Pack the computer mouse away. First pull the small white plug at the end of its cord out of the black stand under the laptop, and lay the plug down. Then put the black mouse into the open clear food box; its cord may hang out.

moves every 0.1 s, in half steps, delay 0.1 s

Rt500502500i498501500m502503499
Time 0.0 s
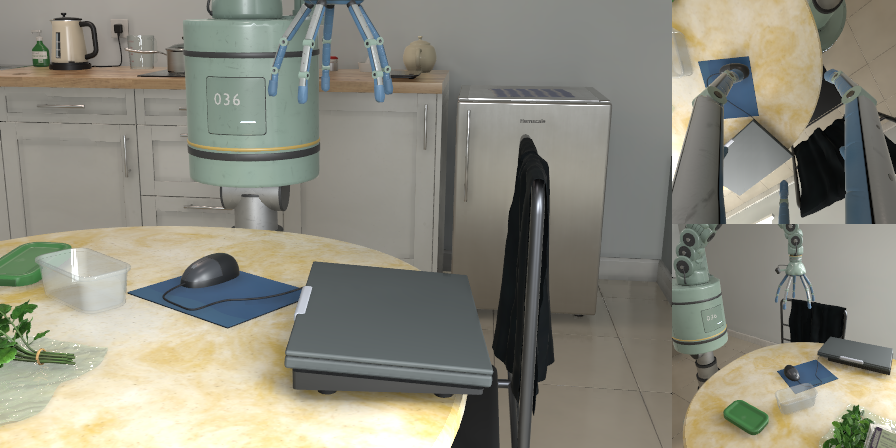C516 R498539594500600500599500483182t500400692i595469692m559581692r441581692l405469692e485426631

Rt500499499i495502501m504505498
Rt500520507i481506506
Rt500521507i481506505
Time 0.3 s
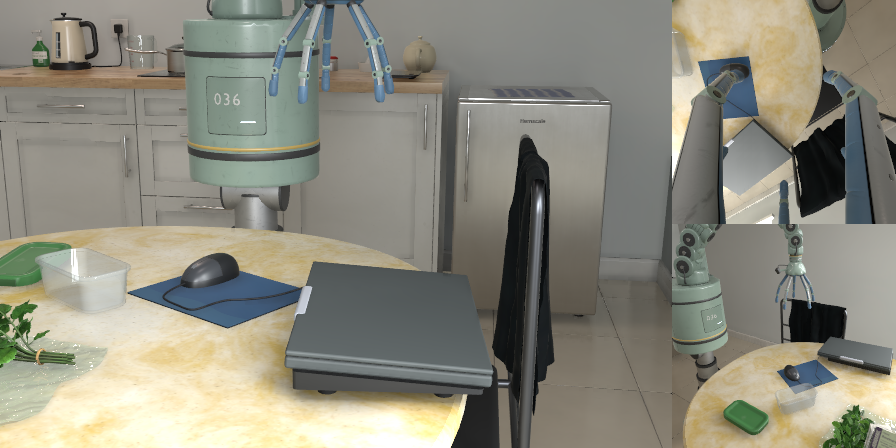C516 R498539594500600500599500483182t500401691i592470692m561584691r441581692l405469692e485426631

Rt500519505i481506504
Ri481506503
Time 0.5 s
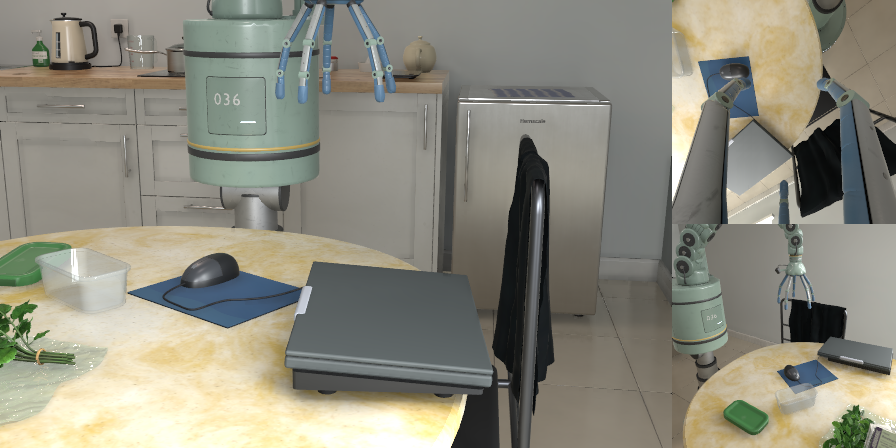C516 R498539594500600500599500483180t500417697i578475696m562586690r441581692l405469692e485426631

Rt500505500i481506502
Rt500505500i481506501m500500499
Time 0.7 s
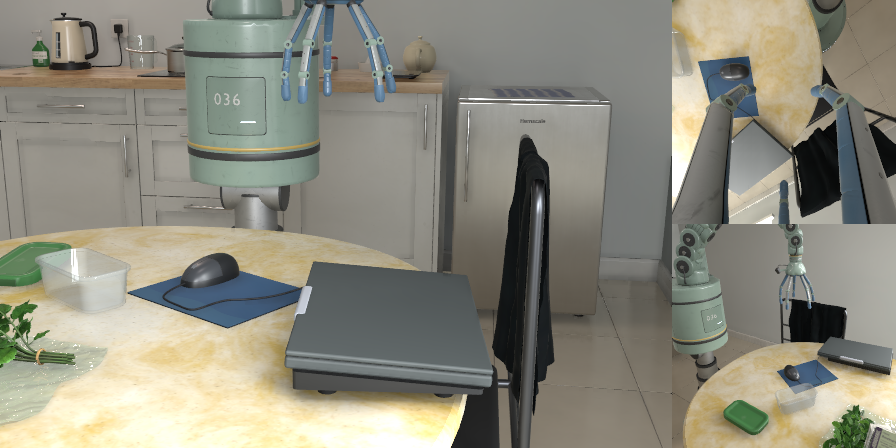C516 R498539593500600500599500483175t500424698i567478698m562586690r441581692l405469692e485426631

Rt500506500i482506500
Rt500506500i485505499
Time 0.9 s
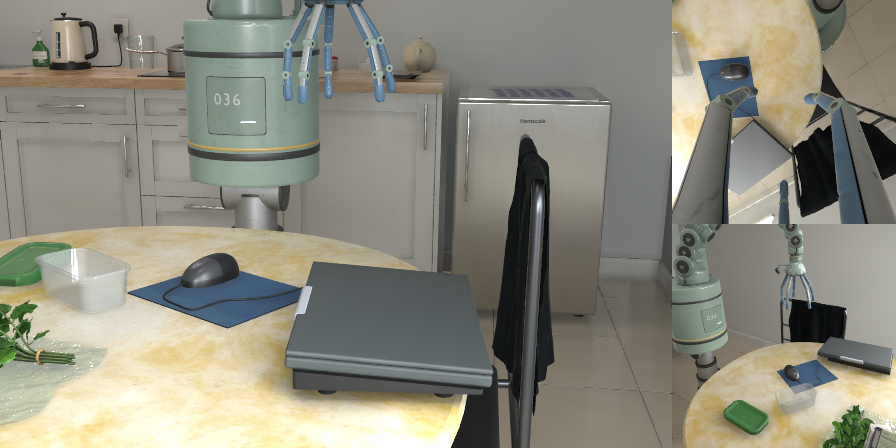C516 R498539594500600500599500483173t500427698i554482699m562586690r441581692l405469692e485426631

Rt500506500i489503498
Rt500506500i493502498
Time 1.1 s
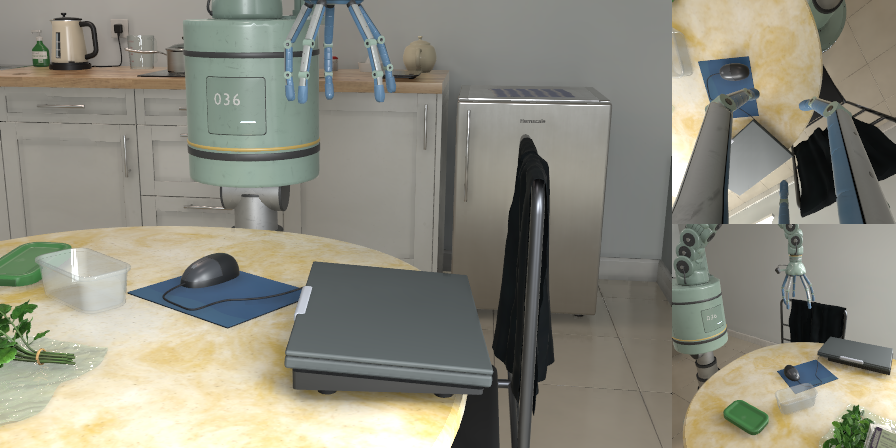C516 R498539594500600500599500483170t500432698i543486699m562586689r441581692l405469692e485426631

Rt500506500i494502498
Rt500505499i494502497
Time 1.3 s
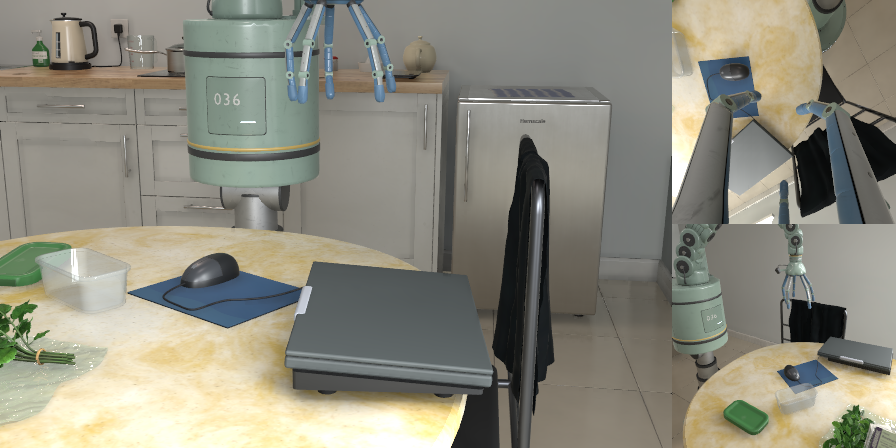C516 R498539594500600500599500483167t500436698i538488697m562586689r441581692l405469692e485426631

R500510498494504499500t500505499i494502497
R499524496484508496500t500505499i495502497
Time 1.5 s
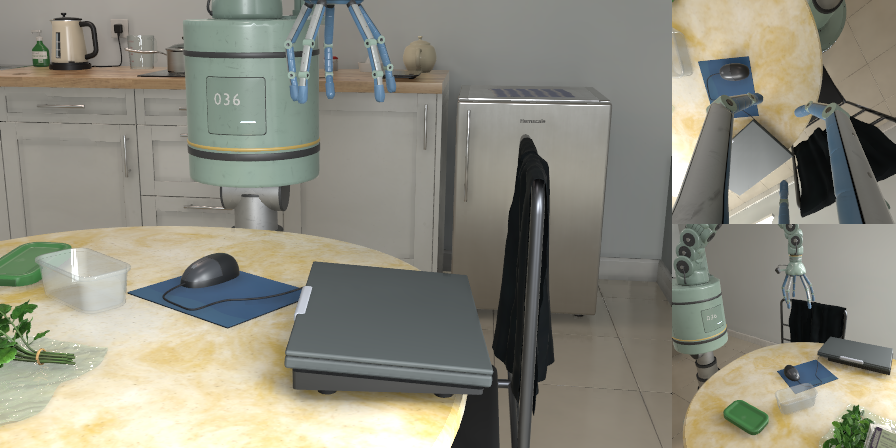C516 R498539594500600500599500483165t500440698i534489696m562586689r441581692l405469692e485426631

R499542494475514492500t500506499i495502497
R497556493465518490500t500505499
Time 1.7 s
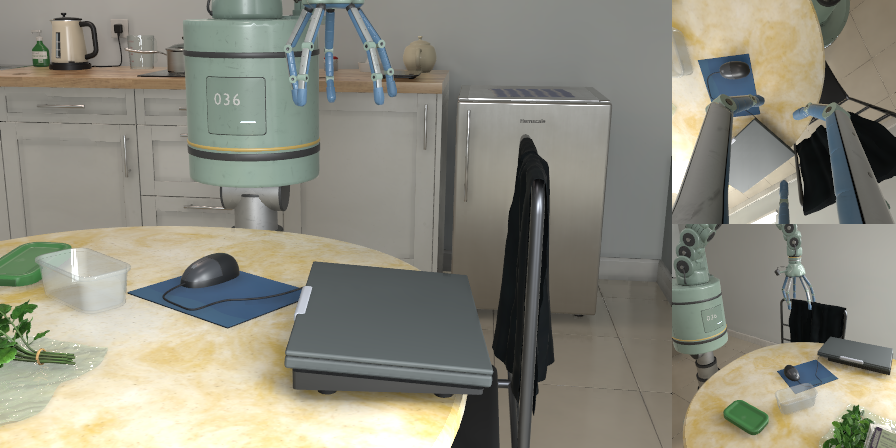C516 R498543592502600493598497479162t500444697i529491693m562586689r441581692l405469692e485427633

R498568491458522488500t500505499
R498572491455524490500t500505498
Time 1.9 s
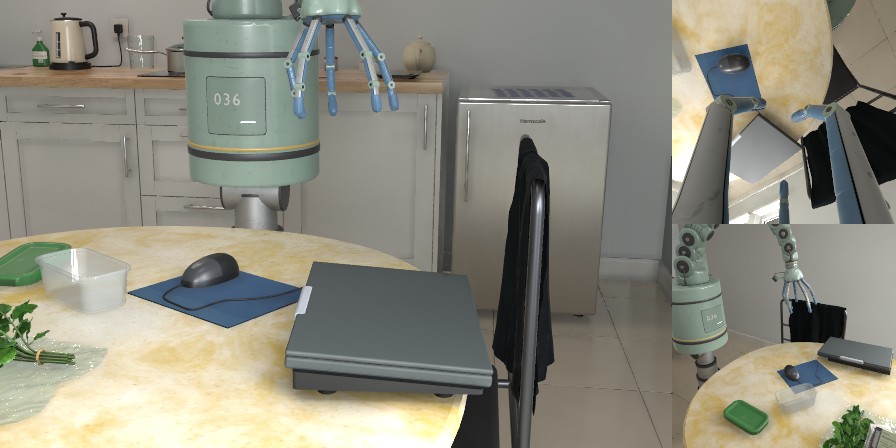C516 R499547591504599483596492474160t500447697i527491692m562586689r441581691l405469692e486428635

R498574489453524489500t500505498
R498576489454524487500t500505498
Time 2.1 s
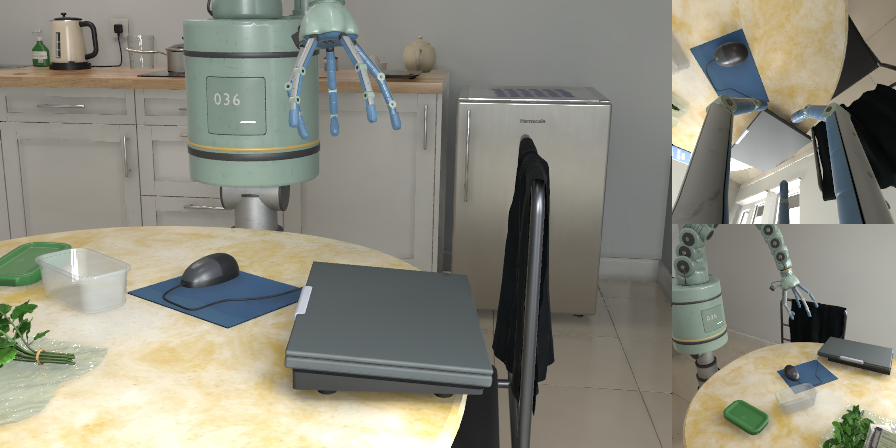C516 R499554589506594468593483468158t500451696i526491691m562586689r441581691l405469692e488434638

R498576491454524487500t500506498
R499574487451524489500t500506498
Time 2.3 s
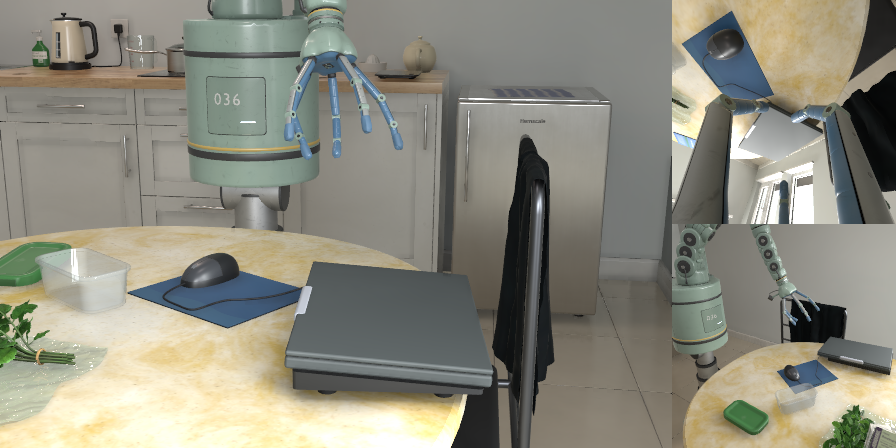C516 R499562586507588453589474464156t500454694i526491691m562586689r441581691l405469692e493443639

R501574488453524489500t500506498
R500574490453524489500t500505498
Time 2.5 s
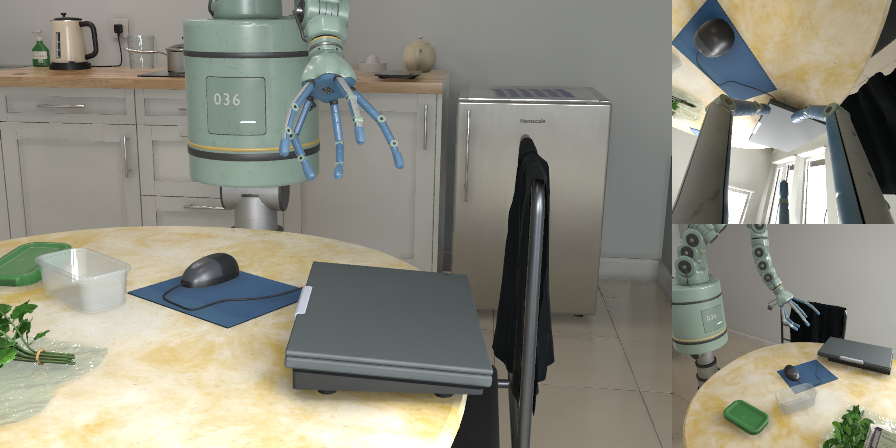C516 R499569584506579438585463461153t500458693i526491691m562586689r441581691l405469692e500456640

R498576489455524490500t500505498e548664507
R499576487457522490500e538664513
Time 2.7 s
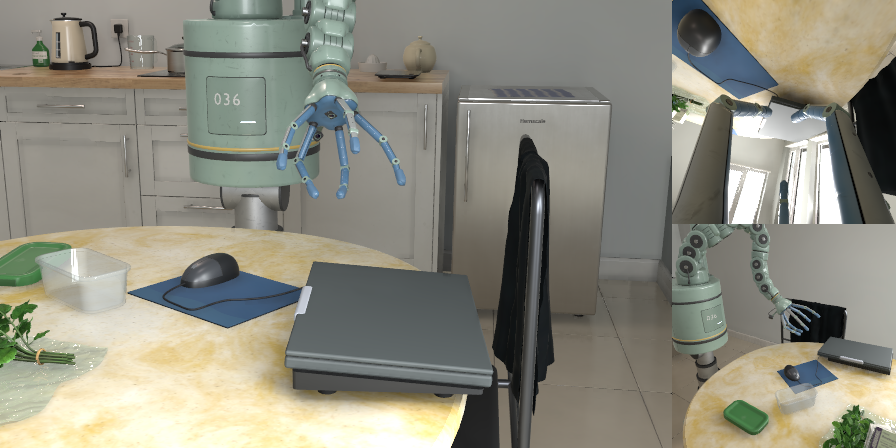C516 R499578581502565424578452460150t500463691i526491691m562586689r441581691l405469692e508479641

R495580476459520493500
R492584465468514497500
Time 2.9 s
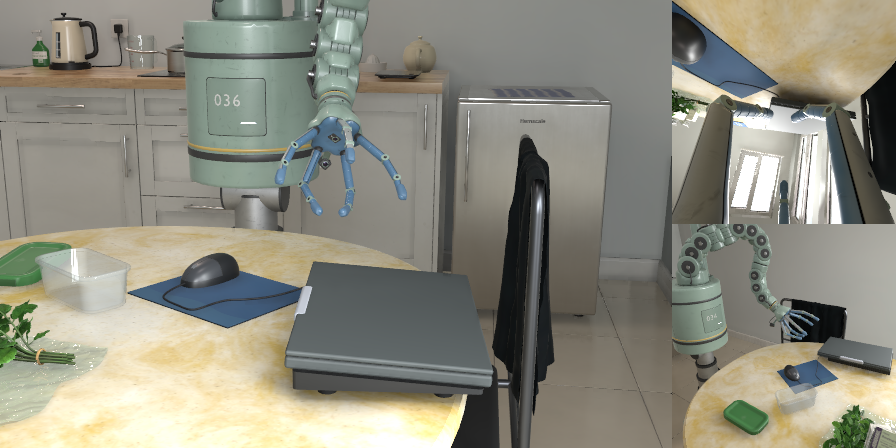C516 R499583580499557418574445461148t500465690i526491691m562586689r441581691l405469692e510487642

R495580458478508497500
R496566462488504497500
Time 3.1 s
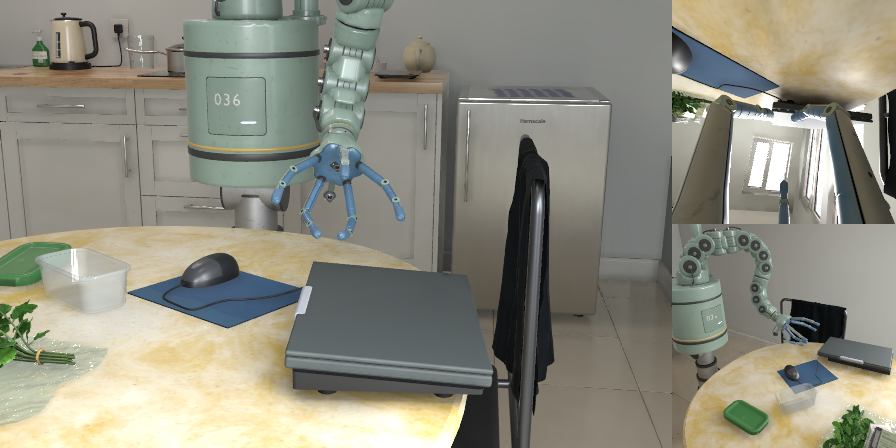C516 R498593574494545411571439464148t500465690i526491691m562586689r441581691l405469692e513510643

R500546473t500499500
R501522486
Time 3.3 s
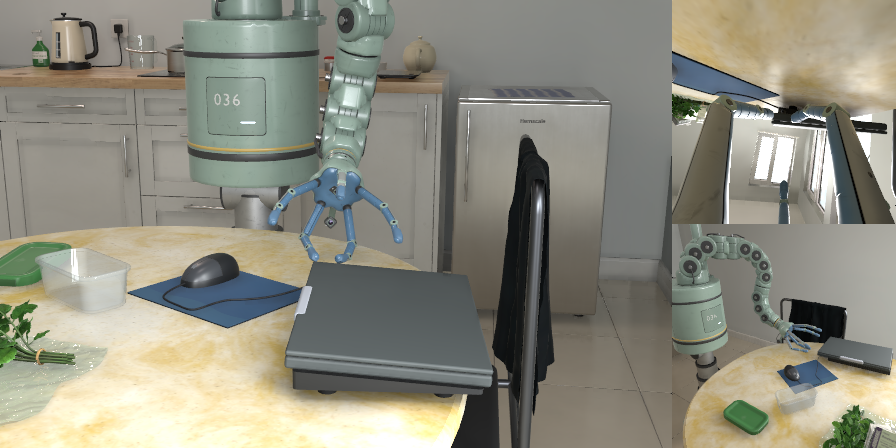C516 R497598571493542410570437465148t500465690i526491691m562586689r441581691l405469692e512514643

hold
hold
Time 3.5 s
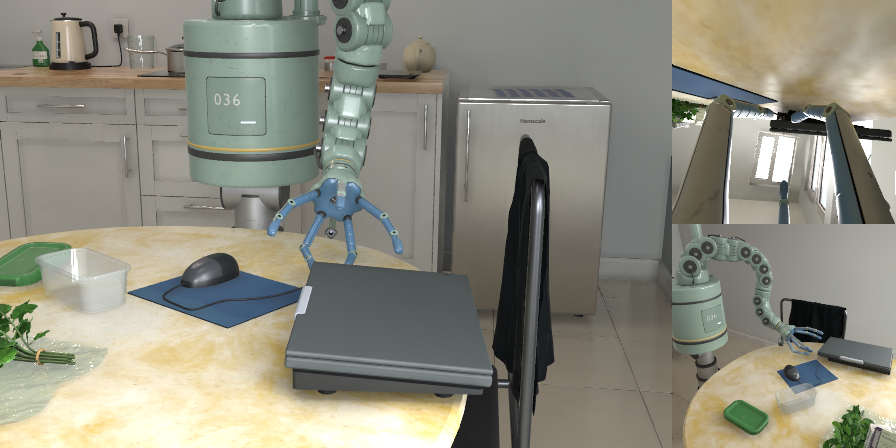C516 R497601569493541409570437466149t500464690i526491691m562586689r441581691l405469692e512517643

hold
hold
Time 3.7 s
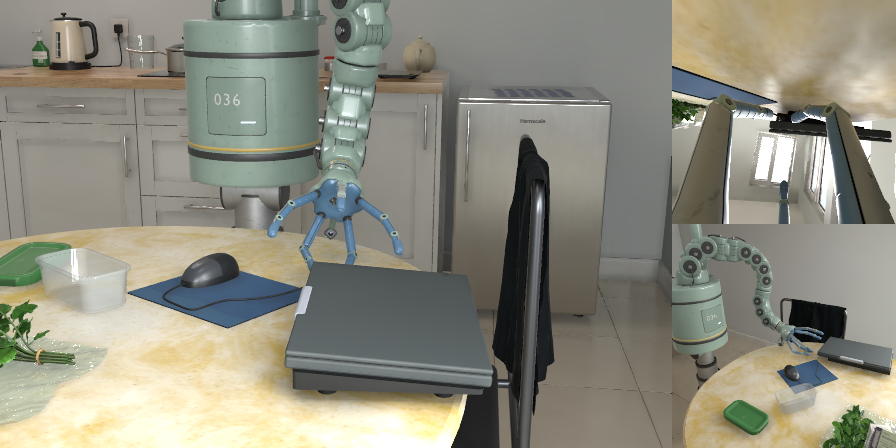C516 R497601569493542409570437466149t500464690i526491691m562586689r441581691l405469692e511517642

R500502498
R500502484
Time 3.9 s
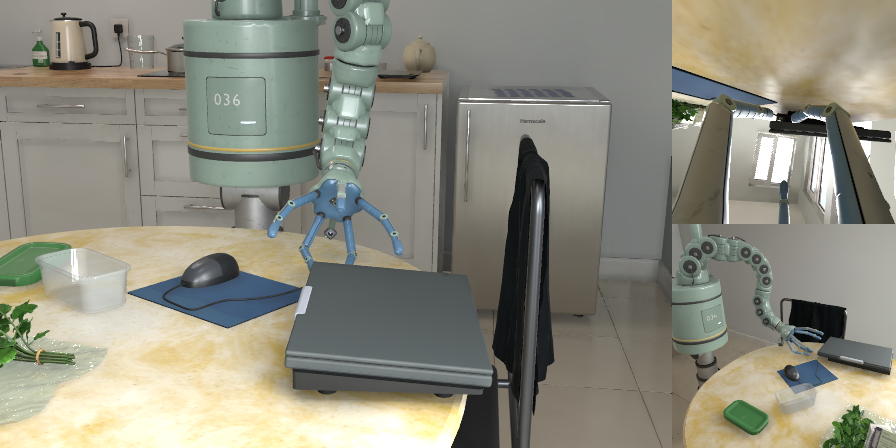C516 R497601569493542409570437466149t500464690i526491691m562586689r441581691l405469692e511517642

R499504467
R498506456
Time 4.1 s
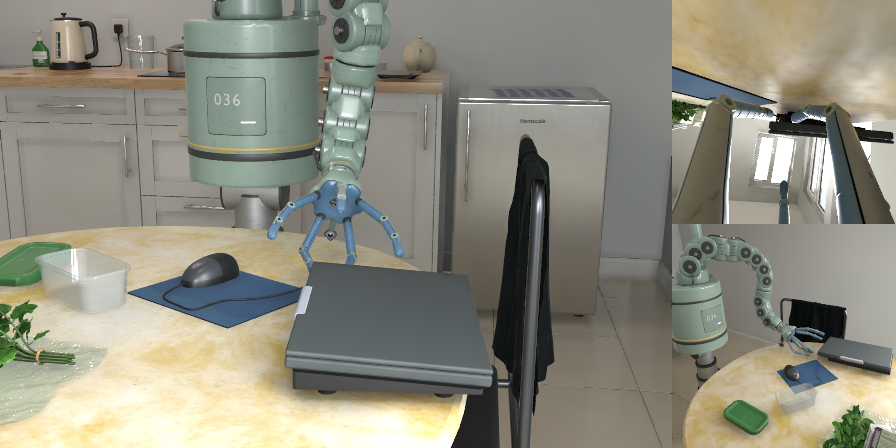C516 R497602567493542410570437465149t500464690i526491691m562586689r441581691l405469692e511517641

R499504452
R498502456
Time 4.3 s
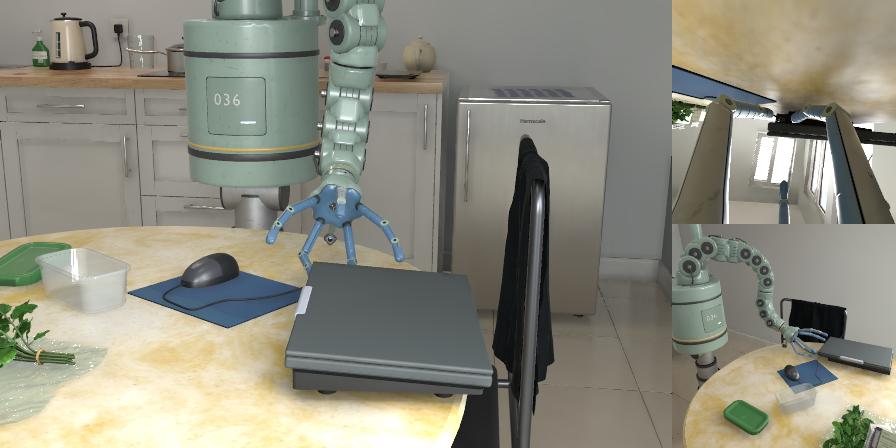C516 R497602562493542409570437466149t500464690i526491691m562586689r441581691l405469692e509518639

R498500463
R499498461
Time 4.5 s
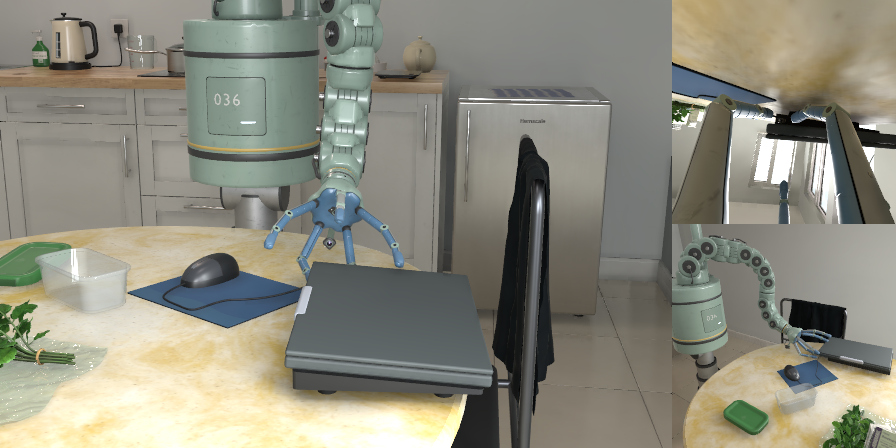C516 R497603557493542410570437465149t500464690i526491691m562586689r441581691l405469692e506518636

R498498463
R498502471t500501500
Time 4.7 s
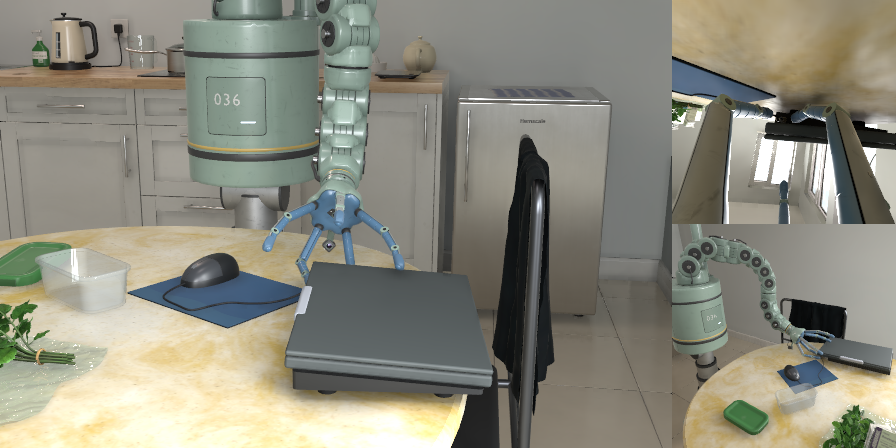C516 R496602553493542409570437465149t500463690i526491691m562586689r441581691l405469692e506518634

R501506476
R501506478
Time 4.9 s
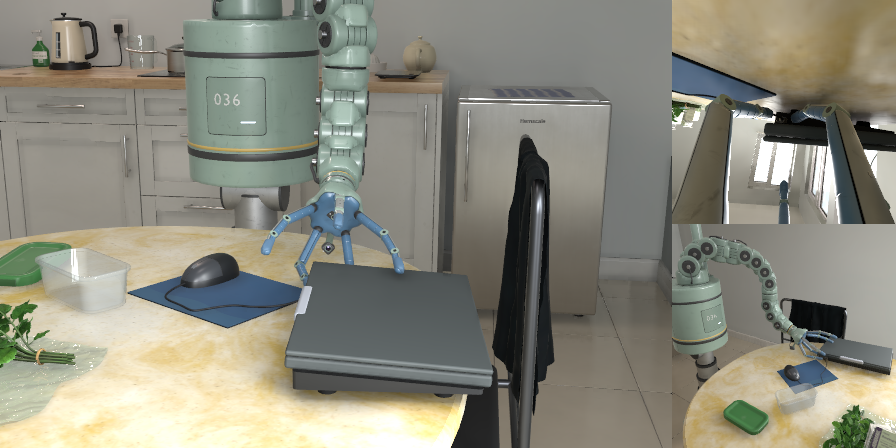C516 R496603551493542410570437465149t500464690i526491691m562586689r441581691l405469692e504518633

R498506481
hold
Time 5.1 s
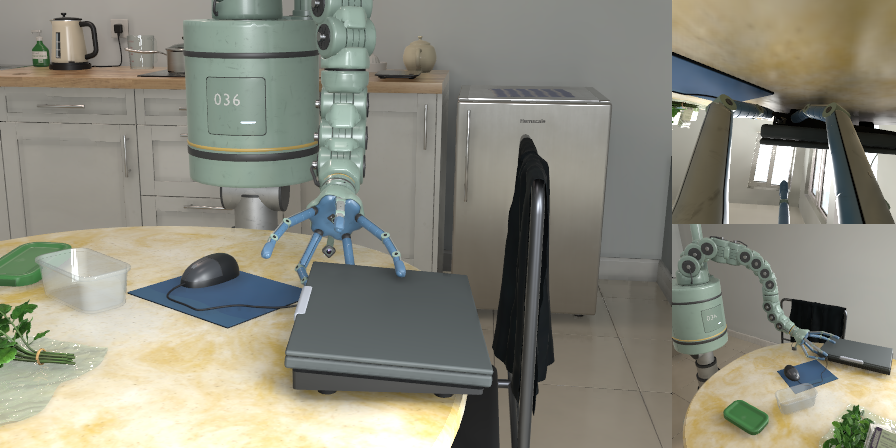C516 R496604548493542409570437466149t500464690i526491691m562586689r441581691l405469692e503520632

R498504498
hold
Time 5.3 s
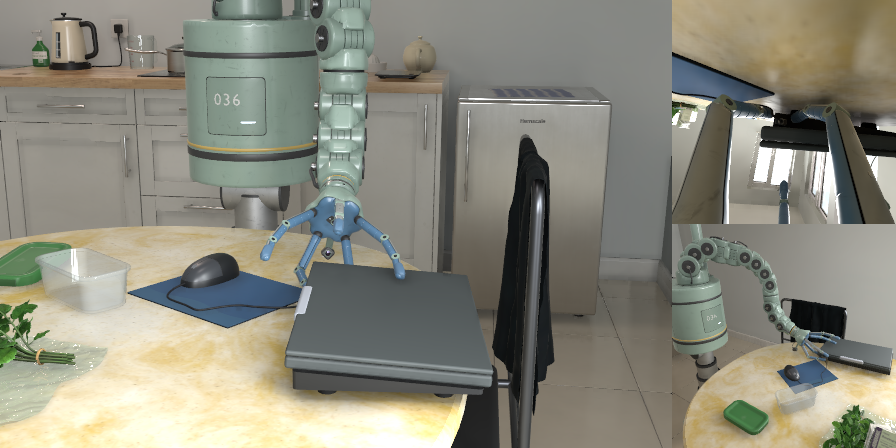C516 R496604547493542409570437466149t500464690i526491691m562586689r441581691l405469692e503520632

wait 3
Rt500513500i492503501
hold
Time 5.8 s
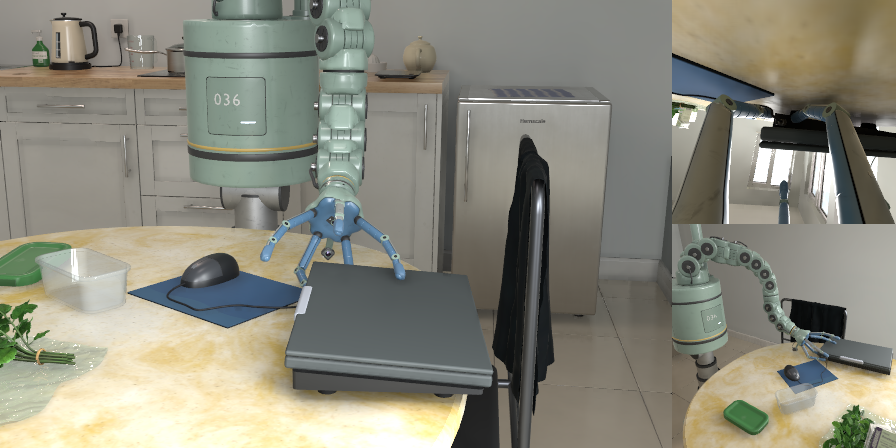C516 R496604547493542409570437466148t500465690i526492691m562586689r441581691l405469692e503520632

Rt500513500i490503500
Rt500516497i492503499
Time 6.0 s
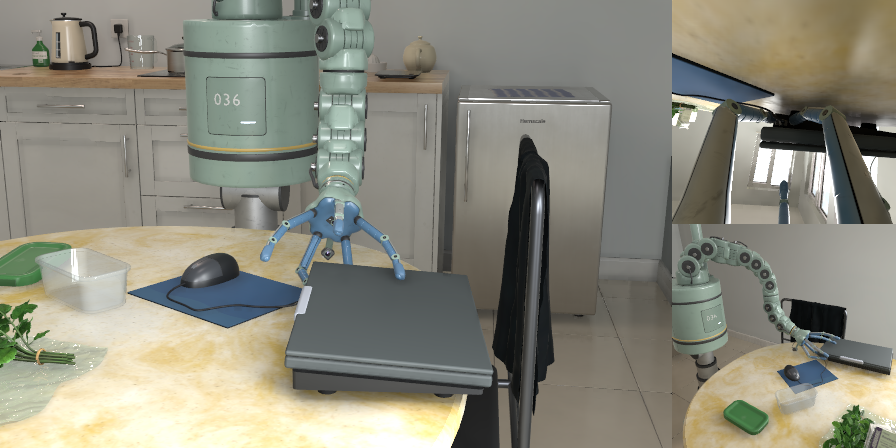C516 R496604547493542410570437466142t500474691i520493692m562586689r441581691l405469692e503520632

Rt500519495
Rt500520494i491503498
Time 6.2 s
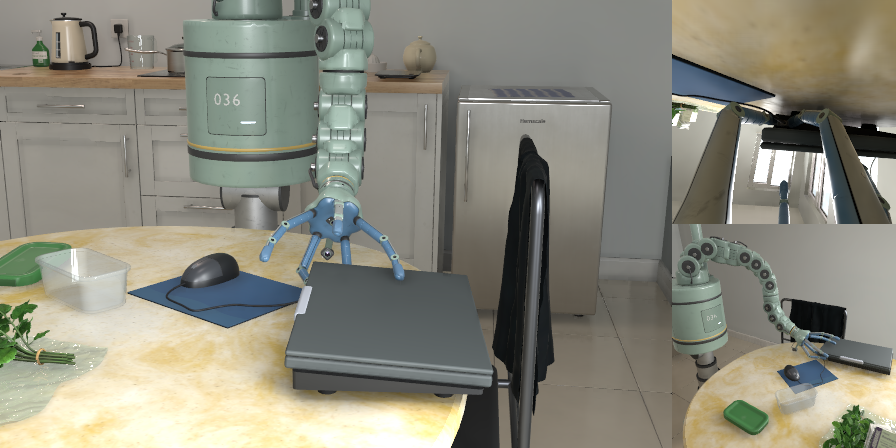C516 R496604548493542410570437465140t500477691i517494692m562586689r441581691l405469692e503520632

Rt500519494i487504497m500500501
Rt500519494i485505495
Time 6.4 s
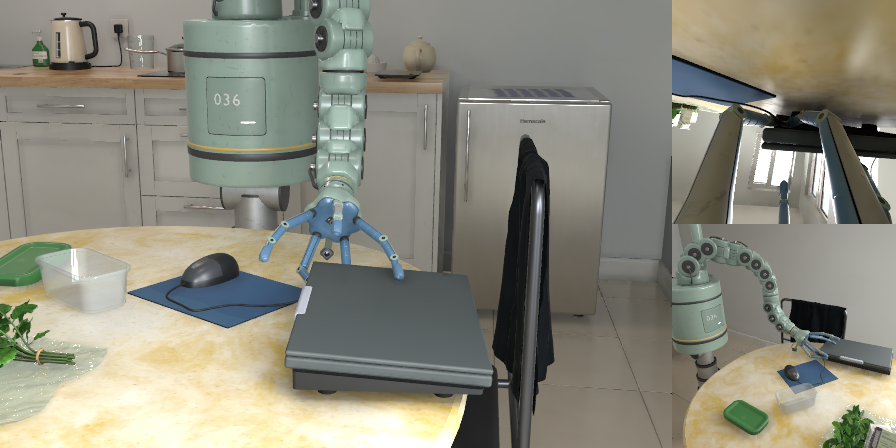C516 R496604548493542410570437465139t500479692i517494693m563586689r441581691l405469692e503520632

Ri483506494m500499502
hold
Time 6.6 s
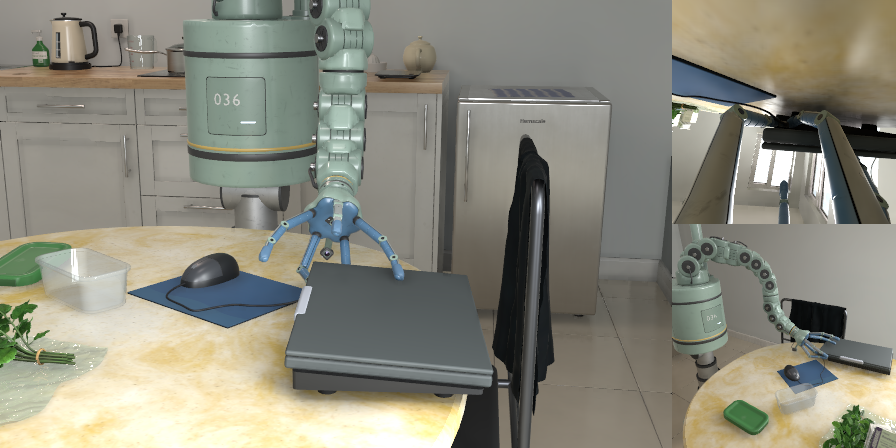C516 R496604548493542410570437465139t500479692i516495693m563586689r441581691l405469692e503520632

Rm499498501
hold
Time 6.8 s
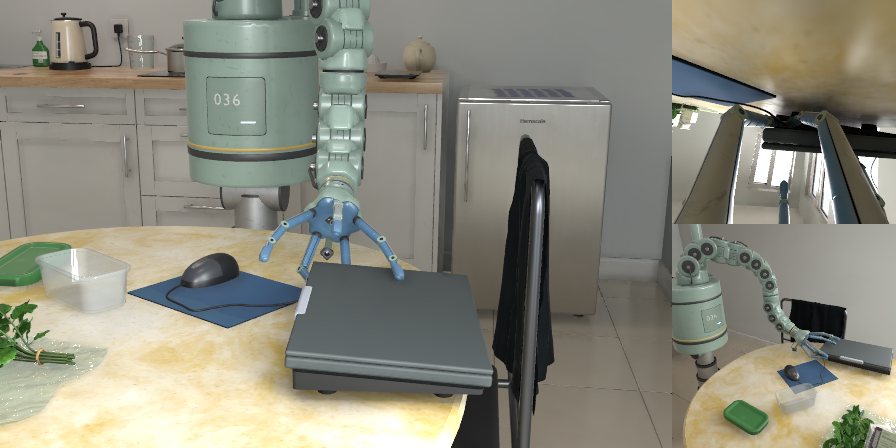C516 R496604548493542410570437465139t500479692i516495693m563586690r441581691l405469692e503520632

R503498497
R500500498499498504500
R498502500501496506500
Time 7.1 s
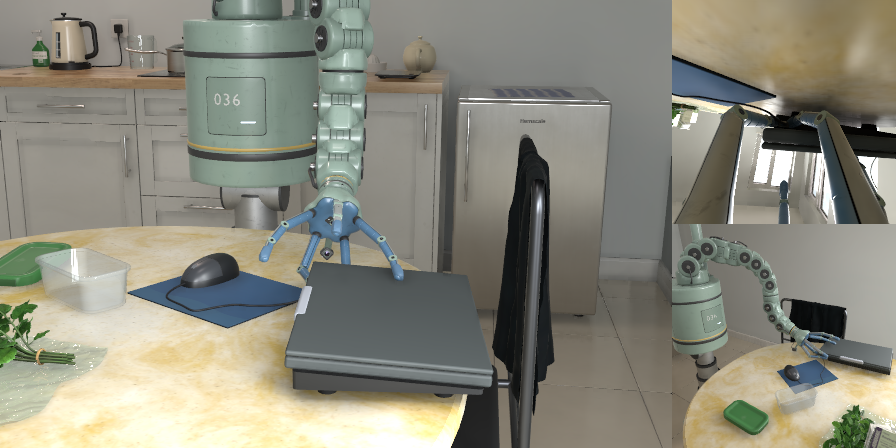C516 R496604548493542410570438466139t500479692i516495693m563586690r441581691l405469692e503520632

R498506502502494511500
R500510502501496515500t500503498i494502496m500501498
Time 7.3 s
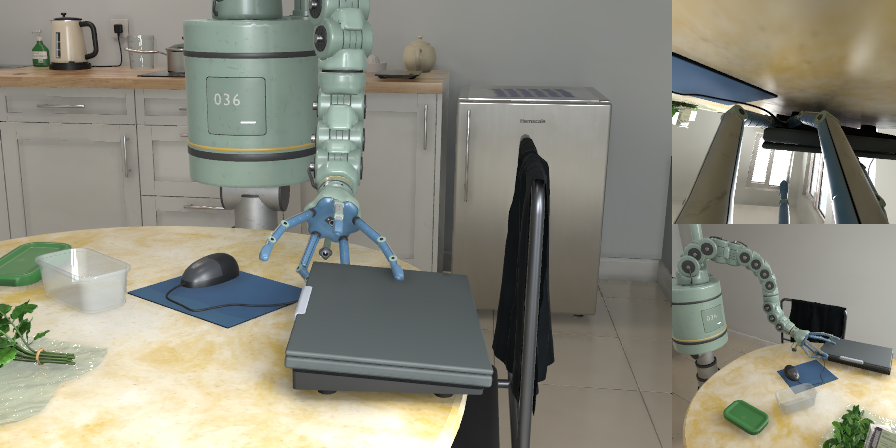C516 R496604548494542410571438466139t500479692i516495694m563586690r441581691l405469692e503520631

R501512506501502515500t500504497i493502496m502503497
R504514511504508511500i491503496m502503497
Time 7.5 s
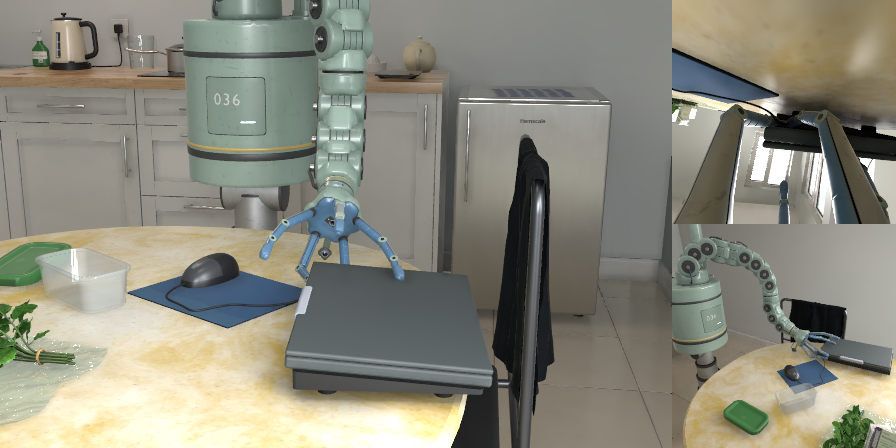C516 R496604548493541409572439467141t500478692i517494693m563587688r441581691l405469692e503521632

R505512513504514511500t500508496i486504494m500501499
R506510518504516511500t500511496i483505493m498498501
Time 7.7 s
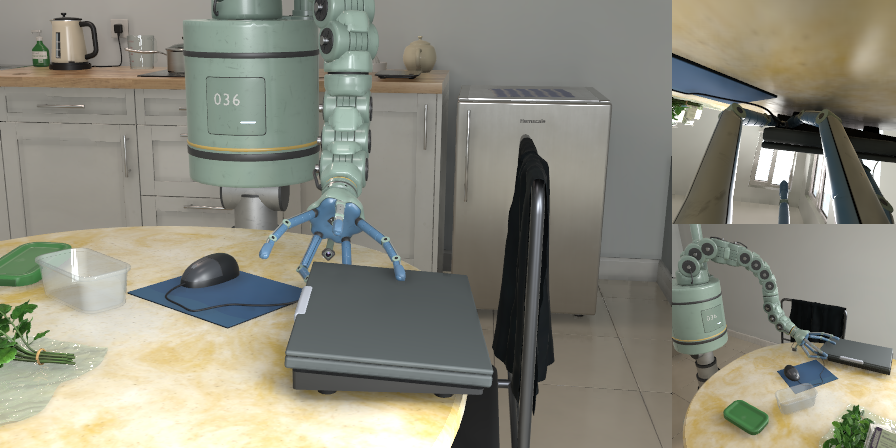C516 R496604548489541410570439464143t500477691i516495692m565589686r441581691l405469692e505521633

R506510520506518512500t500514495m496494505
R506510520506518510500
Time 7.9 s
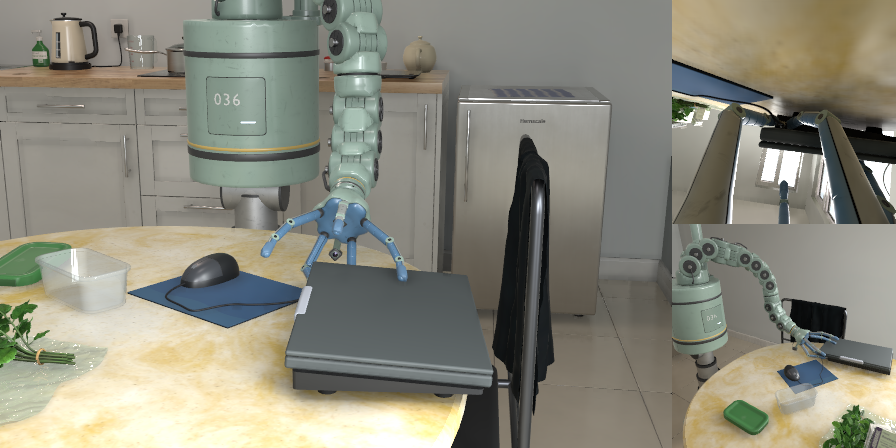C516 R496604549483541410568439460144t500477691i514495692m565590686r441581691l405469692e509522635

R506508518506518512500
R507508514506518510500t500507498i498501500m494492504
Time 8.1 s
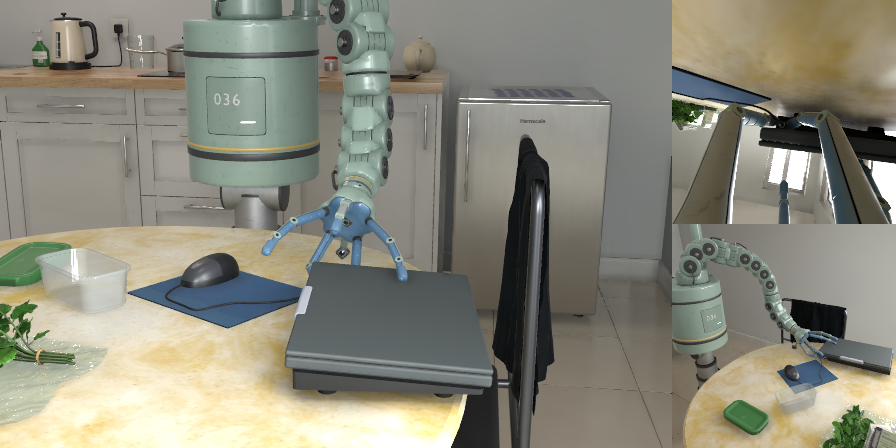C516 R496605551478541412565439455144t500477692i513496691m566591687r441581691l405469692e513522637

R504504511503516503500t500512496i499500501m492490505
R500500508500512498500t500517494i498501501m491488505
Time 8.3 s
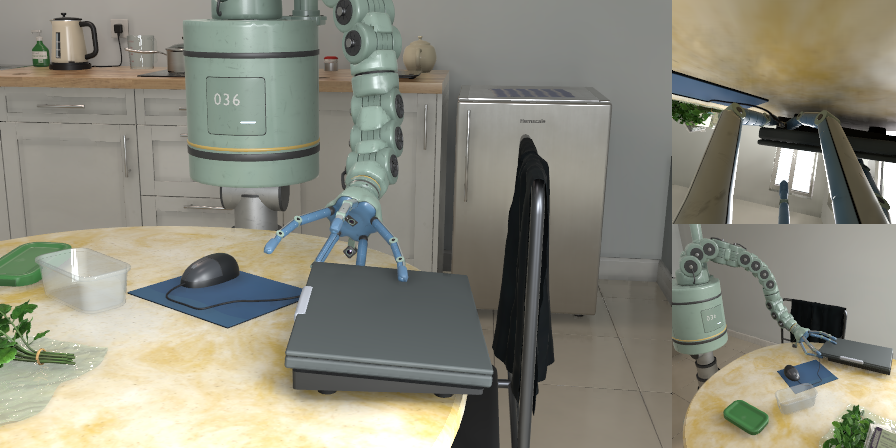C516 R497605553474542413562438451143t500477692i514495692m565589688r441581691l405469692e516523639

R495498503500508500500t500520494i494502500m491487506
R496498501502504502500t500519493i487504496m491488505
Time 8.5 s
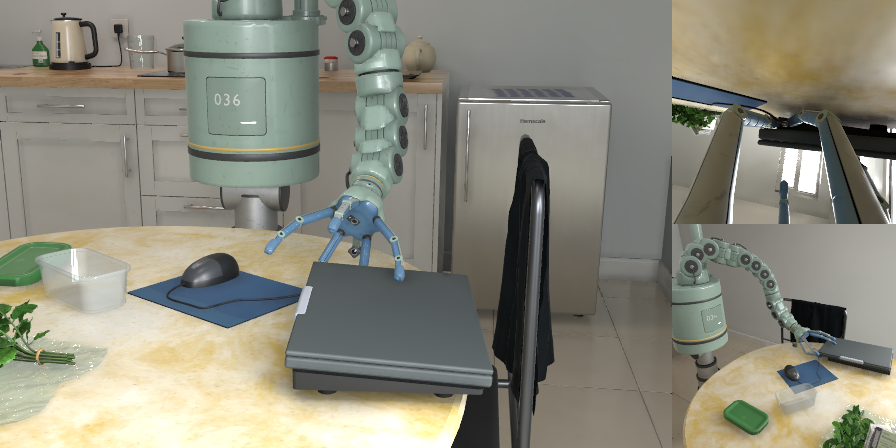C516 R497605553472542414559437450135t500483690i521493695m561584690r441581691l405469692e517522640

Ri483506494m494492504
hold
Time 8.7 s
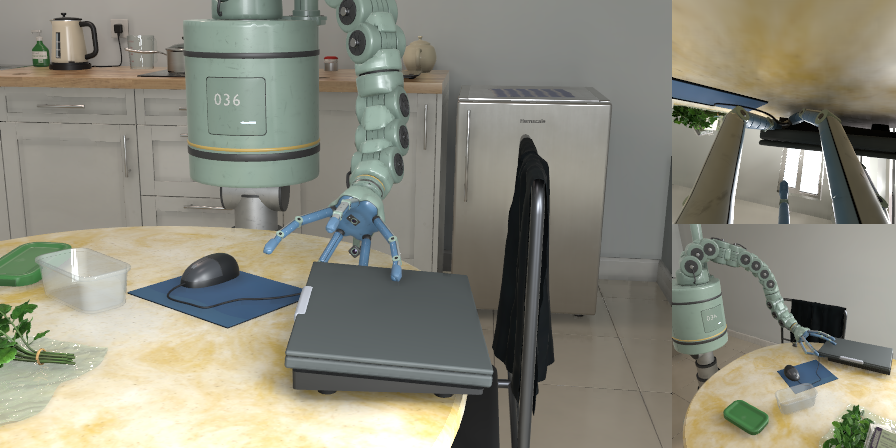C516 R497605553471542414558437449133t500485690i521493696m561584690r441581691l405469692e517522640

hold
hold
hold
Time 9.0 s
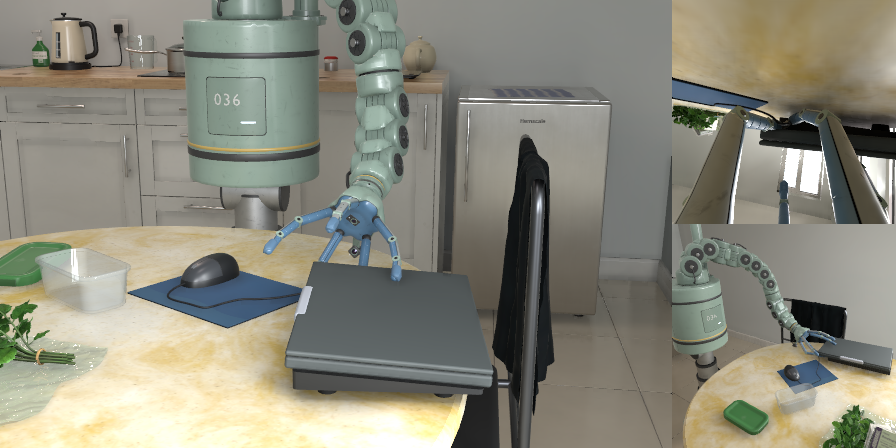C516 R497605553471542414558437449133t500485690i521493696m561584690r441581691l405469692e517522640

hold
Rt500492502i500500501m510513492
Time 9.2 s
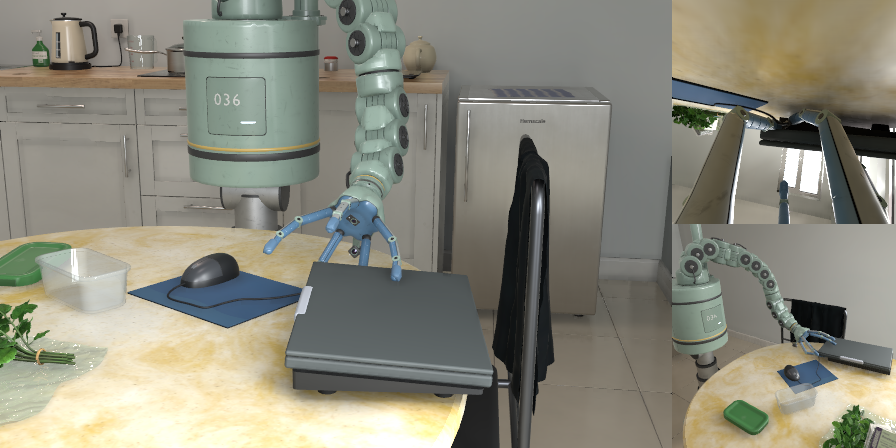C516 R497605553471542414558437449133t500485690i521493696m561584690r441581691l405469692e517522640

Rt500489502i500500501m511515491
Rt500489502i499500500m511515491
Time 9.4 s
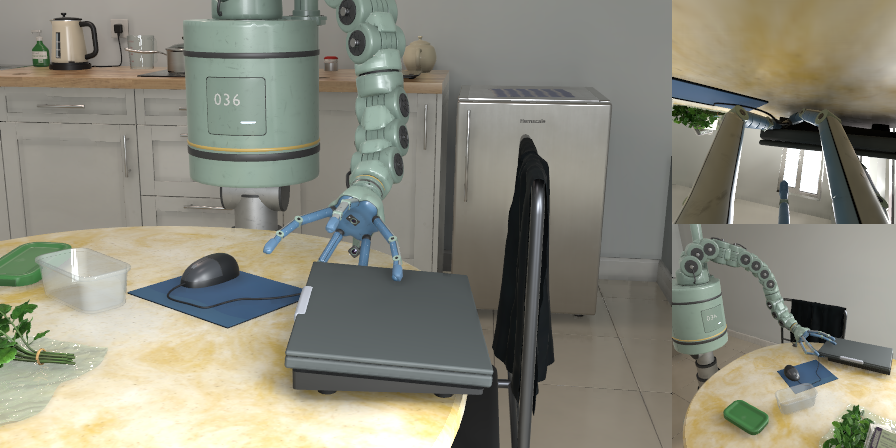C516 R497604553471542414559437449141t500481691i523493696m566590687r441581691l405469692e517522640

Rt500496499m510514489
Rt500503500m510513489
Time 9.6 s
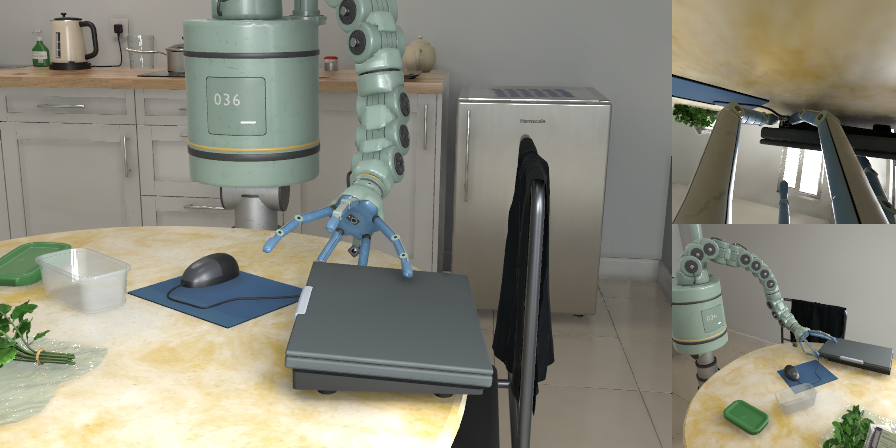C516 R496604553470542414559438449154t500474692i521493696m573600681r441581691l405469692e517522640

Rt500506500
Rt500506500
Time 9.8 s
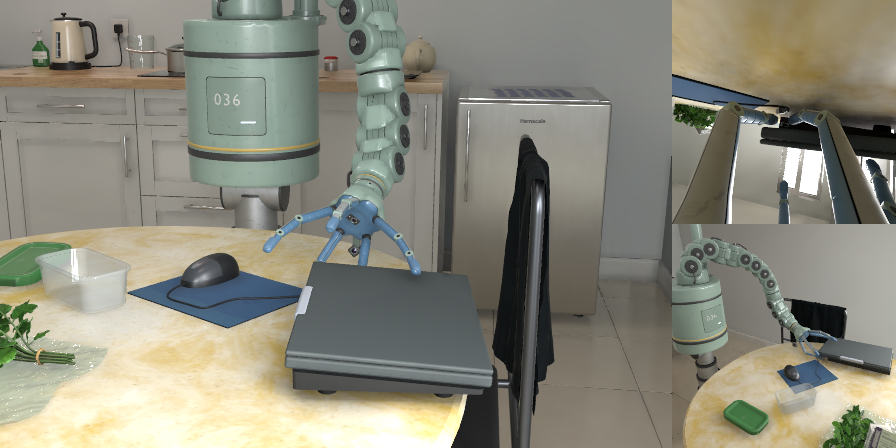C516 R496604553470542414559438449160t500476691i521493696m580610673r441581691l405469692e518522640

Rt500504499
Rt500503499
Rt500502499
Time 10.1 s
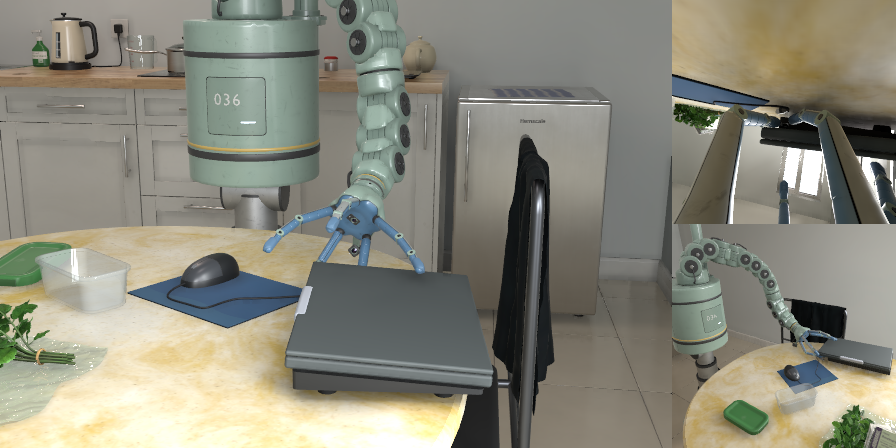C516 R496604553470542414559438449158t500482690i521493696m581612671r441581691l405469692e518522640

hold
Rt500501499
R500500502t500502499
R496500518498492498500
R492502535499482496500t500502499
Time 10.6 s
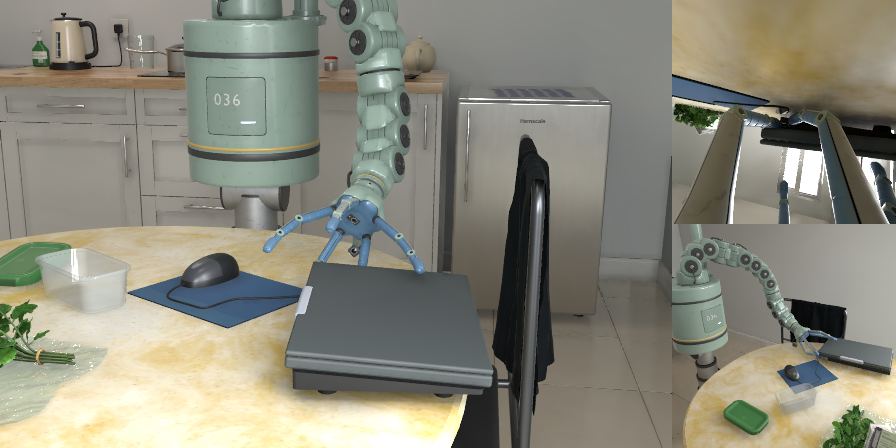C516 R496604554470542414559438449158t500483690i521493696m581612671r441581691l405469692e518522640

R483500547499476494500t500501499
R472498549502476490500t500501499
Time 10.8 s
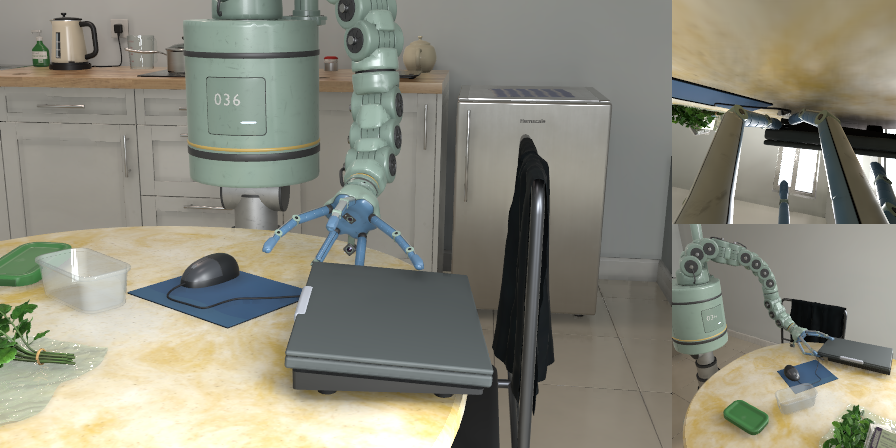C516 R496604557477542413561437453157t500484689i521493696m581612671r441581691l405469692e516521640

R452496547509478486500t500501499
R436492537517482481500t500501499
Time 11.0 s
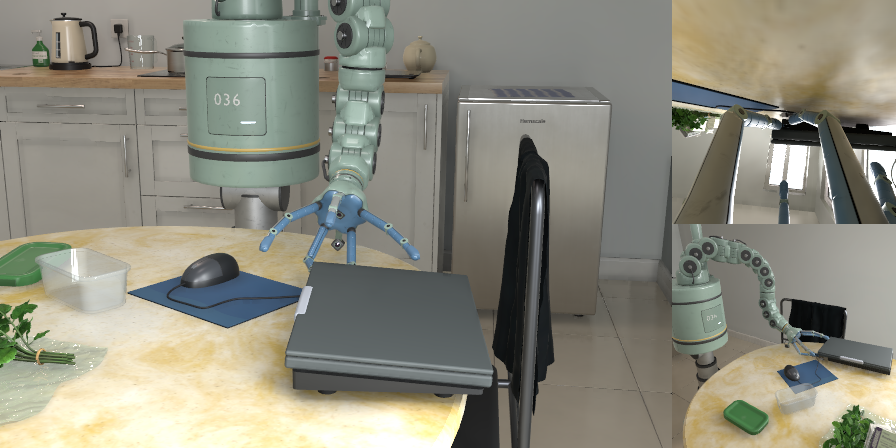C516 R494604562486544411563435458157t500484689i521493696m581612671r441581691l405469692e510518639

R429494515525488481500
R435494489530494484500
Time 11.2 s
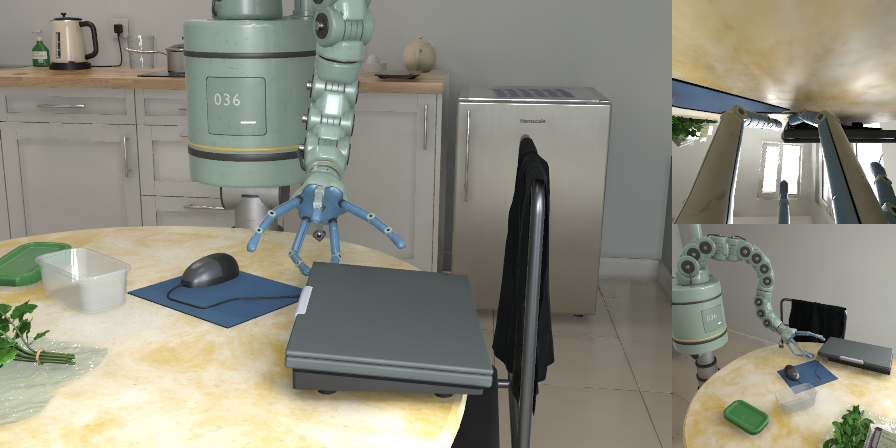C516 R489604567496550413562433459156t500485688i521493696m581612671r441581691l405469692e499513634

R441502478529498490500
R453504479524498493500
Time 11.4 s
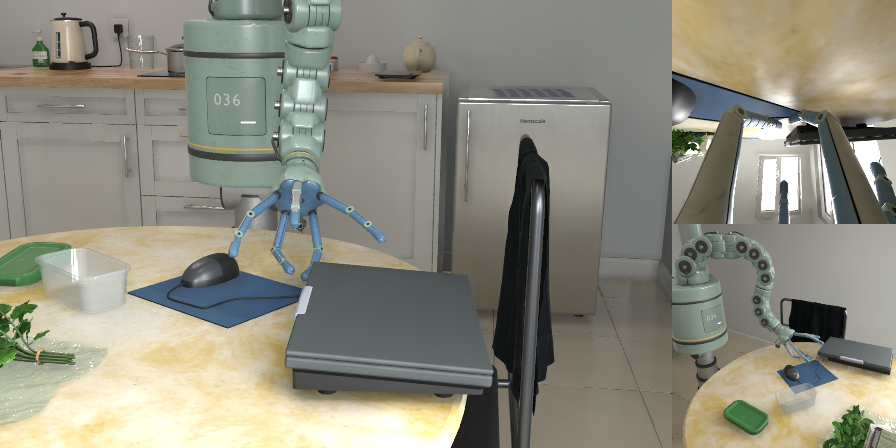C516 R482604567501559419559434453156t500485688i521493696m581612671r441581691l405469692e486506627

R470512489517498496500
R485514493
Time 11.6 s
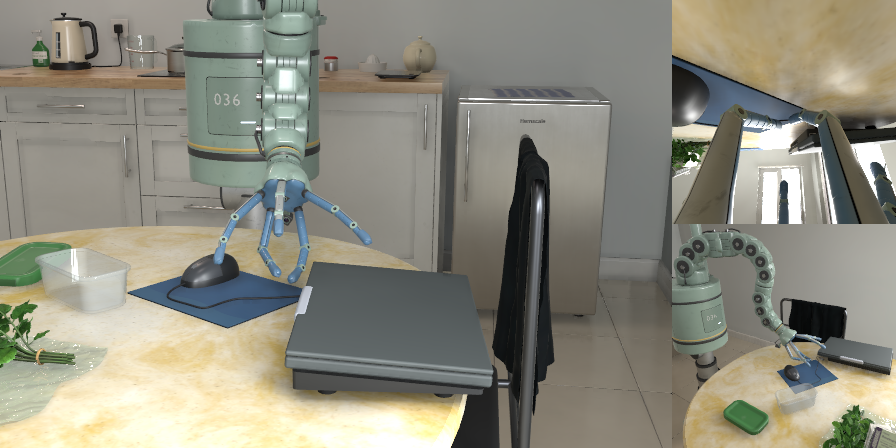C516 R477605565503566425558437448156t500485688i521493696m581612671r441581691l405469692e477501622

hold
hold
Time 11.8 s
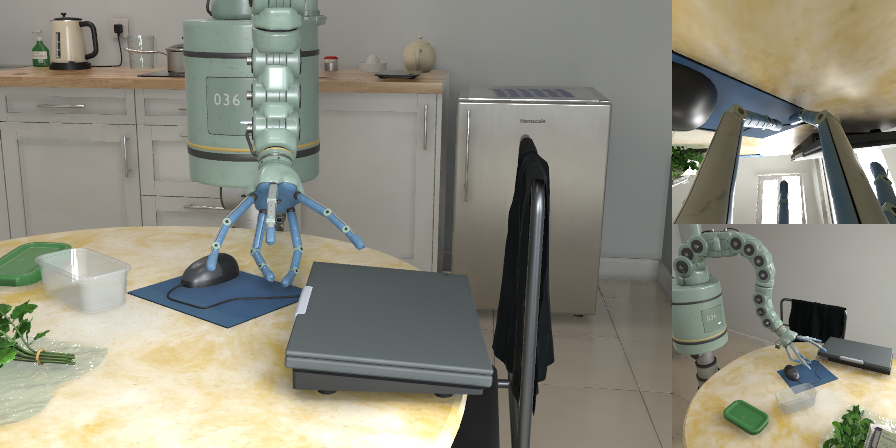C516 R476607565504568427558439446156t500485688i521493696m581612671r441581691l405469692e474501621

R498500500
hold
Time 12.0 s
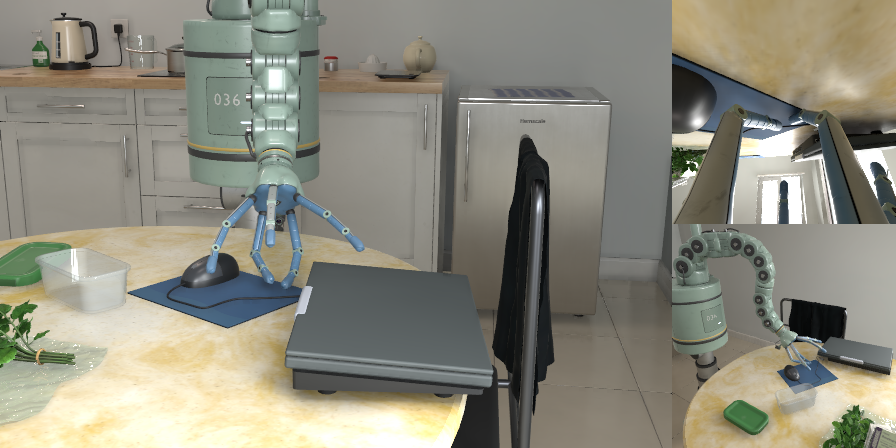C516 R475607565504568427558439446156t500485688i521493696m581612671r441581691l405469692e474501620

R502498500500502500500t500498502
R507486504500504500500
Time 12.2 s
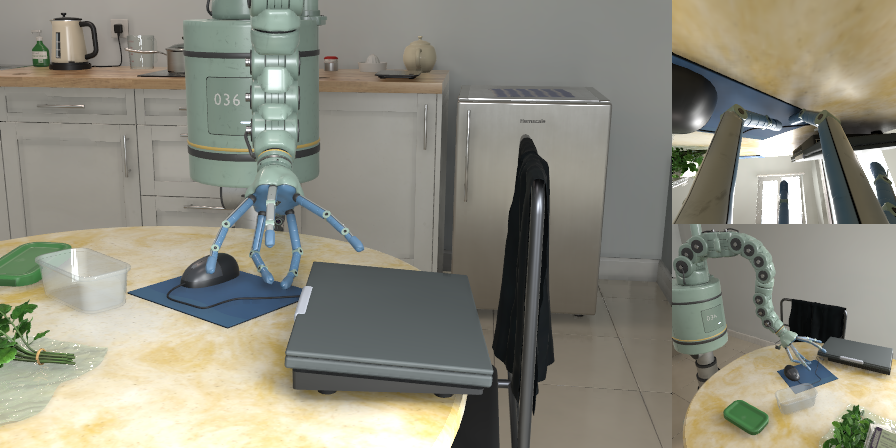C516 R475607565504568427558439446156t500485688i521493696m581612671r441581691l405469692e474501620

R515478506500508500500t500499501
R529482498500520502500
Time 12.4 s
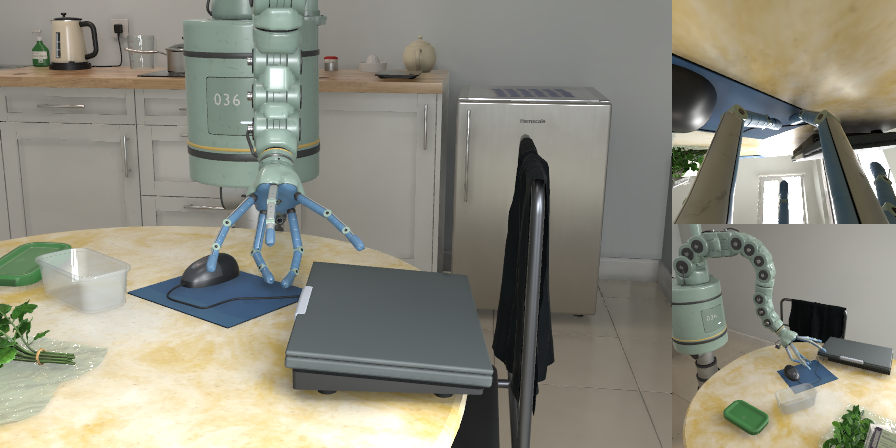C516 R476606565502568427556439445157t500483690i521493696m581612671r441581691l405469692e477499621

R547494492502528502500
R558500491501534504500
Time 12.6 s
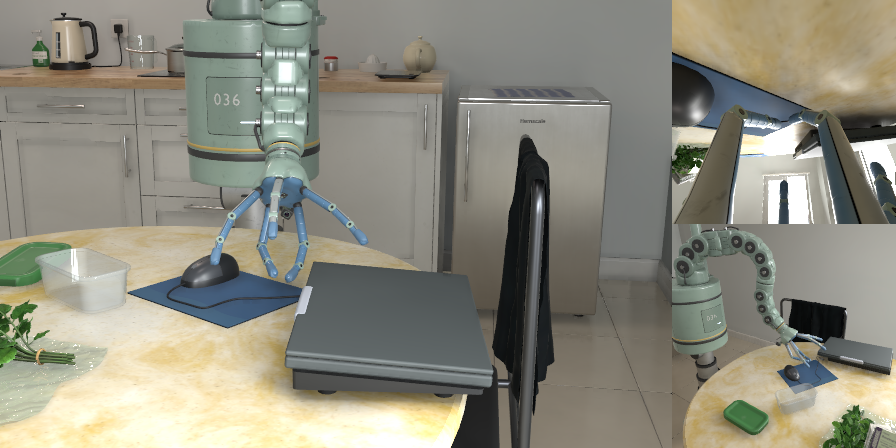C516 R478604565498568427553439442157t500483690i521493696m581612671r441581691l405469692e482498622

R557502494501536504500
R559500493499536504500
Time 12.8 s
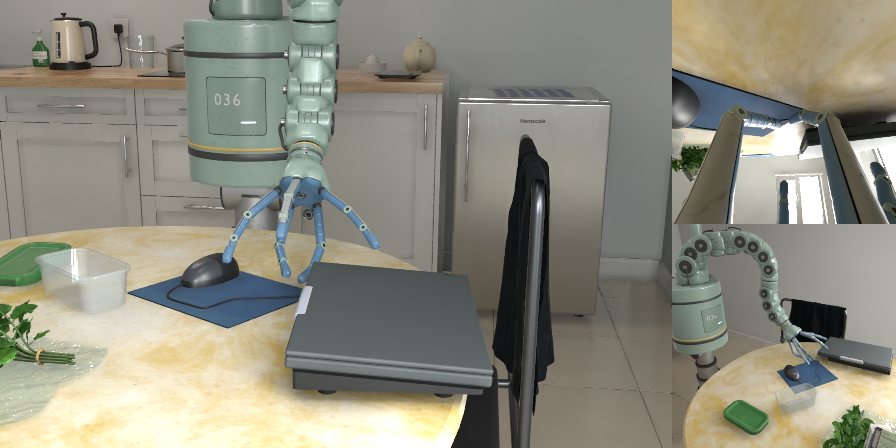C516 R483604564489568428547440435157t500483689i521493696m581612671r441581691l405469692e493498625

R557500493500536502500
R554502496502534502500
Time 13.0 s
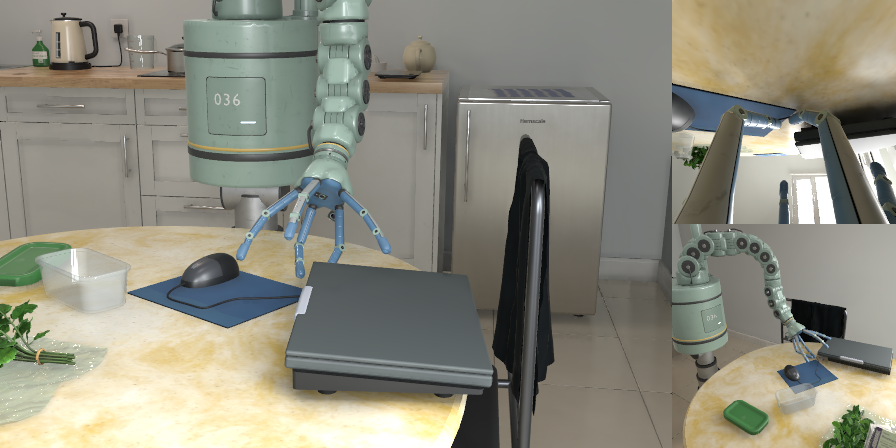C516 R489604563479568430539440430157t500483689i521493696m581612671r441581691l405469692e505499629

R553500494500530502500
R544502496500522500500
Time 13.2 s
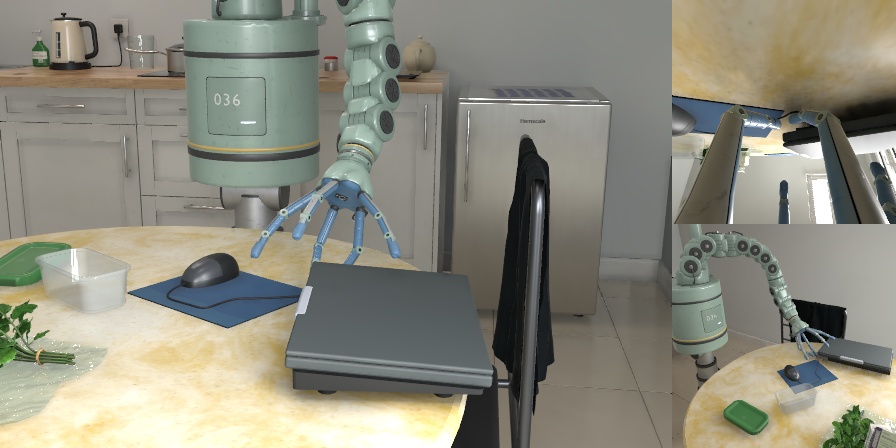C516 R493604562469568433530441425157t500483689i521493696m581612671r441581691l405469692e514501632

R531506501500514500500
R516504502500508500500
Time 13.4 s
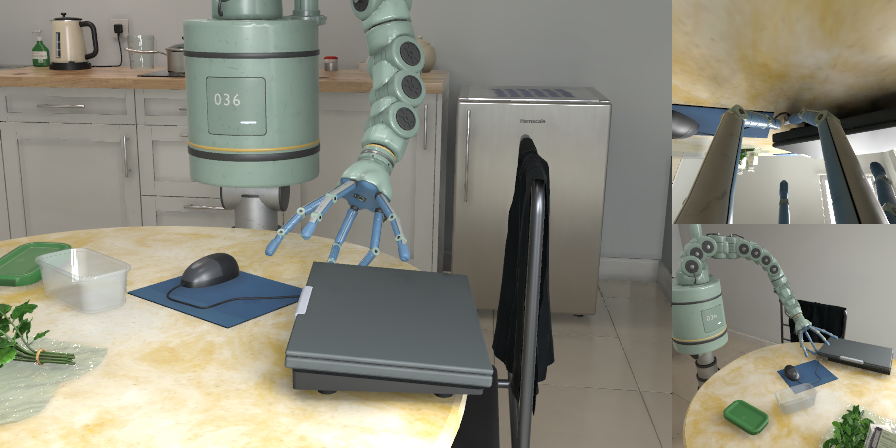C516 R498604562463568437523441423157t500483689i521493696m581612671r441581691l405469692e520504634

hold
hold
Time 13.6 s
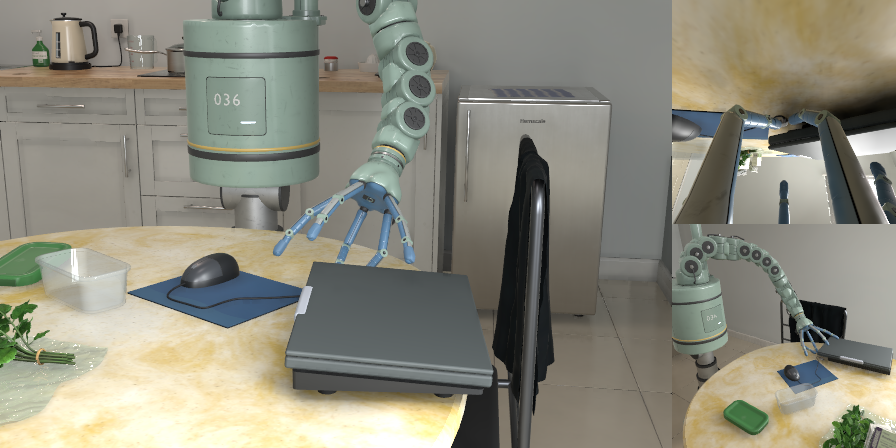C516 R500605562461568438520441422157t500483689i521493696m581612671r441581691l405469692e522505635

hold
Rt500488500i507498498
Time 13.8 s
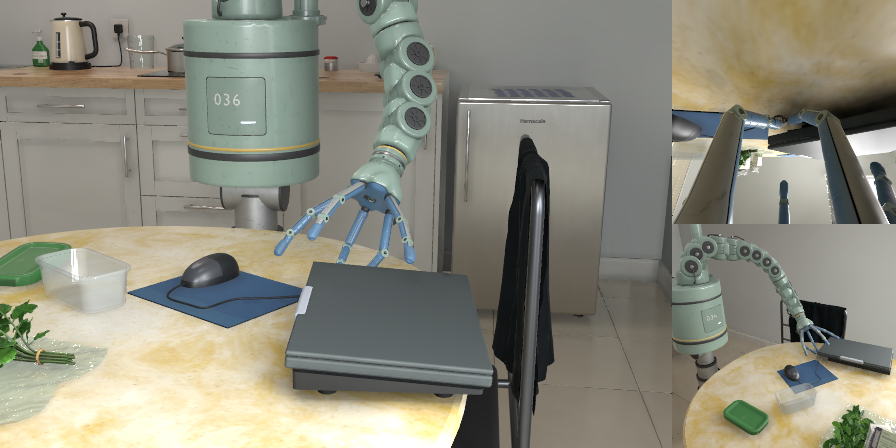C516 R500605562461568438520441422157t500483689i521493696m581612671r441581691l405469692e522505635

hold
Rt500492500i507498498
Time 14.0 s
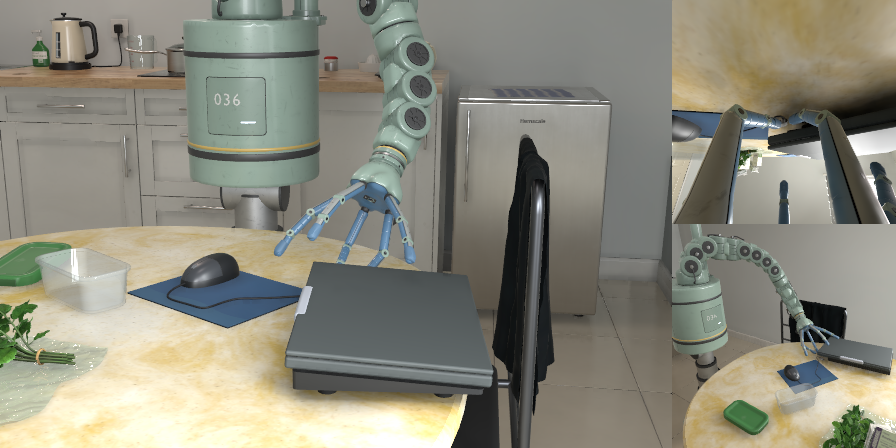C516 R500605562461568438520441422160t500480690i522493695m581612671r441581691l405469692e522505635

Ri506498498
Ri503499498
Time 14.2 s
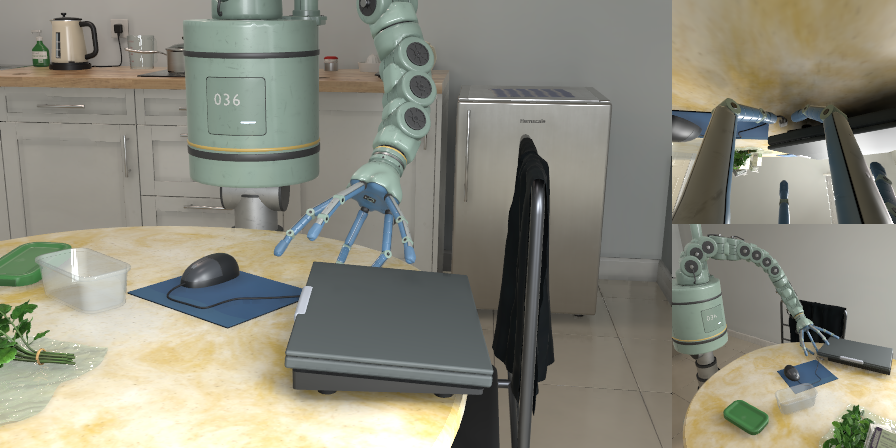C516 R500605562461568438520441422165t500472690i528491694m581612671r441581691l405469692e522505635

hold
Rt500501499i500500499
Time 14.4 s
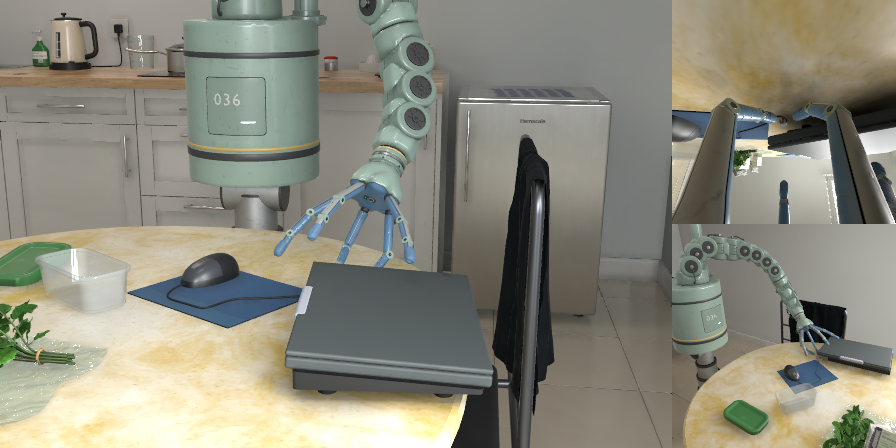C516 R500605562461568438520441422165t500472690i531490692m581612671r441581691l405469692e522505635

hold
Rt500501499
Rt500501500
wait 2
R492502490
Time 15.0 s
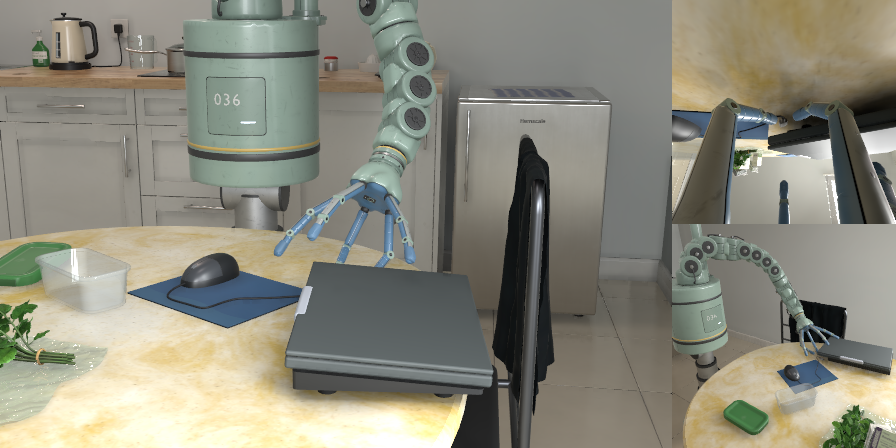C516 R500605562461568438520441422164t500474689i530490691m581612671r441581691l405469692e522505635

R484504480
R479506475498500498500
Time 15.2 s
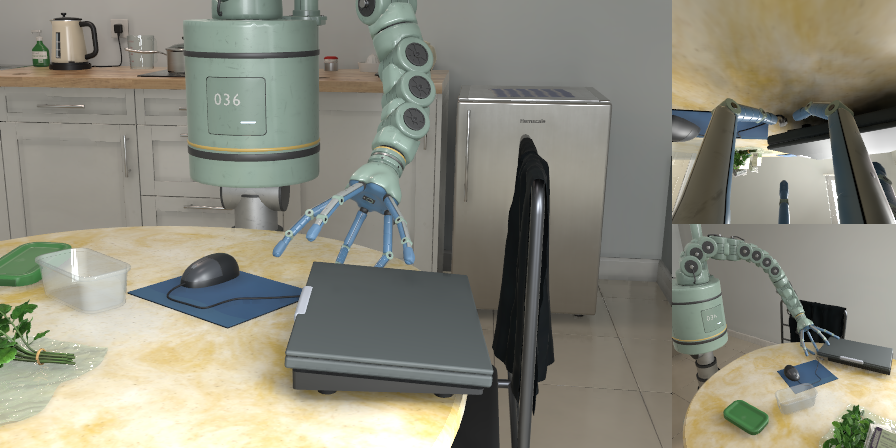C516 R499605561461568438520441422164t500474689i530490691m581612671r441581691l405469692e521505634

R479506477
R481504477498502498500
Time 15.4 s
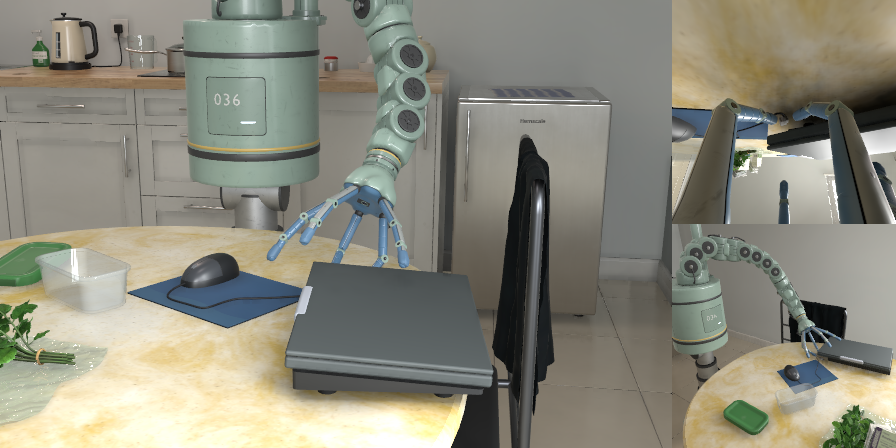C516 R497606558461568438520440422164t500474689i530490691m581612671r441581691l405469692e519506633

R485504478498502498500
R490506481497502497500
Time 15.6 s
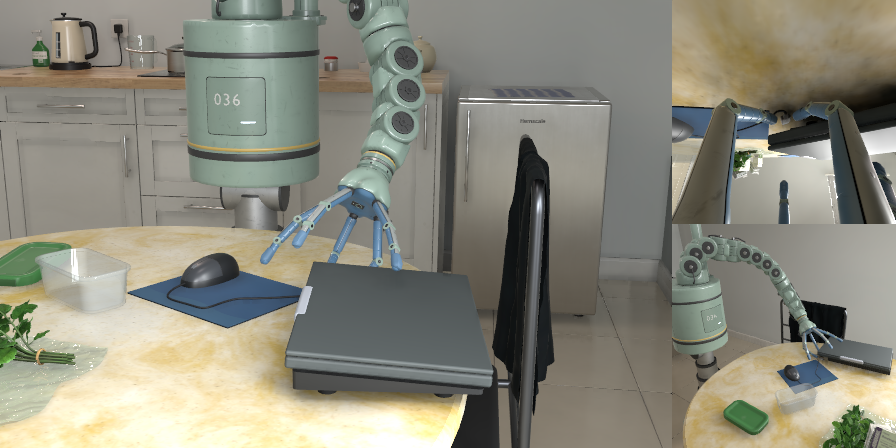C516 R495606556461568438518440422164t500474689i530490691m581612671r441581691l405469692e518507631

R491506486497504495500
R494508488497504495500
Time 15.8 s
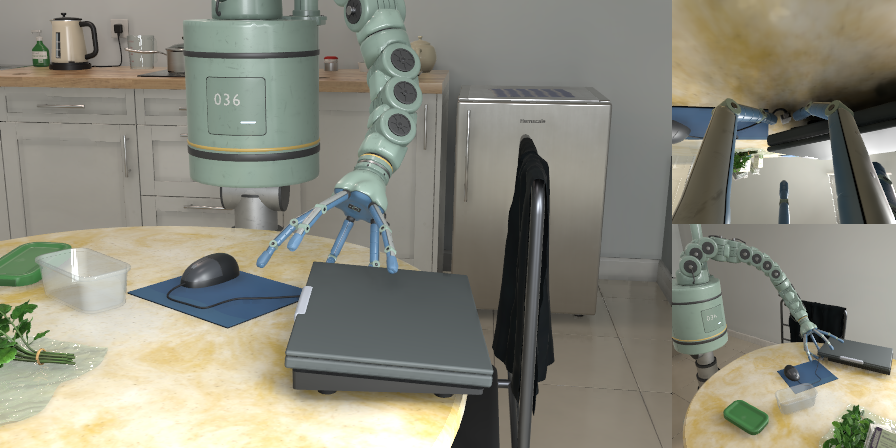C516 R493607554461568438516439423164t500474689i530490691m581612671r441581691l405469692e516509630

R496508491497504495500
R497506495
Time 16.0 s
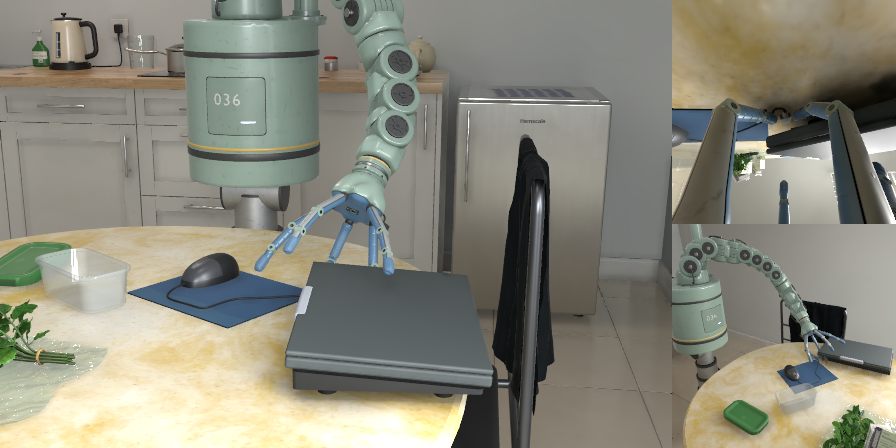C516 R493608553461568438514438423164t500474689i529490691m581612671r441581691l405469692e515510629

R498504500
Ri503499501
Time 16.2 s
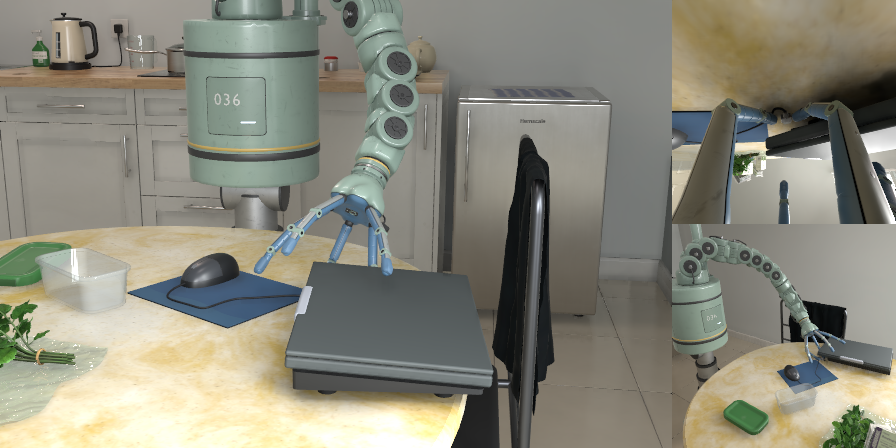C516 R493608552461568438513438423164t500474689i529491691m581612671r441581691l405469692e515510629

R500502500500500500500i505499502
Rt500507500i493502502
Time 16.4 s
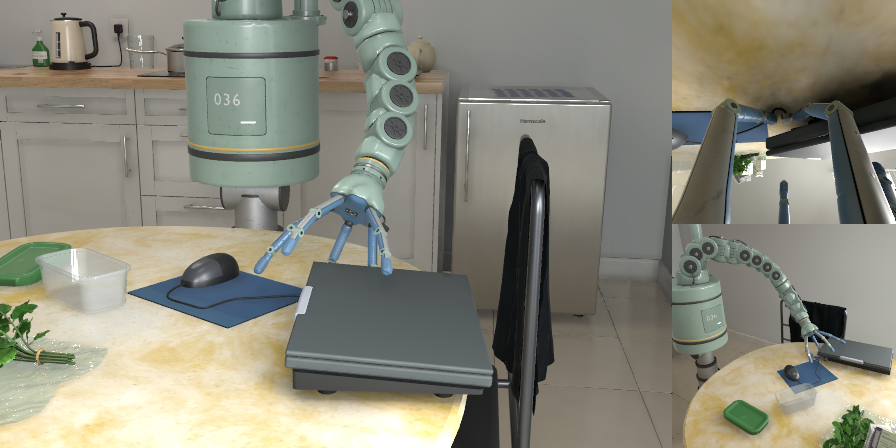C516 R493608553462568438513437423164t500474689i529491691m581612671r441581691l405469692e515510629

hold
Rt500504500
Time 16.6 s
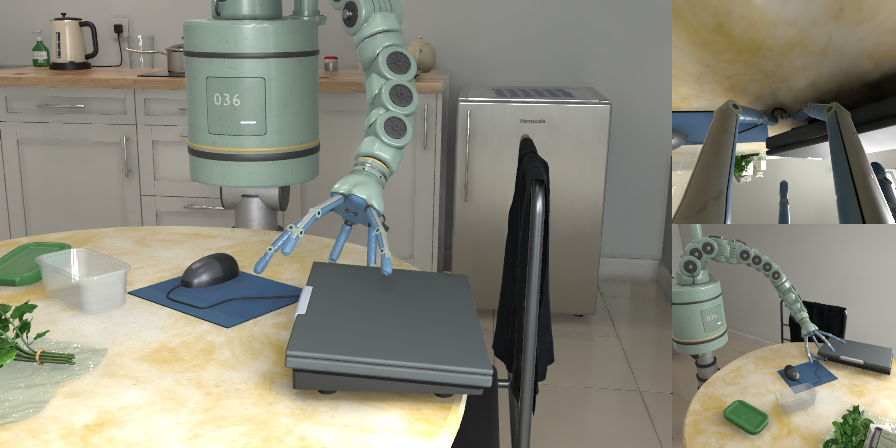C516 R493608553462568438513437423161t500478689i526491693m581612671r441581691l405469692e515510629

hold
Rt500503498i497501501
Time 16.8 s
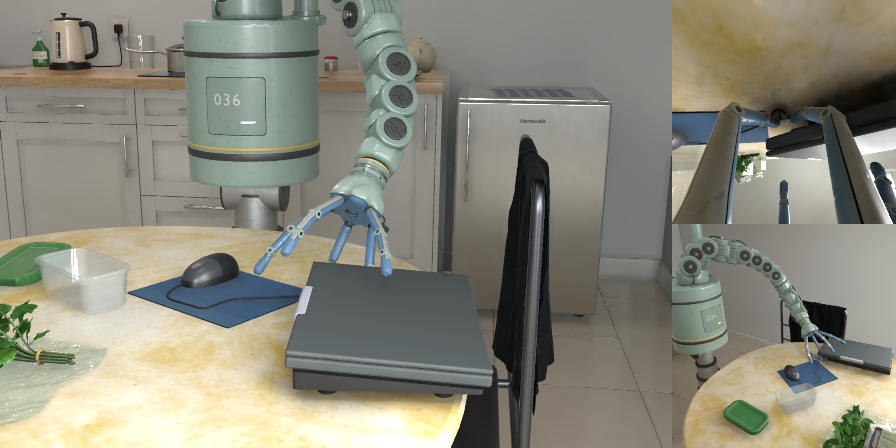C516 R493608552461568438513437423160t500480689i523492693m581612671r441581691l405469692e515510629

Rt500503497i496501501
Rt500503497i495501501
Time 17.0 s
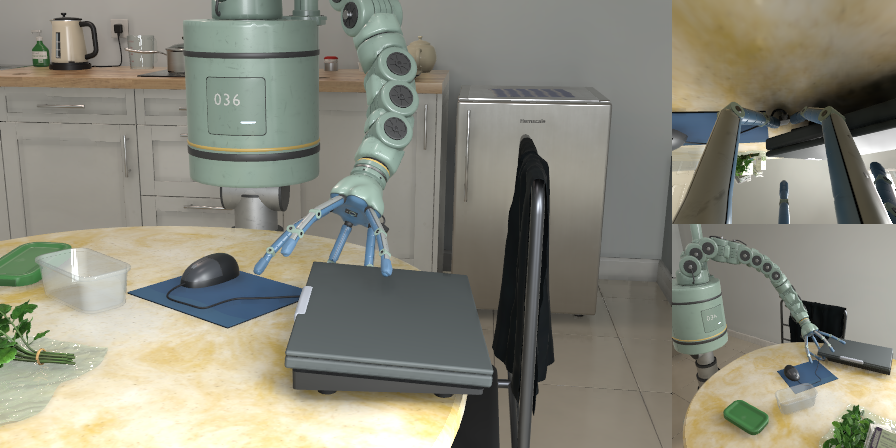C516 R493608552461568438513437423159t500482688i523493694m581612671r441581691l405469692e515510629

Rt500503497
Rt500504498i495502500
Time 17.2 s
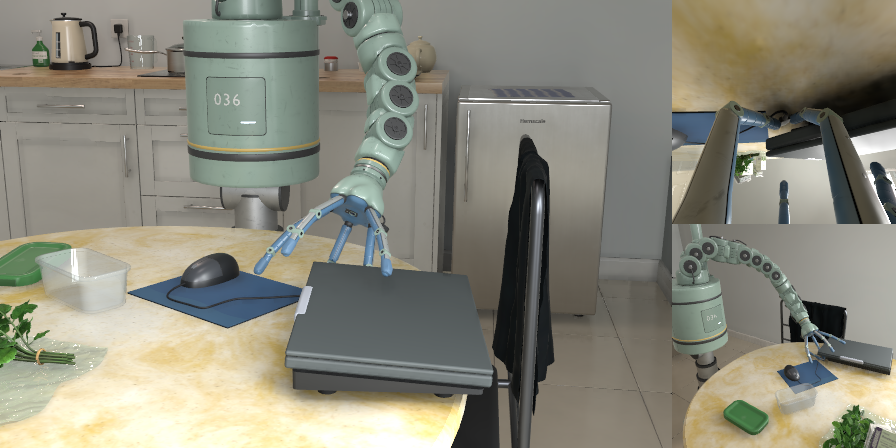C516 R493608553461568438513437423158t500482686i522493695m581612671r441581691l405469692e515510629

Rt500503500
hold
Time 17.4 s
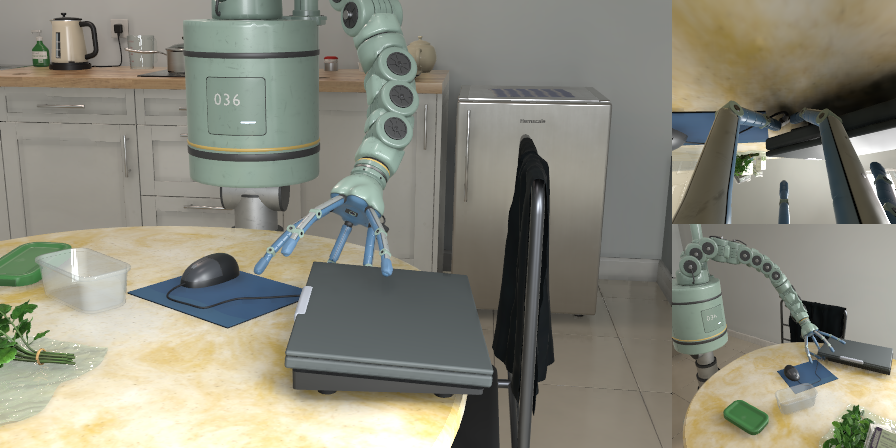C516 R493608553462568438513437423157t500484685i522493696m581612671r441581691l405469692e515510629

Rt500494505
R500502500t500493505
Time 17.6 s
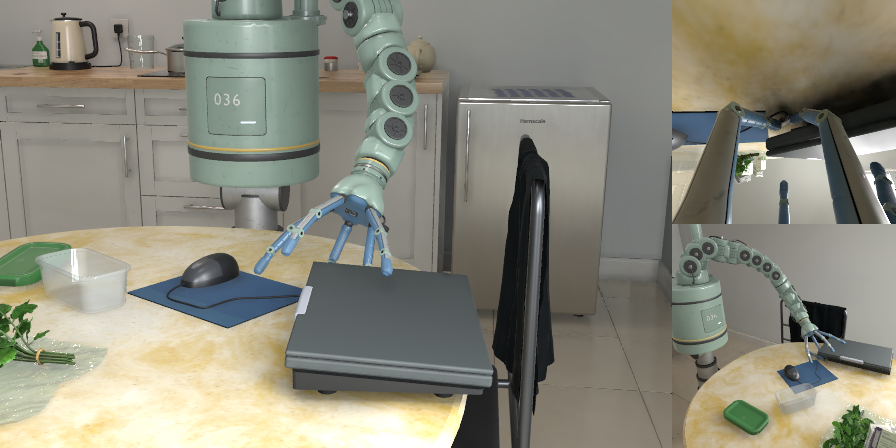C516 R493608553461568438513437423157t500483686i522493696m581612671r441581691l405469692e515510629

Rt500493505
Rt500498501i496501500
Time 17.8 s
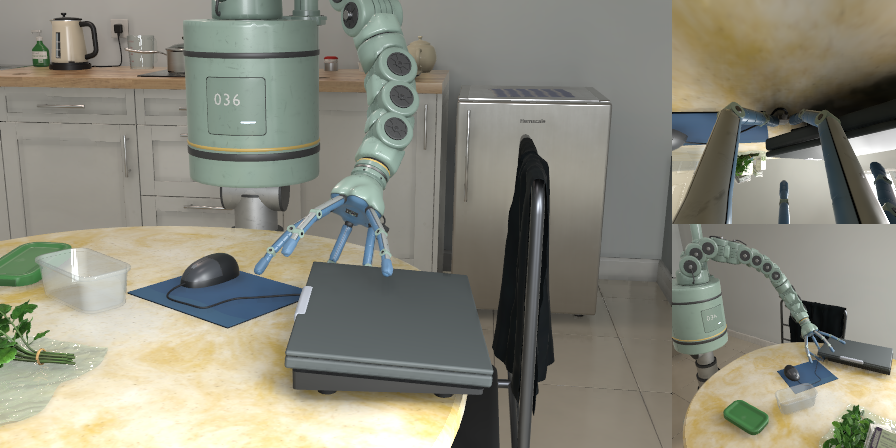C516 R493608553461568438513437423161t500478690i520493696m581612671r441581691l405469692e515510629

R499498504t500504497i495502500
R502496511t500502497
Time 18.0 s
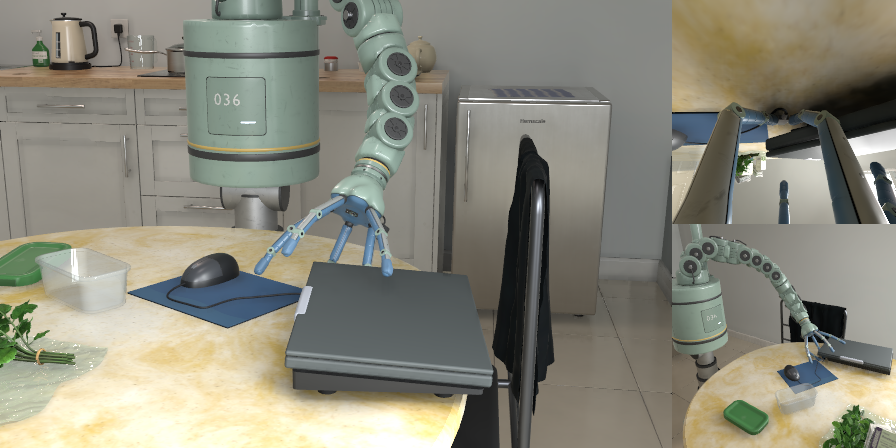C516 R493608553461568438513437423162t500477691i520494696m581612671r441581691l405469692e515510629

R504492517
R507492522
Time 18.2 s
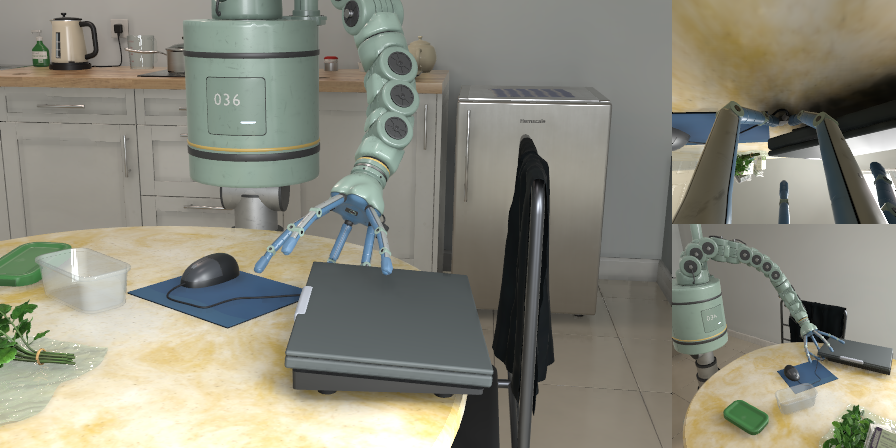C516 R493608554462568438513437423161t500478689i518494696m581612671r441581691l405469692e515510630

R508490527e518488520
R509490531e519486523
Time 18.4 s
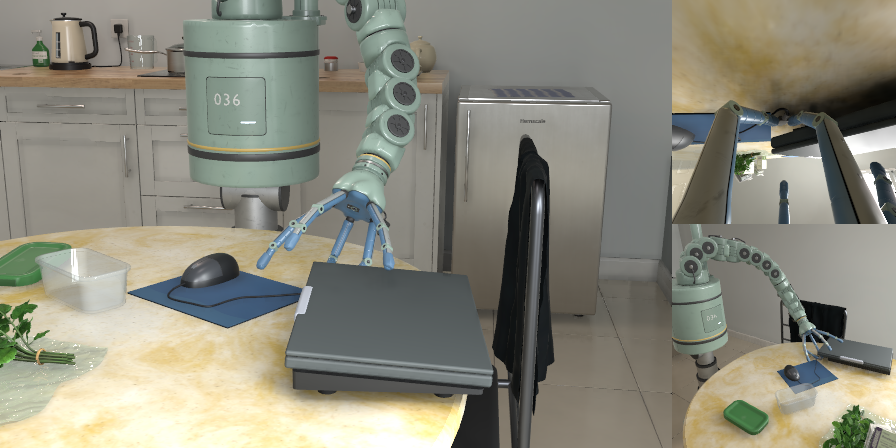C516 R494607556462568437514437423162t500477689i518494696m581612671r441581691l405469692e517508631

R508492535
R505494532
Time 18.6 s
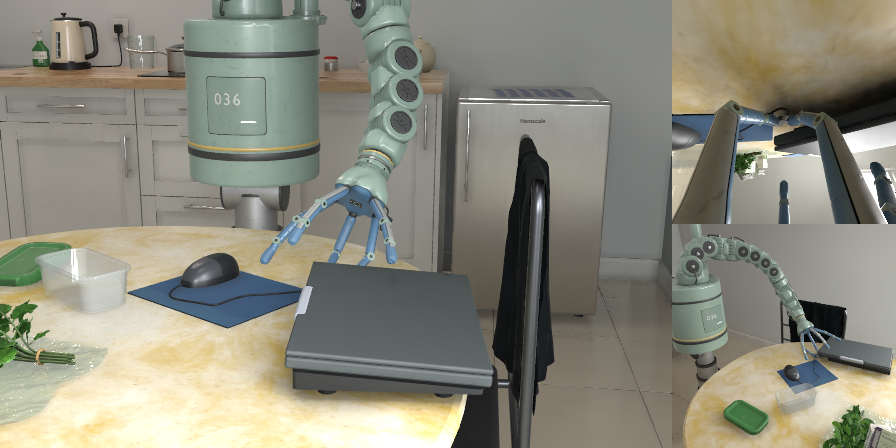C516 R495606561462568437513437423162t500477689i518494696m581612671r441581691l405469692e519506635

R503494521
R502496509
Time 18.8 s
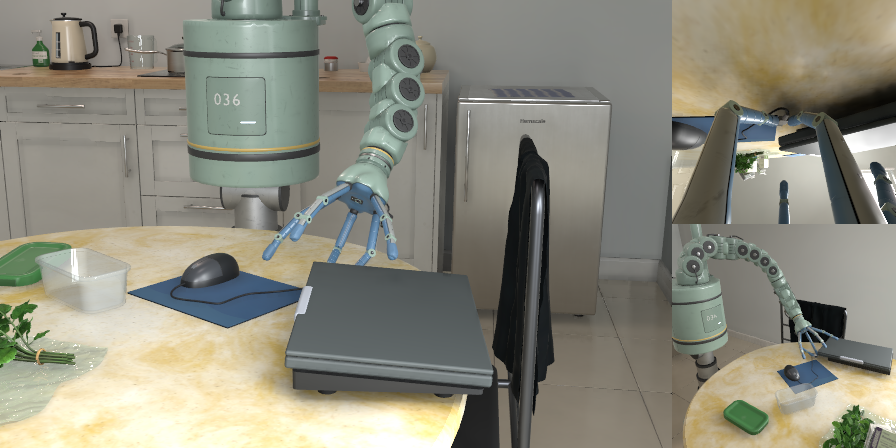C516 R496605563462568437514437423162t500477689i518494696m581612671r441581691l405469692e520505635

hold
hold
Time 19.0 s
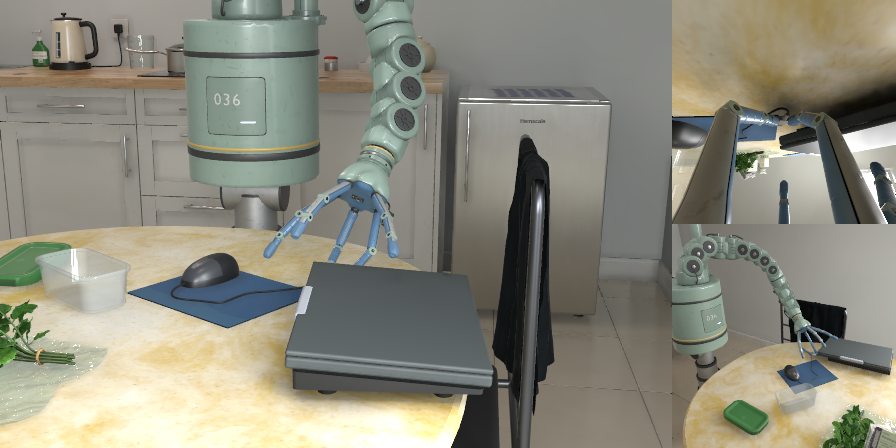C516 R496605564462568438513437423162t500477689i518494696m581612671r441581691l405469692e520504636

hold
R486498499500492500500
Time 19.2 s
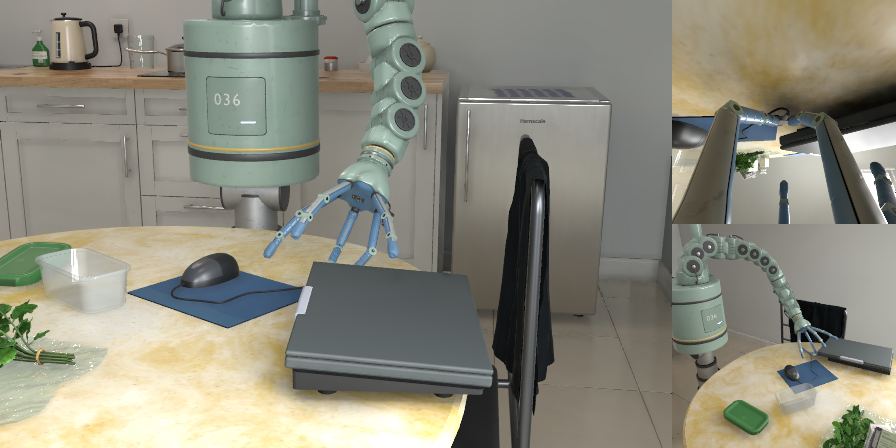C516 R496605564462568438513437423162t500477689i518494696m581612671r441581691l405469692e520504636

R473496500498482500500
R466498505500476500500
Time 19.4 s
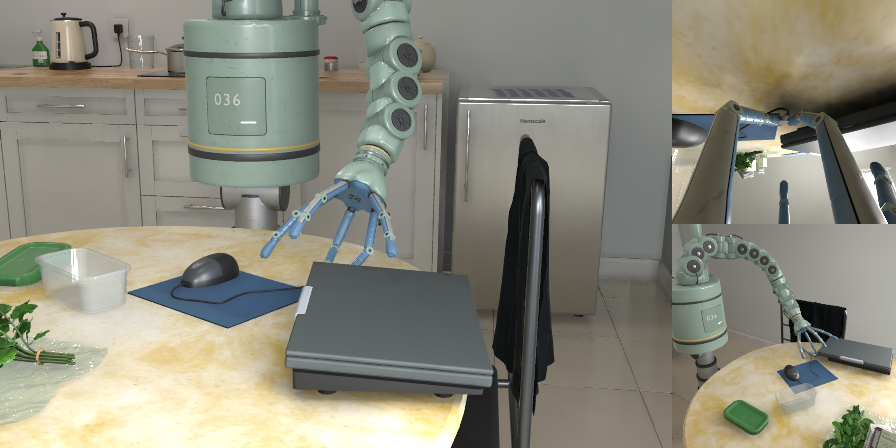C516 R494605563464568436516437424162t500477689i518494696m581612671r441581691l405469692e519504636

R462498504500472500500
R458500505502472500500e430488500
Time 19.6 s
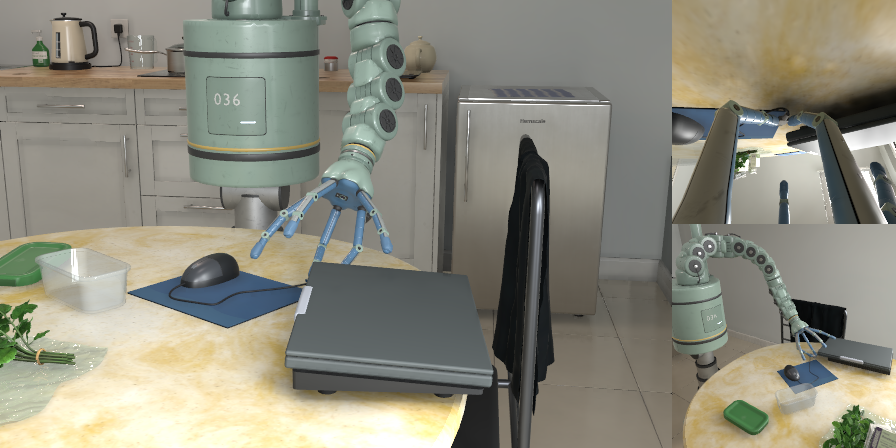C516 R491604563470568433523437426162t500477689i518494696m581612671r441581691l405469692e515503637

R455498506502470500500e415484487
R456500502500468500500e398484471
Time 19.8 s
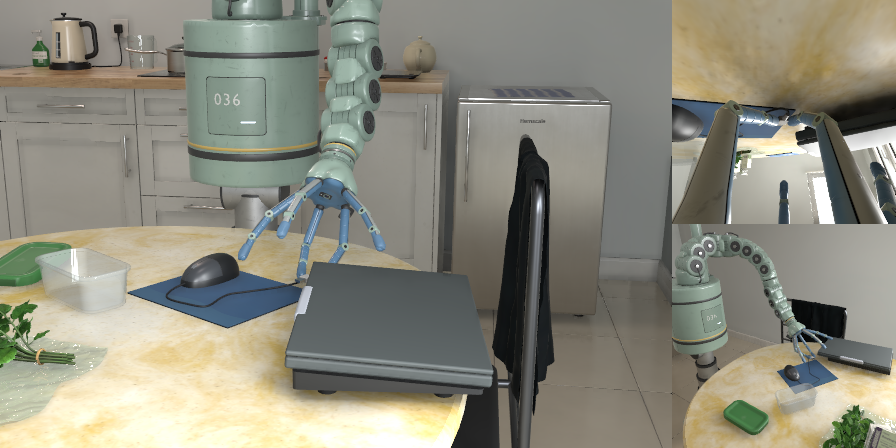C516 R485604564480568430533437430162t500477689i518494696m581612671r441581691l405469692e503501636

R458502505500468500500e384484461
R463500500500468498500e380490460
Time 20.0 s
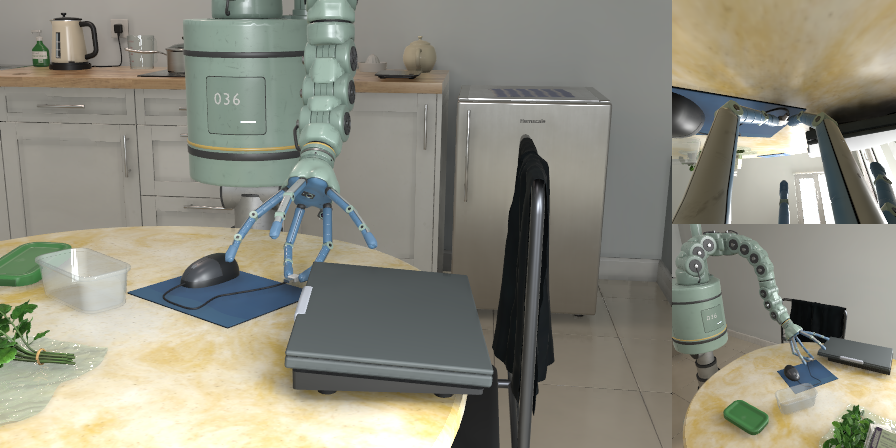C516 R481604565488568428541437434162t500477689i518494696m581612671r441581691l405469692e491499633

R468504497500474498500e401498467
R476510499500480498500
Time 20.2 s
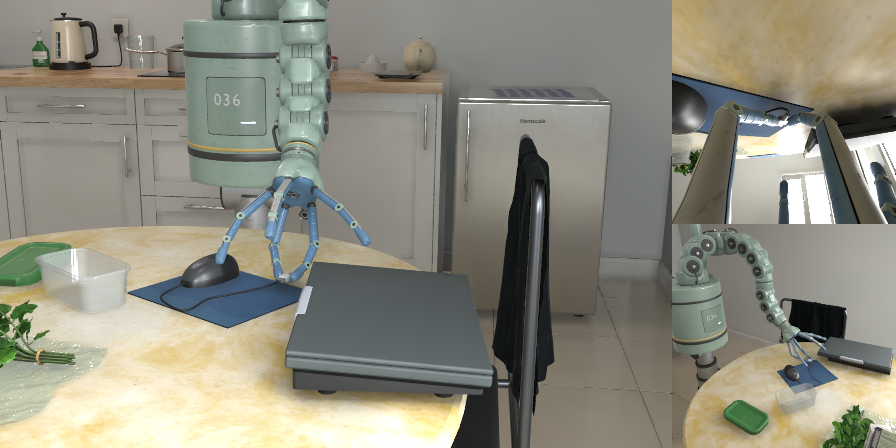C516 R479605565494568427545437437162t500477689i518494696m581612671r441581691l405469692e485499631

R481512496498486500500
R482514498500490500500
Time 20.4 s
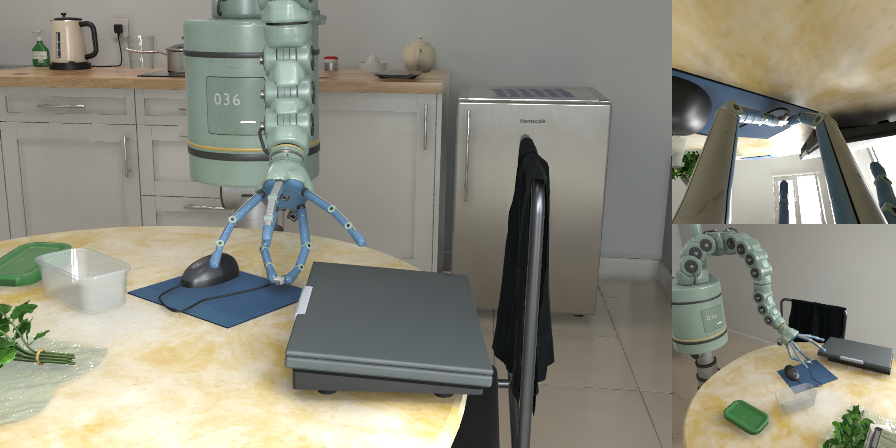C516 R476606565499568427549437440162t500477689i518494696m581612671r441581691l405469692e476500628

hold
hold
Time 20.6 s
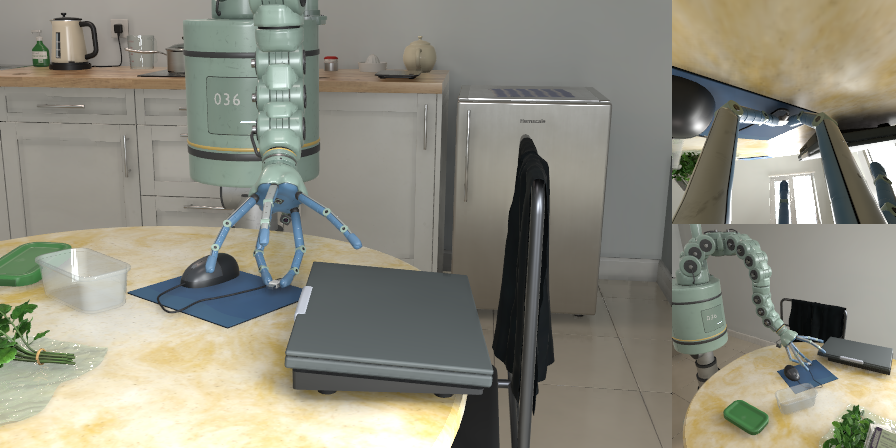C516 R475607565500568427550437441162t500477689i518494696m581612671r441581691l405469692e474501628

hold
Rt500487500i510497500r496505497l494498497
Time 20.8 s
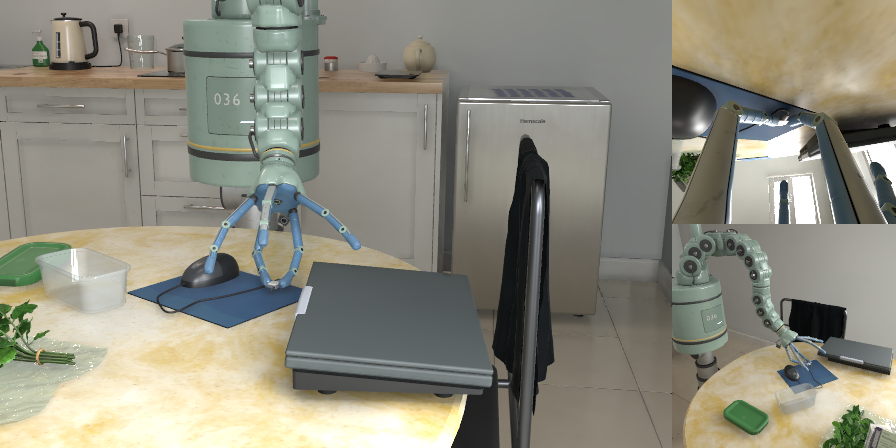C516 R475607565501568427551437441162t500477689i518494696m581612671r441581691l405469692e473501628

hold
Rt500487500i510497500r497504498
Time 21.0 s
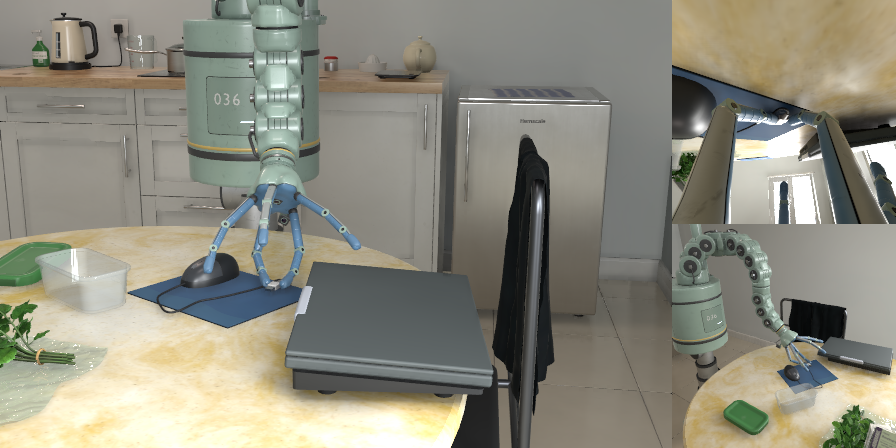C516 R475607565501568427551437441167t500472688i522493696m581612671r439584690l401468690e473501628

Rt500493502i504499498
Rt500497502i506498498
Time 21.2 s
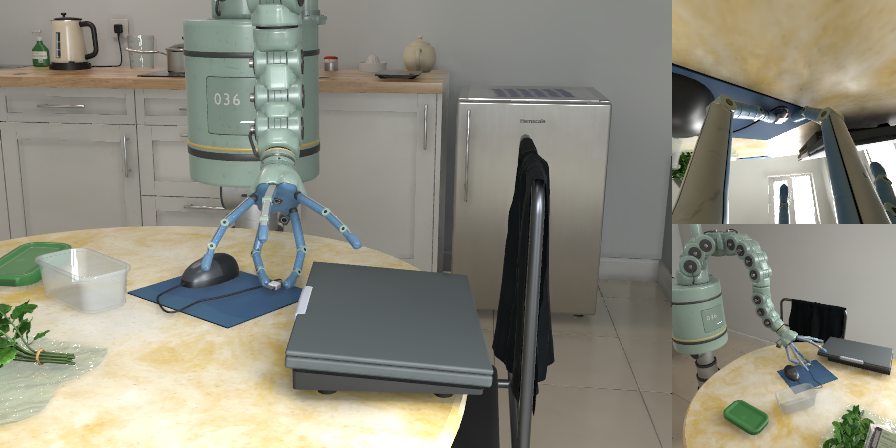C516 R475607565501568427551437441171t500469687i527491696m581612671r437586689l399467689e473501628

Rt500498502i505498498
Rt500499501i500500499
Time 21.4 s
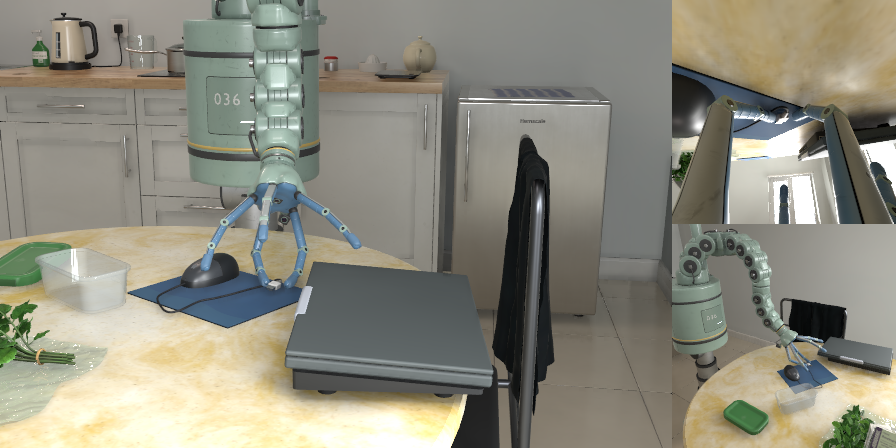C516 R475607565501568427551437441171t500470688i530490694m581612671r437586689l399467689e473501628

R500504500i496501500
Ri493502501
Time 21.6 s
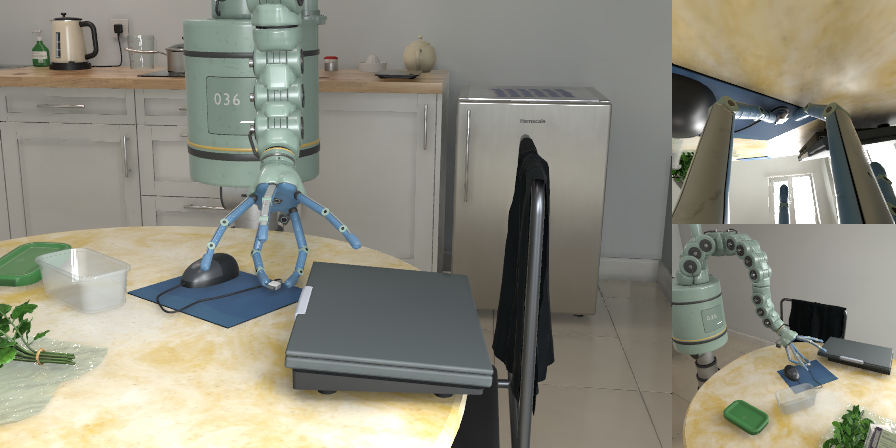C516 R475607565501568427551437441170t500470688i529491693m581612671r437586689l399467689e473501628

Rt500498500i496501500
Rt500499500i501500499
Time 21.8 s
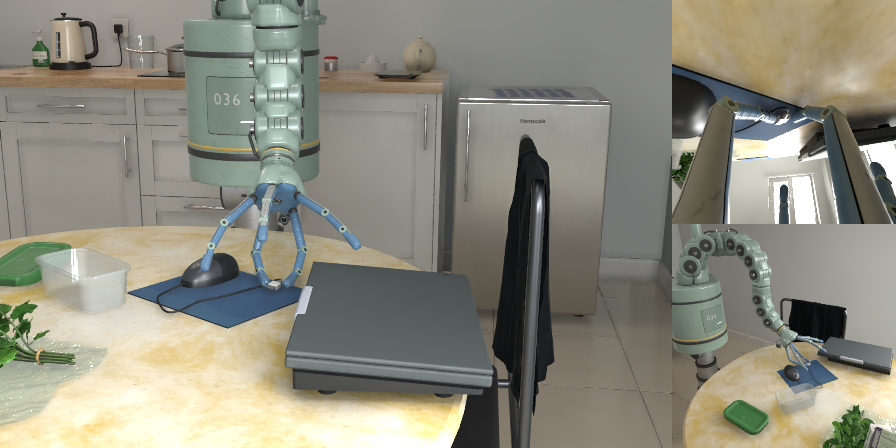C516 R475607565500569427551437441170t500471688i524492694m581612671r437586689l399467689e473501628

Ri503499498
R500498500i503499498
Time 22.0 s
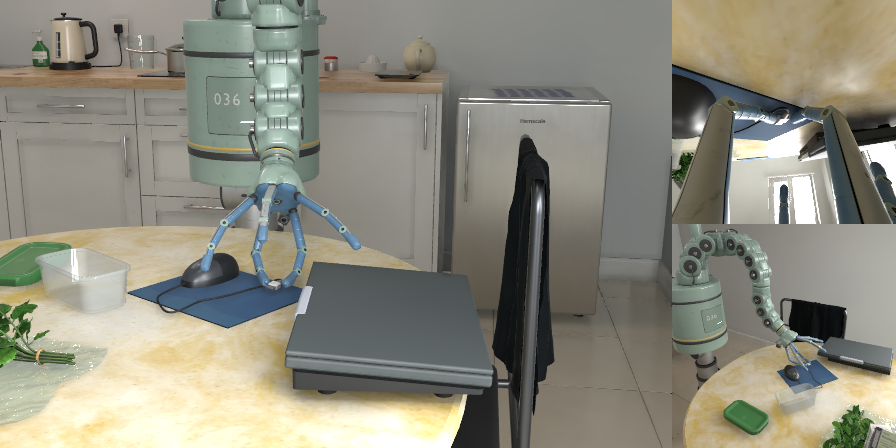C516 R475607565500569427551437441170t500471687i525492693m581612671r437586689l399467689e473501628

R500484500i502499499
R500464500
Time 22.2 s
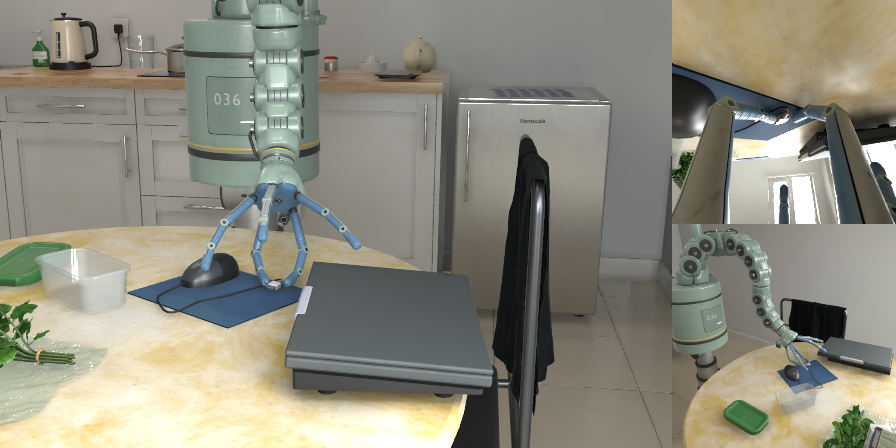C516 R475606565501569427551437441170t500471688i527491692m581612671r437586689l399467689e473501628

R500440500e451446491
R502426498e444432485
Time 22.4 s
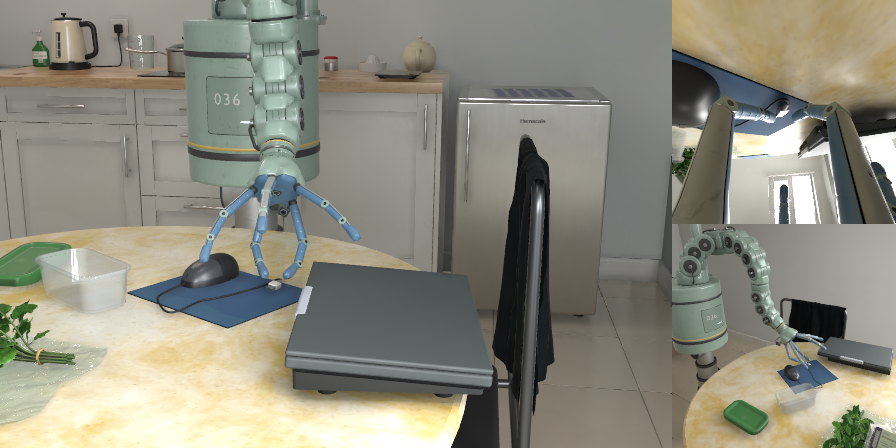C516 R475600565500569427551437441171t500470688i528491692m581612671r437586689l399467689e468494627

R499430496e454436485
R498446498
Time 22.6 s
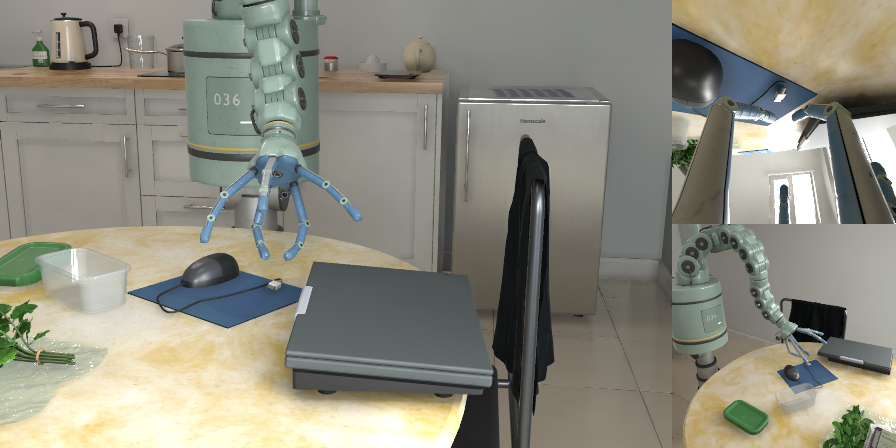C516 R475594565500569427551437441171t500470688i528491692m581612671r437586689l399467689e465490626

R497470497
R497490497
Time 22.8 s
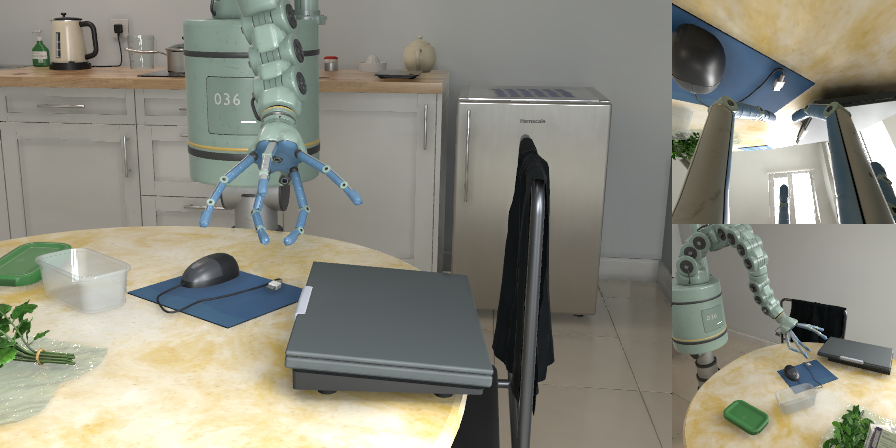C516 R475589565500569427551437441171t500470688i528491692m581612671r437586689l399467689e462485626

R498498498498498500500
hold
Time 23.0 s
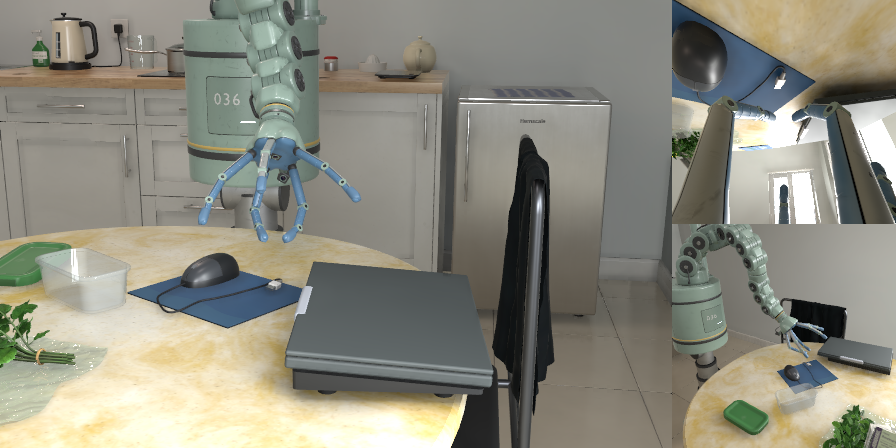C516 R475588565500568427551437441171t500470688i528491692m581612671r437586689l399467689e461484626

hold
hold
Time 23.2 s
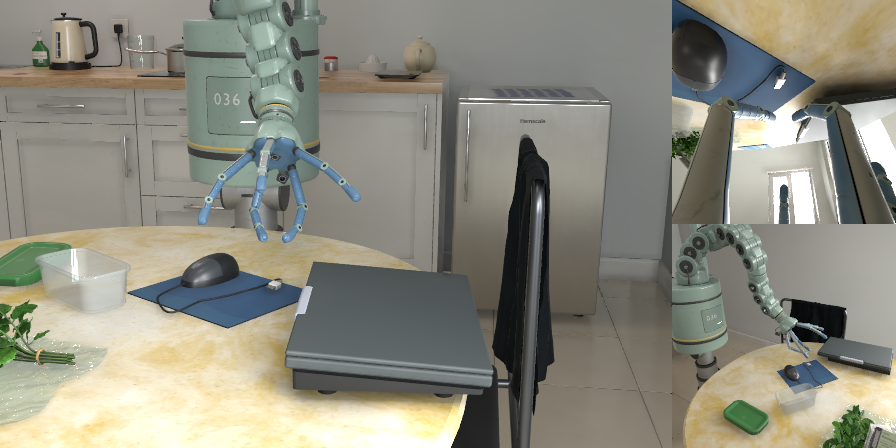C516 R475588565501568427551437442171t500470688i528491692m581612671r437586689l399467689e460484626

R500502498502502498500
R495504495503504495500
R490508491506508491500e498498491
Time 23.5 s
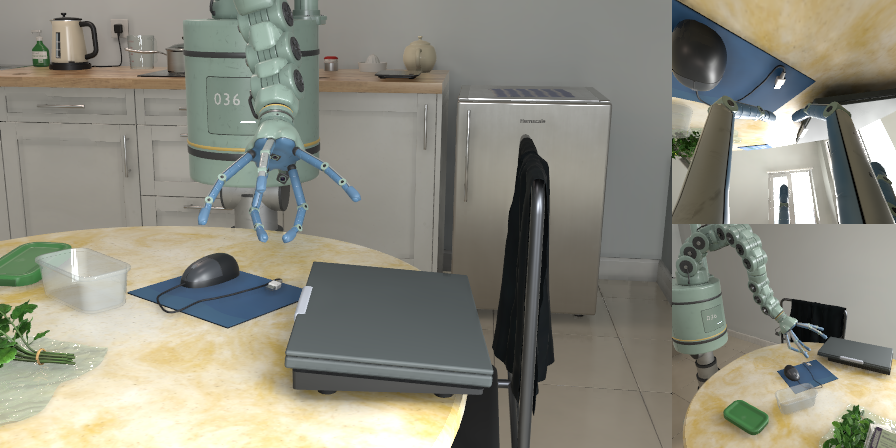C516 R475589565501569427550437441171t500470688i528491692m581612671r437586689l399467689e460484625

R482514490509514486500e497492485
R478518489513520480500e496490481
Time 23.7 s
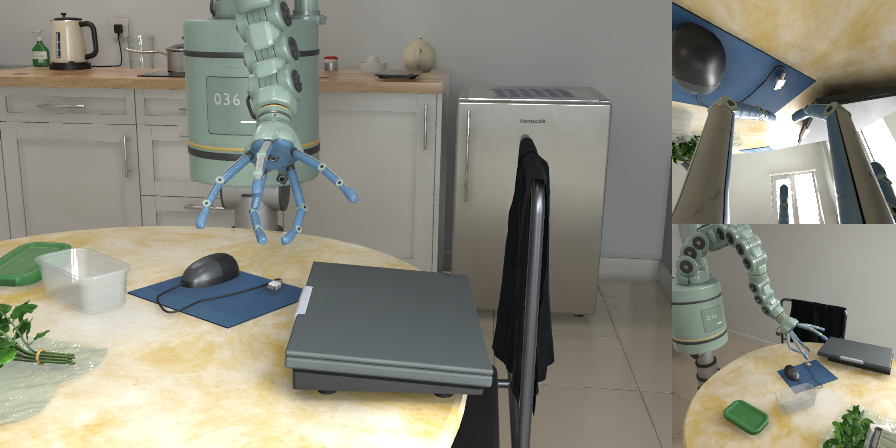C516 R473590563501570429545436438171t500470688i528491692m581612671r437586689l399467689e460484624

R472522487518526475500e490492481
R467522482521530472500e487490476
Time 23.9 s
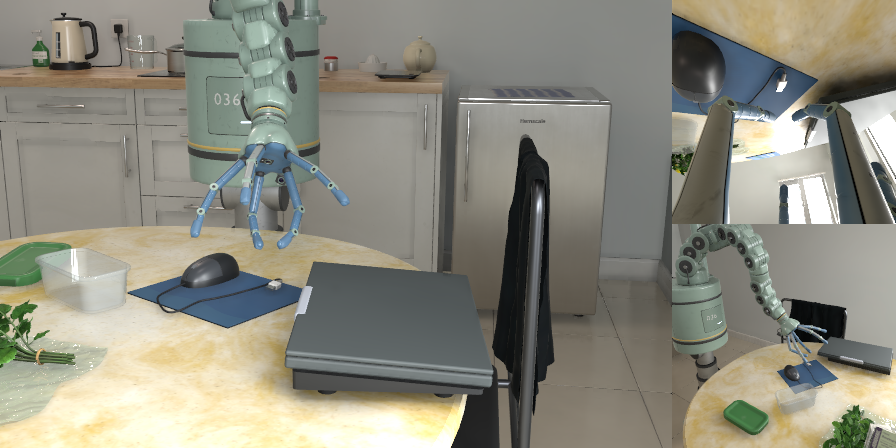C516 R472592563501573431538436433171t500470688i528491692m581612671r437586689l399467689e460483623

R465520482521534470500e486488472
R466518486524540468500e491490469
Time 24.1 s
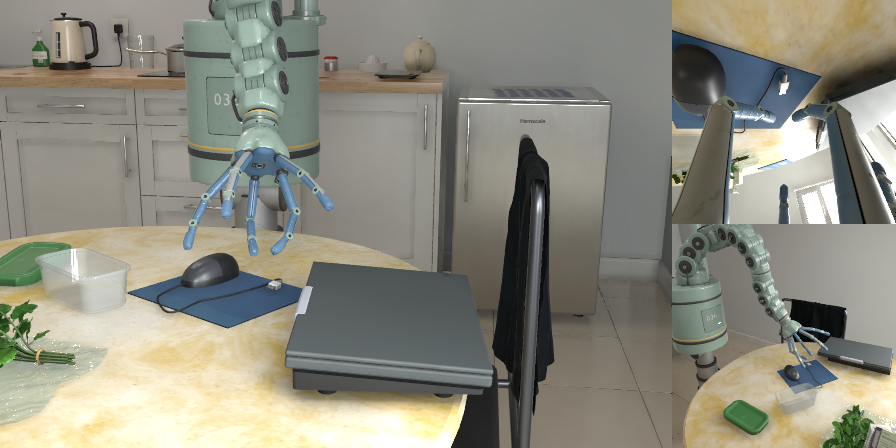C516 R468594561502577436524438425171t500470688i528491692m581612671r437586689l399467689e458482620

R469514485528546469500e494486474
R472510487530550468500e492486472
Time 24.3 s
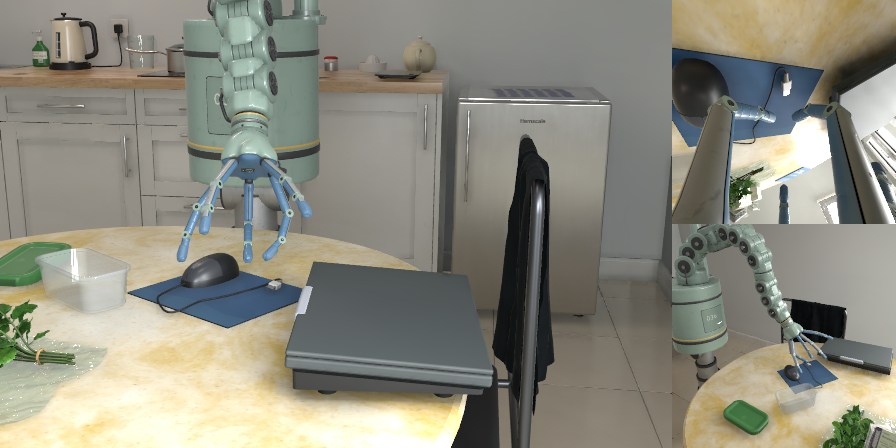C516 R465597560502582443505443418171t500470688i528491692m581612671r437586689l399467689e457481617

R476504488528554469500e494486472
R481500496529556472500e496486470
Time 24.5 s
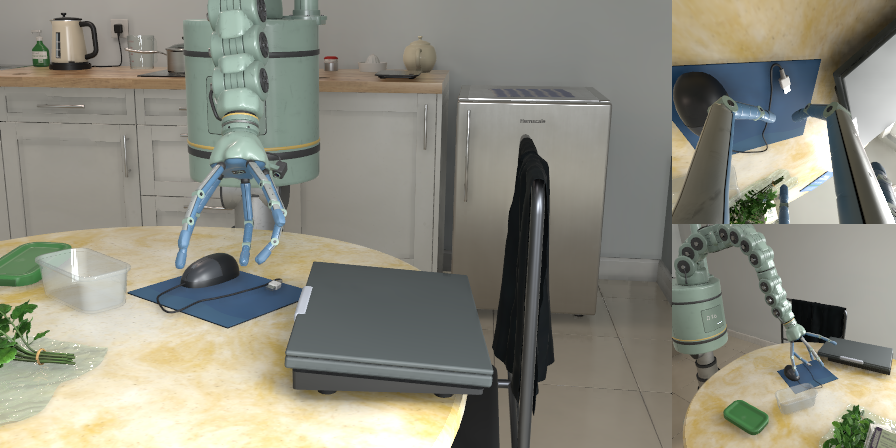C516 R462598559503587451484452414171t500470688i528491692m581612671r437586689l399467689e456480615

R490496498529556474500e498488475
R493494505530554478500
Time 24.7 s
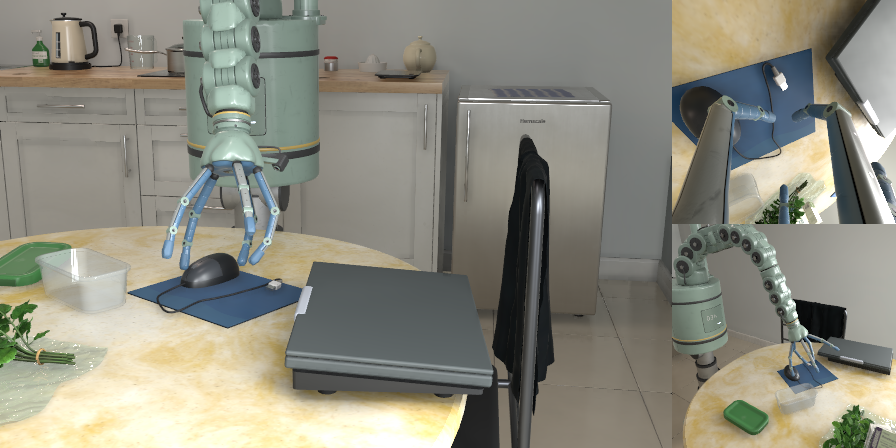C516 R460599559503592460462464415171t500470688i528491692m581612671r437586689l399467689e456478612

R499490506529552480500l500500501
R504486509526548483500
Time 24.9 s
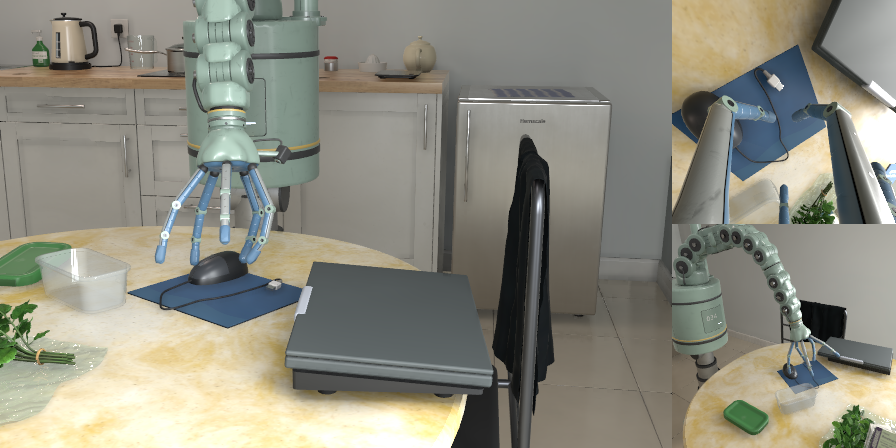C516 R459598560504595469443477421171t500470688i528491692m581612671r437586689l399467688e455477610

R508486510524544487500
R508486512523540491500
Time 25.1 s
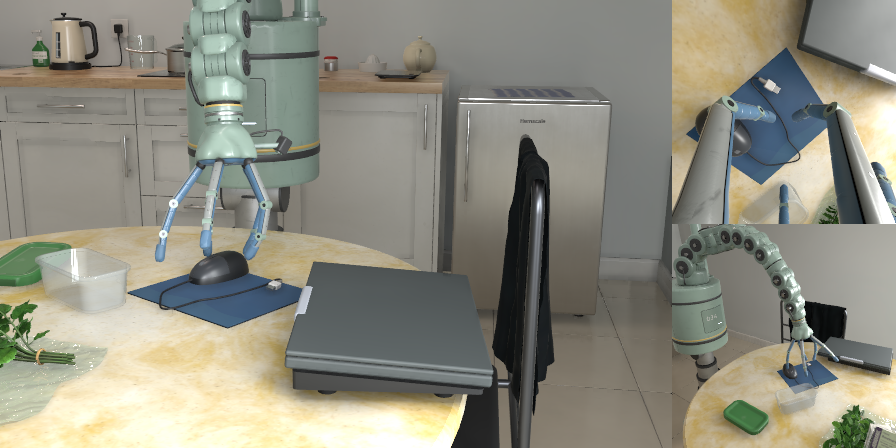C516 R460597562506598480425491434171t500470688i528491692m581612671r437586689l398467689e456476608

R509486512520532494500e494490482
R508488508513526497500
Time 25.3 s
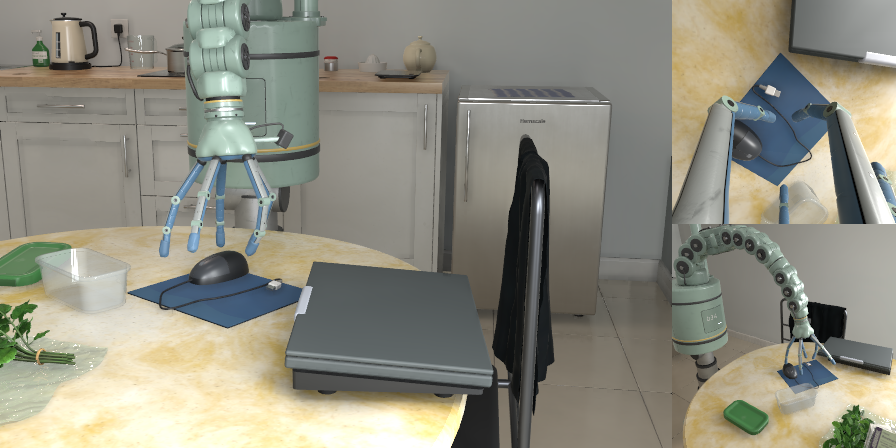C516 R460596564507599485418497443171t500470688i528491692m581612671r437586689l399467689e457476607

R504492511511520496500
R505496507507512497500
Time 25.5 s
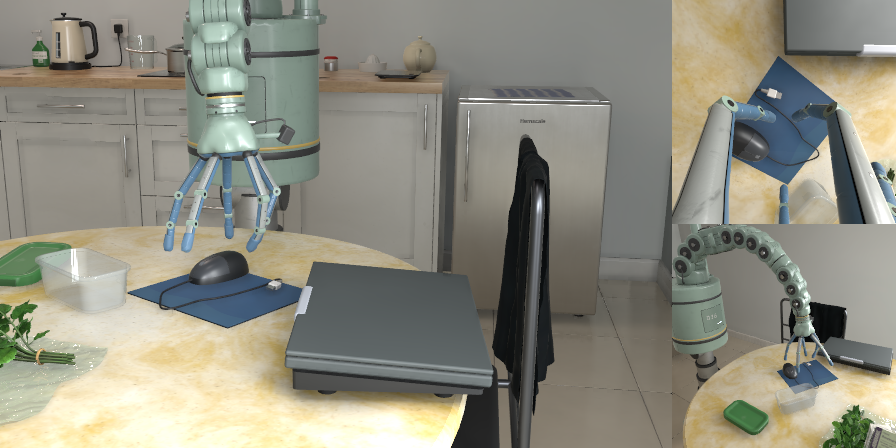C516 R461594565506599490413500451171t500470688i528491692m581612671r437586689l399467689e456475605

hold
hold
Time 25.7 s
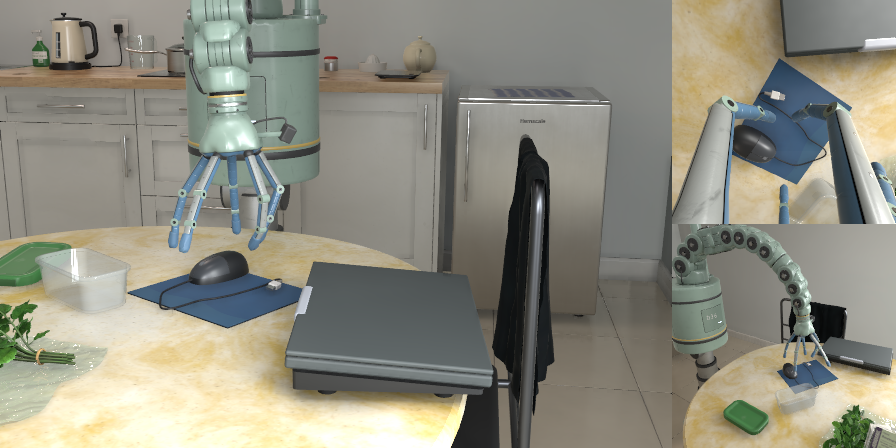C516 R462594566507599492411502455171t500470688i528491692m581612671r437586689l399467689e456475605

hold
R502506502500506498500
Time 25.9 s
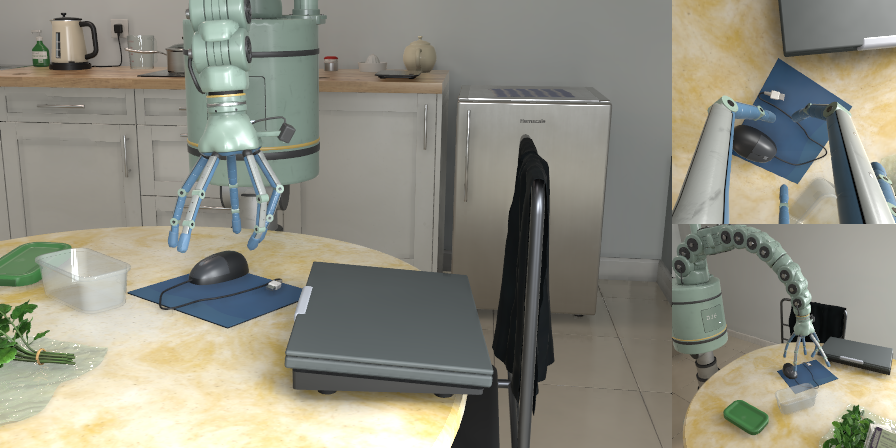C516 R462594566507599492411503455171t500470688i528491692m581612671r437586689l399467689e456475605

R503514505500512498500
R506522508500516500500
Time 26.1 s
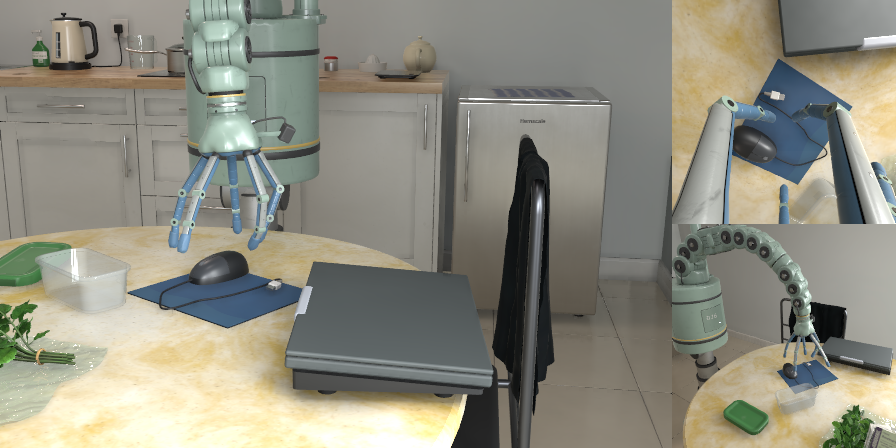C516 R462594566507599492410503457171t500470688i528491692m581612671r437586689l399467689e456475605

R506528510500518500500
R505536505500514500500
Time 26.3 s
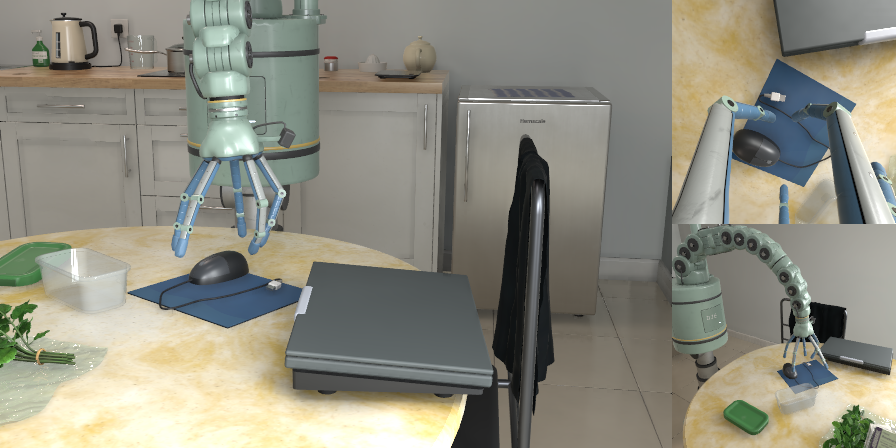C516 R462596567507599492407504462171t500470688i528491692m581612671r437586689l399467689e457477605

R502540502
R500538502500502502500
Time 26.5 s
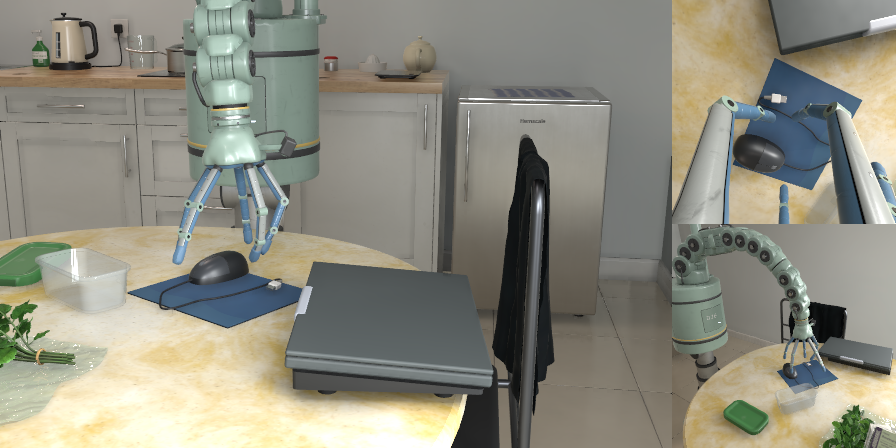C516 R463600567507599492405504468171t500470688i528491692m581612671r437586689l399467689e457479605

R500530502
R502524500
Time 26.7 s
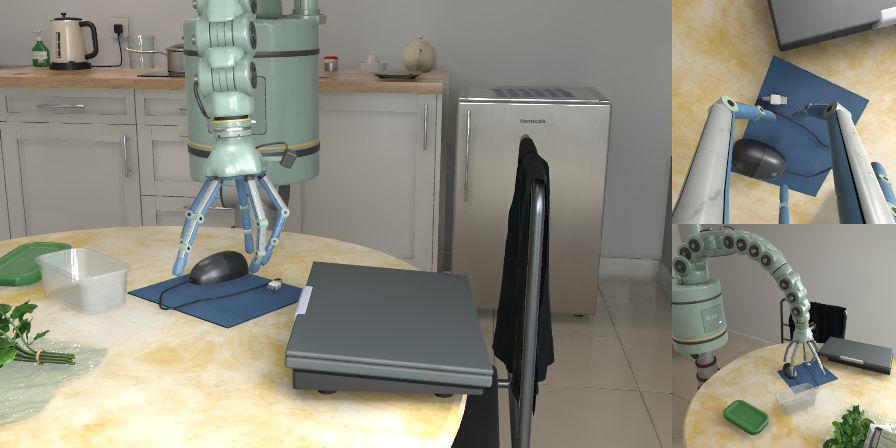C516 R463605567506600492405503468171t500470688i528491692m581612671r437586689l399467689e458485605

R500522502
R500516502
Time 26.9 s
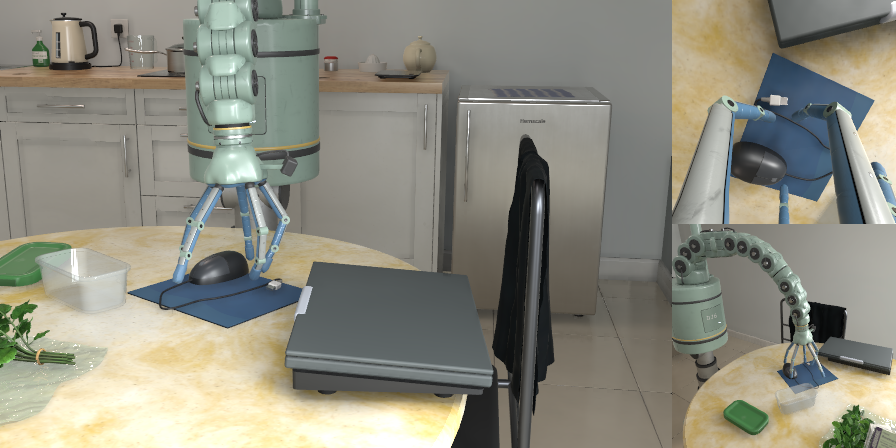C516 R463607567506600492405503468171t500470688i528491692m581612671r437586689l399467689e458487605

hold
hold
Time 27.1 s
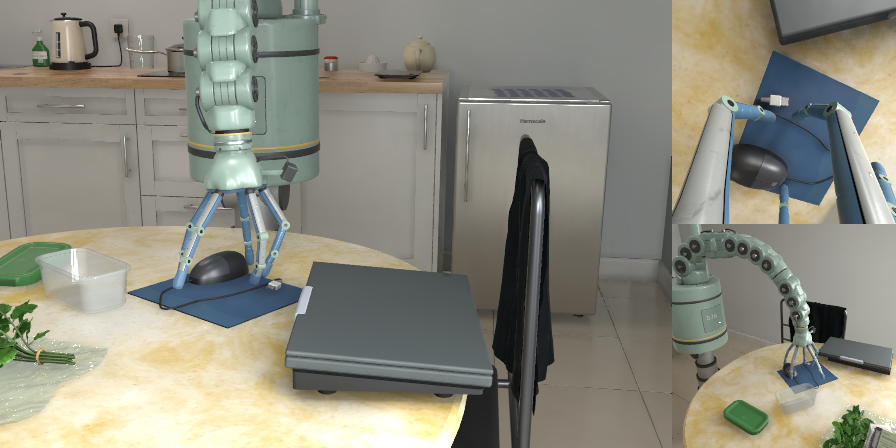C516 R463609567506599492405503468171t500470688i528491692m581612671r437586689l399467689e458488605

hold
Rm491488510r504494502l504501501
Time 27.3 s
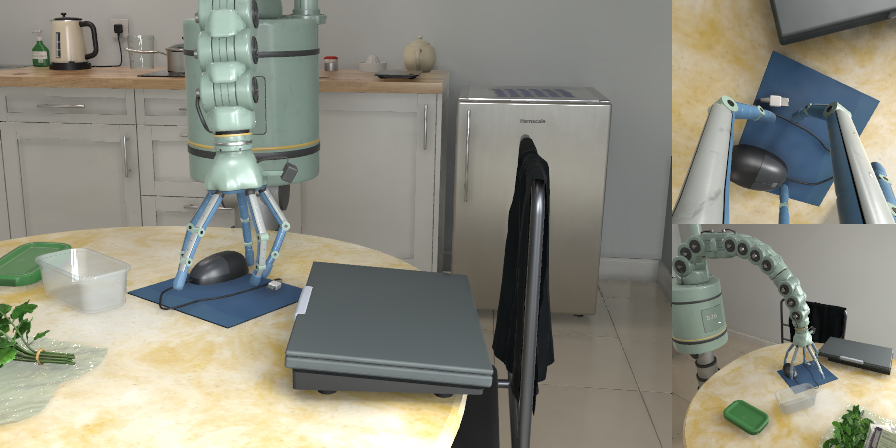C516 R463609567506599492405503468171t500470688i528491692m581612671r437586689l399467689e458488605

Rm490486512
Rm490486511r504495501l504501500
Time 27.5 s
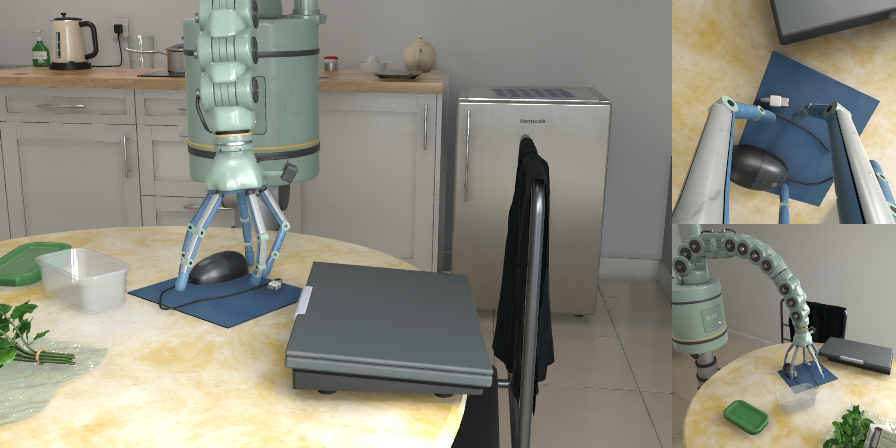C516 R463609567506599492405503468162t500470688i528491692m576605677r440583690l401468690e458488605

Rm489485510r504495501l504501501
Rr504495501l505502501
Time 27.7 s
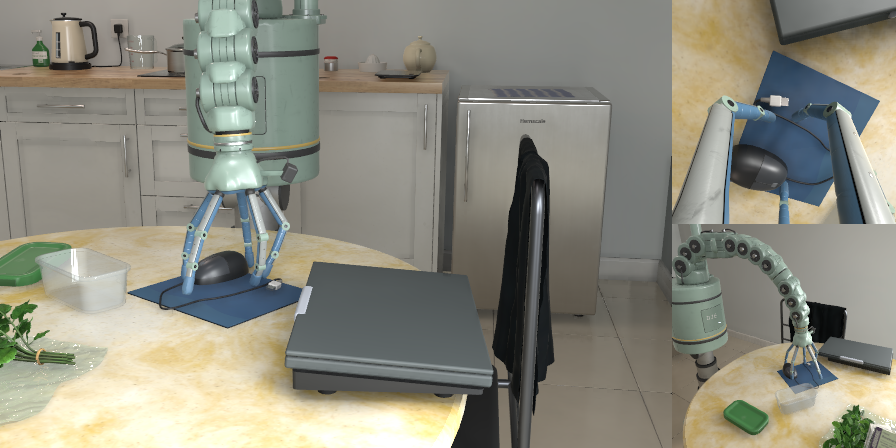C516 R463609567506599492405503468153t500470688i528491692m570596683r442580690l404469690e458488605

Rm494492504r504494501l506502501
Rt500498501m496495502r505494501
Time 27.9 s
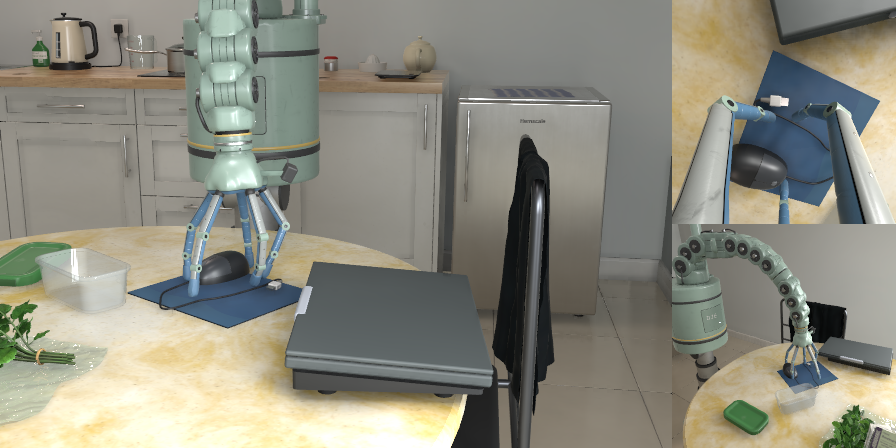C516 R463609568506599492405503468144t500470688i528491692m564588689r443578691l406469691e458488605

Rm497495501r505492501l505502500
Rt500498501m496495501r507491502l507502501
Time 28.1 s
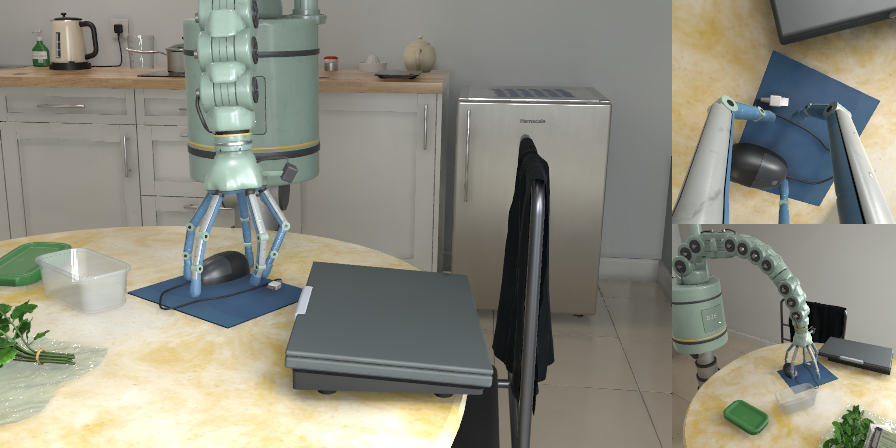C516 R463609567506599492405503468141t500469689i528491692m561584690r445576691l406470690e458488605

Rt500498501m496495501r508489503l510503502
Rt500498501m496494501r509488503l515505504
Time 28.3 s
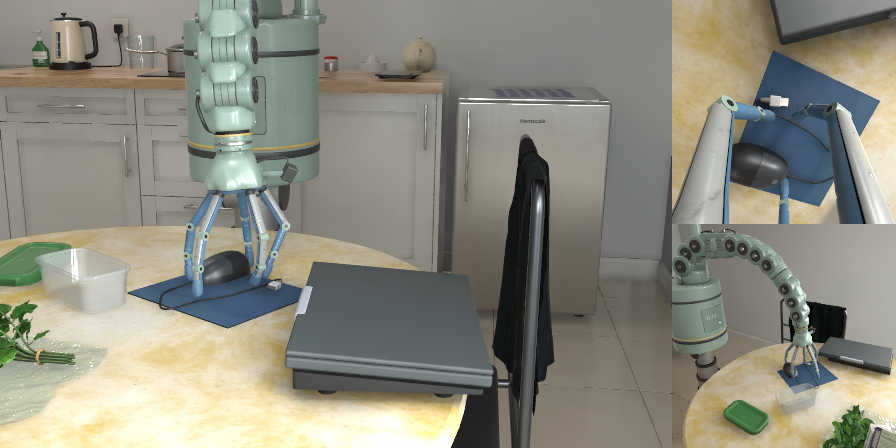C516 R463609568506599492405503468136t500467689i528491692m558580691r446575691l407470689e458488605

Rr509487504l518506505
R500496500
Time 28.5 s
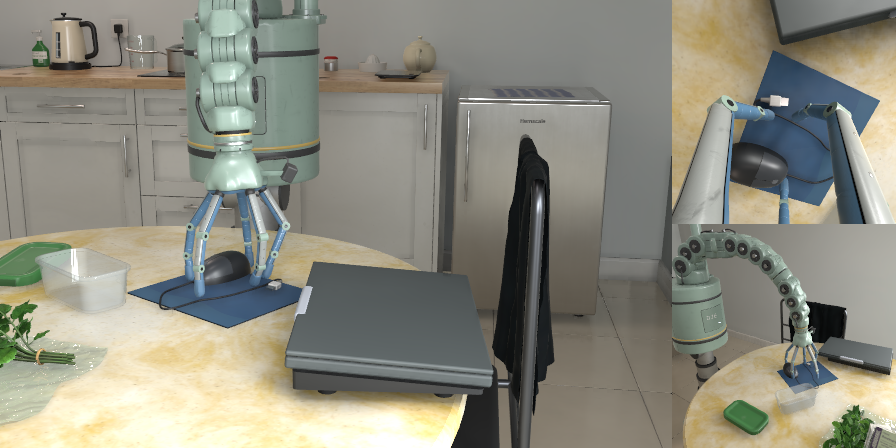C516 R463609568506599492405503468134t500466690i528491692m555576691r446574691l408470690e458488605

R500480500
R500462500
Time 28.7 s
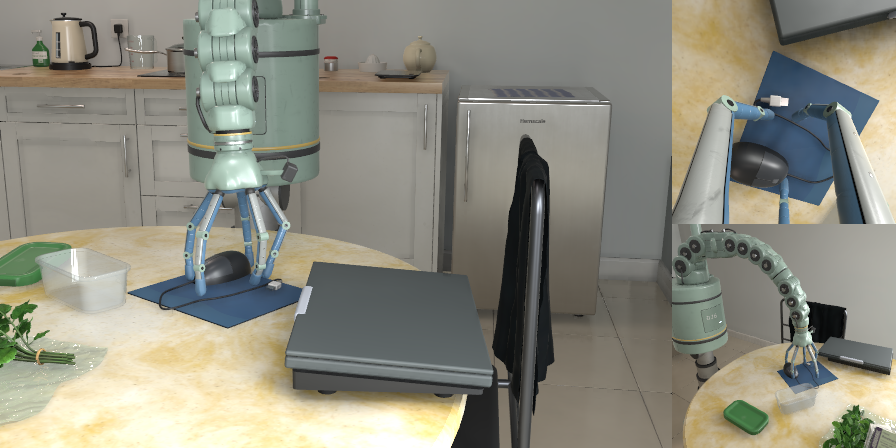C516 R463608568506599492405503468134t500466690i528491692m555576691r446575691l408470690e458487605

R500440500t500498501r501498501l509503502
R500428498r502497501l513504503
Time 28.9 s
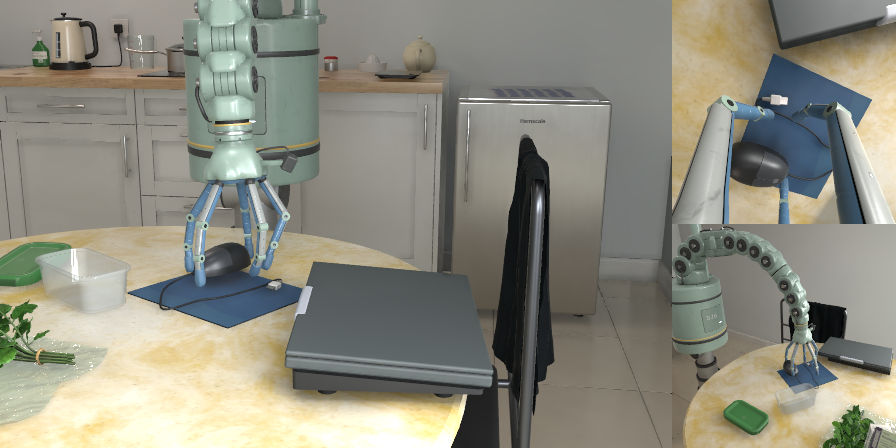C516 R463603568506599491405503468134t500466690i528491692m555576691r446575691l409470690e458484605

R500436498r504495502l515505504
R500454498r507491502l517506504
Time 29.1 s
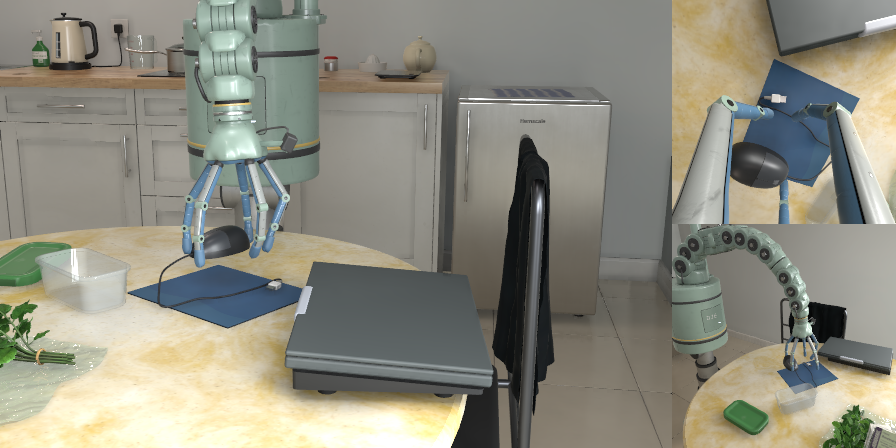C516 R463595567506599491405503468138t500464691i528491692m555576691r443578690l411471691e458477606

R498476502r508489503l517506504
Rr510486504
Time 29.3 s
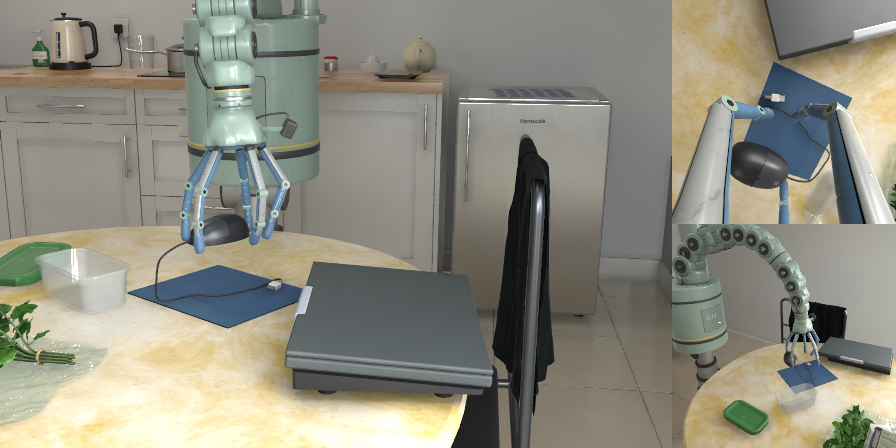C516 R463591567506599491405503468139t500464691i528491692m555576691r443579690l413472692e458472606

hold
R500500498
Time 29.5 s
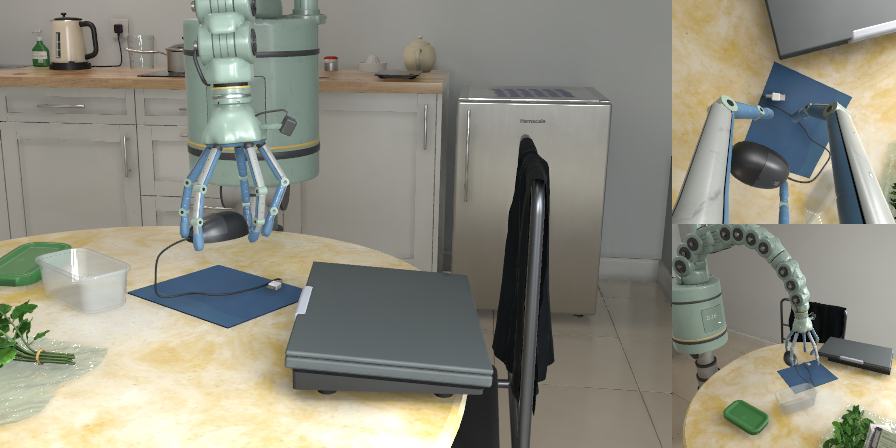C516 R463591568506599491405503468139t500464691i528491692m555576691r443579690l414472692e457471606

hold
hold
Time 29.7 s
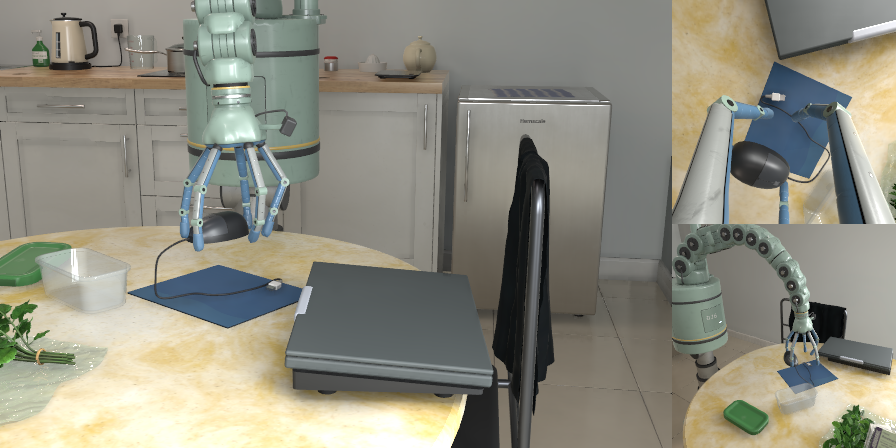C516 R463591567506599492405503468139t500464691i528491692m555576691r443579690l414472692e457471606

hold
R496486501500496500500
R490474500500490500500
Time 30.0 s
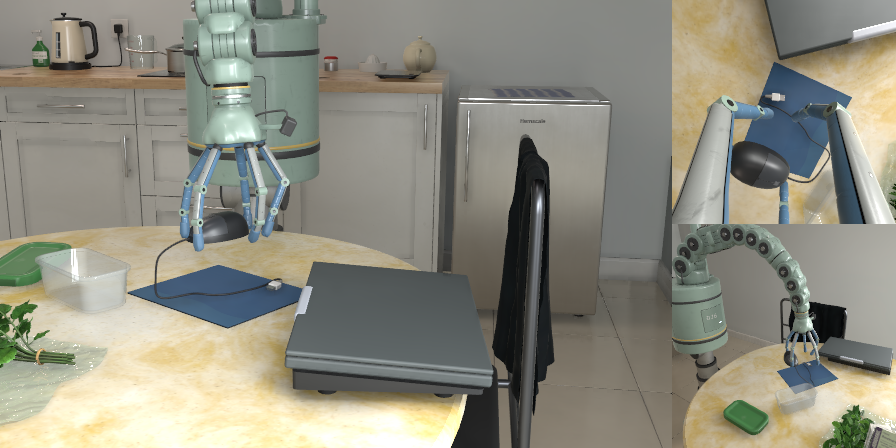C516 R463591567506599492405503468139t500464691i528491692m555576691r443579690l414472692e457471606

R480478499500480500500
R471490500500470500500
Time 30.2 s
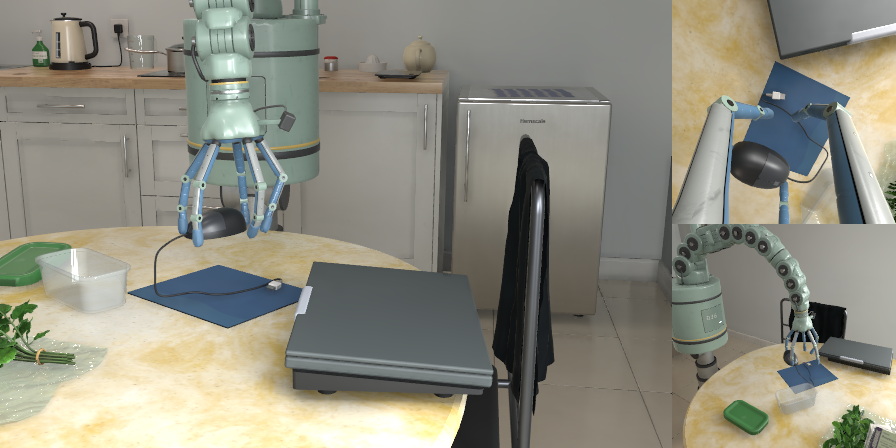C516 R462588568506599492406503465139t500464691i528491692m555576691r443579690l414472692e456469607

R465498500502464500500
R463498500502464500500
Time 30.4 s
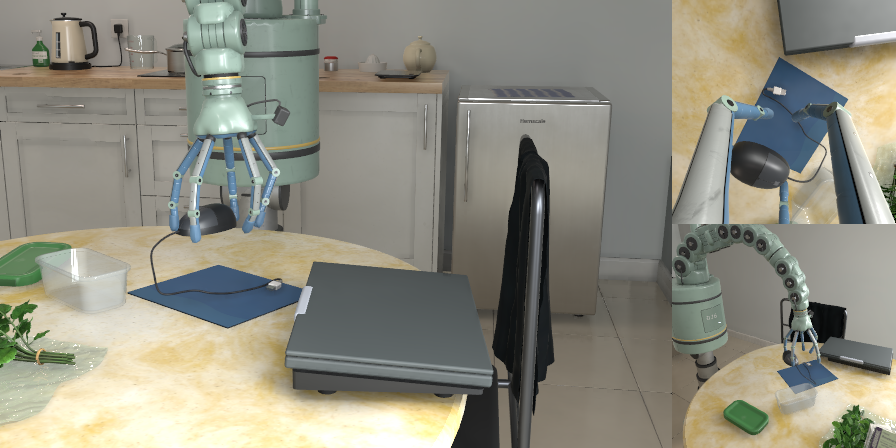C516 R459587568507599492411503455139t500464691i528491692m555576691r443579690l414472692e453468607

R465500502502464500500
R465498502500464500500
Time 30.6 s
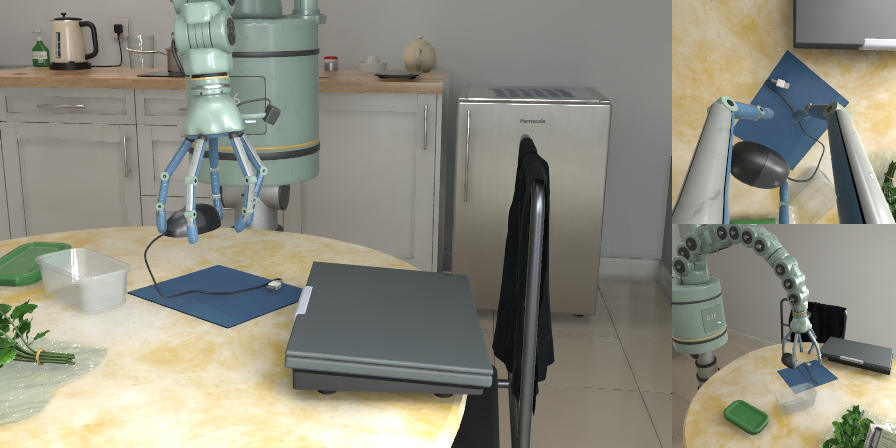C516 R455587568508599494417503444139t500464691i528491692m555576691r443579690l414472692e450469606

R463498500500462500500
R464498498500462500500
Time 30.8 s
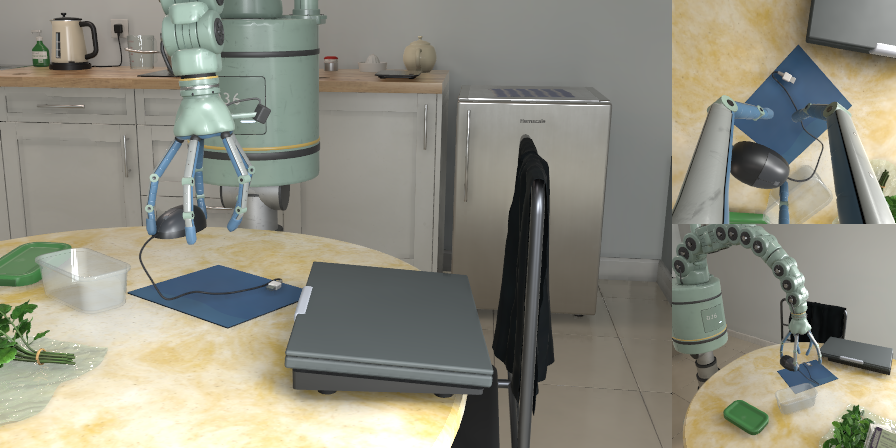C516 R452587568509599495426503433139t500464691i528491692m555576691r443579690l414472692e447469606

R465498500500464500500
R465500502500464500500
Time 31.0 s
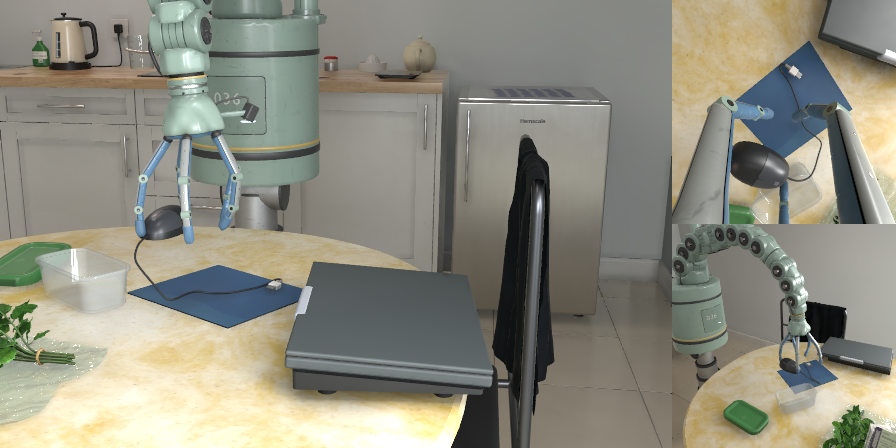C516 R448587568510599496436503423139t500464691i528491692m555576691r443579690l414472692e444469606

R465500502500464500500
R465500502500464500500
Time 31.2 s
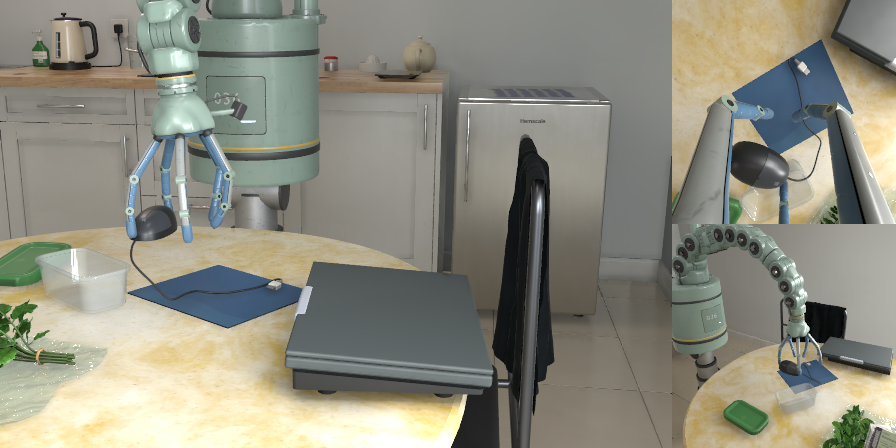C516 R444587568510599497447503415139t500464691i528491692m555576691r443579690l414472692e441470606

R465498500500464502500
R465498500500464502500
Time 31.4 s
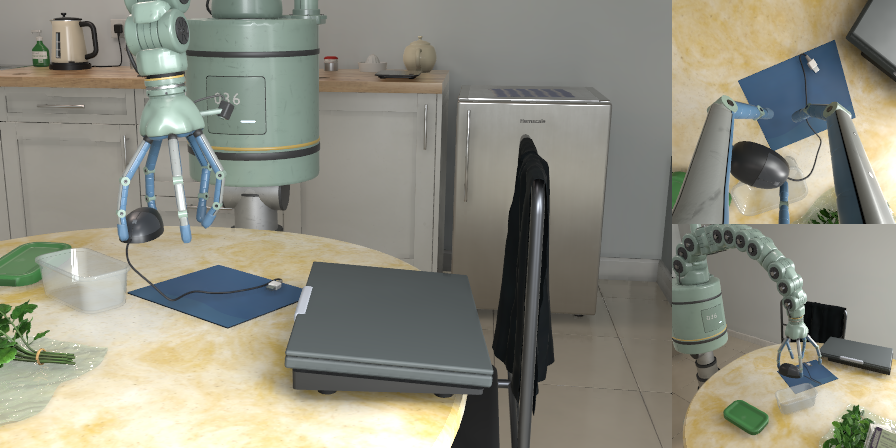C516 R440587569511599499459503409139t500464691i528491692m555576691r443579690l414472692e438471606

R465498500500464500500
R463498500500464500500
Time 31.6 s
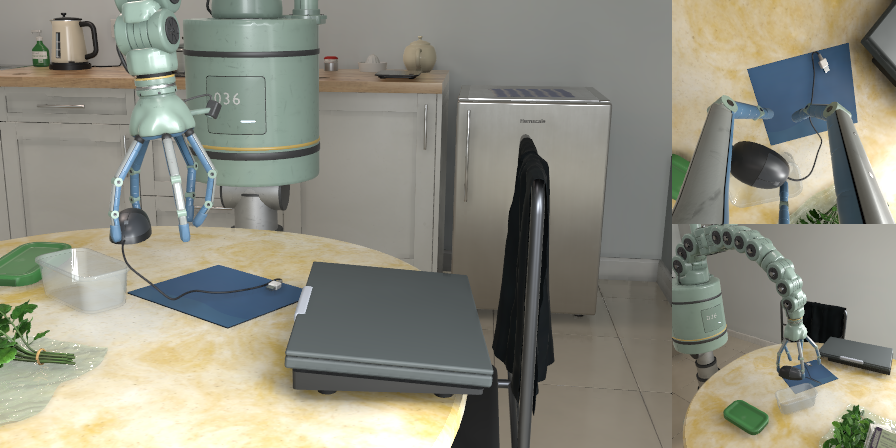C516 R436587569510599500474503403139t500464691i528491692m555576691r443579690l414472692e434472605

R465498500500464500500
R465498500500464502500
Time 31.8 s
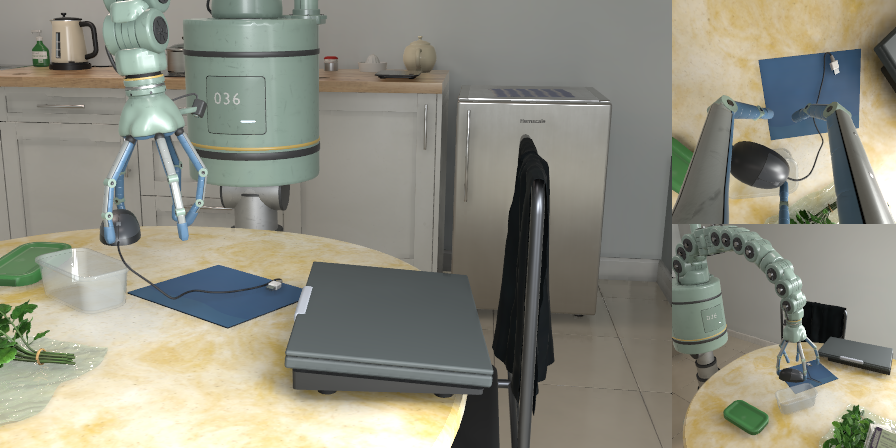C516 R433587569511599501484503401139t500464691i528491692m555576691r443579690l414472692e432473605

R465498500500464502500
R465500500500462500500
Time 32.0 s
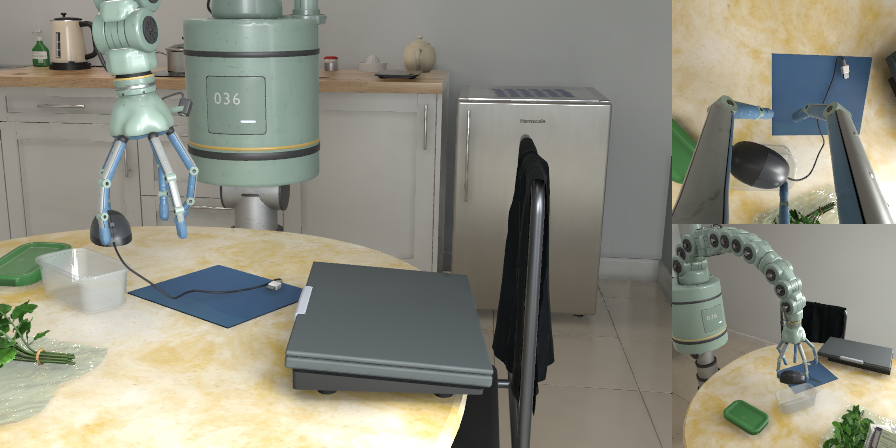C516 R429586569510599503498503400139t500464691i528491692m555576691r443579690l414472692e430473605

R465500502502462500500
R465498502500464500500
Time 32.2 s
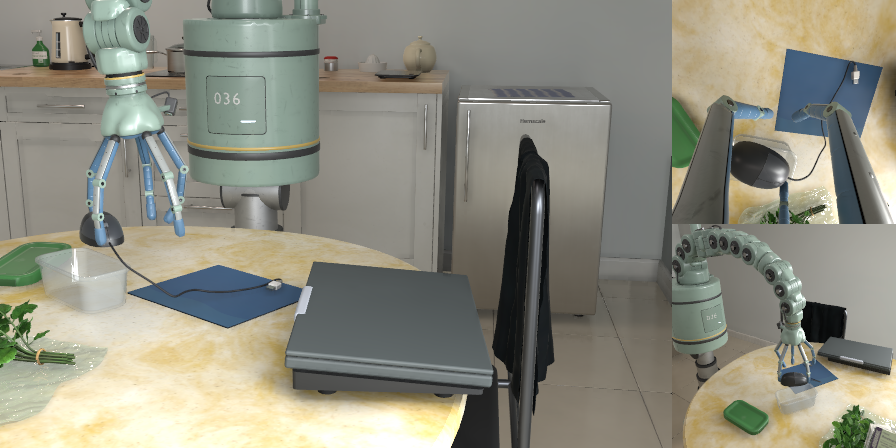C516 R425586569510599504512503401139t500464691i528491692m555576691r443579690l414472692e427475605

R465498500498466502500
R469504501500468502500
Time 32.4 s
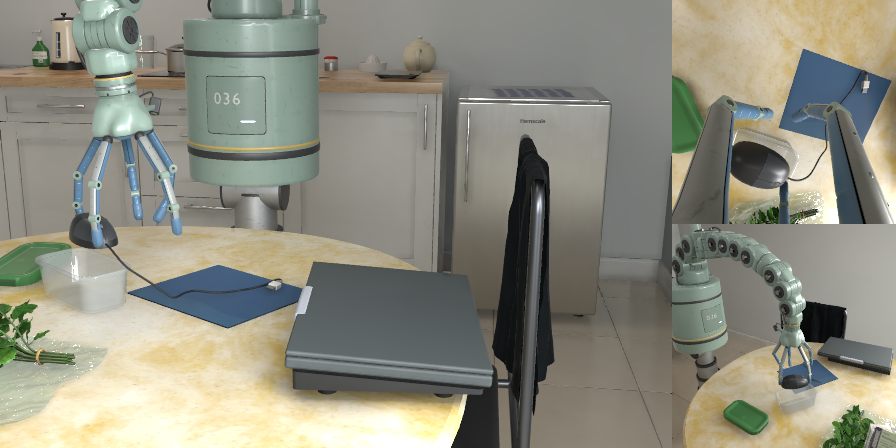C516 R421586569509599506528503404139t500464691i528491692m555576691r443579690l414472692e424476605

R479524501500476500500
R488548499500486500500
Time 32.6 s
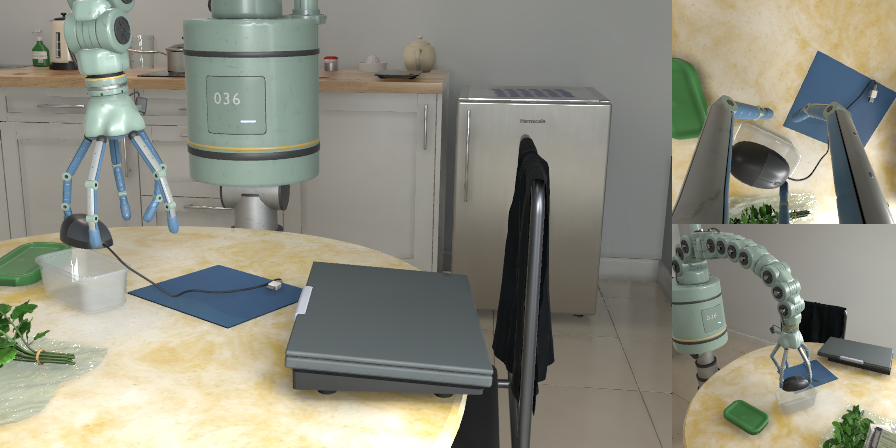C516 R418586570508599507537503407139t500464691i528491692m555576691r443579690l414472692e423477605

R494560501
R498556500
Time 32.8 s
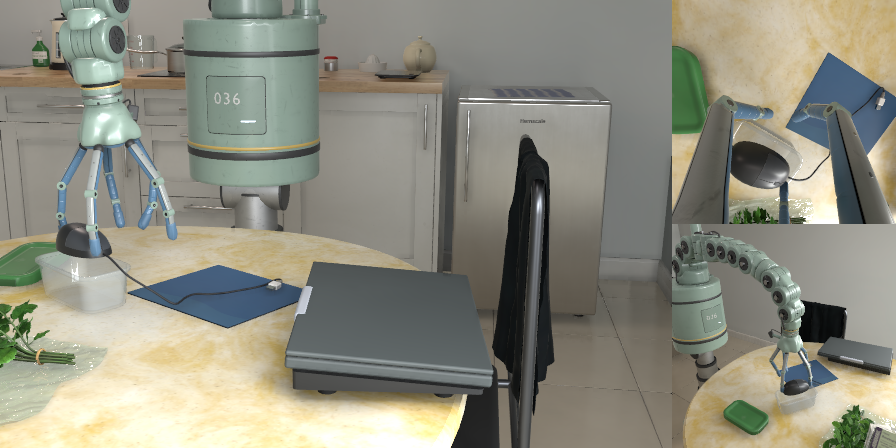C516 R417591570508599508542504409139t500464691i528491692m555576691r443579690l414472692e422483605

R500552500
R500548500
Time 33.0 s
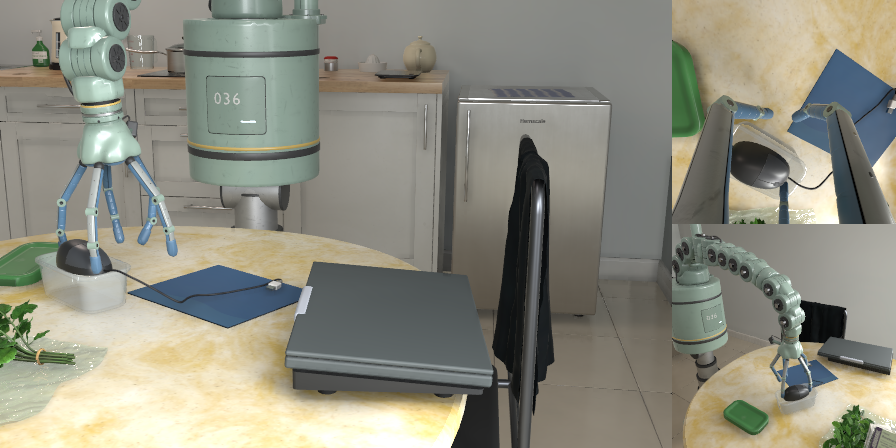C516 R416597570508599508543504410139t500464691i528491692m555576691r443579690l414472692e422489605

R500540500
R500528500
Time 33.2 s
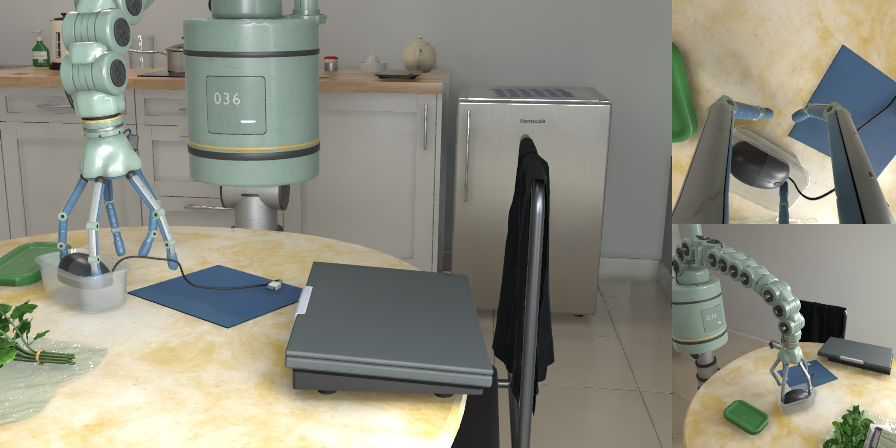C516 R416604570508599508543504410139t500464691i528491692m555576691r443579690l414472692e422497605

R500522500
R502520500
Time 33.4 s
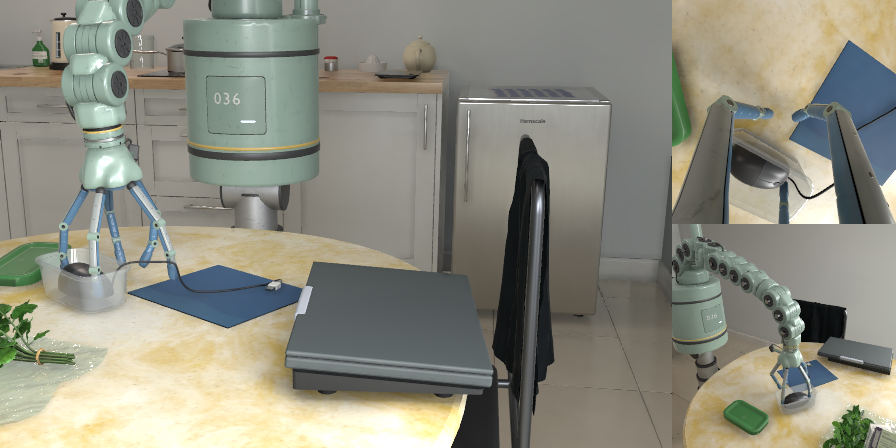C516 R416606570508599508542504410139t500464691i528491692m555576691r443579690l414472692e422500606

R500514500
R500504500
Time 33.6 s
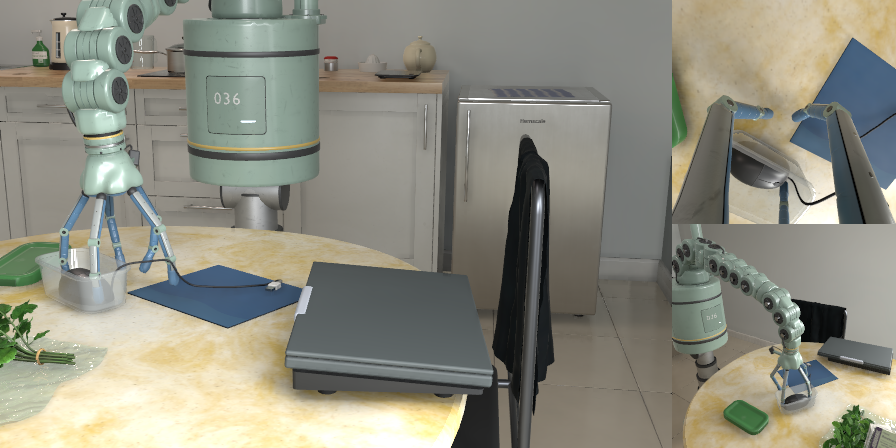C516 R416608570508599508542504410139t500464691i528491692m555576691r443579690l414472692e422501606

Rr506492502l499500499
Rr509487504
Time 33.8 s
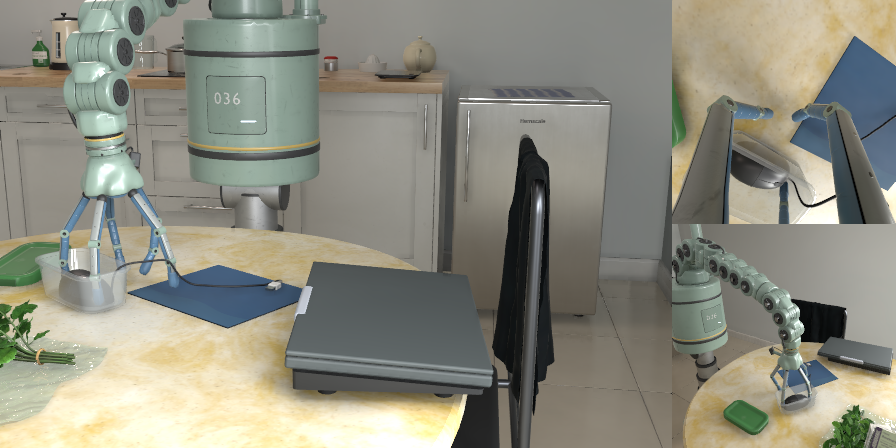C516 R416608570507600507542503409139t500464691i528491692m555576691r443579690l414472692e422501606

Rr511484505l500500499
Rr511484504l506502501
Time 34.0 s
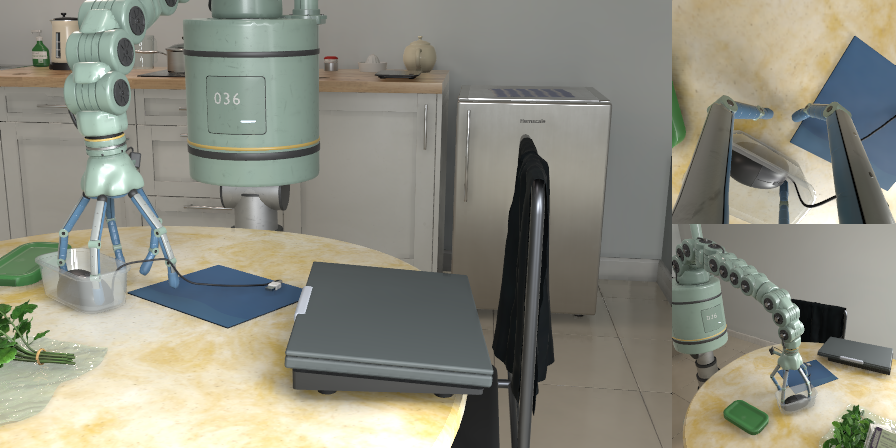C516 R416608570507600507542503409137t500464691i528491692m555576691r444577690l409471690e422501606

Rr511484504l512504503
Rl517505505
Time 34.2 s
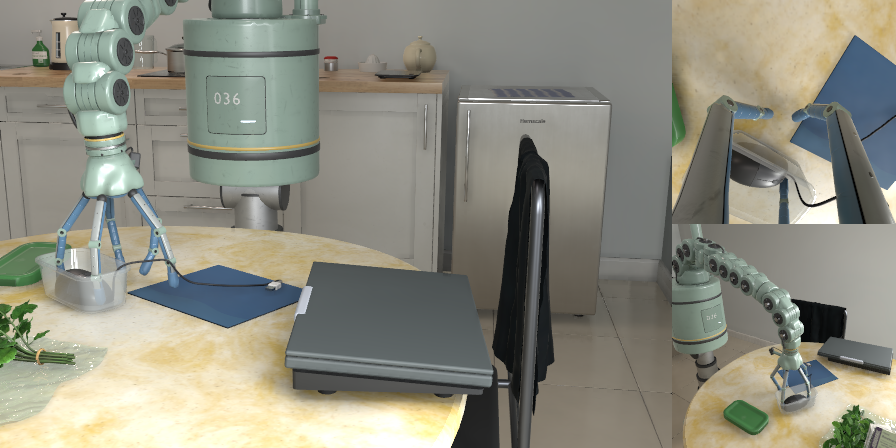C516 R416608569507600506542503409134t500464691i528491692m555576691r447573691l406469689e422500606

Rr499501501l501500500
Rr498502501l494498497
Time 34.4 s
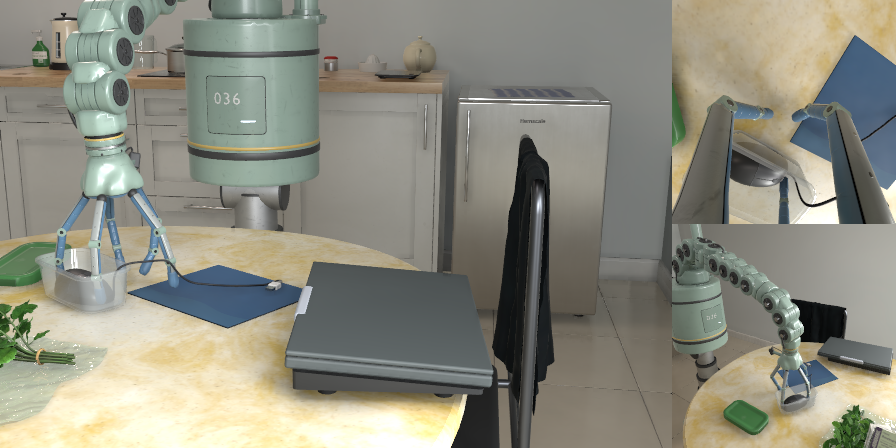C516 R416608569507600506542503409134t500464691i528491692m555576691r447573692l406470689e422500606

Rl491497496
Rr499501501l491497496
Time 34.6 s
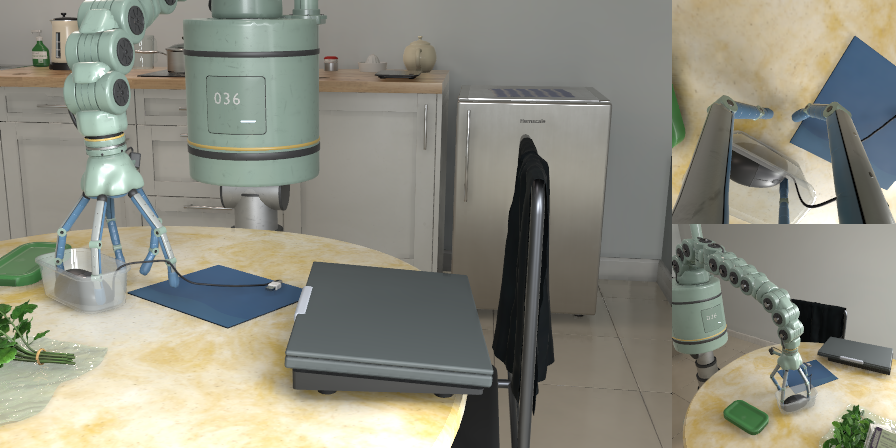C516 R416608570507600506542503409136t500464691i528491692m555576691r445575692l404469688e422500606

Rr498503500l498499499
Rr496506499l503501502
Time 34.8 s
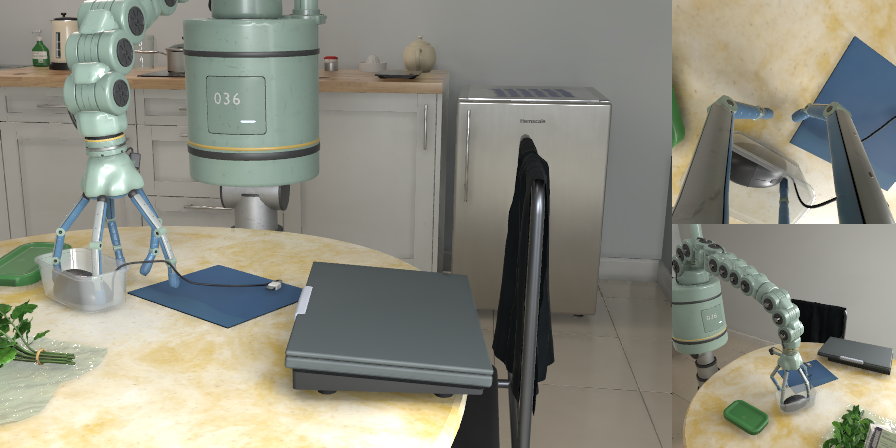C516 R416609570507599507543503410136t500464691i528491692m555576691r445576692l399467685e422501606

Rr496506498l509503504
Rt500501500l505502503
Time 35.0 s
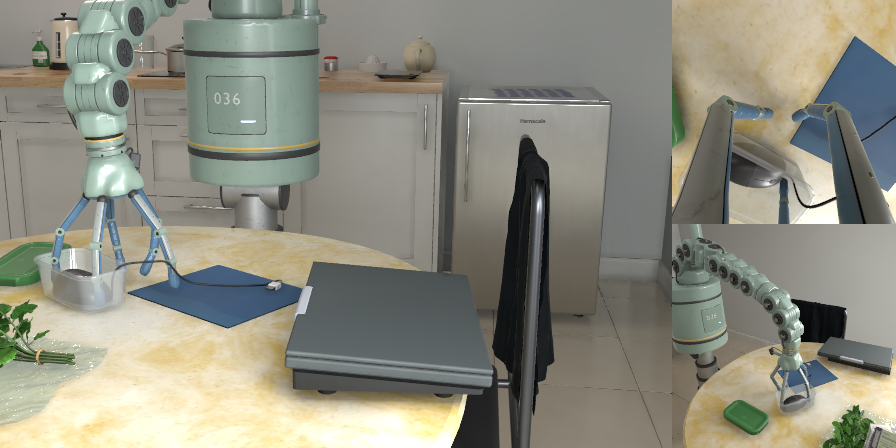C516 R416609570507599507542503410139t500464691i528491692m555576691r443579692l399467686e422501606

Rl504501501
Rl501500500
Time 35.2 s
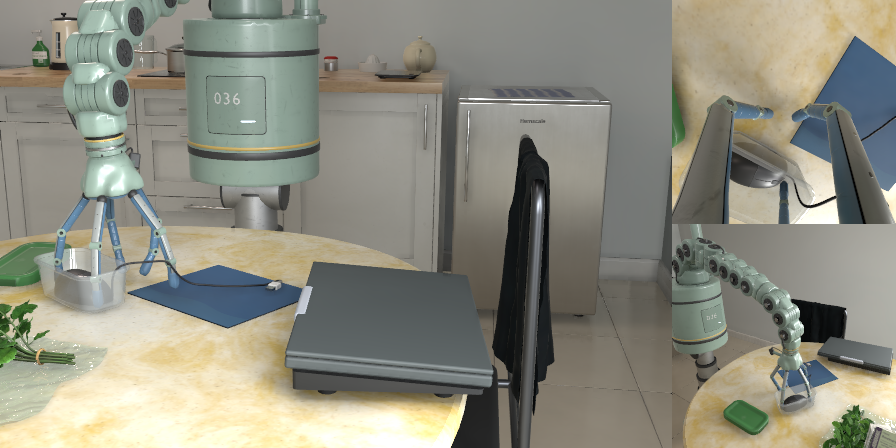C516 R416609570507599507542503409142t500464691i528491692m555576691r440582691l404469688e422501606

hold
Rl499500499
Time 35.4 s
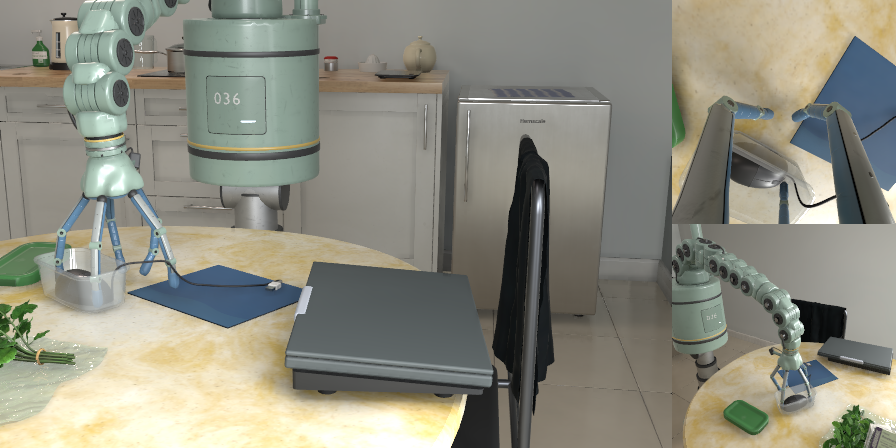C516 R416609570507599507542503409141t500465691i528491692m555576691r440583691l405469688e422501606

Rl498499500
hold
R500486500
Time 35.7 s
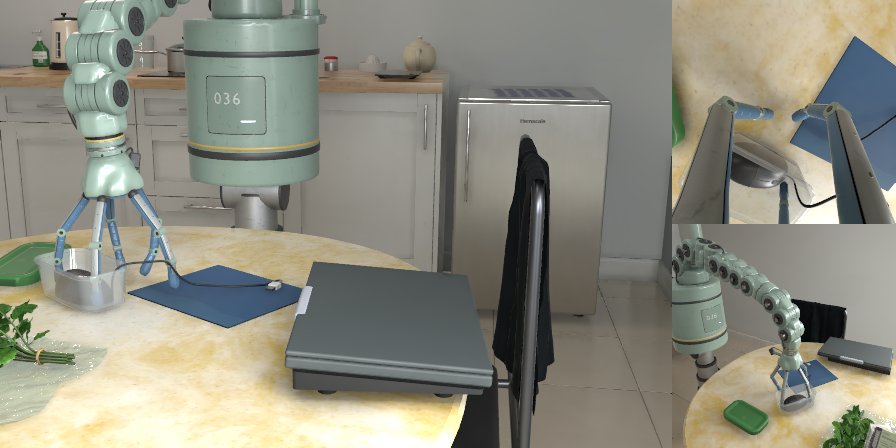C516 R416609570507599507542503409141t500465691i528491692m555576691r440583691l403468688e422501606

R500468500l500500502
R500448500l501500503
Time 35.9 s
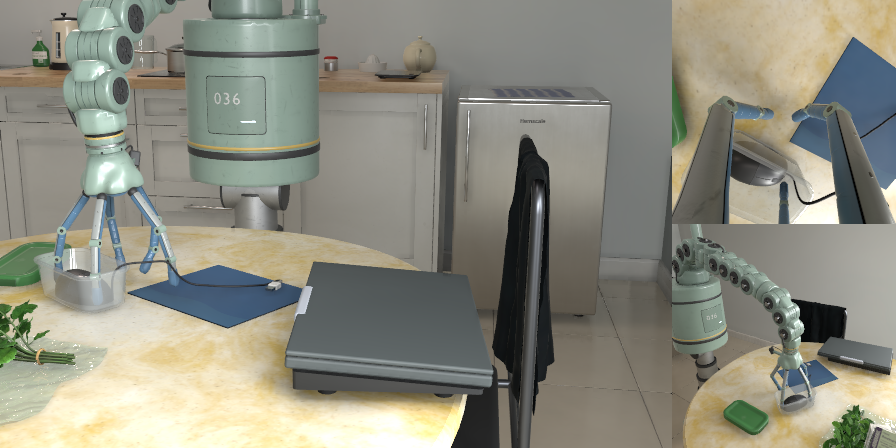C516 R416607570507599507542503409141t500465691i528491692m555576691r440583691l402468688e422500606

R498430498r499501500l500500502
R502416509
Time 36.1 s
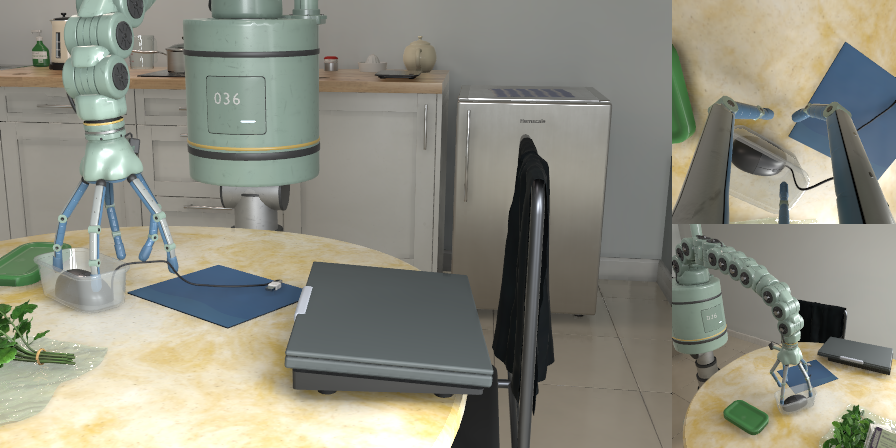C516 R416599570507600506542503409142t500465691i528491692m555576691r440583690l402468690e422489605

R505406522
R510408539
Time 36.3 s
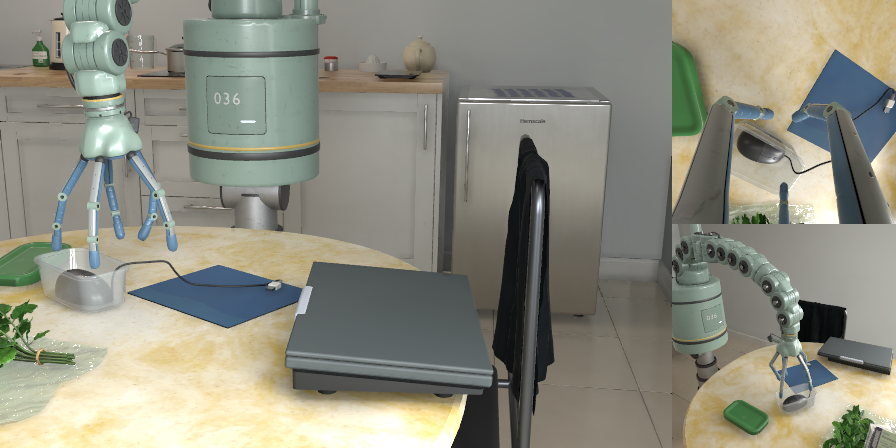C516 R417592571507600506542503409142t500465691i528491692m555576691r439584690l402468690e422484605

R513416550
R512436548
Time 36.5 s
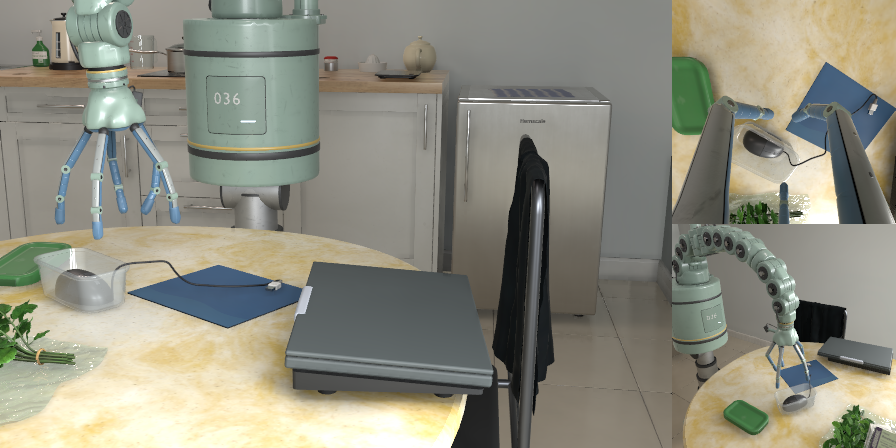C516 R418582576507600506542502409142t500465691i528491692m555576691r439584690l402468690e422471607

R508454535t500501499
R506476520
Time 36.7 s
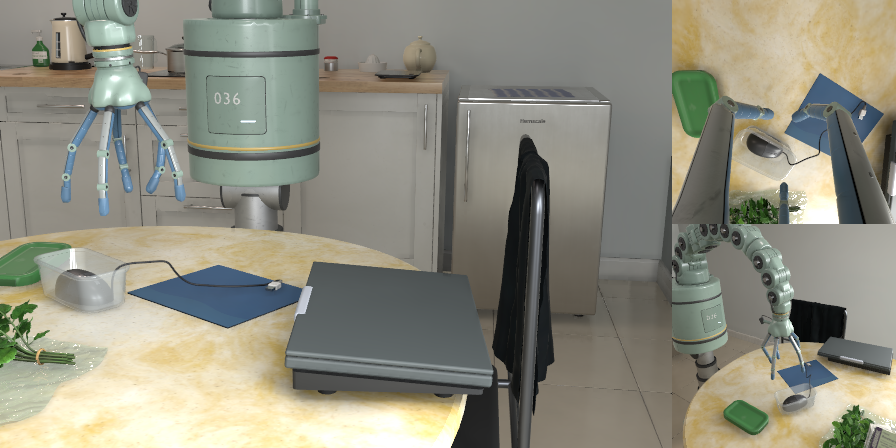C516 R419576580507600505542502409142t500465691i528491692m555576691r439584690l402468690e423461610

hold
R502498500
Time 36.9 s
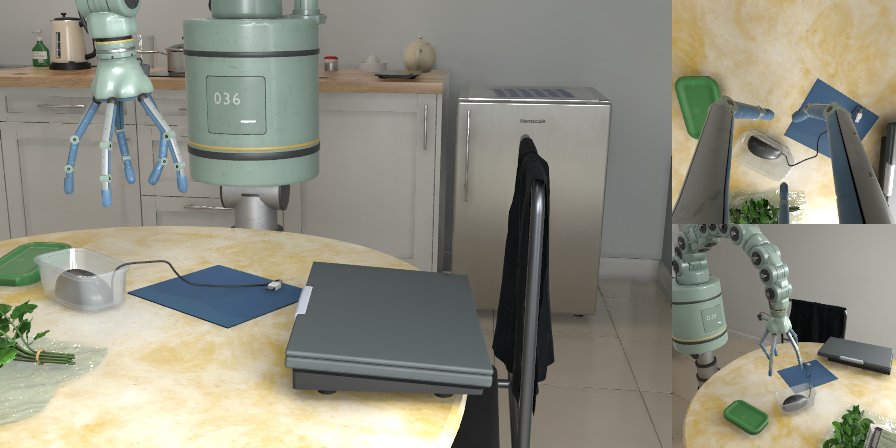C516 R419574582507600506542503409142t500466690i528491692m555576691r439584690l402468690e423458612

hold
hold
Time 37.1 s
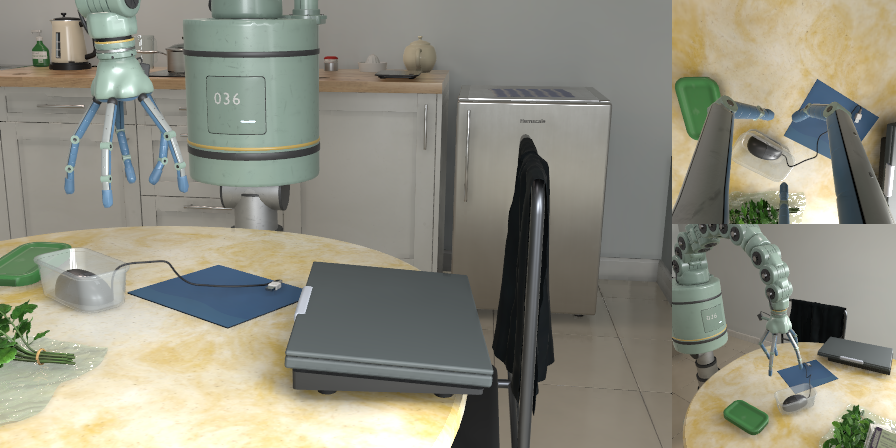C516 R420574582507599507542503409142t500466690i528491692m555576691r439584690l402468690e424458612

hold
hold
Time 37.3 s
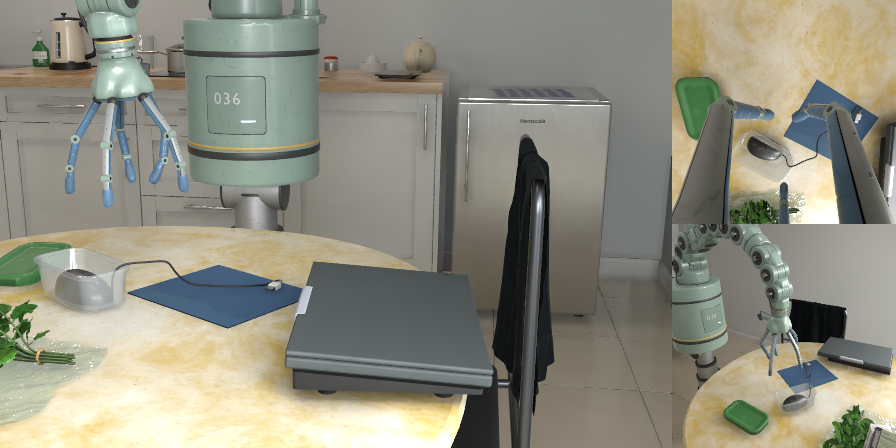C516 R420574582507599507542503410142t500466690i528491692m555576691r439584690l402468690e424458612

hold
hold
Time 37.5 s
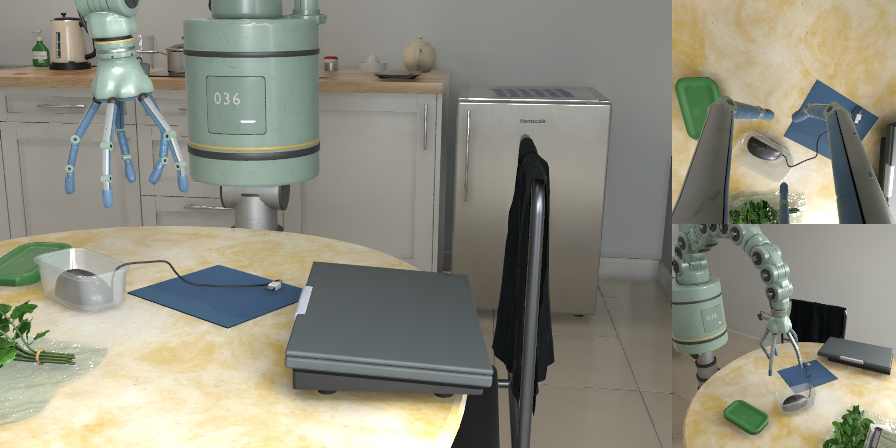C516 R420574582507599507542503410142t500466690i528491692m555576691r439584690l402468690e424458611

hold
hold
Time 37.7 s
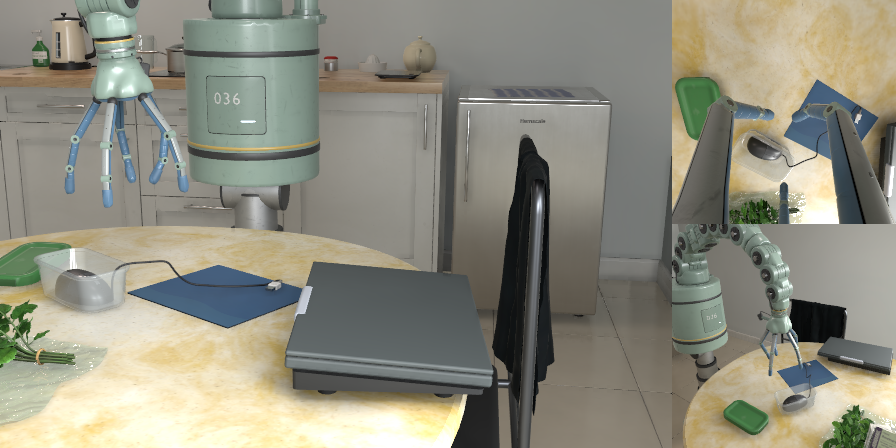C516 R420574582507599507542503410142t500466690i528491692m555576691r439584690l402468690e424458611

hold
hold
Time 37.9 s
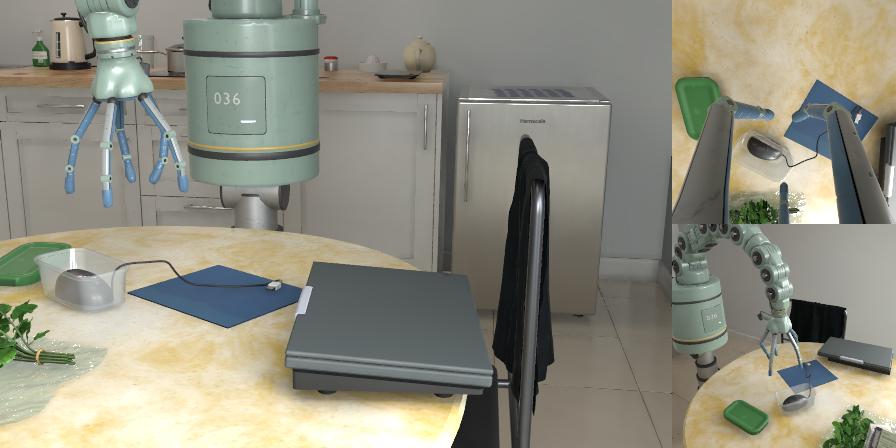C516 R420574582507599507542503410142t500466690i528491692m555576691r439584690l402468690e424458611

done
